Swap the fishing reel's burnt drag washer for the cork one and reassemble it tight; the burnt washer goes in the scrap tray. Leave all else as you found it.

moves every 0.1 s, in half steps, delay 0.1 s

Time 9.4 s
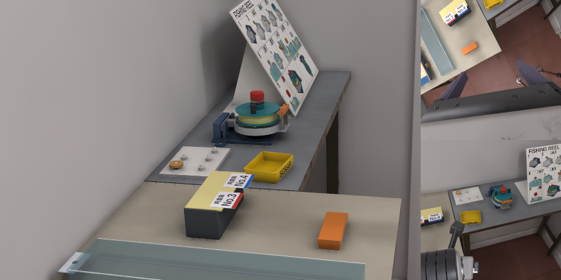C520 R588576518460590519554506584110e690560480

hold
B505500500
B517500500
B533500500
B547500500
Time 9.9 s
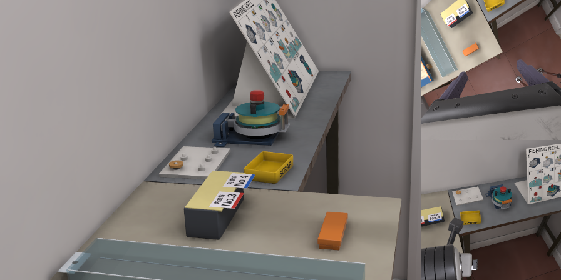C520 R585575518460590519554506584110e687560480

B556500500
B558500500
B554500500
B545500500
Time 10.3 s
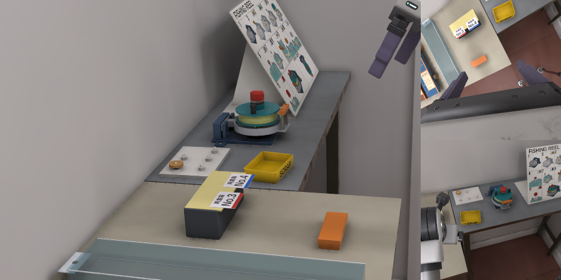C520 R562576521460590519554506584110e666560483

B531500500
B514500500
hold
hold
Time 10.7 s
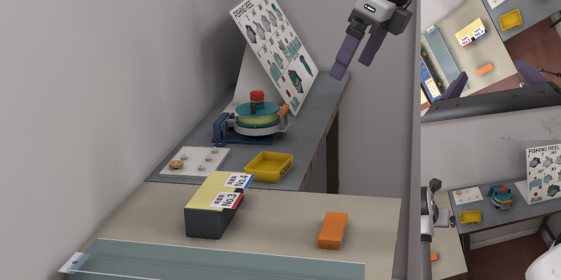C520 R550576523461590519554506584110e652560485

hold
hold
hold
hold
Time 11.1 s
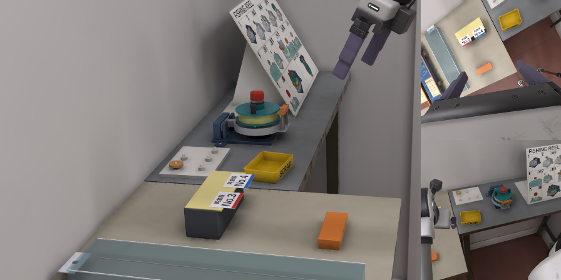C520 R551576523460590519554506584110e653560485

R497502510500502500460
R492506525500502500460
R483512550499506497460
R477516571499508497500
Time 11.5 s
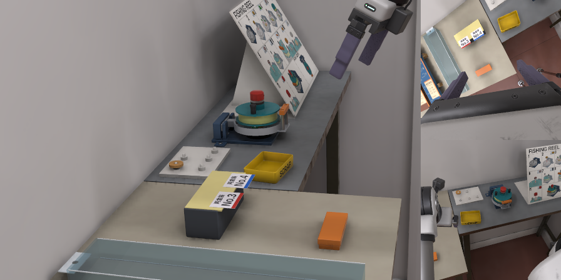C520 R550576526461590519554506584107e651560485

R470520590499512497460
R466522602499512497460
R466526611499514497473
R466526611499514497500
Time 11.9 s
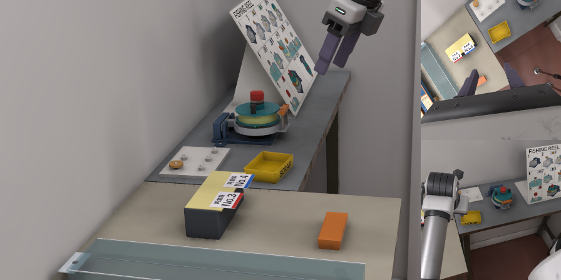C520 R544581545465591521561505579049e638557484

R464524610500514496500
R465524608500512496500
R464524610499512497500
R465526608499514497500
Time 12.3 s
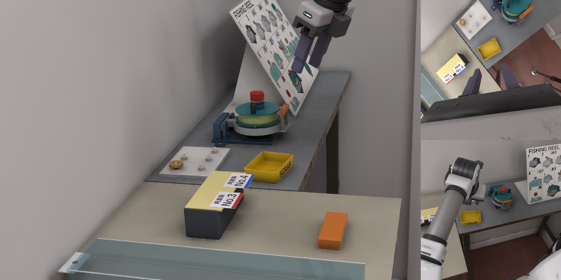C520 R537586568470592524568504573044e617552488

R464524610499514497500
R465524608499512497500
R464524610499512497500
R465524608499514497500
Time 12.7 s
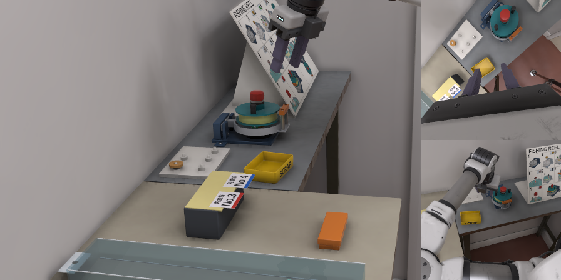C520 R530591590474593525575503566044e595549498

R465526608499514497500
R463526607499514497500
R465526603499514497500
R470528595499514497500
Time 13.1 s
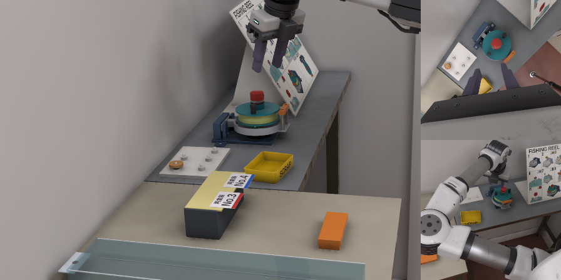C520 R522596613480594527581501558044e576548514

R477530571501510498500
R485530546500506500500
R492522520
R496514507
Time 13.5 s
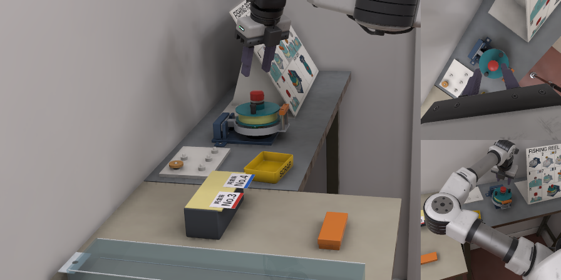C520 R518603626483595527585500553044e565551527

R500506500
hold
hold
hold
hold
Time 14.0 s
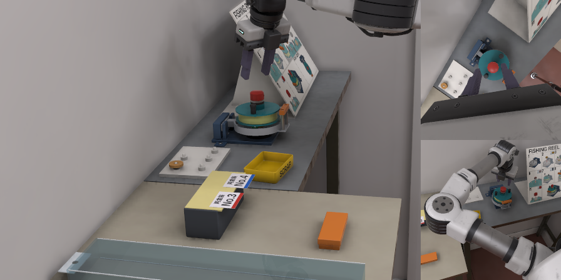C520 R518604627482594528585500553044e565551527

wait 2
R500504500496500495500
R500508500488500492500
R501514503481500488500
R502518501474500485500
R503520499471500483500
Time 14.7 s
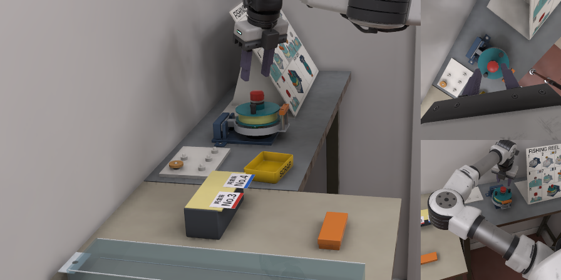C520 R518605627487597521585500553044e562550531

R501520498471500483500
R501526498478500486500
R500534500488500492500
R502536501
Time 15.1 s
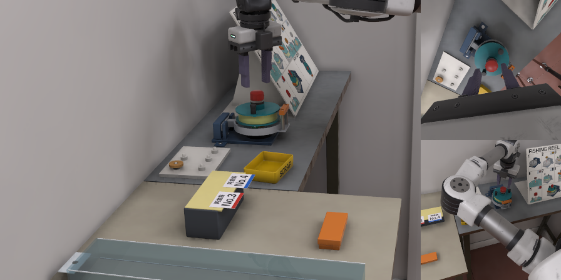C520 R518610627499600502585500552044e557548543

R500530500
R500520500
R500512500
hold
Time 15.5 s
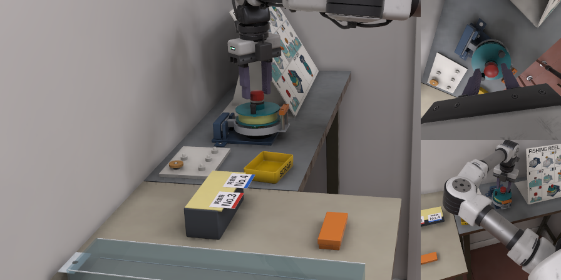C520 R518616627500600501585500553044e556551544

hold
R500500500
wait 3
R502500501498500499478
hold
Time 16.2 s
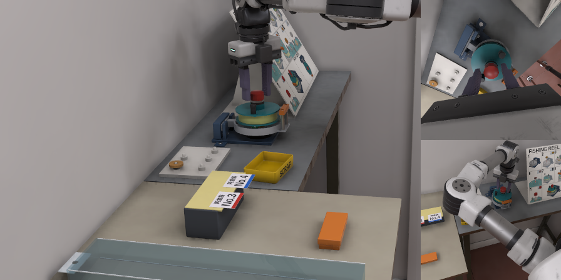C520 R519617627500600500585500553044e556551544

hold
hold
hold
hold
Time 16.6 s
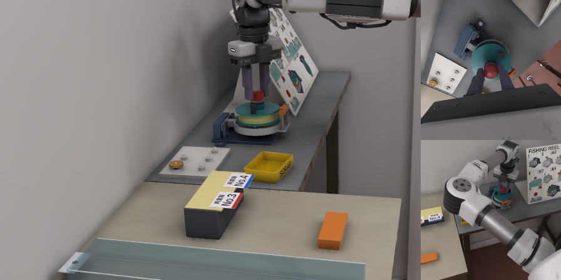C520 R519617627500600500585500553031e556551545

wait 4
R503500499
hold
hold
R503500499500480500500
R503500499500458500500
R503500499500430500500
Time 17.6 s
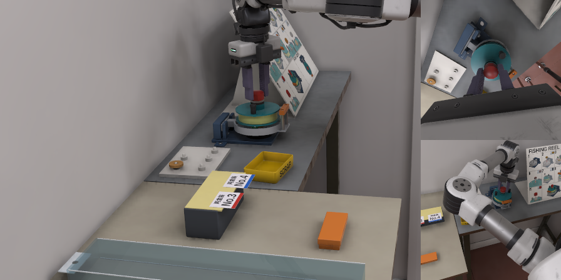C520 R519617627500600500581500559031e556551545

R503500499500408500500
R503500499500396500500
R503500499500396500500
R503500499500396500500
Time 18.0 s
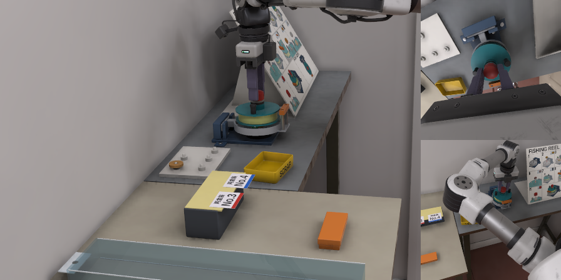C520 R519617627500600500530500595031e557548545

R503500499499396502500
R503500499499396502500
R503500499502398501500
R503500499500398500500
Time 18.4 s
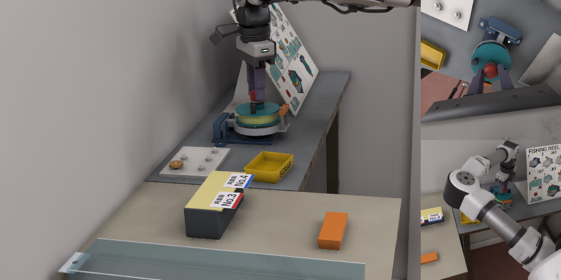C520 R519617627500600500452500587031e558543546

R503500499500396500500
R503500499502396501500
R503500499502396501500
R503500499500396500500
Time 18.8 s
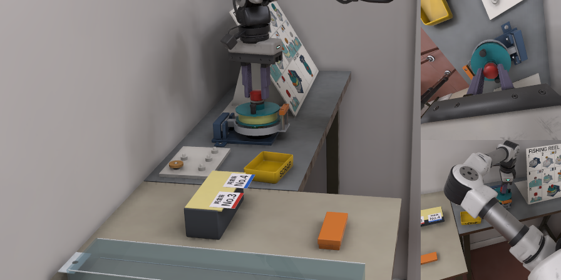C520 R519617627500600500409500542031e558540547

R501500498500402500510
R501500498500436500507
hold
hold
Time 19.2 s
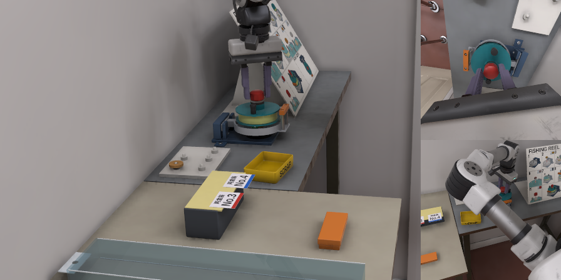C520 R519617627500600500401500488041e559536549

hold
hold
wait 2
R500500500500546500500e497514492
R502500501500592500500
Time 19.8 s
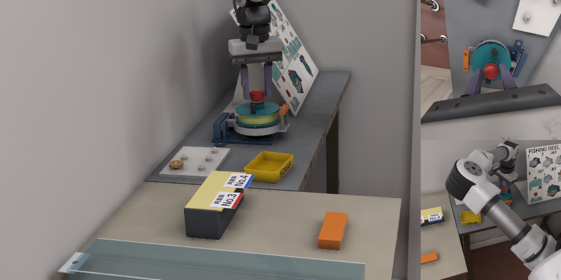C520 R519617627500600500401500488038e559536549

R500500500500614500500
R499500502500616500500
R500500500500616500500
R500500500500618500500
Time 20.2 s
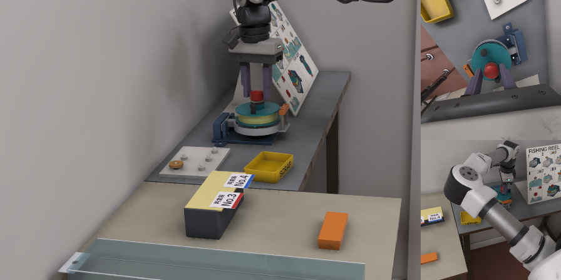C520 R519617627500600500417500556038e558541547

R500500500498618499500
R501500503498618499500
R502502501500616500500
R500500500500616500500
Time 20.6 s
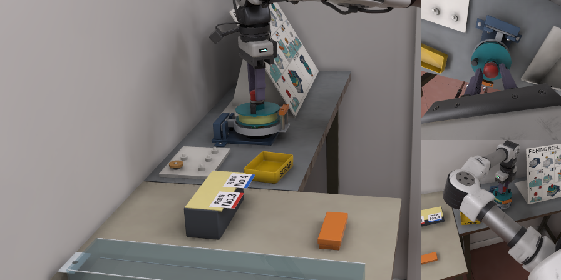C520 R519617627500600500486500599038e557545546

R500500500500616500500
R499500502498618499500
R500500500498618499500
R500500500500616500500
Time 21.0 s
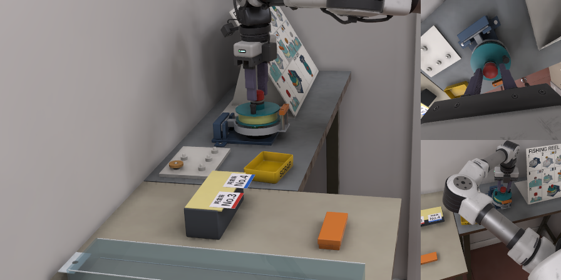C520 R519617627500600500563500577038e557549545

R500500500500616500500e497522496
R500500500500618500500
R500502500498618499500
R500500500498616499500
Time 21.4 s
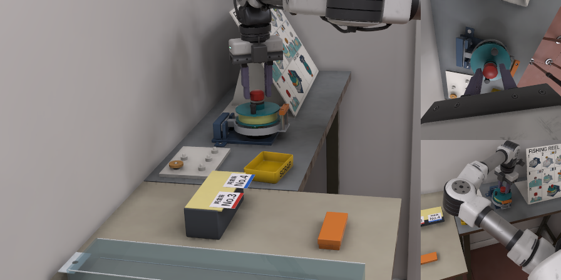C520 R519617627500600500600500505038e556553544

R502500501498616499500
R500500500499618497500
R500500500499618497500
R500500500500616500500
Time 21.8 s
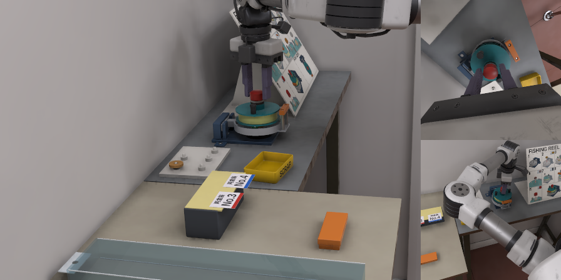C520 R519617627500600500564500423038e556556544

R500500500500616500500
R500500500500616500500
R500500500498618499500
R500500500498618499500
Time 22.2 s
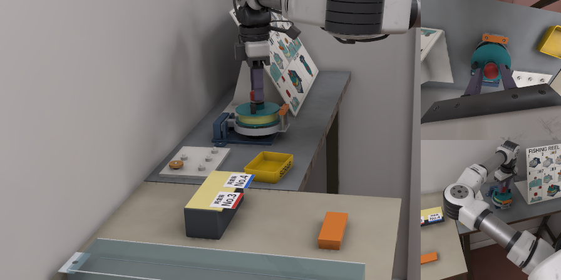C520 R519617627500600500497500400038e556557544

R500500500500616500500
R500500500500608500500
R500500500500572500500
hold
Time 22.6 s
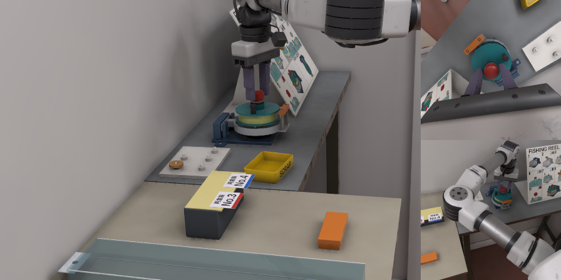C520 R519617627500600500425500434038e556559543

hold
R500500500500500500484
hold
hold
hold
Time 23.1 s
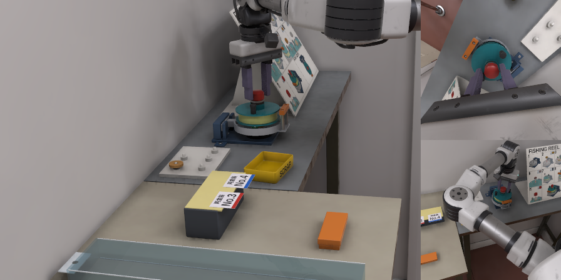C520 R519617627500600500417500444038e556559543

hold
hold
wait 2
R504500502500454500500
R504500502500408500500
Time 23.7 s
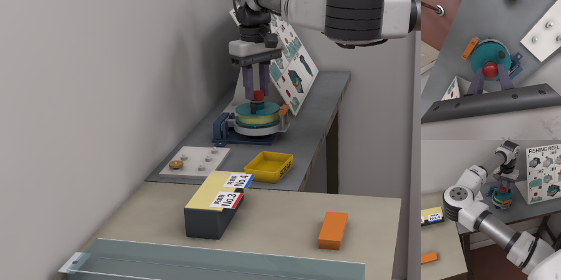C520 R519617627500600500417500444030e556559543

R504500502500384500500
R502500501500382500500e500498500
R502500501502382501500
R502500501502382501500
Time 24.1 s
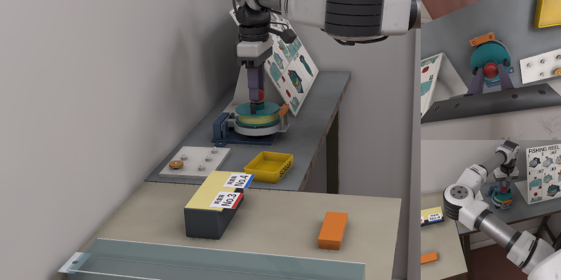C520 R519617627500600500474500403030e556558544

R502500501502382501500
R502500501502382501500
R502500501502382501500
R502500501502382501500
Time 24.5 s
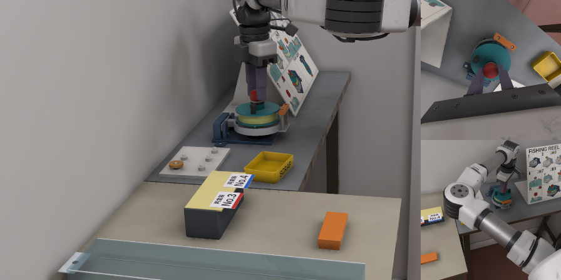C520 R519616627500600500553500415030e556556544

R502500501502382501500
R502500501502380501500
R502500501502380501500
R502500501501382503500
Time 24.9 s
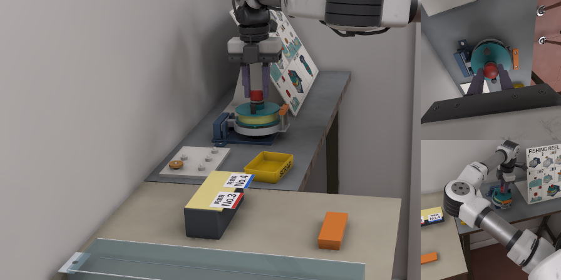C520 R519616627500600500598499482030e556554544

R502500501501382503500
R503500499501382503500
R503500499501382503500
R503500499500382500500
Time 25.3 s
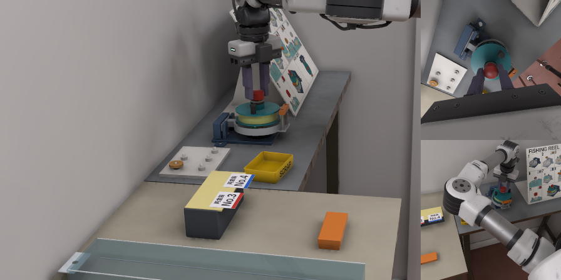C520 R519616627500600500580500561030e556551544

R503500499500382500500
R503500499500382500500
R503500499500380500500
R503500499500380500500
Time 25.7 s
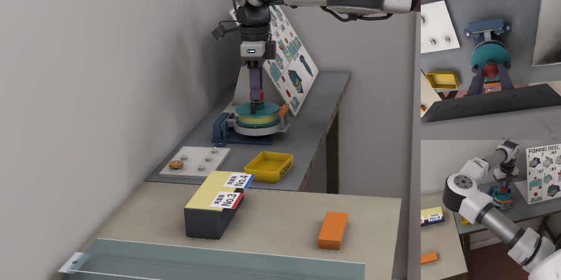C520 R519616627500600500499500600030e557546545

R503500499500382500500
R503500499500382500500
R503500499500382500500
R501500498500382500500
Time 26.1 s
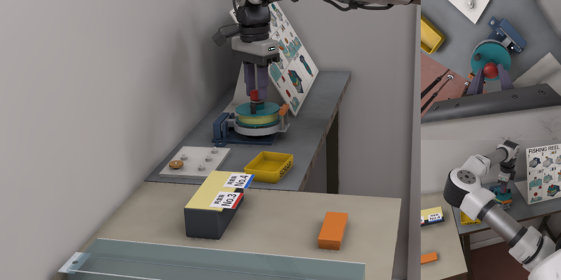C520 R519616627500600500433500574030e558542546

R501500498502382501500
R501498498501388503510
R501498498499426502507
hold
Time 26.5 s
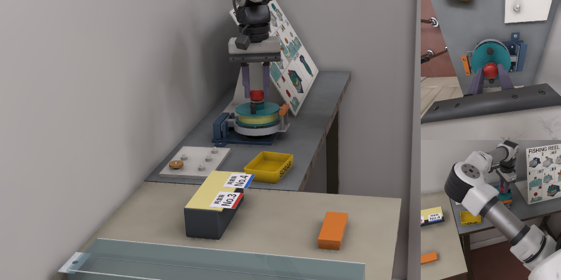C520 R519616627500600500400500502030e559537548

R501500498500494500500
hold
R500500500
hold
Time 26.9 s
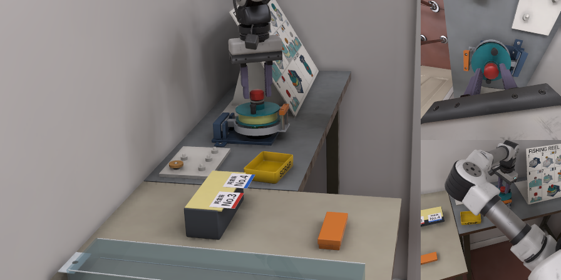C520 R519616627500600500401500489037e559536548

hold
R500500500500546500500
R500500500500592500500
R500500500500614500500
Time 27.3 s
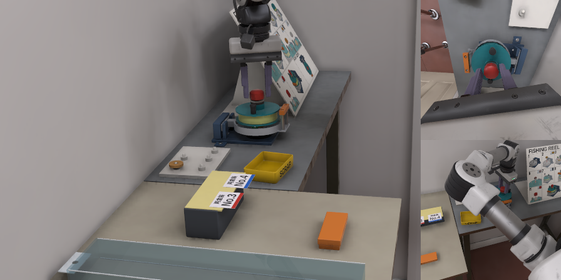C520 R519616627500600500400500510037e559537548

R500500500500616500500e494530490
R502500501500616500500
R500500500498616499500
R499500502500618500500
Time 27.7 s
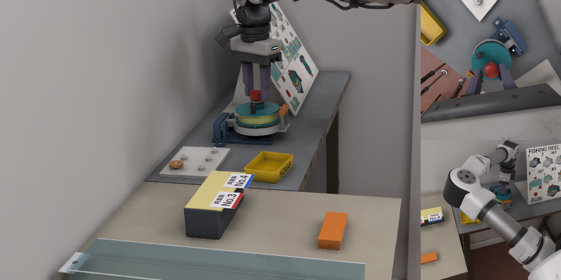C520 R519616627500600500448500585037e558544546

R502502501500618500500
R500502500500616500500
R500500500498616499500
R500500500498616499500
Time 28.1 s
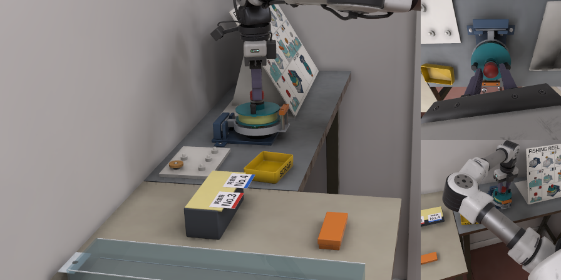C520 R519616627500600500528500596037e557548545

R499500502500618500500
R500500500500618500500
R500500500500616500500
R500500500500616500500
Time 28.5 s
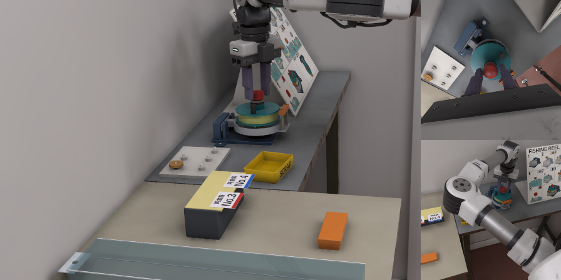C520 R519616627500600500590500544037e556551544

R502500501498616499500
R502500501498616499500
R499500502498616499500
R500500500500618500500
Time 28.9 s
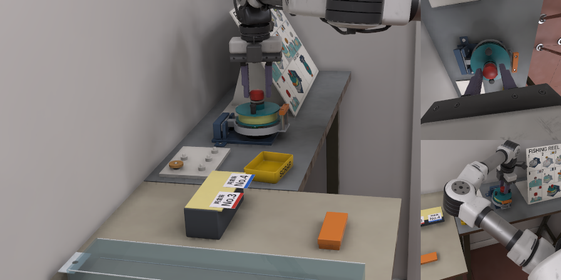C520 R519616627500600500597500474037e556553544

R500500500501618498500
R500500500498616499500
R500500500498616499500
R500500500500618500500
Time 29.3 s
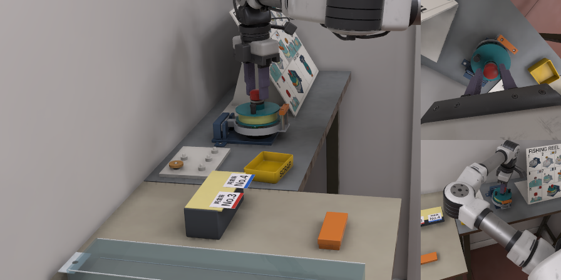C520 R519616627500600500546500411037e556556544

R500500500500616500500
R500500500498616499500
R500500500498616499500e498518499
R500500500500618500500
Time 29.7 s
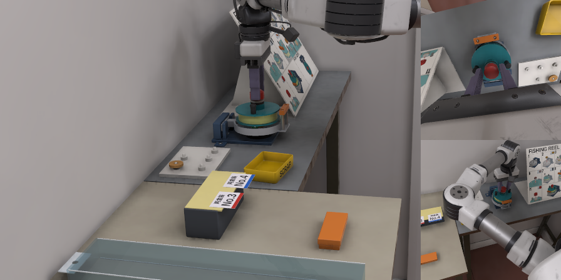C520 R519616627500600500466500406037e556558544

R500502500500610500500
R500500500498570499500
R500500500500528500500
hold
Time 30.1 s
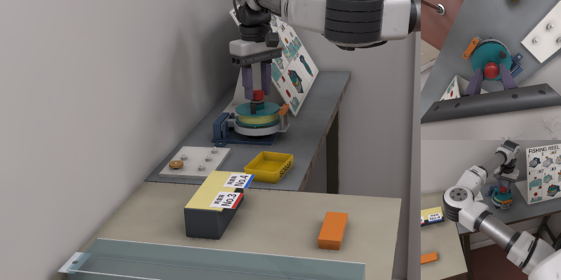C520 R519616627500600500418500443037e555560544

R500500500500500500484
hold
hold
hold
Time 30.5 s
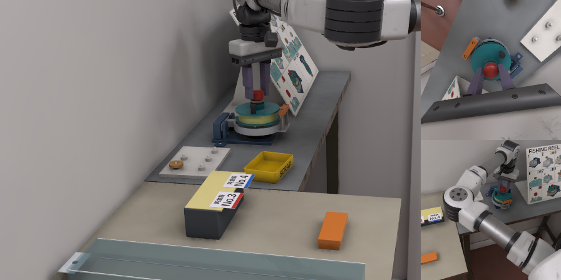C520 R519616627500600500417500444031e555560544

hold
hold
R504500502500454500500
R504500502500408500500
R504500502502384501500
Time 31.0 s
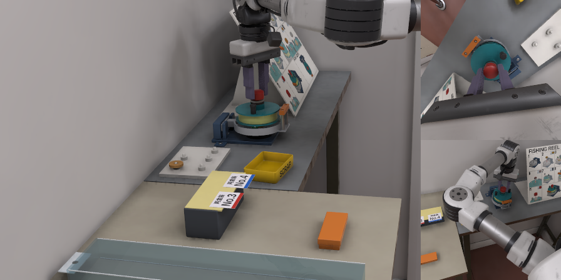C520 R519616627500600500430500428030e555560544

R502500501502382501500
R502500501500382500500
R504500502501382498500
R504500502502382501500
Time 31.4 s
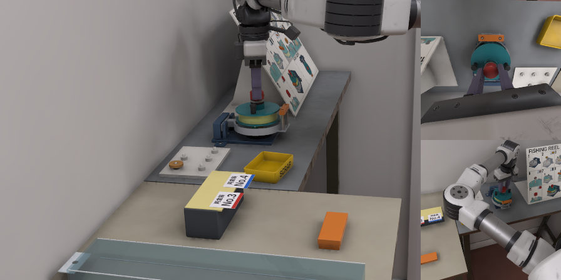C520 R519616627500600500505500400030e556558544

R502500501502382501500
R502500501502384501500
R502500501502384501500
R502500501502382501500
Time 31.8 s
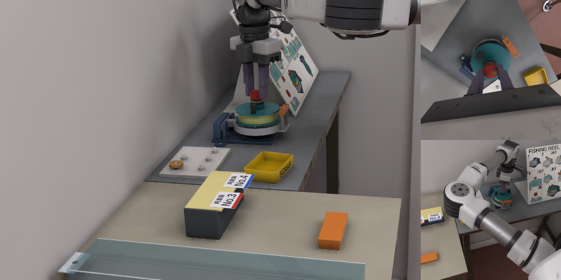C520 R519616627500600499577500436030e556555544

R502500501502382501500
R502500501502382501500
R502500501501382503500
R502500501501382503500
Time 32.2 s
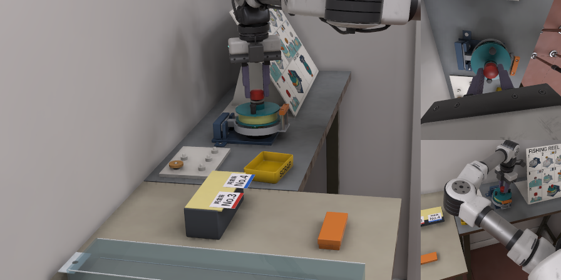C520 R519616627501600500599499513030e556553544

R502500501501382503500
R503500499501382503500
R503500499499382502500
R503500499499382502500
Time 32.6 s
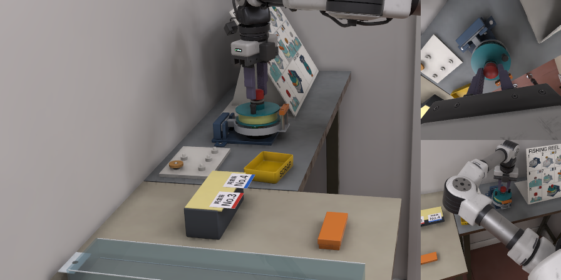C520 R519616627500600501557499582030e557550544

R503500499500382500500
R503500499500384500500
R503500499500384500500
R503500499500382500500
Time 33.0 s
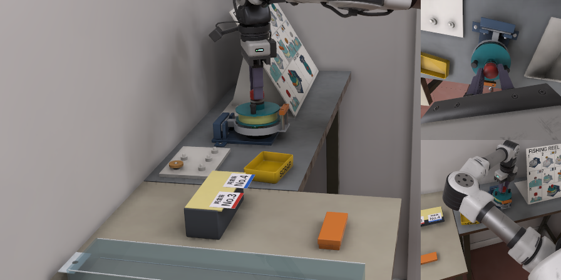C520 R519616627500600500479500598030e557546545

R503500499500382500500
R503500499500382500500e504484505
R503500499500382500500
R501500498502382501500
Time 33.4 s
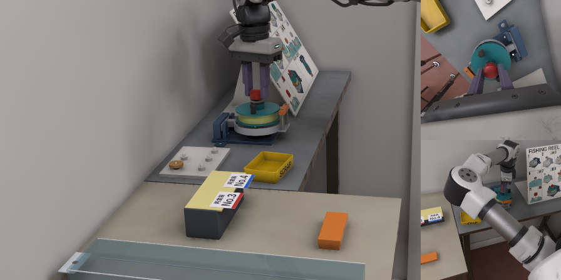C520 R519616627500600500409500541030e558541547

R501498498502390501510
R501498498500428500507
R501500498499470502500
hold
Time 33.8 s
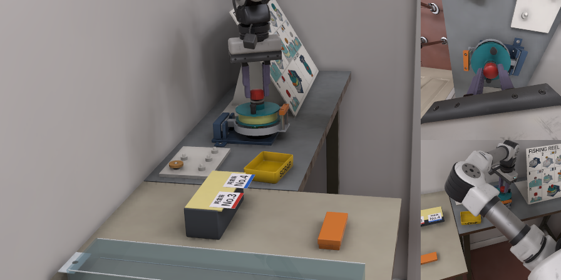C520 R519616627500600500400501490030e559538548

hold
R501498498500500500500
hold
R500500500
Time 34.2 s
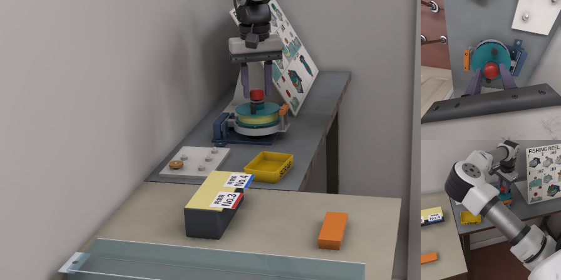C520 R519616627500600500401500490037e559537548

hold
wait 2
R500500500500546500500
R500500500500592500500
R500500500498614499500
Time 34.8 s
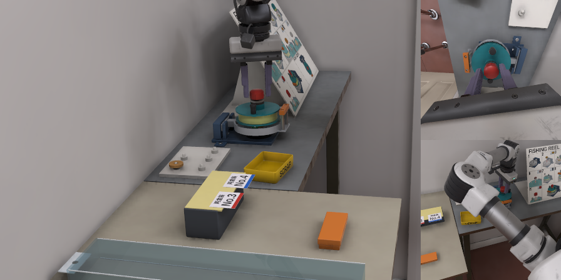C520 R519616627500600500401500510037e559538547

R500500500498616499500
R501500503500618500500
R500502500500618500500
R500500500500616500500
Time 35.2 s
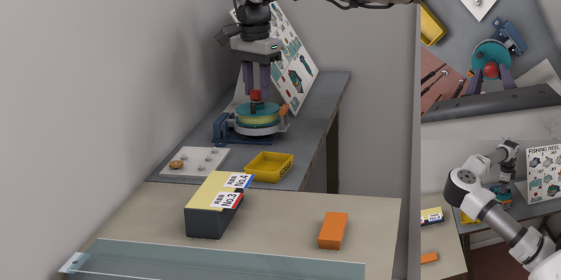C520 R519616627500600500440500580037e558543546

R500500500498616499500
R499500502498616499500
R502500501498618499500
R502500501500618500500
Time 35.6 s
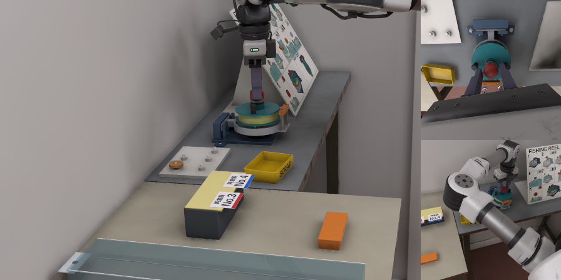C520 R519616627500600500518500598037e557547545

R500500500500616500500
R500502500500616500500
R500500500499616497500
R500500500498616499500
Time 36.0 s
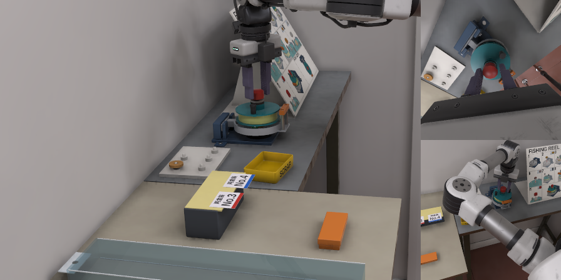C520 R519616627500600500590500544037e556551544

R500500500500616500500
R500500500500618500500
R500500500498618499500
R500500500498618499500
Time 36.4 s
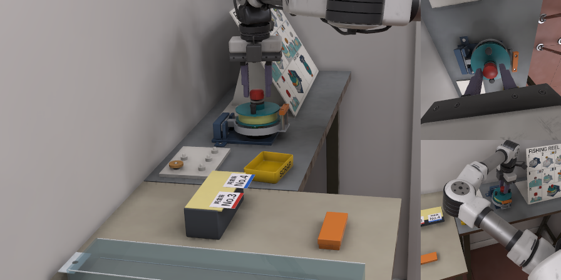C520 R519616627500600500593500463037e556554544

R500500500498616499500
R500500500501616498500e497518501
R499500502500616500500
R500500500500616500500
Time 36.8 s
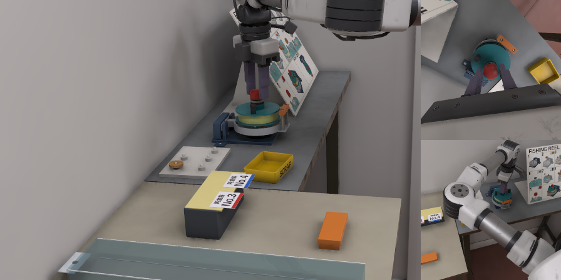C520 R519616627500600500545500411037e556556544

R500500500498616499500
R500502500498618499500
R500500500500618500500
R500500500500616500500
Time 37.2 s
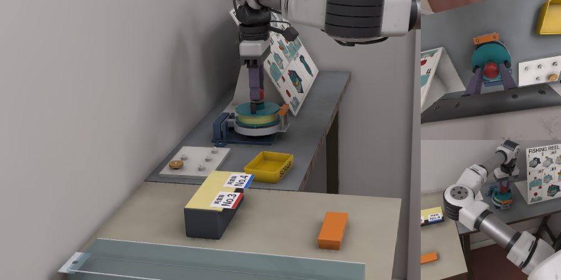C520 R519616627500600500455500411037e556559543

R500500500498608499500
R500500500498572499500
hold
R500500500
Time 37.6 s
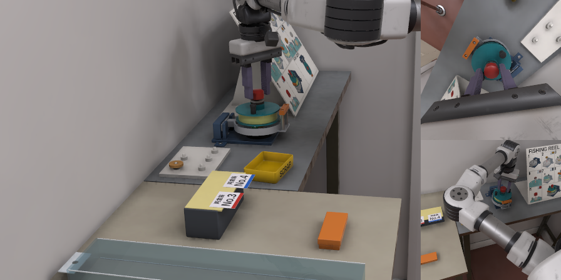C520 R519616627500600500417500444037e555560544

R500500500500500500485
hold
hold
hold
hold
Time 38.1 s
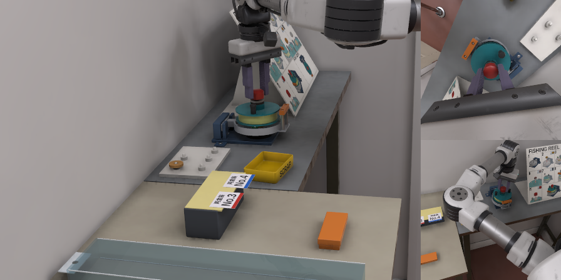C520 R519616627500600500417500445031e555560544

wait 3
R504500502502454501500
R504500502502408501500
R504500502500384500500
R502500501500382500500
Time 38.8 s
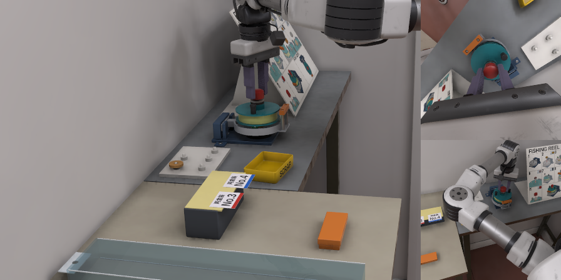C520 R519616627500600500445500416031e556558544

R502500501502382501500e499496502
R502500501502382501500
R502500501502382501500
R502500501502382501500
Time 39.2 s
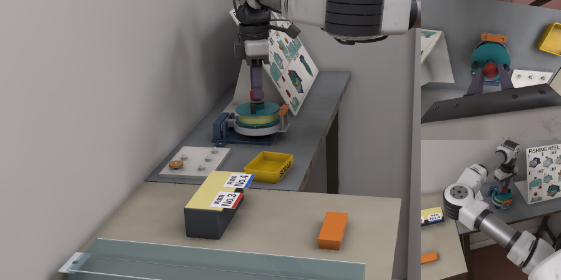C520 R519616627500600500525500403031e556557544

R502500501502382501500
R502500501502382501500
R502500501502382501500
R502500501502382501500
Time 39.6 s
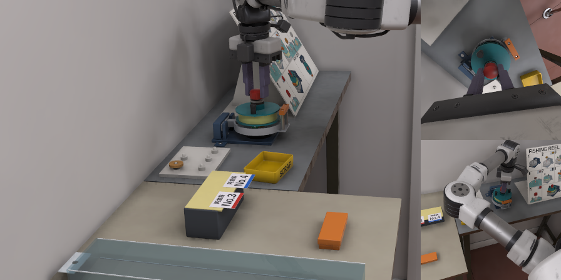C520 R519616627500600499583500444031e556555544

R502500501502382501500
R502500501501382503500
R502500501501382503500
R503500499501382503500
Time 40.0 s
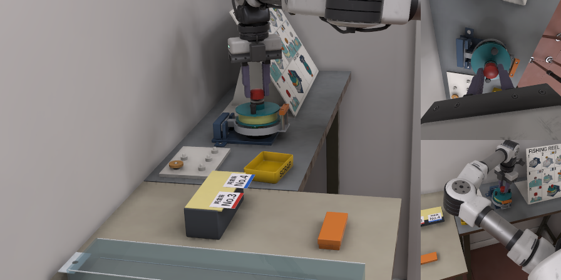C520 R519616627500600500597500523031e556552544

R503500499501382503500
R503500499500382500500
R503500499500382500500
R503500499500380500500e502484505
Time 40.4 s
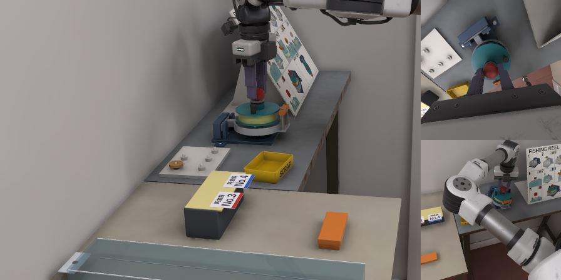C520 R519616627500600500549500587031e557549545

R503500499500382500500
R503500499500382500500
R503500499500382500500
R503500499500382500500
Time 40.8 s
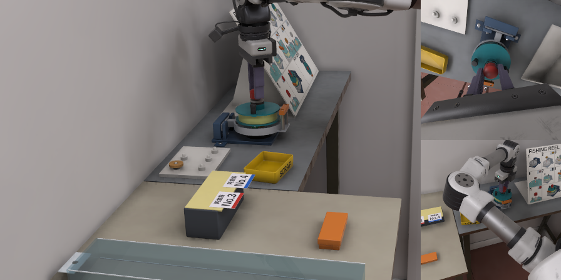C520 R519616627500600500469500595031e557545545

R503500499502382501500
R503498499502382501500
R501498498502382501500
R501498498500388500510e504482505
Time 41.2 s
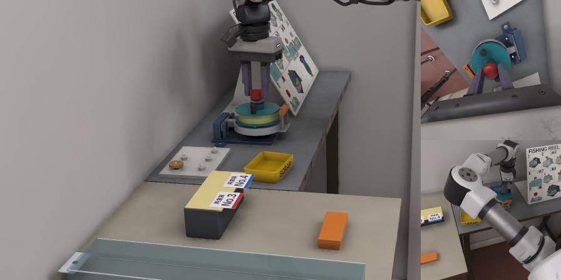C520 R519616627500600500409500541031e558540547

R501498498500426500507
hold
hold
hold
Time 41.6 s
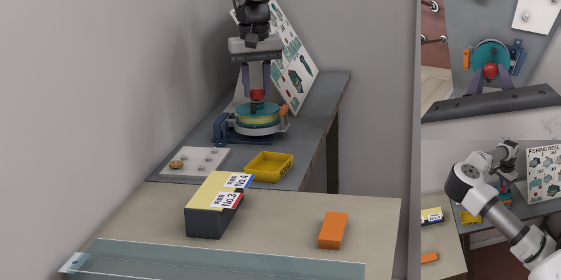C520 R519616627500600500401500489039e559538547

hold
hold
hold
R500500500500546500500
R500500500500592500500
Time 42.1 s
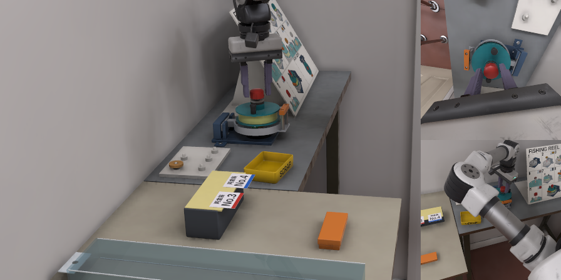C520 R519615627500600500400500491038e559538547

R502502501500614500500
R501502503500616500500
R502500501498618499500
R499500502500618500500
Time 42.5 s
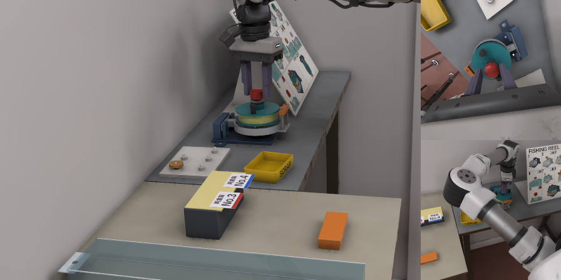C520 R519616627500600500424500565038e558542546

R500500500500616500500
R500500500500616500500
R500500500500616500500
R500502500500618500500
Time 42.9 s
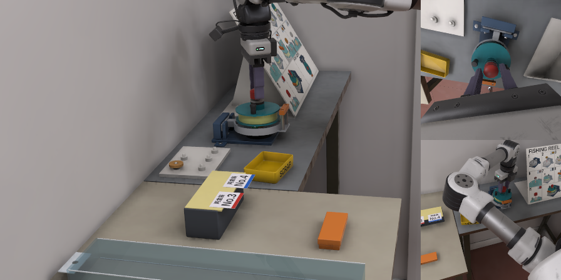C520 R519615627500600500497500600038e557546545

R500500500500618500500
R500500500498616499500
R499500502498616499500
R499500502500616500500
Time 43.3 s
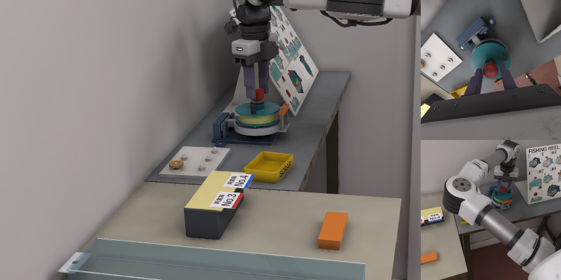C520 R519616627500600500572500570038e557550544

R500500500500618500500
R503500499500618500500
R500500500500616500500
R500500500498616499500
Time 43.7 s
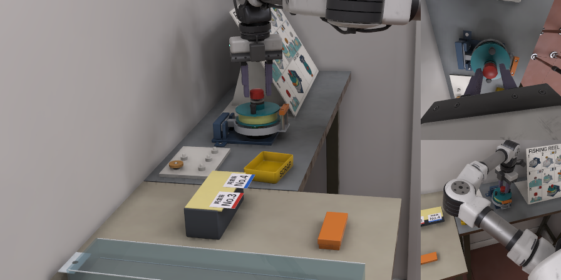C520 R519615627500600500599500484038e556553544

R500500500498616499500
R502500501498618499500
R500500500500618500500e497518501
R500500500500616500500
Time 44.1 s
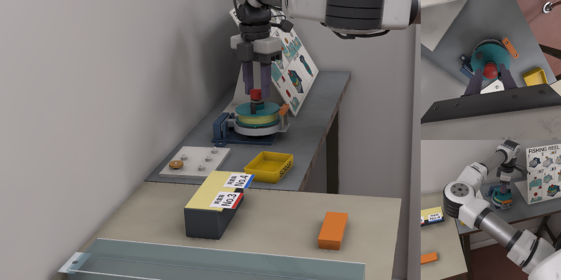C520 R519616627500600500563500422038e556555544

R500500500498616499500
R500500500498616499500
R499500502498618499500
R500500500500618500500
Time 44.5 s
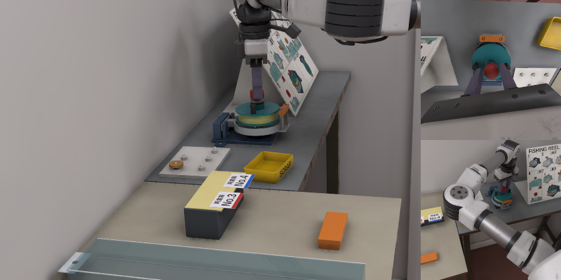C520 R519616627500600500485500401038e556558544

R500500500500618500500
R500500500498608499500
R500500500498570499500
R500502500500528500500
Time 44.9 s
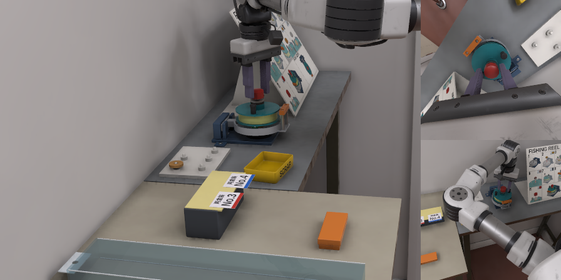C520 R519615627500600500420500440038e555559544

hold
R500500500500500500484
hold
hold
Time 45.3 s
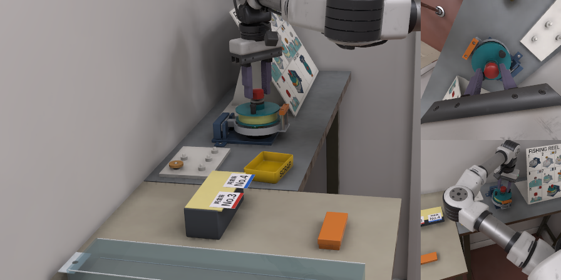C520 R519616627500600500417500445034e555560544

hold
hold
hold
R504500502501456498500
R504500502501410498500
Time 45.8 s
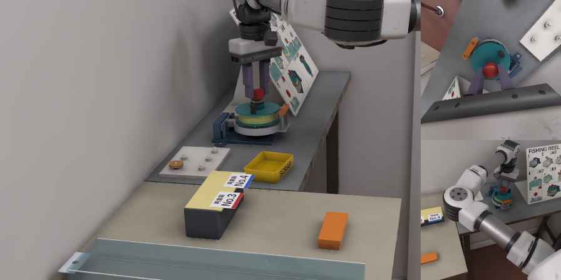C520 R519616627499600500418499443030e555559544

R504500502502386501500
R504500502502384501500
R502500501503384499500e499498502
R502500501503384499500
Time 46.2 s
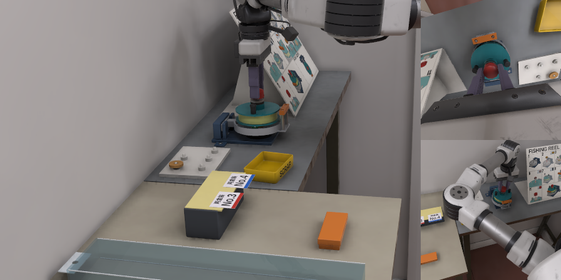C520 R519616627499600500482499402030e556558544

R504500502502384501500
R504500502502386501500
R504500502503386499500
R502500501503384499500
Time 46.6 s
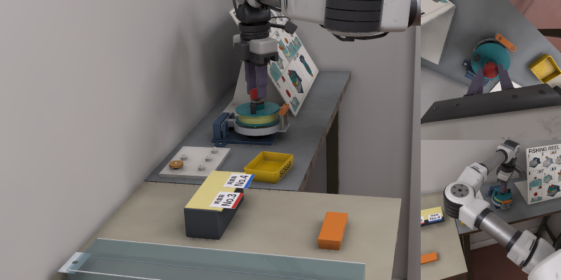C520 R519615627500600499558499419030e556556544

R502500501504384502500
R502500501501384503500
R502500501501384503500
R502500501501384503500
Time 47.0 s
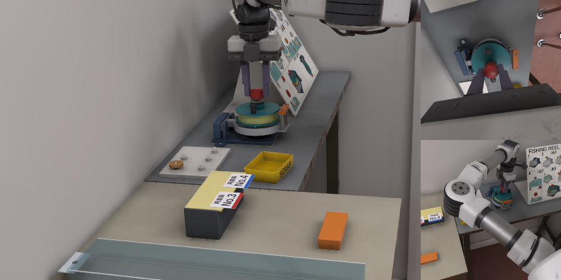C520 R519615627501600499599499487030e556554544

R502500501501384503500
R502500501501384503500
R502500501501384503500e502488501
R503500499499384502500
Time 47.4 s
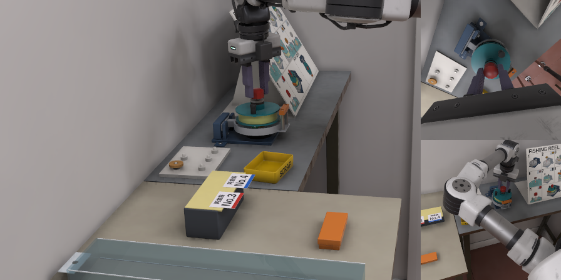C520 R519615627501600501571499570030e556551544

R503500499499384502500
R503498499499386502500
R503498499499386502500
R503498499500384500500
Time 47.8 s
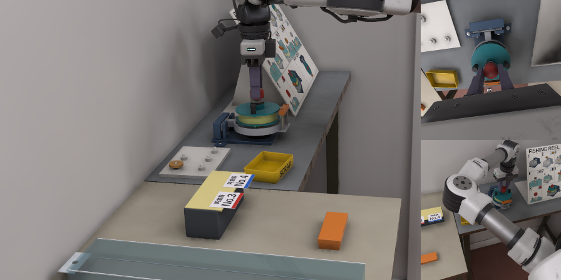C520 R519615627500600501509499600030e557548544

R503498499500384500500
R503498499500384500500
R503496499500384500500
R503496499500392500500
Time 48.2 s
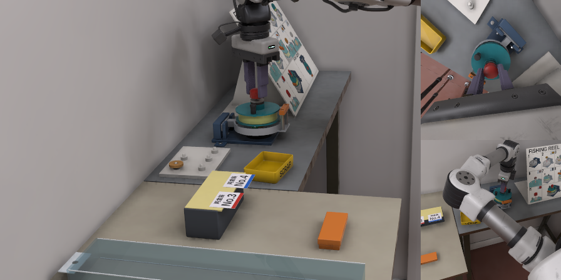C520 R519615627500600500426500568030e558542546

R503496499500430500500
R500496500500470500500
hold
hold
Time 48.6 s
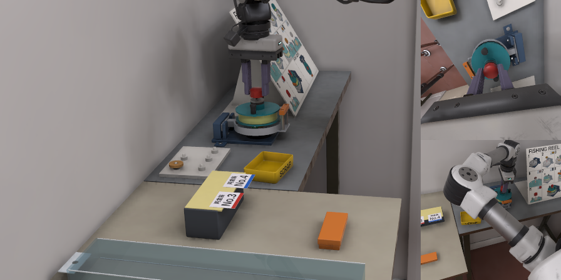C520 R519615627500600500409500541030e558540547

hold
R500490500500502500500
R499480497500506500500
R490474484500516500500
R479478471500528500500
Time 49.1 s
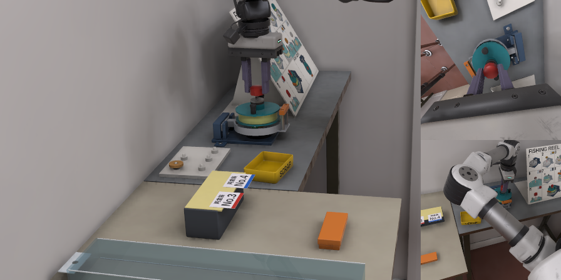C520 R519613627500600500410500543030e559539546

R475488465500536500500
R477500466500538500500
R475508465500540500500
R473512461500540500500
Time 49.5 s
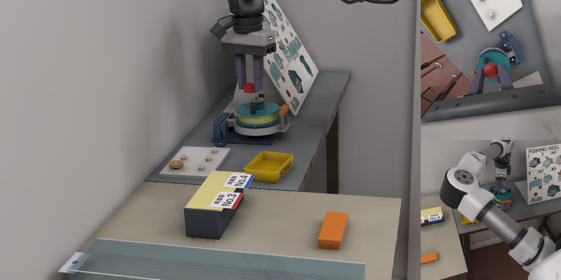C520 R515610620500600500422500562030e560540542

R469516455500540500500
R467518450500540500500
R464520448497540501500
R464522448497540501500
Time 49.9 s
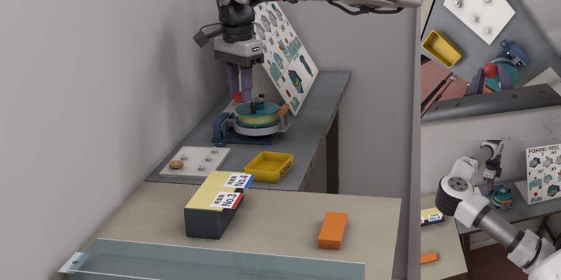C520 R508613611500600500443500582030e561544538

R464522448500540500500
R465522446500540500500
R466522449500540500500
R465522450500540500500
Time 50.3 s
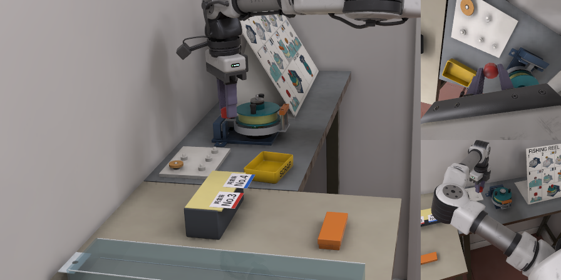C520 R501618601500600500468500595030e561549534

R465522450500540500500
R466520451500540500500
R473520457500540500500
R474520462499538502500
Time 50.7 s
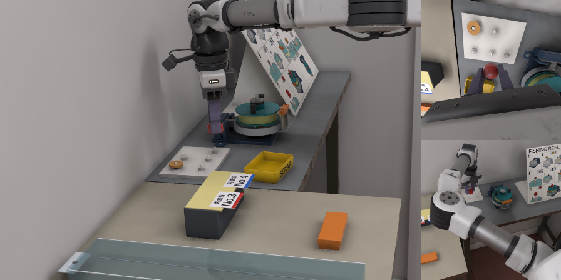C520 R494622591500600500496500600030e562553531

R474522464499536502500
R475524465498532499500
R479528471498524499500
R486530479500516500500
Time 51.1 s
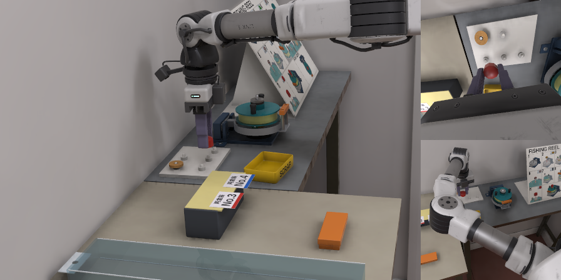C520 R488627583500600500522500598030e562557530

R494526490500510500500
R497516496
R500508500
hold
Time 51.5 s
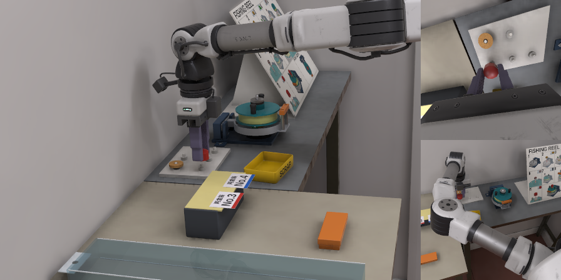C520 R486632580500600500530500595030e561560531

hold
hold
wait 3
R499506506
R498512508
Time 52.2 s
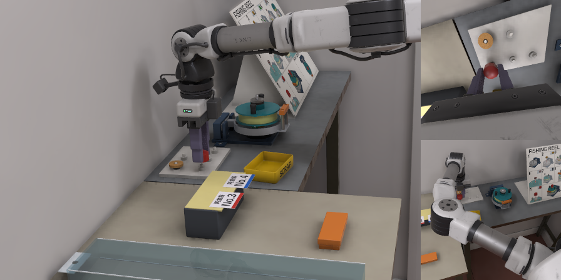C520 R486632580500600500530500595030e561561531

R498516508
R498514504
R500512500
R500508500
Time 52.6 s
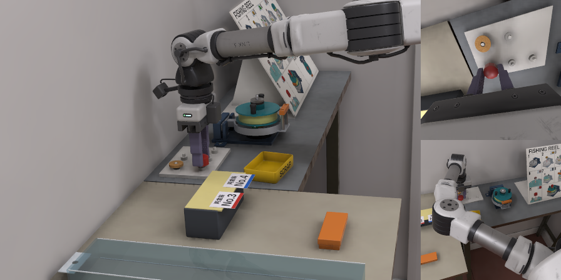C520 R486635581500600500530500595030e560562532

R500508500
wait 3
R500498500500500500512
hold
hold
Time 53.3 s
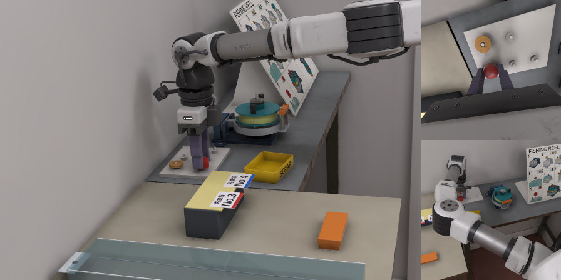C520 R486636581500600500530500595030e560563532

R500500500
hold
hold
hold
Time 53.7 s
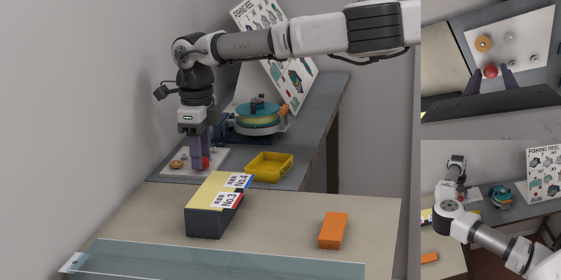C520 R486636581500600500530500595042e560563532

hold
R500490500
R502478501500500500495
R505464507502504501500
R511460517503508504500
R521462533504516505500
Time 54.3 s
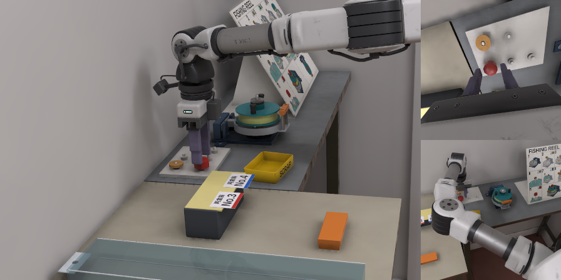C520 R486632582500600500531500595037e561560531

R530464547507524508500e512488481
R539464560509530509500
R548466569511534510500
R554464579511536510500
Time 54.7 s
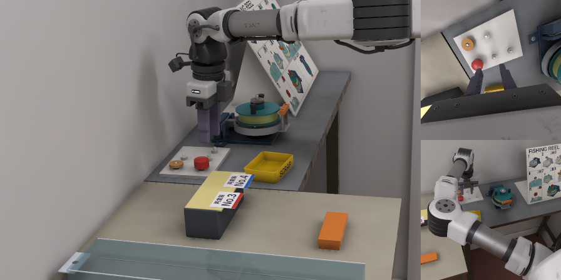C520 R492624591495600505545498589037e563557528

R558462584510538512500
R559460586510538512500
R559460586511538510500
R556464583511536510500
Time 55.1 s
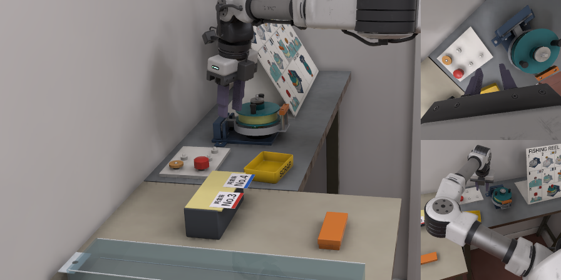C520 R504616607489598514567497574037e565554526

R551472576511536510500
R545482566511534510500
R538494553509530509500
R527510539508524506500
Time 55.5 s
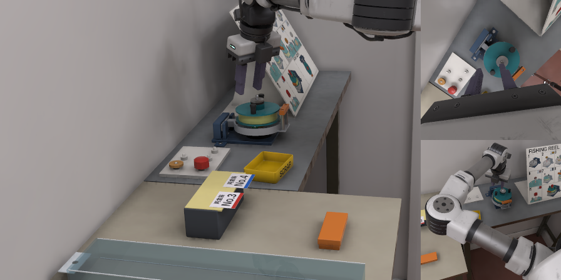C520 R515610623486596524584499554037e564553527

R515524523504516505500
R506526510
R501518503
R500508500
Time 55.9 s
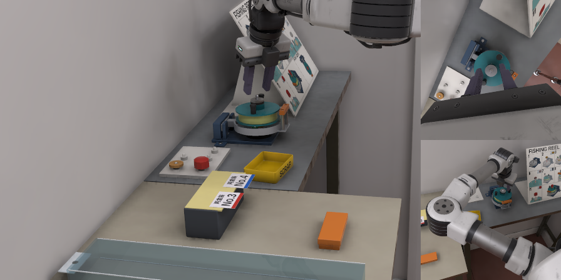C520 R519614628486595529590500544037e563556528

hold
hold
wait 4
R499506497
R497510496
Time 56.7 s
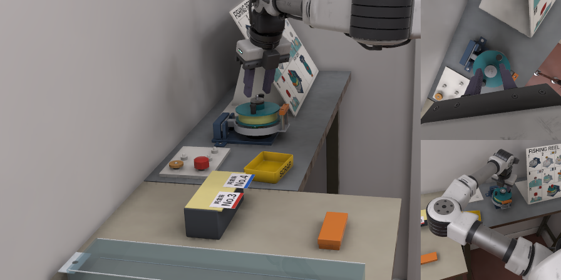C520 R519615628486595529590500544037e563557528

R496512498
R496510498
R498508499
R500506500
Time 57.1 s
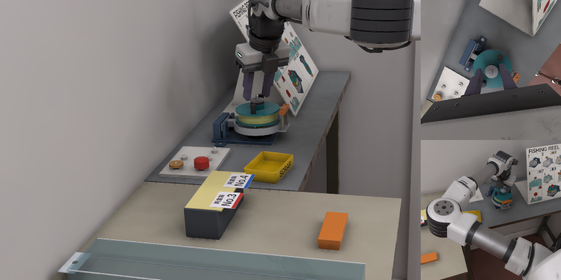C520 R518617628486595529590500544037e563558528

R500502500
hold
R500500500500502500486
hold
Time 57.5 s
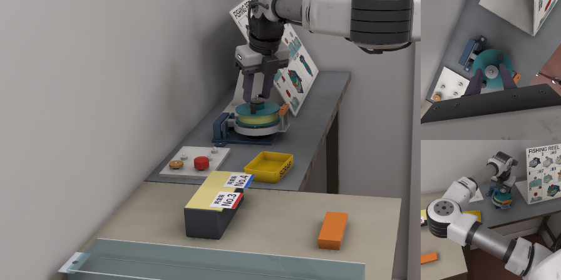C520 R518618628486595529590500544037e563558528

hold
hold
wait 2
R500490500500500500491
R498478499500498500500
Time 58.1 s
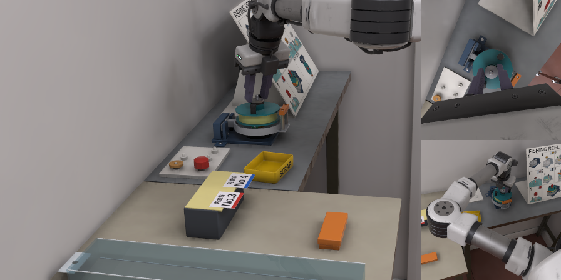C520 R518618628486595529590500543029e563558528

R496468495500492500500
R489466490500484500500
R476476481500476500495
R467490472500470500500
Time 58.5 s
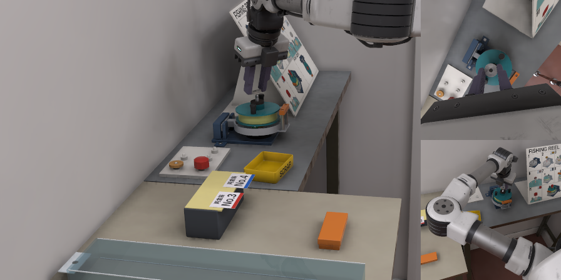C520 R517612627484595528588500548026e564555528

R461502467500464500500
R460508464502462501500
R457516462500462500500
R452522458499462502500
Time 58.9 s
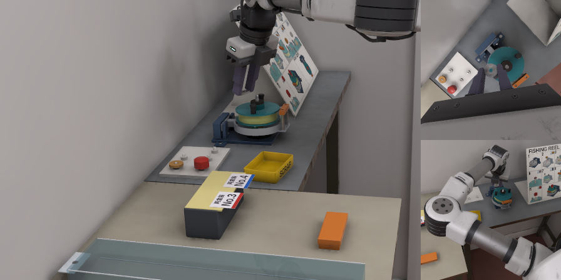C520 R510612621478595524574500568027e565553526

R452524458499462502500
R455526457499460502500
R459526461500460500500
R464530466500462500500
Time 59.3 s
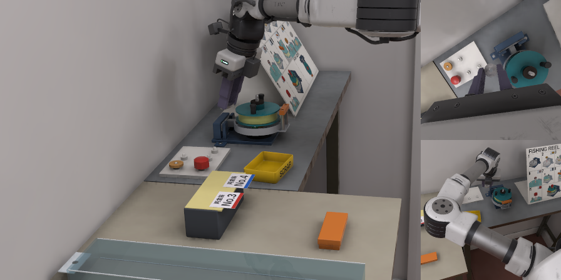C520 R500616612472595517552500585027e565554526

R466538469500464500500
R470546471500466500500
R479548480499474502500
R489542490499482502500
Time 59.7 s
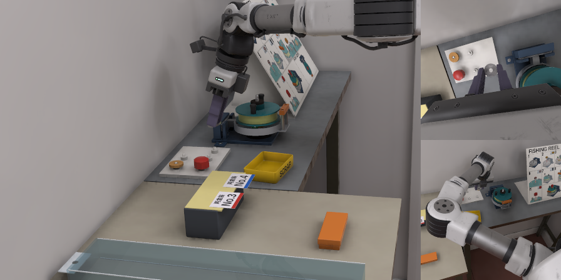C520 R492625605469595508525500597027e563557528

R497528496500490500500
R501516498
R500506500
hold
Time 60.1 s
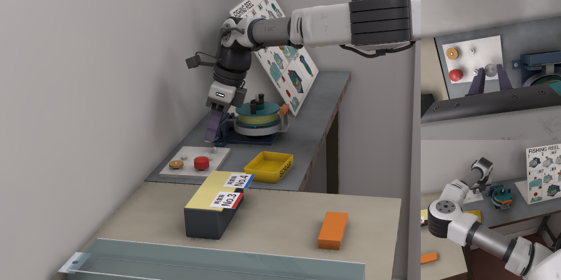C520 R491631604468595506519500598027e563559528

hold
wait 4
R505508498
R510518498
R508524497
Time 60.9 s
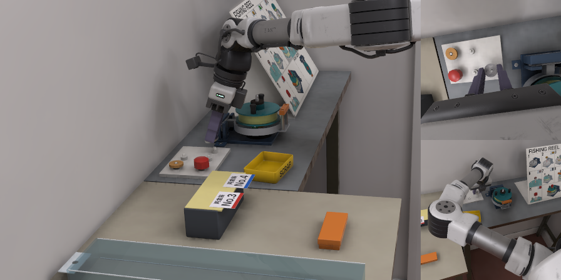C520 R492631604468595506520500598027e563559528

R503522499
R500518500
R500512500
R500506500
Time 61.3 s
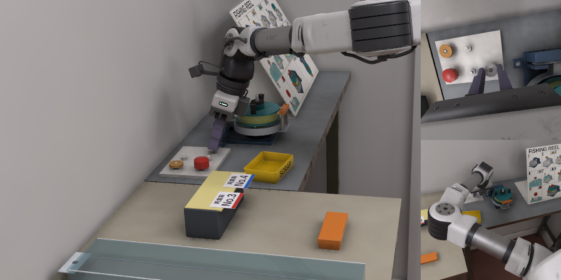C520 R493636604468595506519500598027e563562528

hold
hold
R500502500500500500510
hold
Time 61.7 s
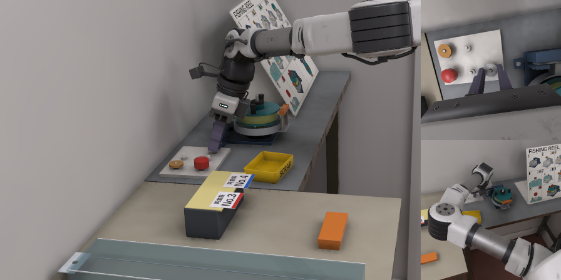C520 R493636604468595506519500598027e563562528

hold
hold
hold
hold
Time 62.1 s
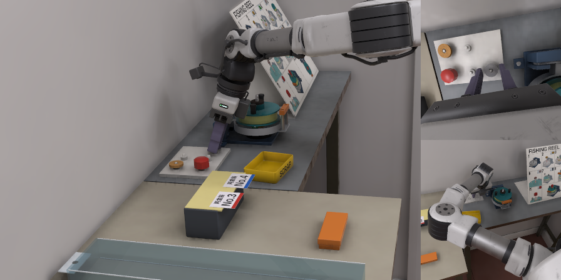C520 R493636604468595506519500598037e563562528

hold
R500500500
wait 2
R500488500
R502474501500504500500
R504454505500518500500
R508440511500530500500
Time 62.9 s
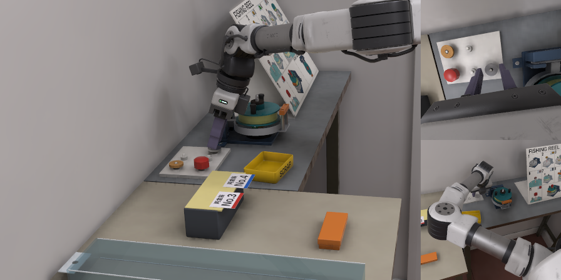C520 R493632604468595508524500597037e563560527

R516434517500538500500
R525436526500540500500
R533446533500540500500
R540454541500540500500
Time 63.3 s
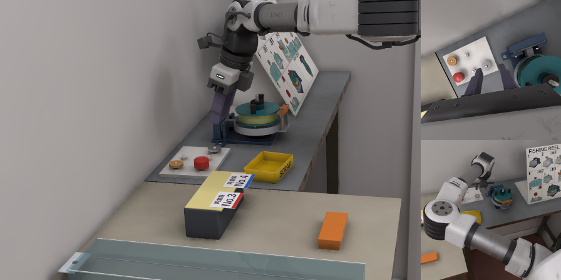C520 R497620608471594515547500588037e565555525

R548464547501540498500
R554468552501540498500e498498504
R554476552500540500500e494506508
R551484549500540500500e493506510
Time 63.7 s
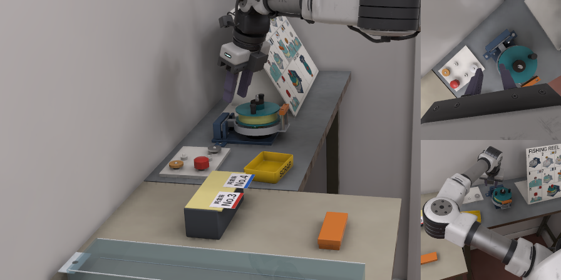C520 R507612618476594523570500571037e566553525

R546492546501540498500
R543502540501536498500
R532516530500528500500
R520528519500520500500
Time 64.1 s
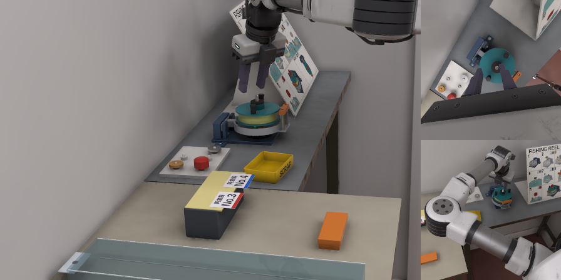C520 R517612627484594529588500548037e564555527

R509526509500512500500
R504518502
R501508498
hold
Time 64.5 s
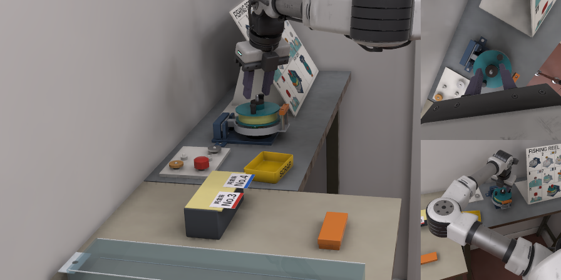C520 R518616628485594529590500544037e563558528

hold
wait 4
R500506500
R500510500
R499512502
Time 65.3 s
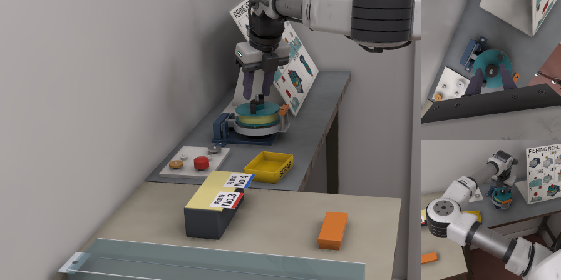C520 R518616628485594529590500544037e563558527

R497510501
R498508499
R500506500
hold
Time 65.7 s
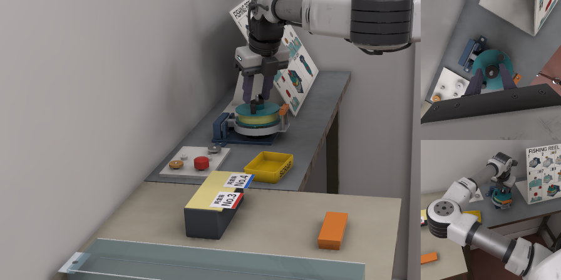C520 R518618628485594529590500544037e563559528

hold
R500500500500500500487
hold
hold
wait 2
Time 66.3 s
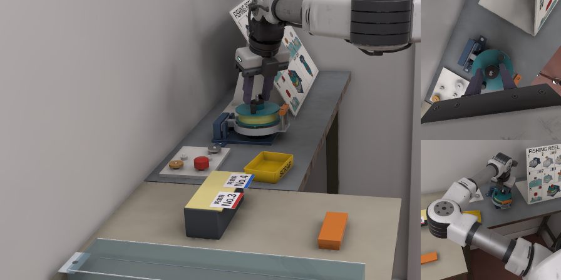C520 R518619628485594529590500544037e563559528

hold
R500500500500500500491
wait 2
R500492500
R500480500
R500470500
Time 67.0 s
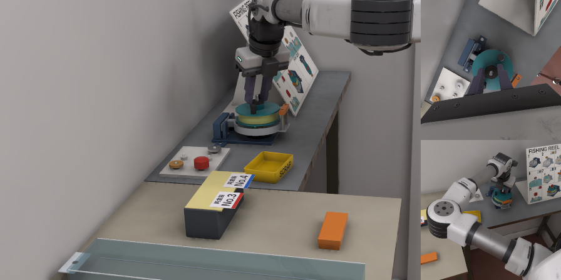C520 R518618628485594529590500544028e563559528

R500466496
R500472482500496500500
R502482465500492500500
R504496444500482500500
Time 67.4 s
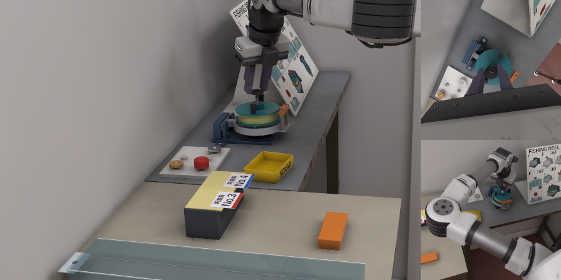C520 R518612627485594529590500545028e564556527

R503508423500472500500
R503518407500468500500
R505524399500468500500
R506526395502468501500
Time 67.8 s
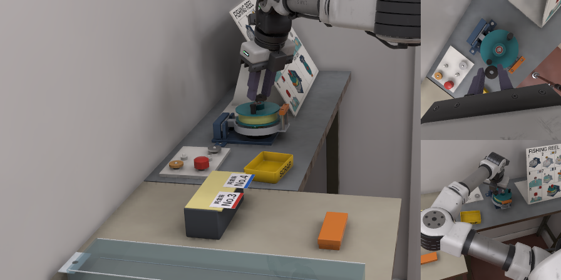C520 R518613612480594526581501559028e572554516

R506528395502470501500
R505530397500468500500
R504532403500468500500
R504538417500472500500
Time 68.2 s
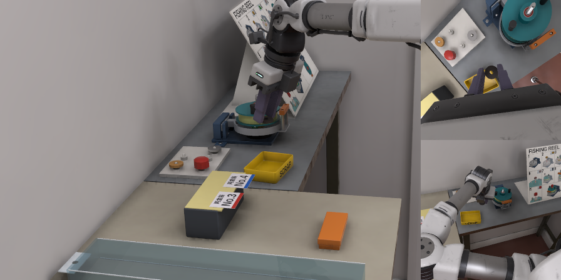C520 R519619590474594522565500576028e586556503

R502540434500476500500
R503540459500484500500
R501536480500490500500
R500526496
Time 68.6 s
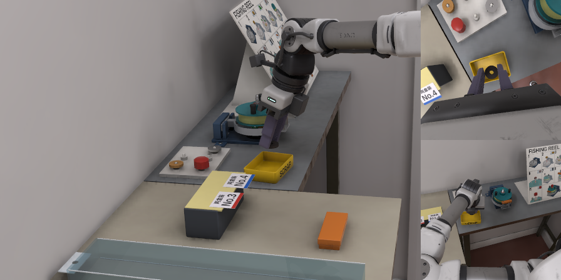C520 R520627577470594518551500586028e594559497

R498516499
R500506500
hold
hold
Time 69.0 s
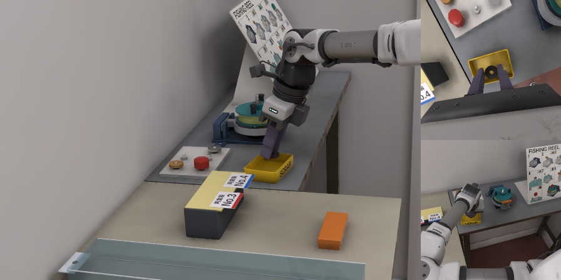C520 R520631576470594517550500587028e594561497

hold
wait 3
R500506500
R500514500
R497524501
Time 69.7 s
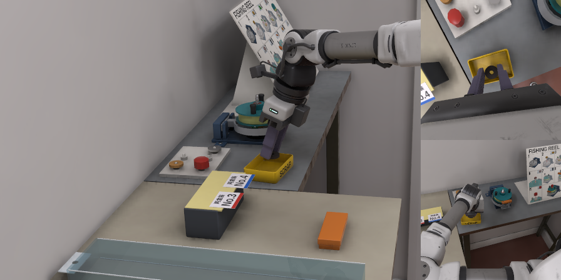C520 R520631576470594517550500587028e594561496

R497530501
R500530500
R500524500
R500516500
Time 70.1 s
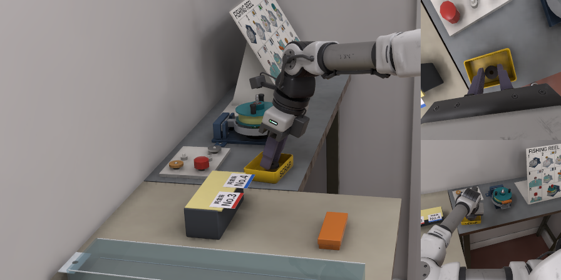C520 R519637576470594517550500587028e593564497

R500510500
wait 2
R500500500
hold
R500500500500500500510
R500500500500500500506
hold
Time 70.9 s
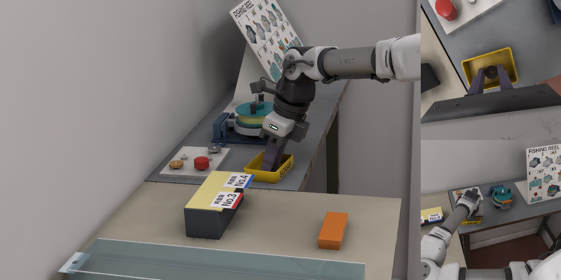C520 R519639576470594517550500587028e593565497

hold
hold
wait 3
R500490500
R500480500500500500503
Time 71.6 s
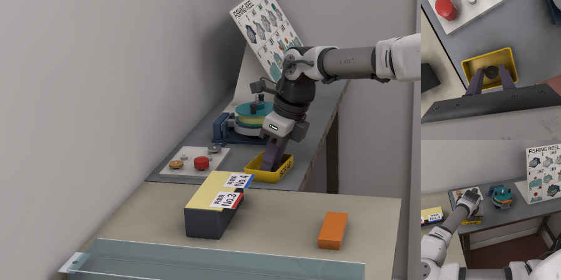C520 R519639576470594517550500587034e593565497

R498470499
R493466501
R474468507500502500500
R450472510502504501500
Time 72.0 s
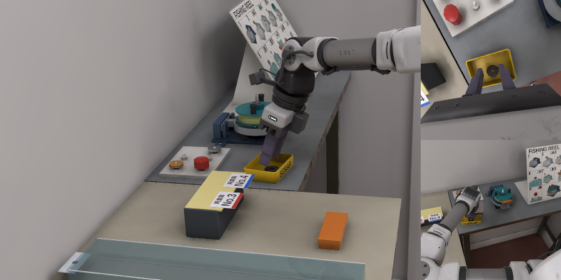C520 R518632576470594517550500587037e592562498

R423480514501508503500
R406484517501510503500
R398488520501510503500
R395488520501508503500
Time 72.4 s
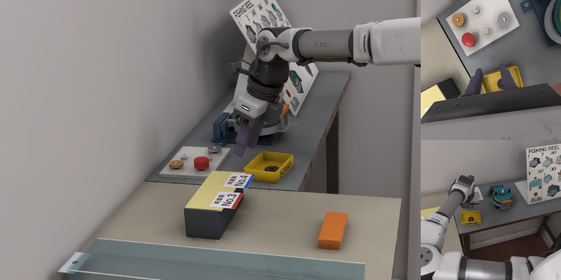C520 R505629579470593519554500584037e585562503

R395490520501508503500
R397494521501510503500
R408500518501508503500
R423506514500506504500
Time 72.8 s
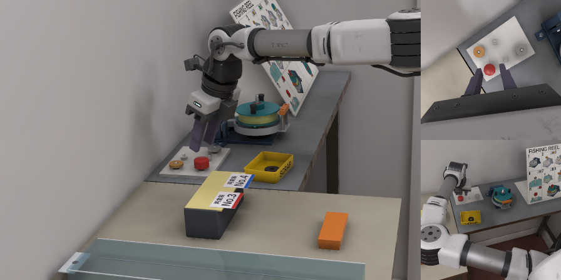C520 R484627583471593522560499580037e572565514

R451514508500504504500
R475522505
R490520502
R496514500
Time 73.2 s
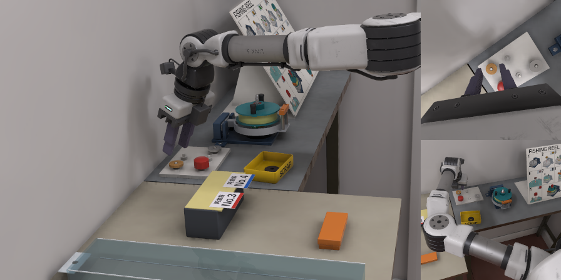C520 R473629586470592524562500578037e566568522

R499506497500500500500
R501502498
hold
hold
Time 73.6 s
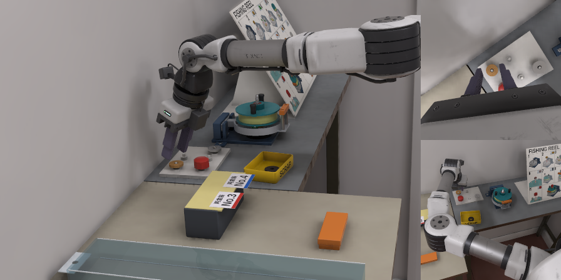C520 R472631586470592524562500578037e566569523

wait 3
R499510502
R499520502
R499524502
R497518501
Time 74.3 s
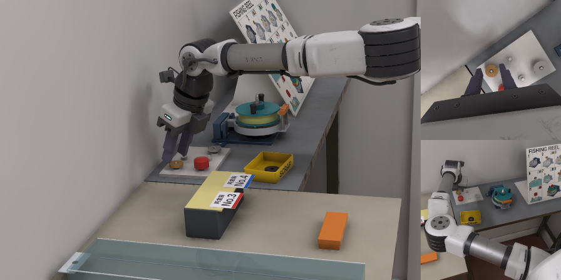C520 R472634586470592524562500578037e566570523

R500512500
R500508500
hold
hold
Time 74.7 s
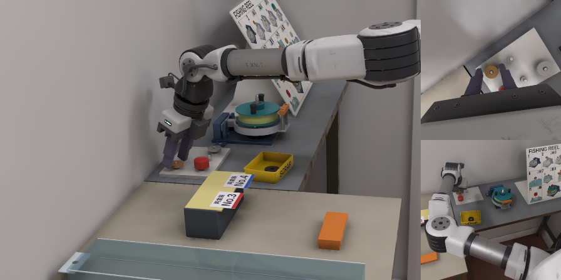C520 R472636586470592524562500578037e565571523

R500500500500502500486
hold
hold
hold
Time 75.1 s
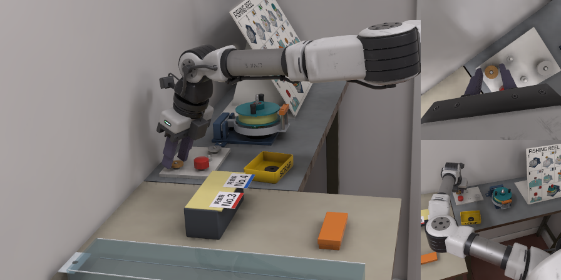C520 R472636586470592524563500578027e565571523

hold
hold
R500500500500498500495
hold
R500500500500500500500
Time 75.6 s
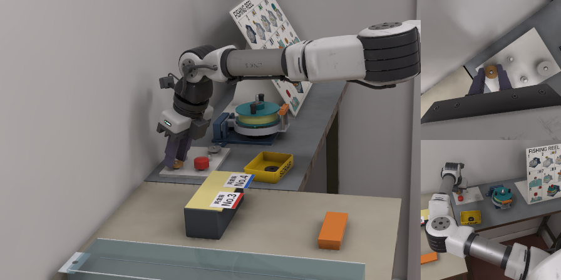C520 R472636586470592524562500578026e565571523

hold
hold
R502490501
R504478505500502500500
R518466518500506500500
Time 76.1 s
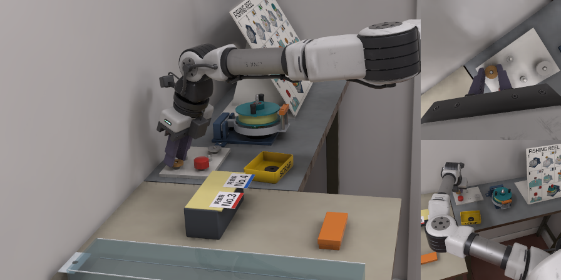C520 R472635586470592524562500578026e565571523

R535460533500510500500
R555454551500516500500
R571454563501520498500
R580454572501522498500
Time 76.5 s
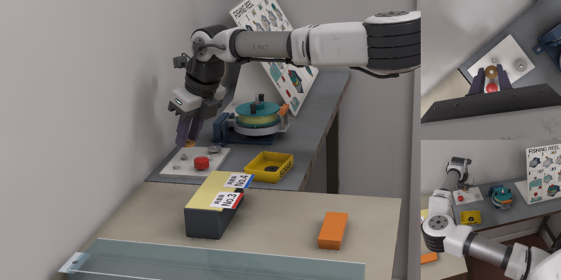C520 R480626594472592526569500572026e567567521

R582456576501522498500
R582458576500522500500e503480499
R582458576500522500500
R581458575501522498500
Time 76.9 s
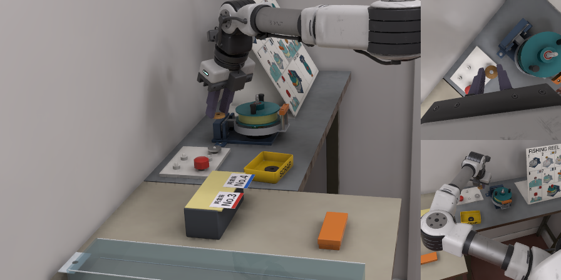C520 R497617609476592530579501561026e568561520

R579458574501522498500
R574470567501520498500
R564480560500518500500
R544498541501514498500
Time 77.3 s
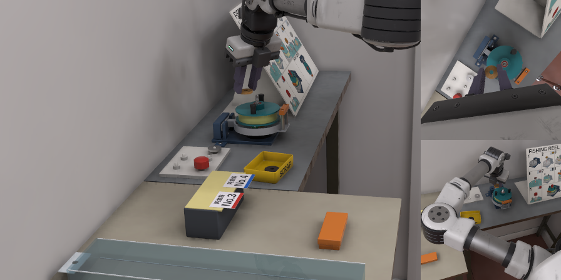C520 R513610623481592533588500548026e567557523

R524510523501508498500
R509516509
R503514504
hold
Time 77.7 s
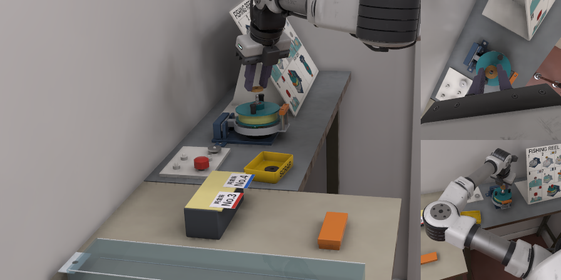C520 R518612628484592535590500544026e565557525

R500504500
hold
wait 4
R500502500
R500506500
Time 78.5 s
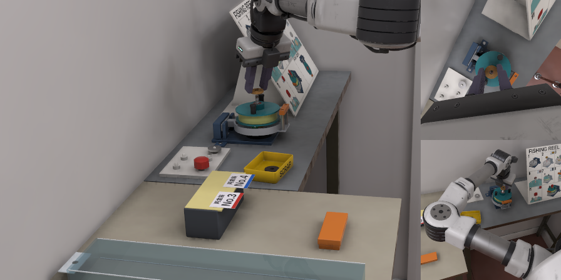C520 R518612628483592535590500544026e565557525

R500510500
R500512500
R500512500
R500510500
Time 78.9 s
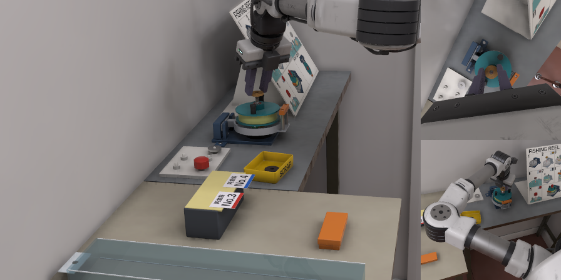C520 R518614628483592534590500544026e565558525

R500510500
R500510500
R500512500
R500512500
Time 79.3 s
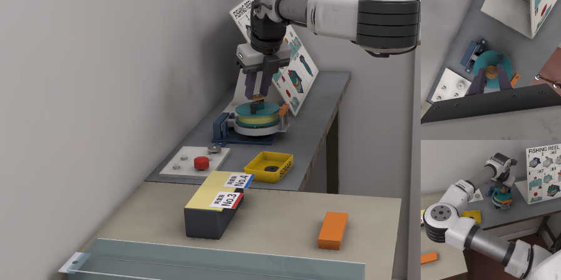C520 R518616628483592535590500544026e565559525

R500510500
R500508500
R500506500
R500504500
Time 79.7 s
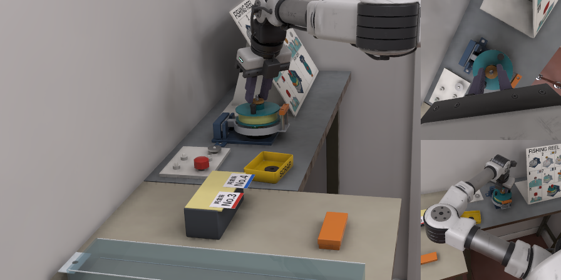C520 R518618628483592534590500544026e565560525

hold
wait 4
R501502503
hold
R501502503
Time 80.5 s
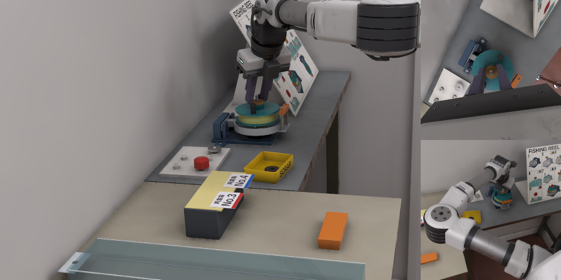C520 R518619628483592534590500544026e565560525

hold
R501502503500502500500
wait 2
R500502500500500500510
hold
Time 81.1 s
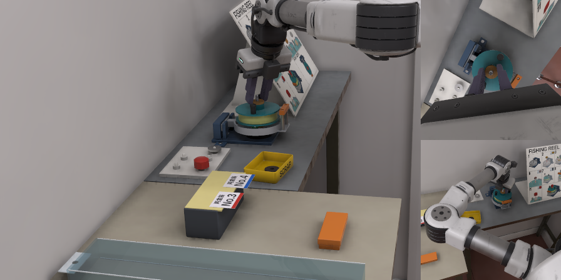C520 R518619628483592534590500543026e565560525

hold
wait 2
R500500500
hold
hold
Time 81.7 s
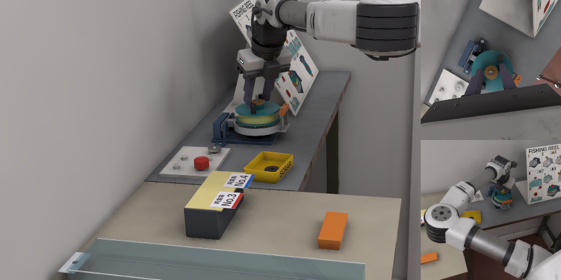C520 R518619628483592534590500543036e565560525

R500490500
R500478500500498500500
R495464497500490500500
R488460492500480500500
R476468481500470500500
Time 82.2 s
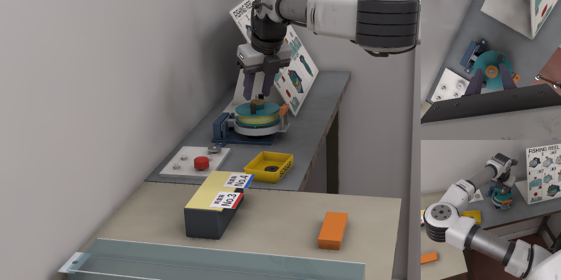C520 R518615628483592534589500546036e565558525

R467484472500466500500
R461500467498462499500
R462510465499462497500
R458518463500462500500
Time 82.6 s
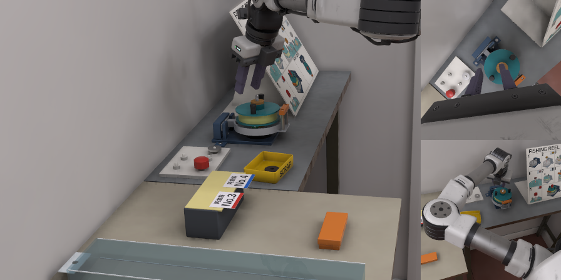C520 R512611623476593529576500565036e566554524

R454524458500462500500
R453528456498462499500
R455530457498462499500
R459530461498462499500
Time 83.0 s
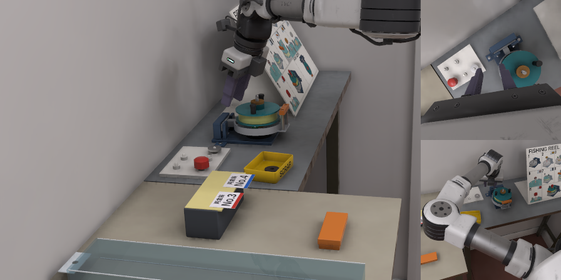C520 R503616615470593521555499583036e566554524

R464530466500462500500
R466534469500466500500
R468540470500470500500
R478542477498478499500
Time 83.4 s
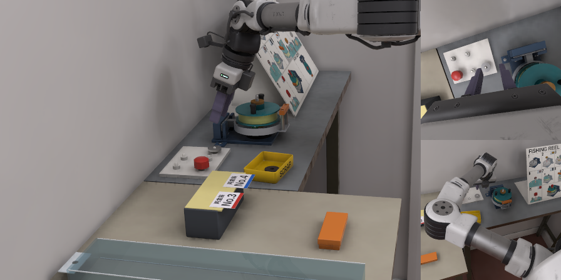C520 R495622607466593512532499595036e565556526

R488538487497484501500
R497526496500492500500
R498516499
hold
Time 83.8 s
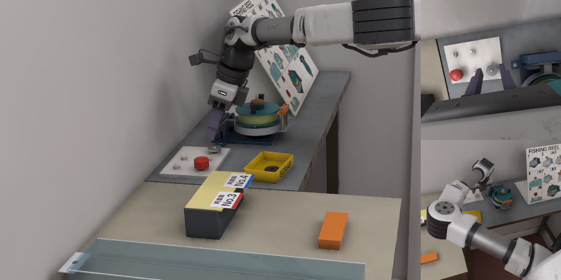C520 R491630604465594507520500598036e564559527

R500502500
hold
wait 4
R500510500
R501522498
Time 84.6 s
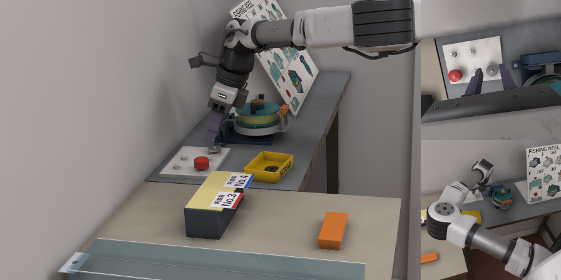C520 R491631604465594507520500598036e564560527

R503526499
R501522498
R500516500
R500510500
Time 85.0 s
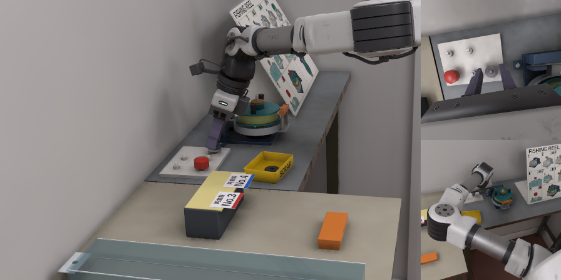C520 R492635604465594507520500598036e563562527

hold
hold
R500500500499500502487
hold
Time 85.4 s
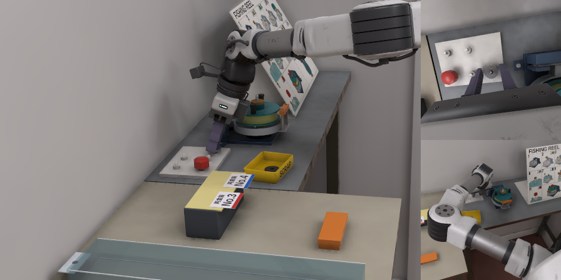C520 R492636604465594507520500598036e563562527

R500500500500500500500
hold
hold
R500500500500500500494
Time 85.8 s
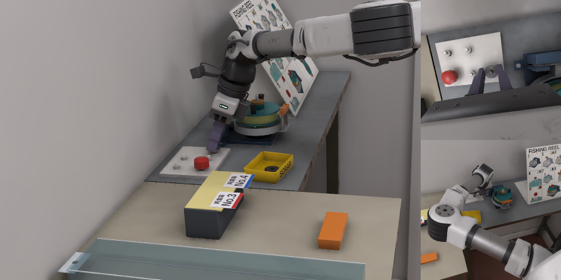C520 R492636604465593507520500598027e563562527

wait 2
R500490500
R502478501500504500500
R505458507500514500500
R512446513500526500500
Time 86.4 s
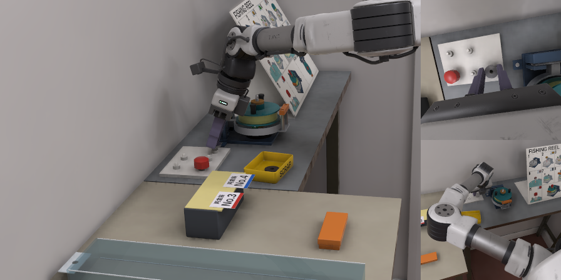C520 R492633604465593508522500598027e563561527

R520444519500534500500
R526450524500536500500
R530456529500536500500
R535462533500536500500
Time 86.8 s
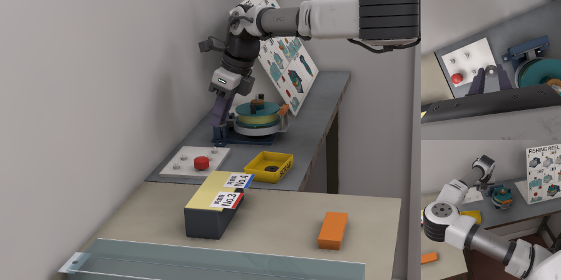C520 R496622608468593516544500590027e565557524

R539464538501536498500
R543468542499538497500
R545468543500538500500
R546472542500538500500
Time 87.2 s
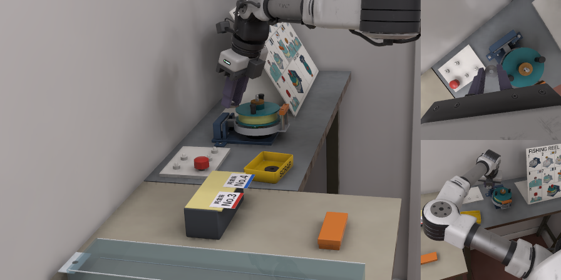C520 R505615616473594523566500575027e566554524

R542476537500536500500
R538480535501536498500
R536484534501534498500
R534490531500528500500
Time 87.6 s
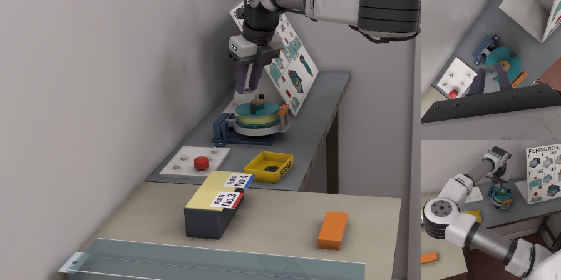C520 R514610625481593530585500553027e565554525

R527502523500520500500
R516514513500512500500
R506518505500506500500
R501514503
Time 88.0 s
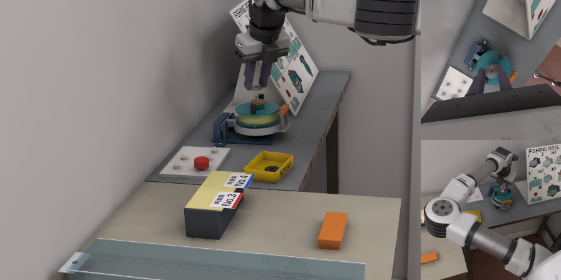C520 R518611628484593532590500544027e565555526

hold
R500502500
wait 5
R501502498
R501506498
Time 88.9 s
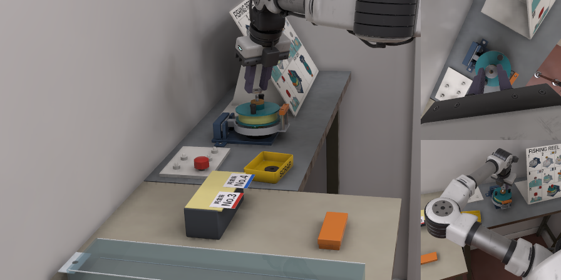C520 R518612628484593532590500544027e564555526

R501510498
R501512498
R501512498
R501512498
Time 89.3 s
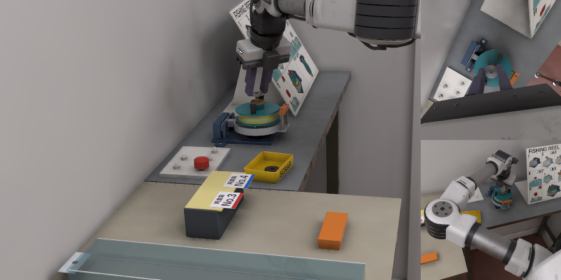C520 R518614628484593532590500544027e565556526

R500510500
R500510500
R500510500
R500510500
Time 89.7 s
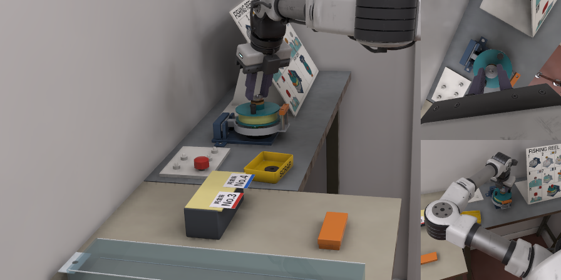C520 R518617627484593532590500544027e564558526

R500506500
R500504500
hold
hold
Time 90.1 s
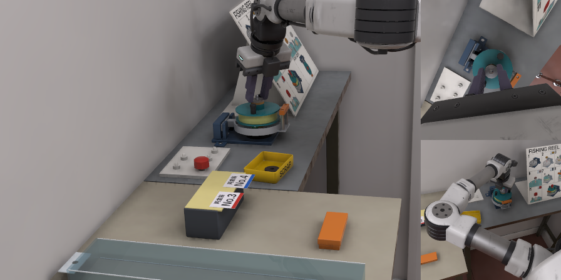C520 R518618627484593532590500544027e564558526

R500502500500500500510
hold
hold
hold
hold
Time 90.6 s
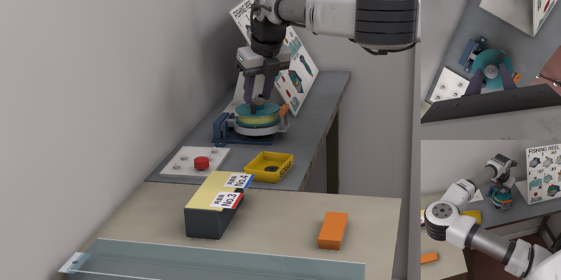C520 R518618627484593532590500544037e564558526

hold
R500488500
R498478499498500499505
R490470488497494496500
R481470475496486494500
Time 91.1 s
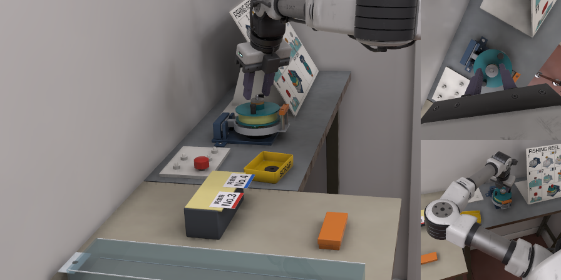C520 R518615627484594531590500544037e564557526

R472480459493476492500
R466496449491470491500
R457510435490466488500
R451518425490464488500
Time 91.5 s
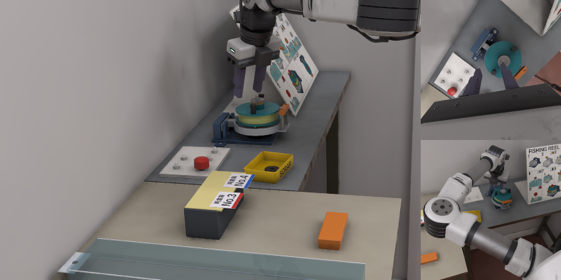C520 R512612619485596524581497559042e565553526

R444522420488464487500
R442526416488466487500
R442526416488466489500
R443528414488464489500
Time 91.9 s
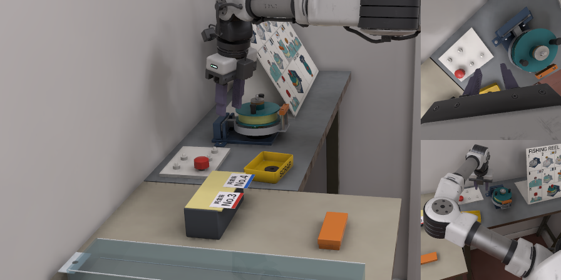C520 R500617602490599514563496577042e566553525

R448526422488464489500
R455528430490466488500
R462530442491470491500
R469536451491474491500
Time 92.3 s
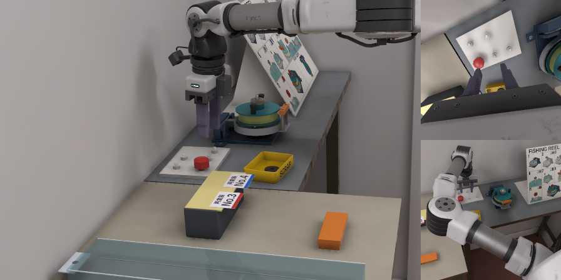C520 R490623587496600505542497591042e564555528

R479538467494482495500
R489538483495488497500
R495528493
R498516499500498500500
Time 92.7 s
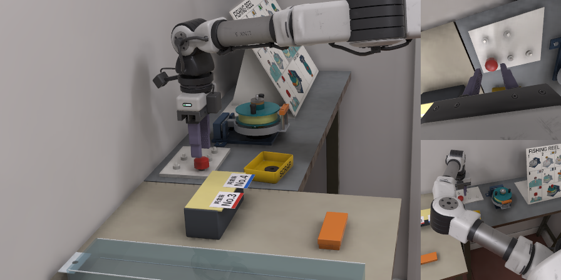C520 R486630581500600500530500595042e561558531

hold
R502502501500500500500
hold
hold
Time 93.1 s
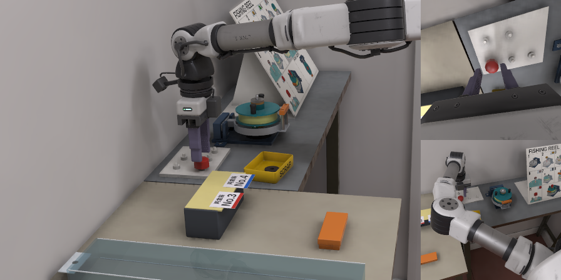C520 R486632581500600500530500595042e561560531

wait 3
R499508502
R498518504
R500522504
R499520502
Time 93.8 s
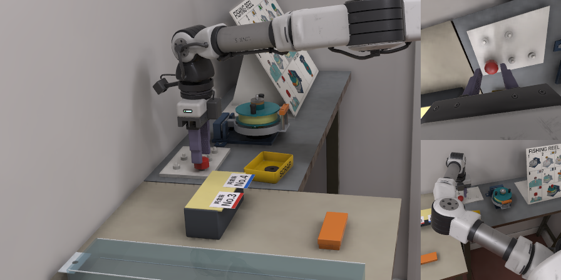C520 R486633581500600500530500595042e561560531

R500514500
R500508500
hold
R500500500500500500480
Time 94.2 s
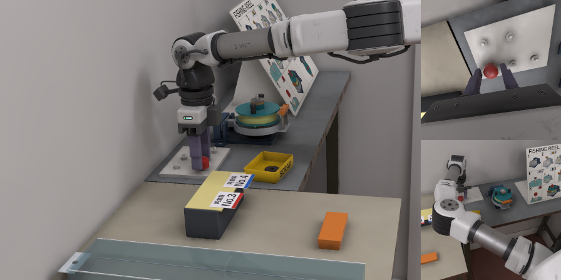C520 R486636581500600500530500595042e561562532

R500500500
hold
hold
hold
hold
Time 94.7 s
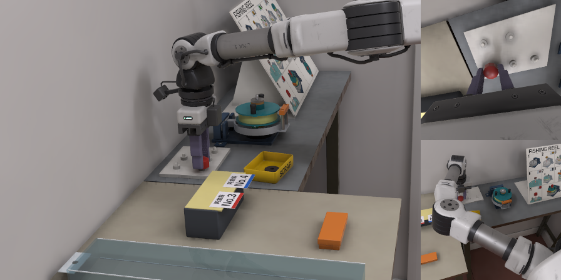C520 R486636581500600500530500595030e560562532

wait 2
R500490500500498500500
R503480504500496500500
R509466513500492500500
R517460524500484500500
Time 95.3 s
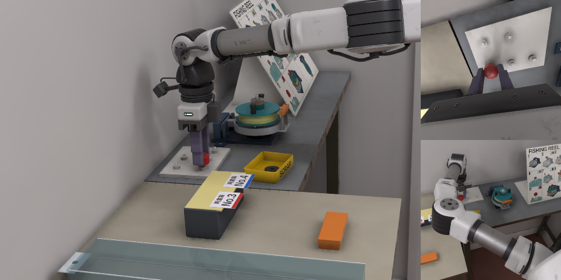C520 R487633582500600500527500596030e561560532

R521462529500474500500
R521470529500466500500
R522472532500462500500
R525470535500462500500
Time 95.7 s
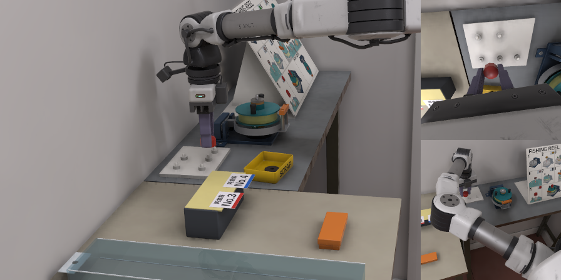C520 R491626588500600500505500600030e561555532

R526468540500462500500e500484504
R530468542502462501500e501482503
R531468545503462499500
R533466546501462498500
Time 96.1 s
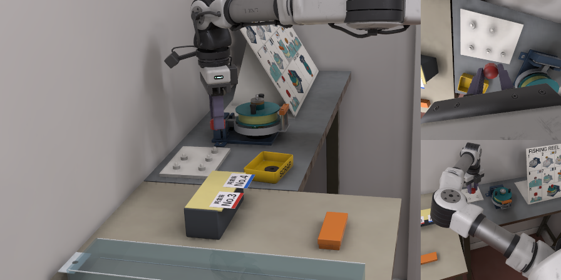C520 R497620596499600500482500598030e561552533

R532464548500462500500
R533466546500462500500
R533464546500462500500
R533464546500460500500
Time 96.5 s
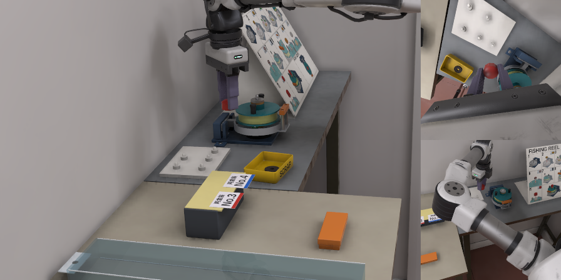C520 R503613605500600500456500590030e561546535

R533464546500460500500
R533468546500462500500
R531470545500462500500
R528476541500462500500
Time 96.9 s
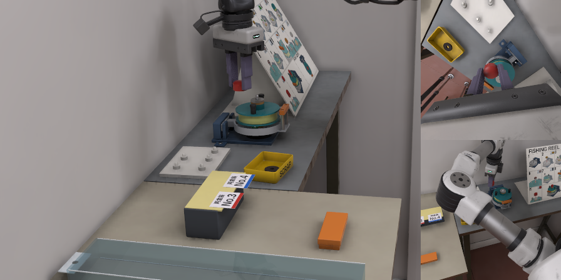C520 R511605616500600500430500572030e561538541

R526482538503462499500e495496513
R523490534503462499500e491514509
R519498528500462500500e493512510
R519508525500462500500
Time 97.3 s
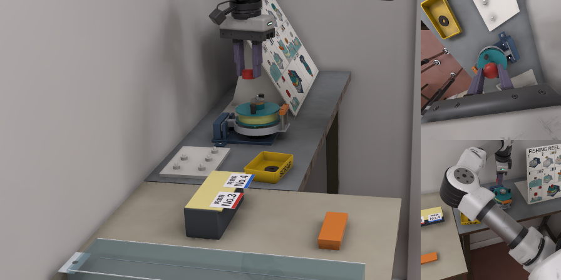C520 R516603623500600500413500550030e560539543

R516520522500462500500
R513532518500462500500
R508538511500470500500
R504538506500478500500
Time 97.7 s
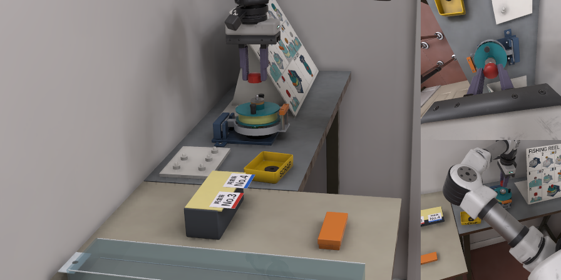C520 R518607626500600500404500528030e559539546

R501528503
R500516500
hold
hold
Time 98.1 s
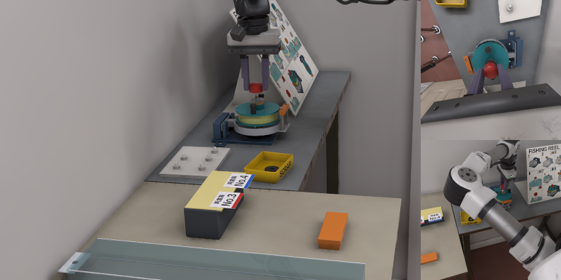C520 R519612627500600500402500522030e558541546

R500500500
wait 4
R500506500
R502510501
R502514501
R503512499
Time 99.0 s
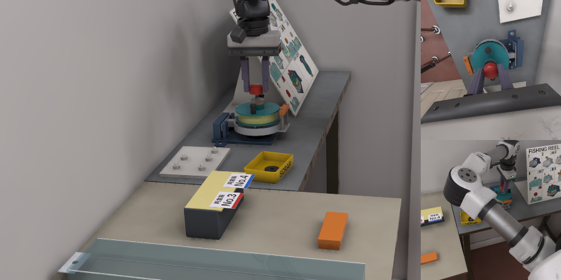C520 R519613627500600500402500522030e558541546

R501510498
R498508499
R500504500
hold
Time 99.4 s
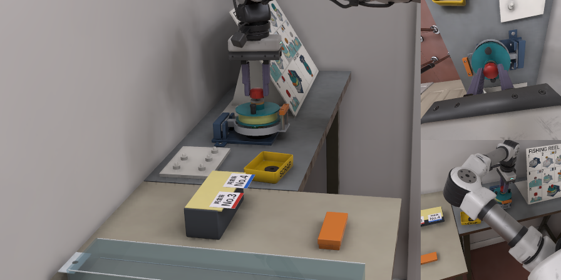C520 R519615627500600500402500522030e558542546

hold
R500502500500518500500
R500502500500542500500
R500502500500574500500
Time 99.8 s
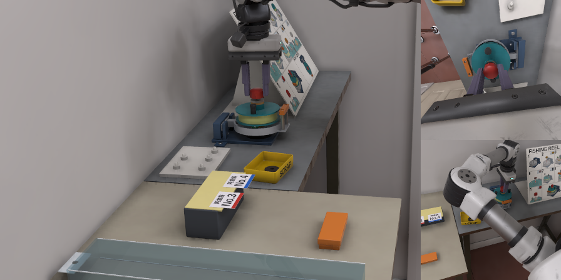C520 R519615627500600500403500526030e558542546

R500502500500600500500
R502502501500614500500
R502502501498616499500
R502502501498616499500
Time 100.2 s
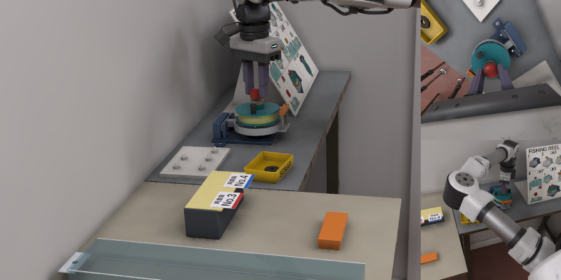C520 R519615627500600500437500578030e557545545

R502502501498618499500
R502502501498618499500
R502502501498618499500
R502502501498616499500
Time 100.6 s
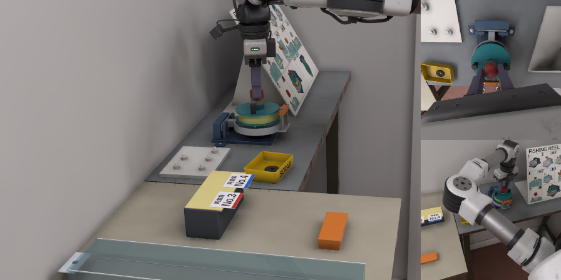C520 R519615627500600501514499599030e557549544

R502502501498616499500
R503502499498616499500
R502502501497616501500
R502502501497616501500
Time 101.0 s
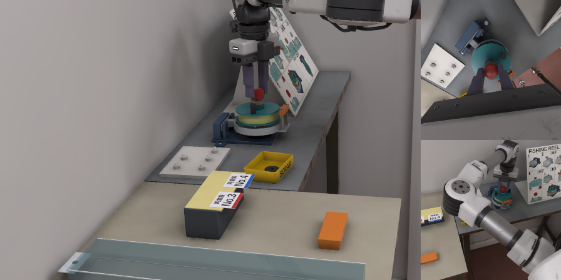C520 R519615627500600501582499557030e556552544

R502502501497616501500e497518501
R502502501498616499500
R502504501500616500500
R502504501500618500500
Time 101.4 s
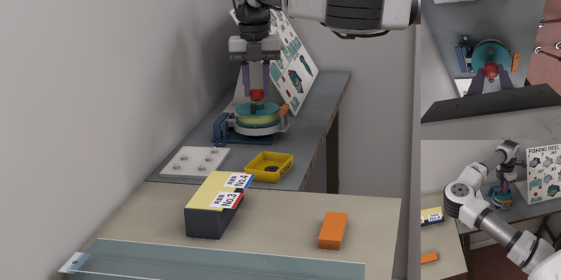C520 R519615627500600500598500480030e556556544

R502504501498618499500
R502504501500616500500
R502504501500616500500
R502504501498616499500
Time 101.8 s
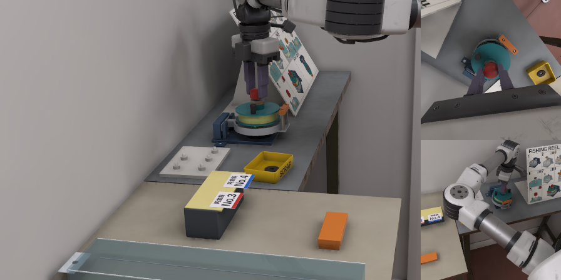C520 R519615627500600500552501414030e556558543

R502504501498616499500
R502504501498616499500
R502504501498616499500
R502504501498616499500
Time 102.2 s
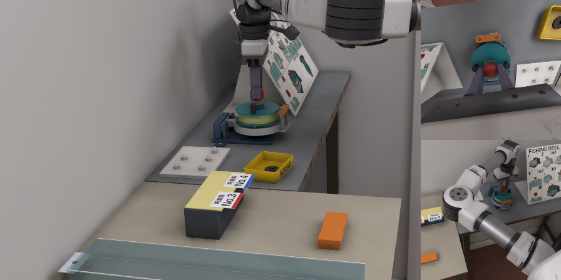C520 R519615627500600501473501404030e556559543

R501504503498610499510
R501504503498572499507
R501504503497530501500
hold
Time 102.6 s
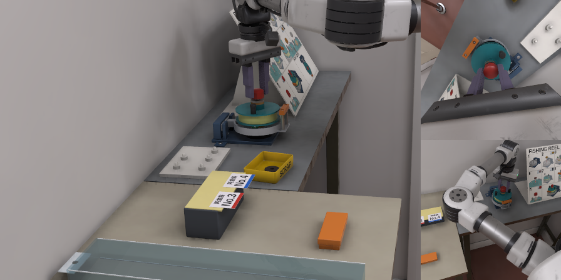C520 R519616627500600501417501444030e555560543

R500500500
hold
hold
hold
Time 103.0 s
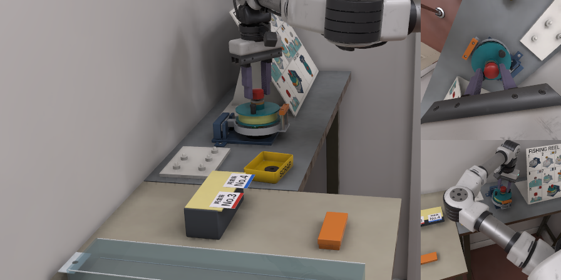C520 R519616627500600500416500446037e555560544

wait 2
R500500500500454500500
R500500500502408501500
R500500500502384501500e500498500
R500500500502382501500
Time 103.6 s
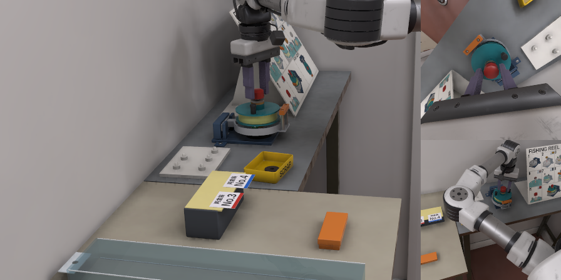C520 R519616627500600500436500423037e555560544

R500500500500382500500
R500500500500384500500
R500500500502384501500
R500500500502384501500
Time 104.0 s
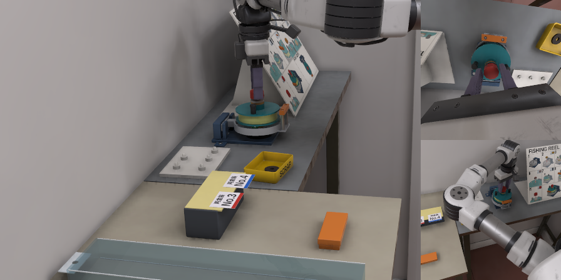C520 R519616627500600500514500401037e555558544

R500500500502382501500
R500500500500382500500
R500500500500382500500
R500500500502384501500e500496500
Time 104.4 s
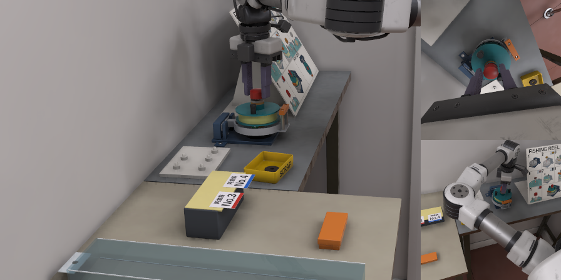C520 R519616627500600500588500452037e556555544

R500500500502384501500
R500500500502382501500
R498500499500382500500
R500500500500384500500
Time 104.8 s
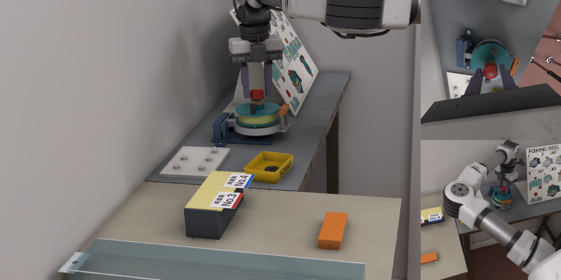C520 R519616627500600500597500523037e556555544

R500500500500384500500
R500500500502382501500
R500500500502382501500
R501500498500382500500
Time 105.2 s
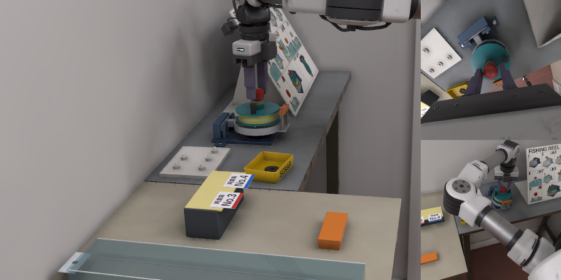C520 R519616627500600500549500587037e556551544

R500500500500384500500
R500500500500384500500
R500500500500382500500
R498500499499382502500
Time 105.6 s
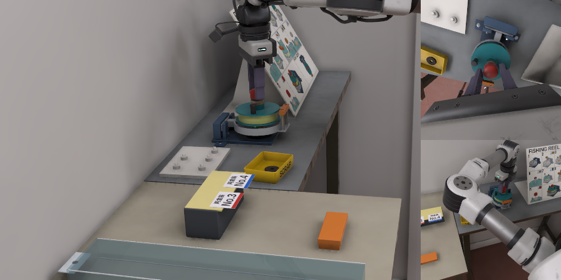C520 R519616627500600500469500595037e557548545

R500498500501384503500
R500500500502384501500e504484502
R500500500502382501500
R500500500500390500500
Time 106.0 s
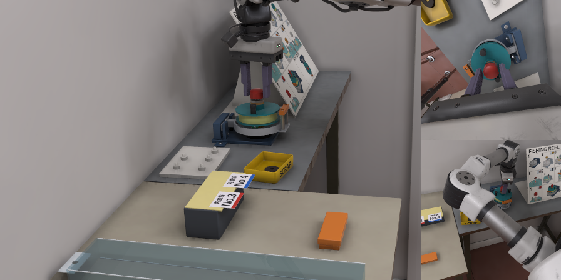C520 R519616627500600500405499531037e558543546

R500500500500430500500
R500500500500472500500
hold
R501500498500500500485
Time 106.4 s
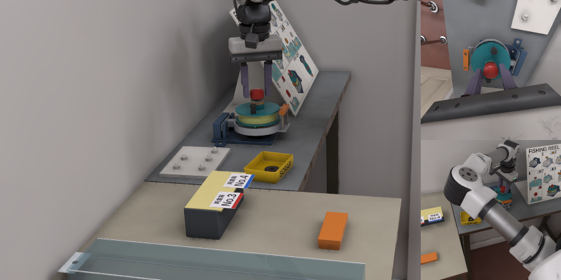C520 R519616627500600500401500489037e558541547

hold
hold
hold
hold
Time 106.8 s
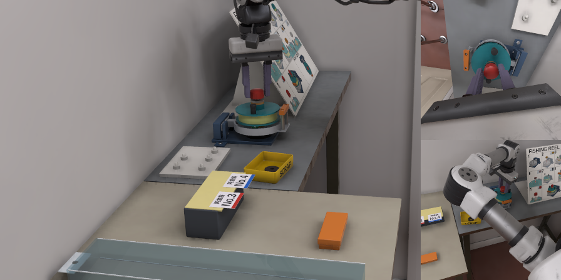C520 R519616627499600500401499489031e558541546

R500500500
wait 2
R500500500500546500500
R500500500498592499500
R502500501498616499500
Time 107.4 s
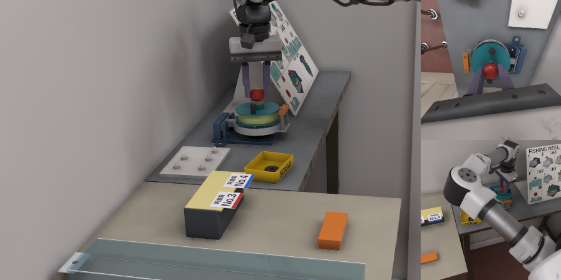C520 R519616627499600500401499510031e558541546

R502500501499616497500
R502500501499618497500
R502500501498618499500
R502500501498618499500e495526497
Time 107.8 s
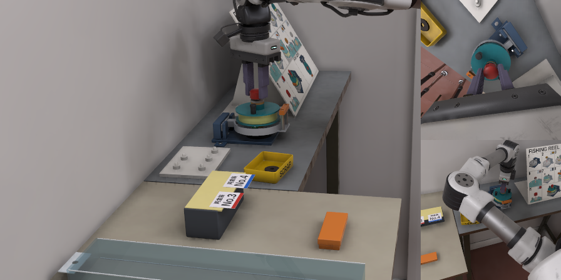C520 R519616627499600500440499580031e557545545

R502500501498618499500
R502500501499618497500
R503500499498618499500
R503500499498616499500
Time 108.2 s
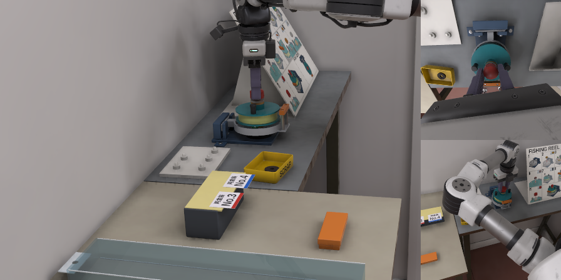C520 R519616627500600501519499598031e557550544

R503500499498616499500
R503500499496618498500
R503500499496618500500
R503500499497618501500
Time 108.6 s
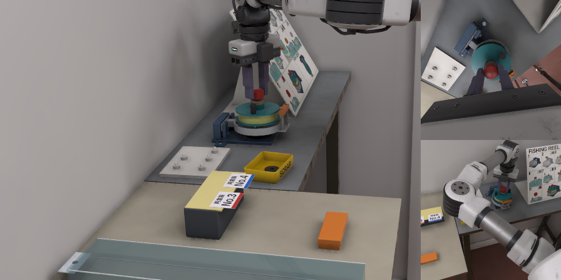C520 R519616627500600501585500552031e556553544

R503500499498618499500
R503500499498618499500
R503500499500616500500
R500500500500616500500
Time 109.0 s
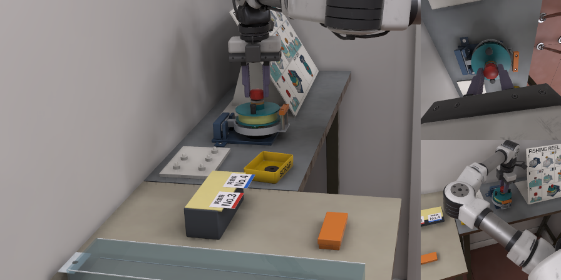C520 R519616627500600501593500462031e556556544

R500500500498618499500
R500500500498618499500
R500500500498618499500
R500500500498618499500
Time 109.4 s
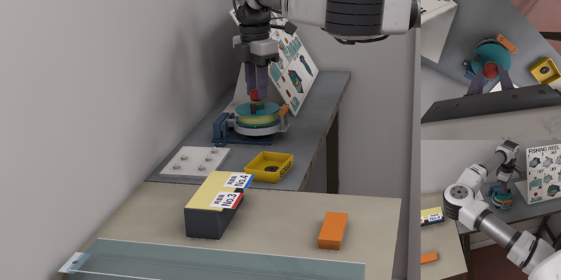C520 R519616627500600500544500410031e556557544

R500500500498618499500e498518499
R500502500498616499500
R499502502498616499500
R499502502497618501500
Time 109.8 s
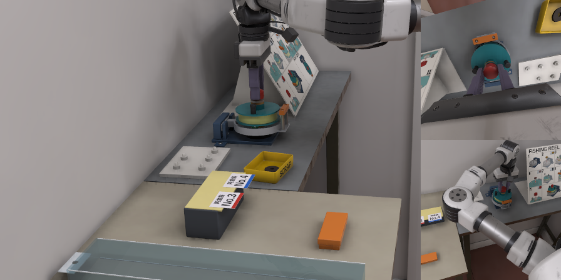C520 R519616627500600501464501407031e555560543

R501502503499610502510
R501500503500572500507
hold
hold
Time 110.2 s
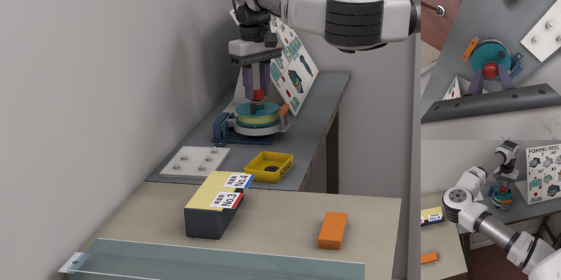C520 R519616627500600501416501446039e555561543

R500502500499500502500
hold
hold
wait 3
R500500500500454500500
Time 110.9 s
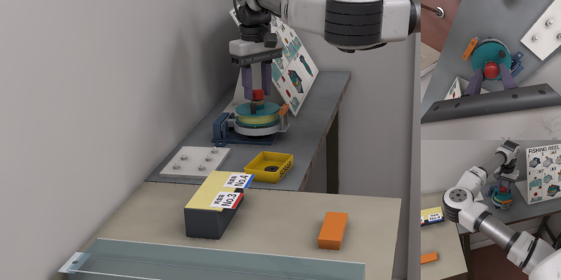C520 R519616627500600500416500446038e555561543

R500500500500408500500
R500500500500384500500
R498500499500382500500
R498500499502382501500
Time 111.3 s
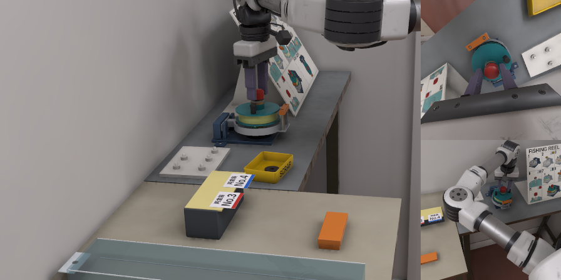C520 R519616627500600500453500412038e555560544

R500498500502384501500
R500498500502384501500
R500500500500382500500
R500502500500382500500
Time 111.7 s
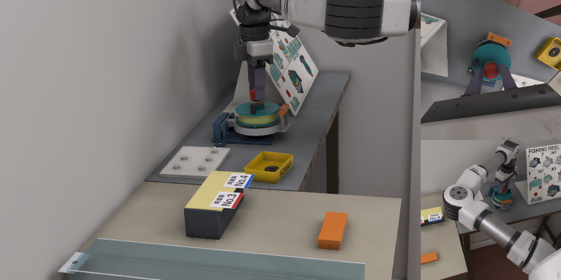C520 R519616627500600500533500406038e556558543

R500500500500384500500
R500500500502384501500
R500498500502382501500
R500500500500382500500
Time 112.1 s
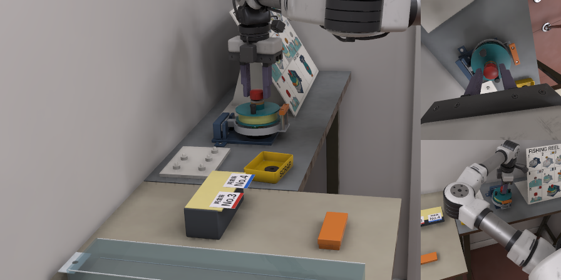C520 R519616627500600500592500461038e556556544

R500500500500382500500
R500500500502384501500e502492501
R500500500502384501500
R501500498500382500500
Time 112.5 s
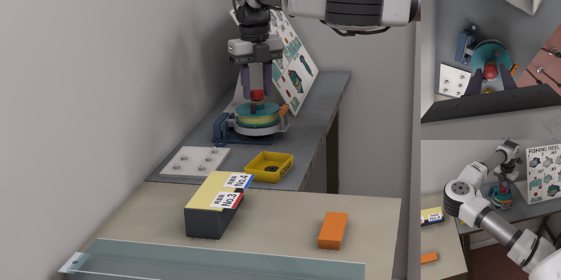C520 R519616627500600500586500551038e556554544

R500498500500382500500
R500500500500382500500
R500500500500384500500
R500500500500384500500e502490501
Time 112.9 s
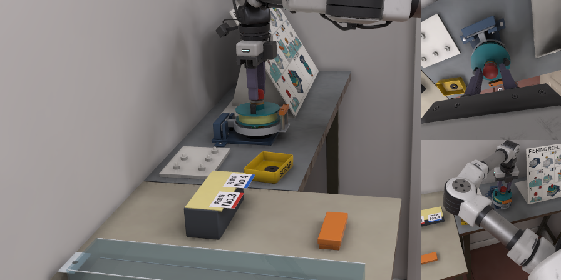C520 R519616627500600500530500595038e556551544

R500500500501384503500
R500500500501382503500
R498500499500382500500
R500500500500382500500
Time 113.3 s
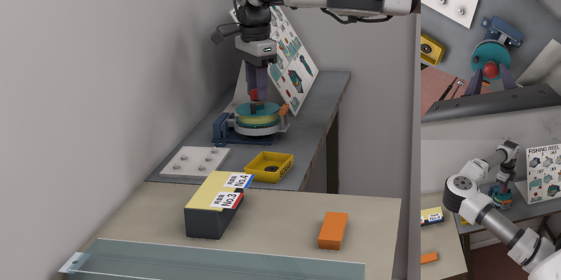C520 R519616627499600500450500587038e557548545

R500500500500384500500
R501500498502384501500
R498498499502390501500
R500500500500428500500
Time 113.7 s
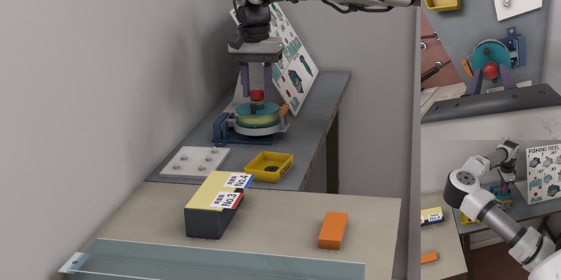C520 R519616627500600500402500521038e558543546

hold
R500500500500496500500
R499500497500500500484
hold
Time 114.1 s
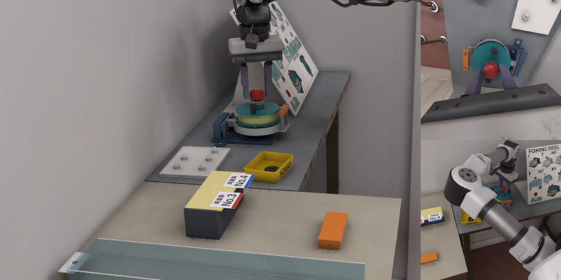C520 R519616627500600500401500490038e558541547

hold
hold
hold
hold
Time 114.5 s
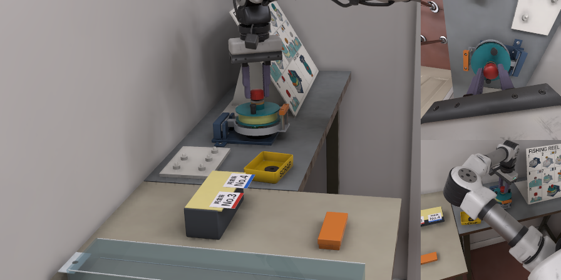C520 R519616627500600500401500490030e558541546

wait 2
R500500500500546500500
R500500500500592500500
R502500501500616500500
R502500501498616499500
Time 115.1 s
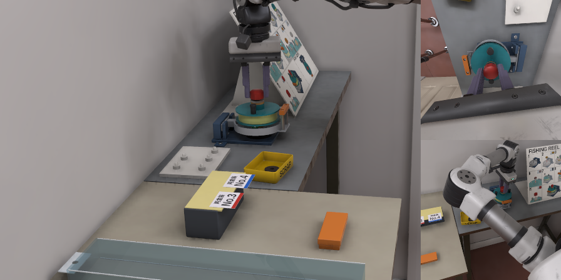C520 R519616627500600500402500520030e558543546

R502500501498618499500e494530495
R502502501498618499500
R502502501499618497500
R502502501499616497500
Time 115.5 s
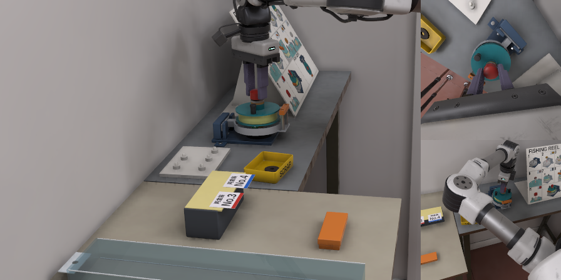C520 R519616627499600500458499591030e557549544

R502502501498616499500
R503502499498618499500
R503502499498618499500
R503502499498618499500
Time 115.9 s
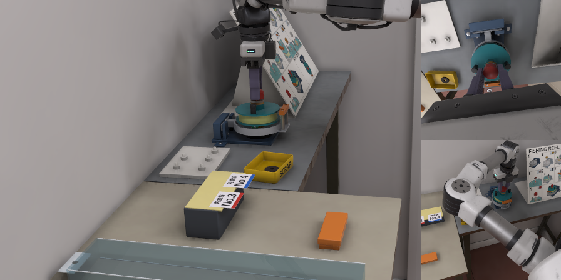C520 R518616627500600501529499596030e556552544

R503502499497618501500
R503502499497618501500
R503502499497616501500
R503502499497616501500
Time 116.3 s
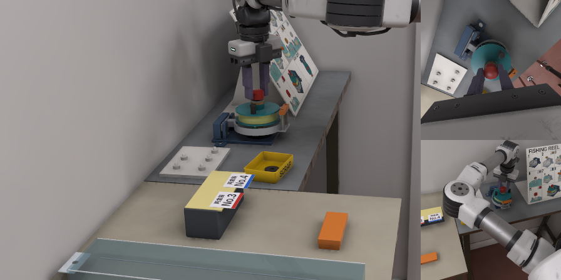C520 R519616627500600501590500543030e556554543

R503502499497618501500
R503502499497618501500
R500502500498618499500
R500502500498618499500e498518499
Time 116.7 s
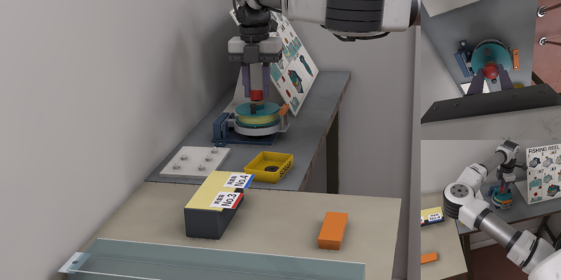C520 R519616627500600500593500462030e556556544

R500502500498616499500
R500502500498616499500
R500502500498618499500
R500502500498618499500
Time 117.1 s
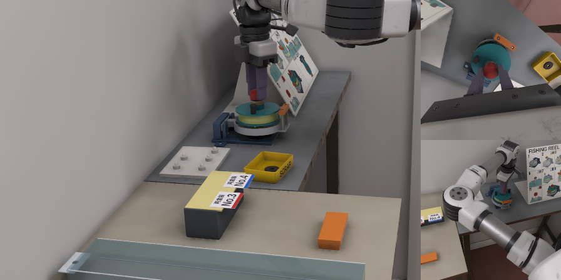C520 R519616627500600500535501406030e556559543

R500502500498618499500
R499502502498618499500
R499502502498618499500
R501502503497610501510
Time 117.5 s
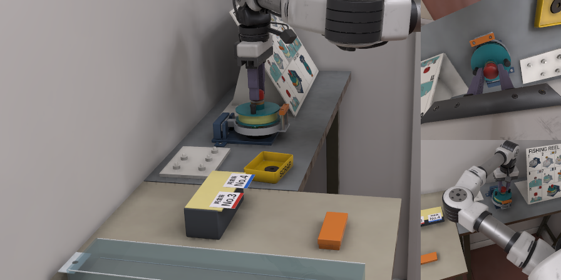C520 R519616627500600501454501411030e555560543

R501502503499570502507
R501502503500528500500
hold
hold
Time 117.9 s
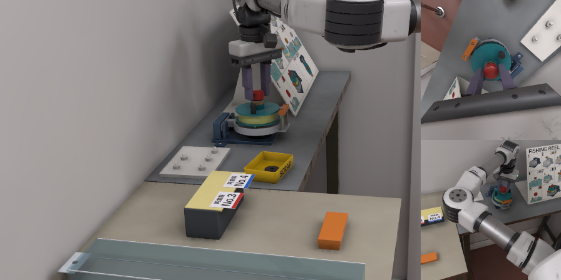C520 R519617627500600500416500446040e555561543

hold
hold
hold
R500500500500454500500
R500500500500408500500
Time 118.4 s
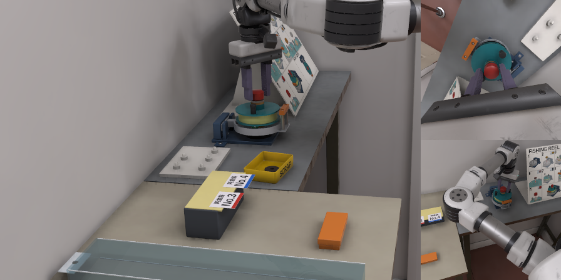C520 R519617627500600500417500444037e555561544

R500498500499384502500e501500498
R500498500499384502500
R500500500502384501500
R498500499502382501500
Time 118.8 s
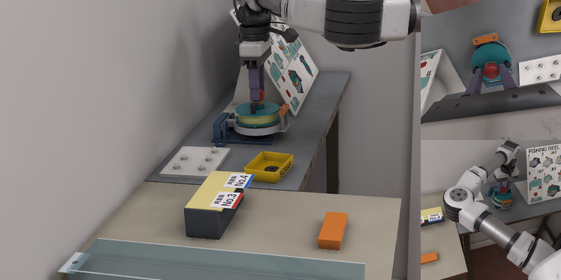C520 R519617627500600500482500402037e555561544

R500500500502382501500
R500500500500382500500
R500500500500384500500
R500500500500384500500
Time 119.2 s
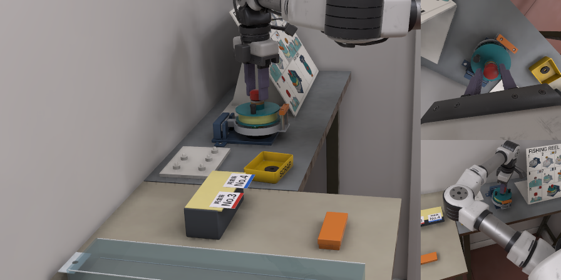C520 R519617627500600500561500421037e555559544

R500500500502382501500
R500500500502382501500
R500500500502382501500
R500500500500384500500
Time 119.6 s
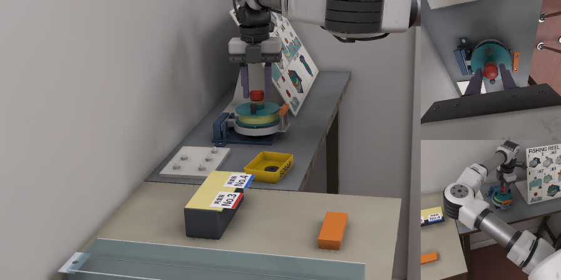C520 R519617627500600500600500492037e556557544

R500500500500384500500
R500500500502382501500
R500500500502382501500
R501500498500384500500
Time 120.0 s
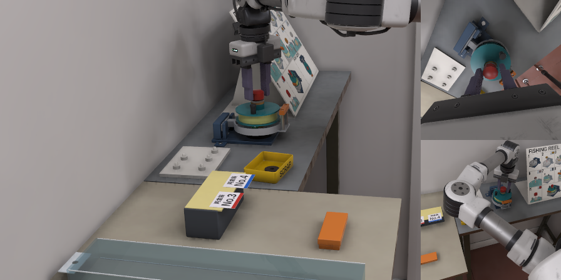C520 R519617627500600500573500568037e556554544

R500500500500384500500
R500500500500382500500
R500500500500382500500
R500500500500382500500
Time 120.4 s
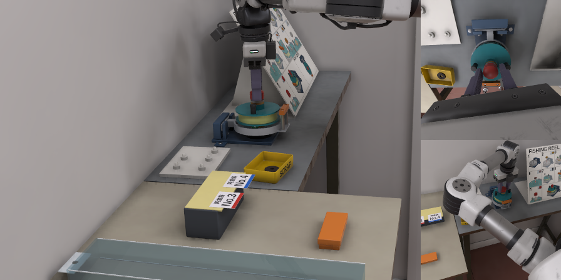C520 R519617627500600500489500599037e556550545

R498500499501384503500
R500500500501384503500
R500498500500382500500e502486505
R500498500500382500500
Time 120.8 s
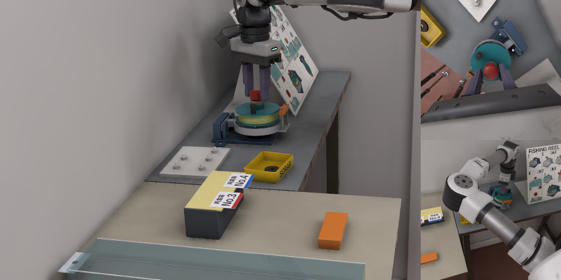C520 R519617627499600500426499567037e557547545

R500500500500384500500
R500500500502392501500
R500500500502428501500
R501502498500470500500
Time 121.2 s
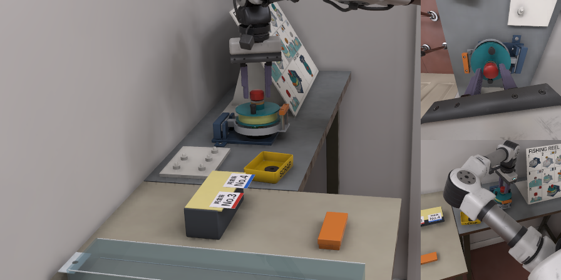C520 R519617627500600500400500495037e558543546

R500500500
R500500500500500500484
hold
hold
hold
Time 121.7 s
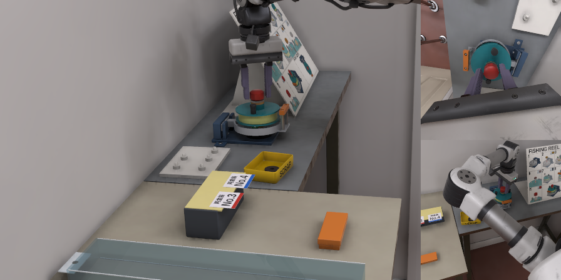C520 R519617627500600500401500489037e558543546

hold
hold
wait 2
R500500500500548500500
R500500500498594499500
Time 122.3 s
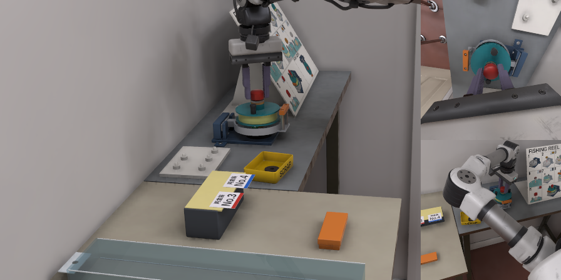C520 R519617627500600500401500489030e558543546

R502500501498616499500
R502500501498616499500
R502500501499618497500
R502500501499618497500e496526495
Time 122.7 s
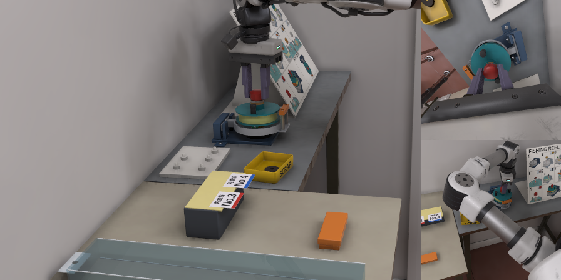C520 R519617627499600500418499558030e557546545

R502500501498618499500
R502500501498618499500
R502500501498618499500
R502500501498616499500
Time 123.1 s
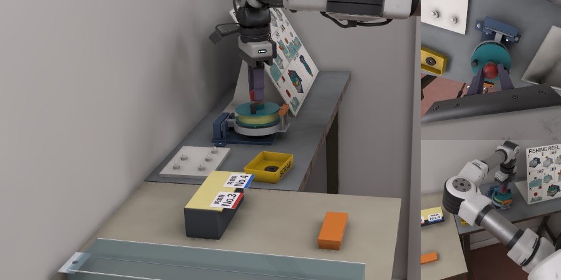C520 R519617627499600501488499599030e557550544

R503500499498616499500
R503500499496618498500
R503500499496618498500
R503500499497618501500
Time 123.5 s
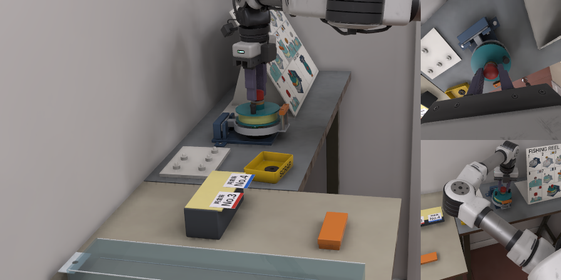C520 R519617627500600501565499576030e556553544

R502500501497618501500
R503500499498618499500
R502500501498618499500
R502500501500618500500e498516499
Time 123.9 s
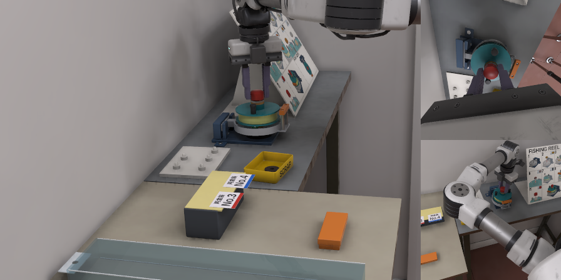C520 R519617627500600500600500503030e556556544

R502500501500618500500
R500500500498618499500
R500500500498618499500
R500500500500616500500
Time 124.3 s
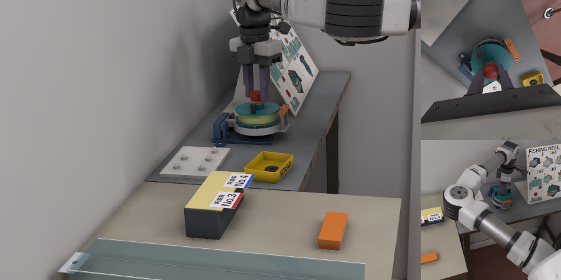C520 R519617627500600500569500428030e556558544

R500500500498616499500
R500500500498618499500
R501500503498618499500
R501500503498618499500
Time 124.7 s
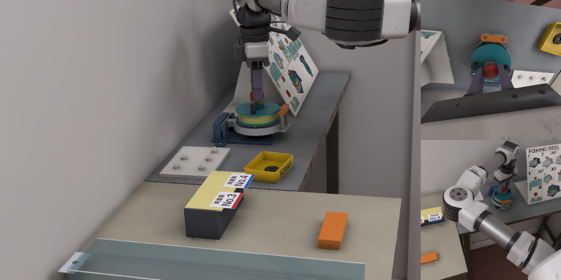C520 R519617627500600500493500400030e556560543

R501500503498618499500
R501500503498610499510
R501500503500572500507
hold
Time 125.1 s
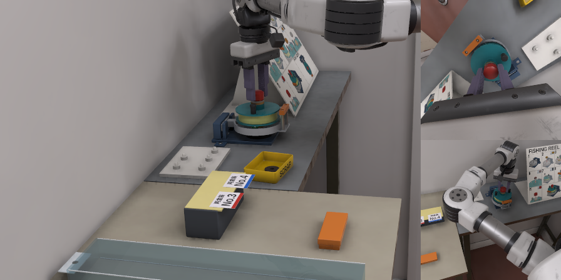C520 R519617626500600500423500437030e555561543

hold
hold
hold
hold
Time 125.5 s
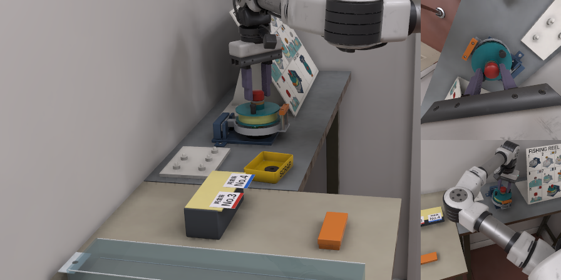C520 R519617627500600501415500447037e555561544

hold
hold
R500500500500454500500e499502502
R500500500500408500500
R500500500500386500500
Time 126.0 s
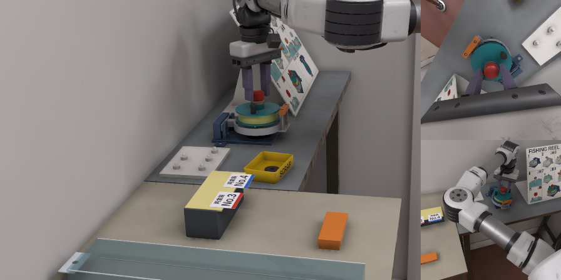C520 R519617627500600500428500431037e555561544

R500500500500384500500
R500500500500382500500
R500500500500382500500
R500500500500382500500e501498498
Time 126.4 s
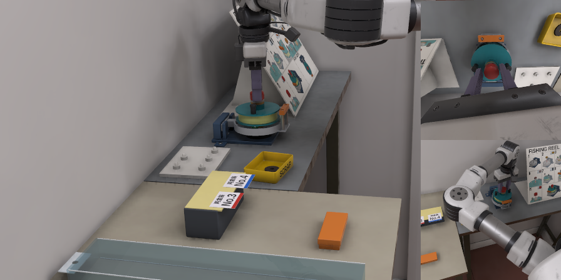C520 R519617627500600500502500400037e555560544

R500500500501382503500
R498500499501384503500
R499500497500384500500
R500500500501382498500
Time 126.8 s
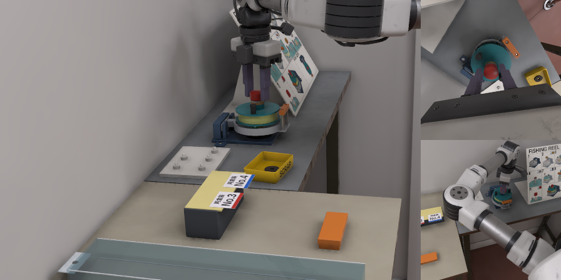C520 R519617627499600500575500434037e556558544

R500500500502382501500
R500500500502382501500
R501500498500382500500
R500500500500382500500
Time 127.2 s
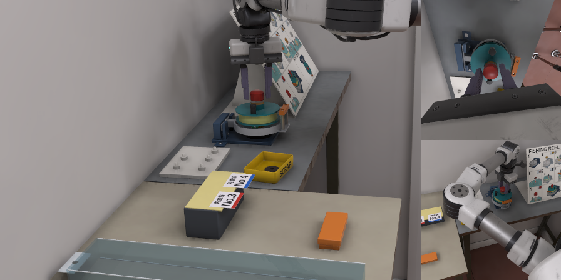C520 R519617627500600500599500512037e556556544

R500500500500384500500
R500500500502384501500
R500500500502382501500
R500500500500382500500e501490503
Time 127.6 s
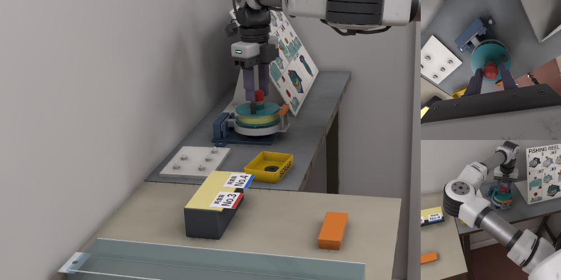C520 R519617627500600500558500581037e556554544

R500500500500382500500
R500500500500384500500
R500498500500384500500
R500498500500382500500
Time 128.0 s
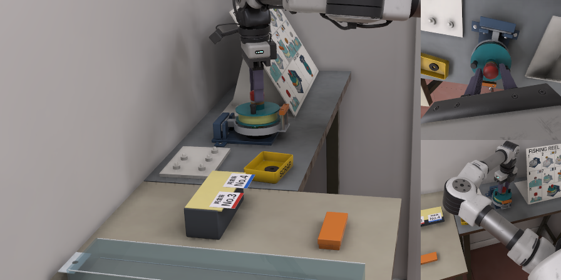C520 R519617627500600500479500598037e556551544

R500500500499382502500
R500500500500382500500
R500500500502384501500e503490499
R498500499502382501500
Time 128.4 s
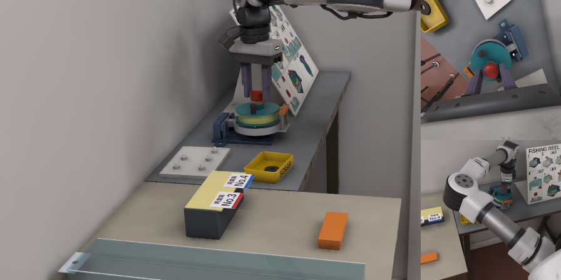C520 R519617627500600500413500550037e557547545

R500500500500390500500
R500500500500428500500
hold
hold
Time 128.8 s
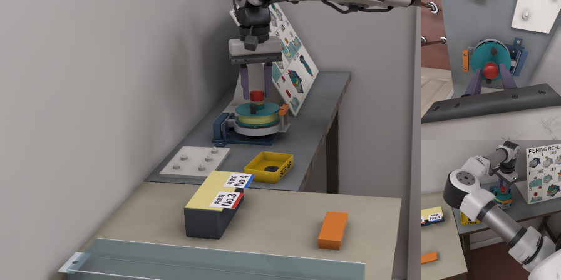C520 R519617627500600500401500490037e557544546

R500500500500500500484
hold
hold
hold
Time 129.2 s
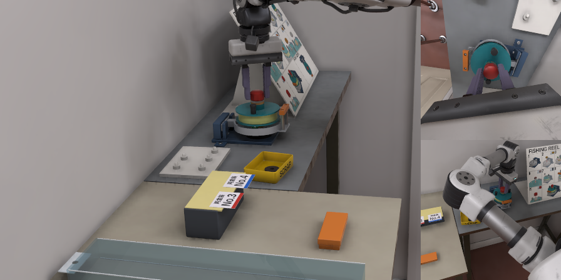C520 R519617627500600500401500489031e558544546

hold
hold
R500500500500540500500
R500500500498580499500
R500500500498600499500
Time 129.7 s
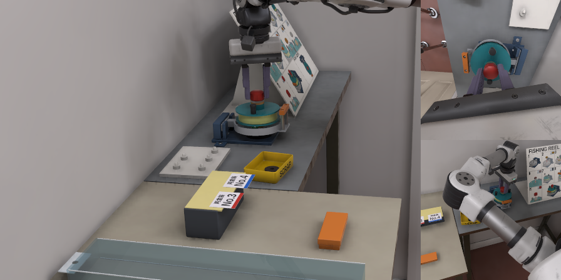C520 R519617627500600500400500507031e557545546

R502500501500602500500
R502500501500602500500
R502500501498602499500
R502500501498602499500
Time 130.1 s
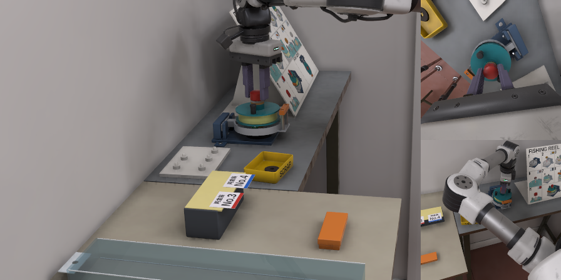C520 R519617627500600500436500577031e557548545

R502500501498602499500
R502500501498602499500
R502500501498598499500
R502500501498584499500
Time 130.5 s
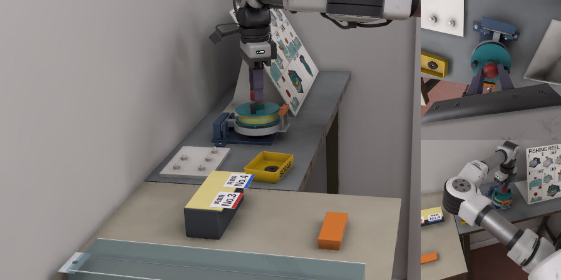C520 R519617627499600501494499600031e557551544

R502500501498570499500
R502500501498562499500
R502500501498560499500e497514501
R502500501498560499500
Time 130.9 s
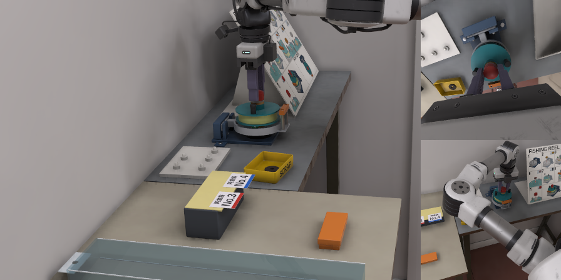C520 R519617627500600501547499588031e556553544

R502500501498556499500
R502500501498536499500
R502500501500516500500
hold
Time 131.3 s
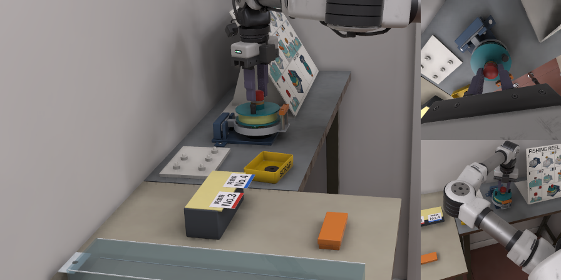C520 R519617627500600500567500574031e556554544

hold
hold
R502500501500502500519
hold
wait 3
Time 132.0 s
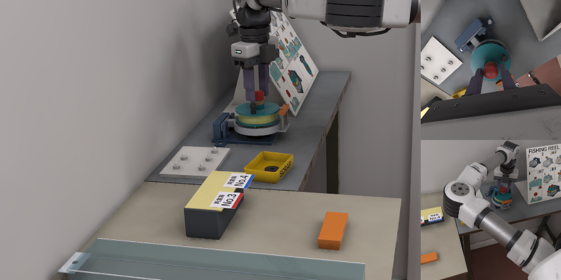C520 R519617627500600500568500573043e556554544

R498500499
hold
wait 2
R500490500
R500476500500500500530
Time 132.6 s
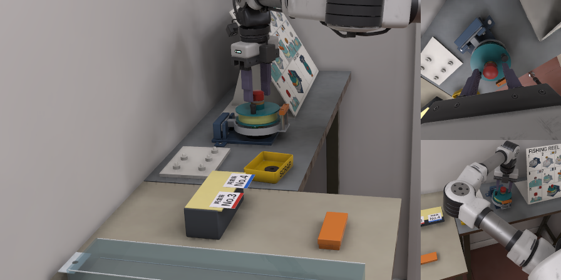C520 R519617627500600500568500573050e556554544

R503456499
R506444496502500501500
R517440493507500508500
R530446490514500516500
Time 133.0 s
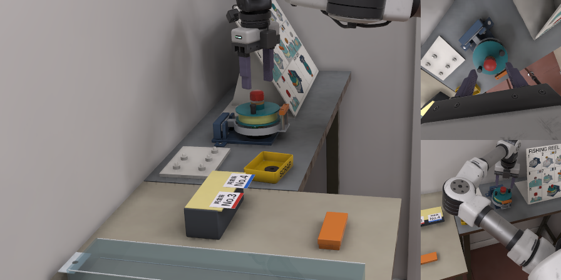C520 R520608626499600501568500573071e557550543

R543454486522500523500
R549460483525500526500
R547468483522500523500
R538476488518500518500
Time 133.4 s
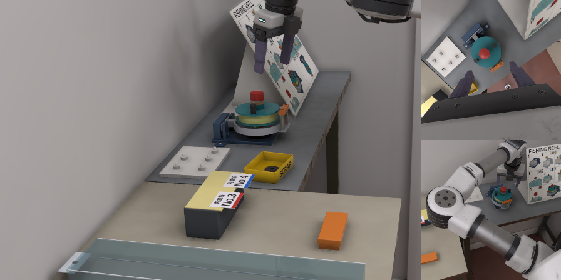C520 R529598623482597516568501573080e565546529

R524486492512500511500
R513492496508500506500
hold
hold
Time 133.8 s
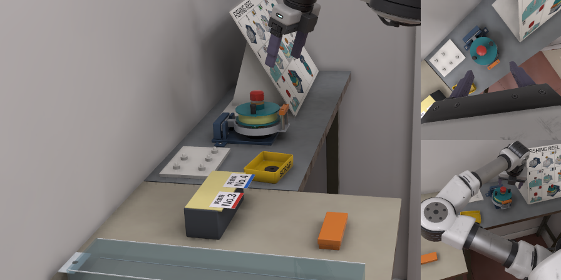C520 R533595621475594524568500573080e571547520

hold
R500500500
hold
hold
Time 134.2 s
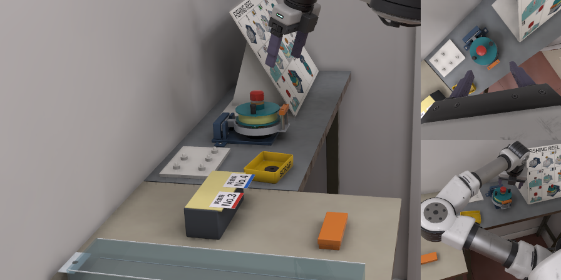C520 R533595622475594524568500573080e571547520

hold
hold
hold
hold
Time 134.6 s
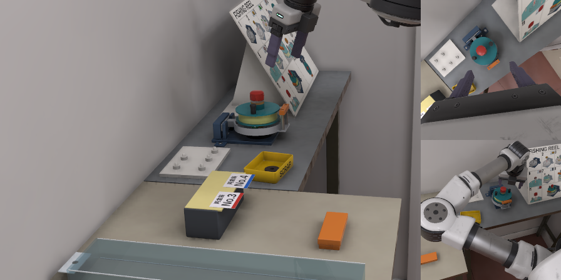C520 R533595622475594523568500573080e571547520

done
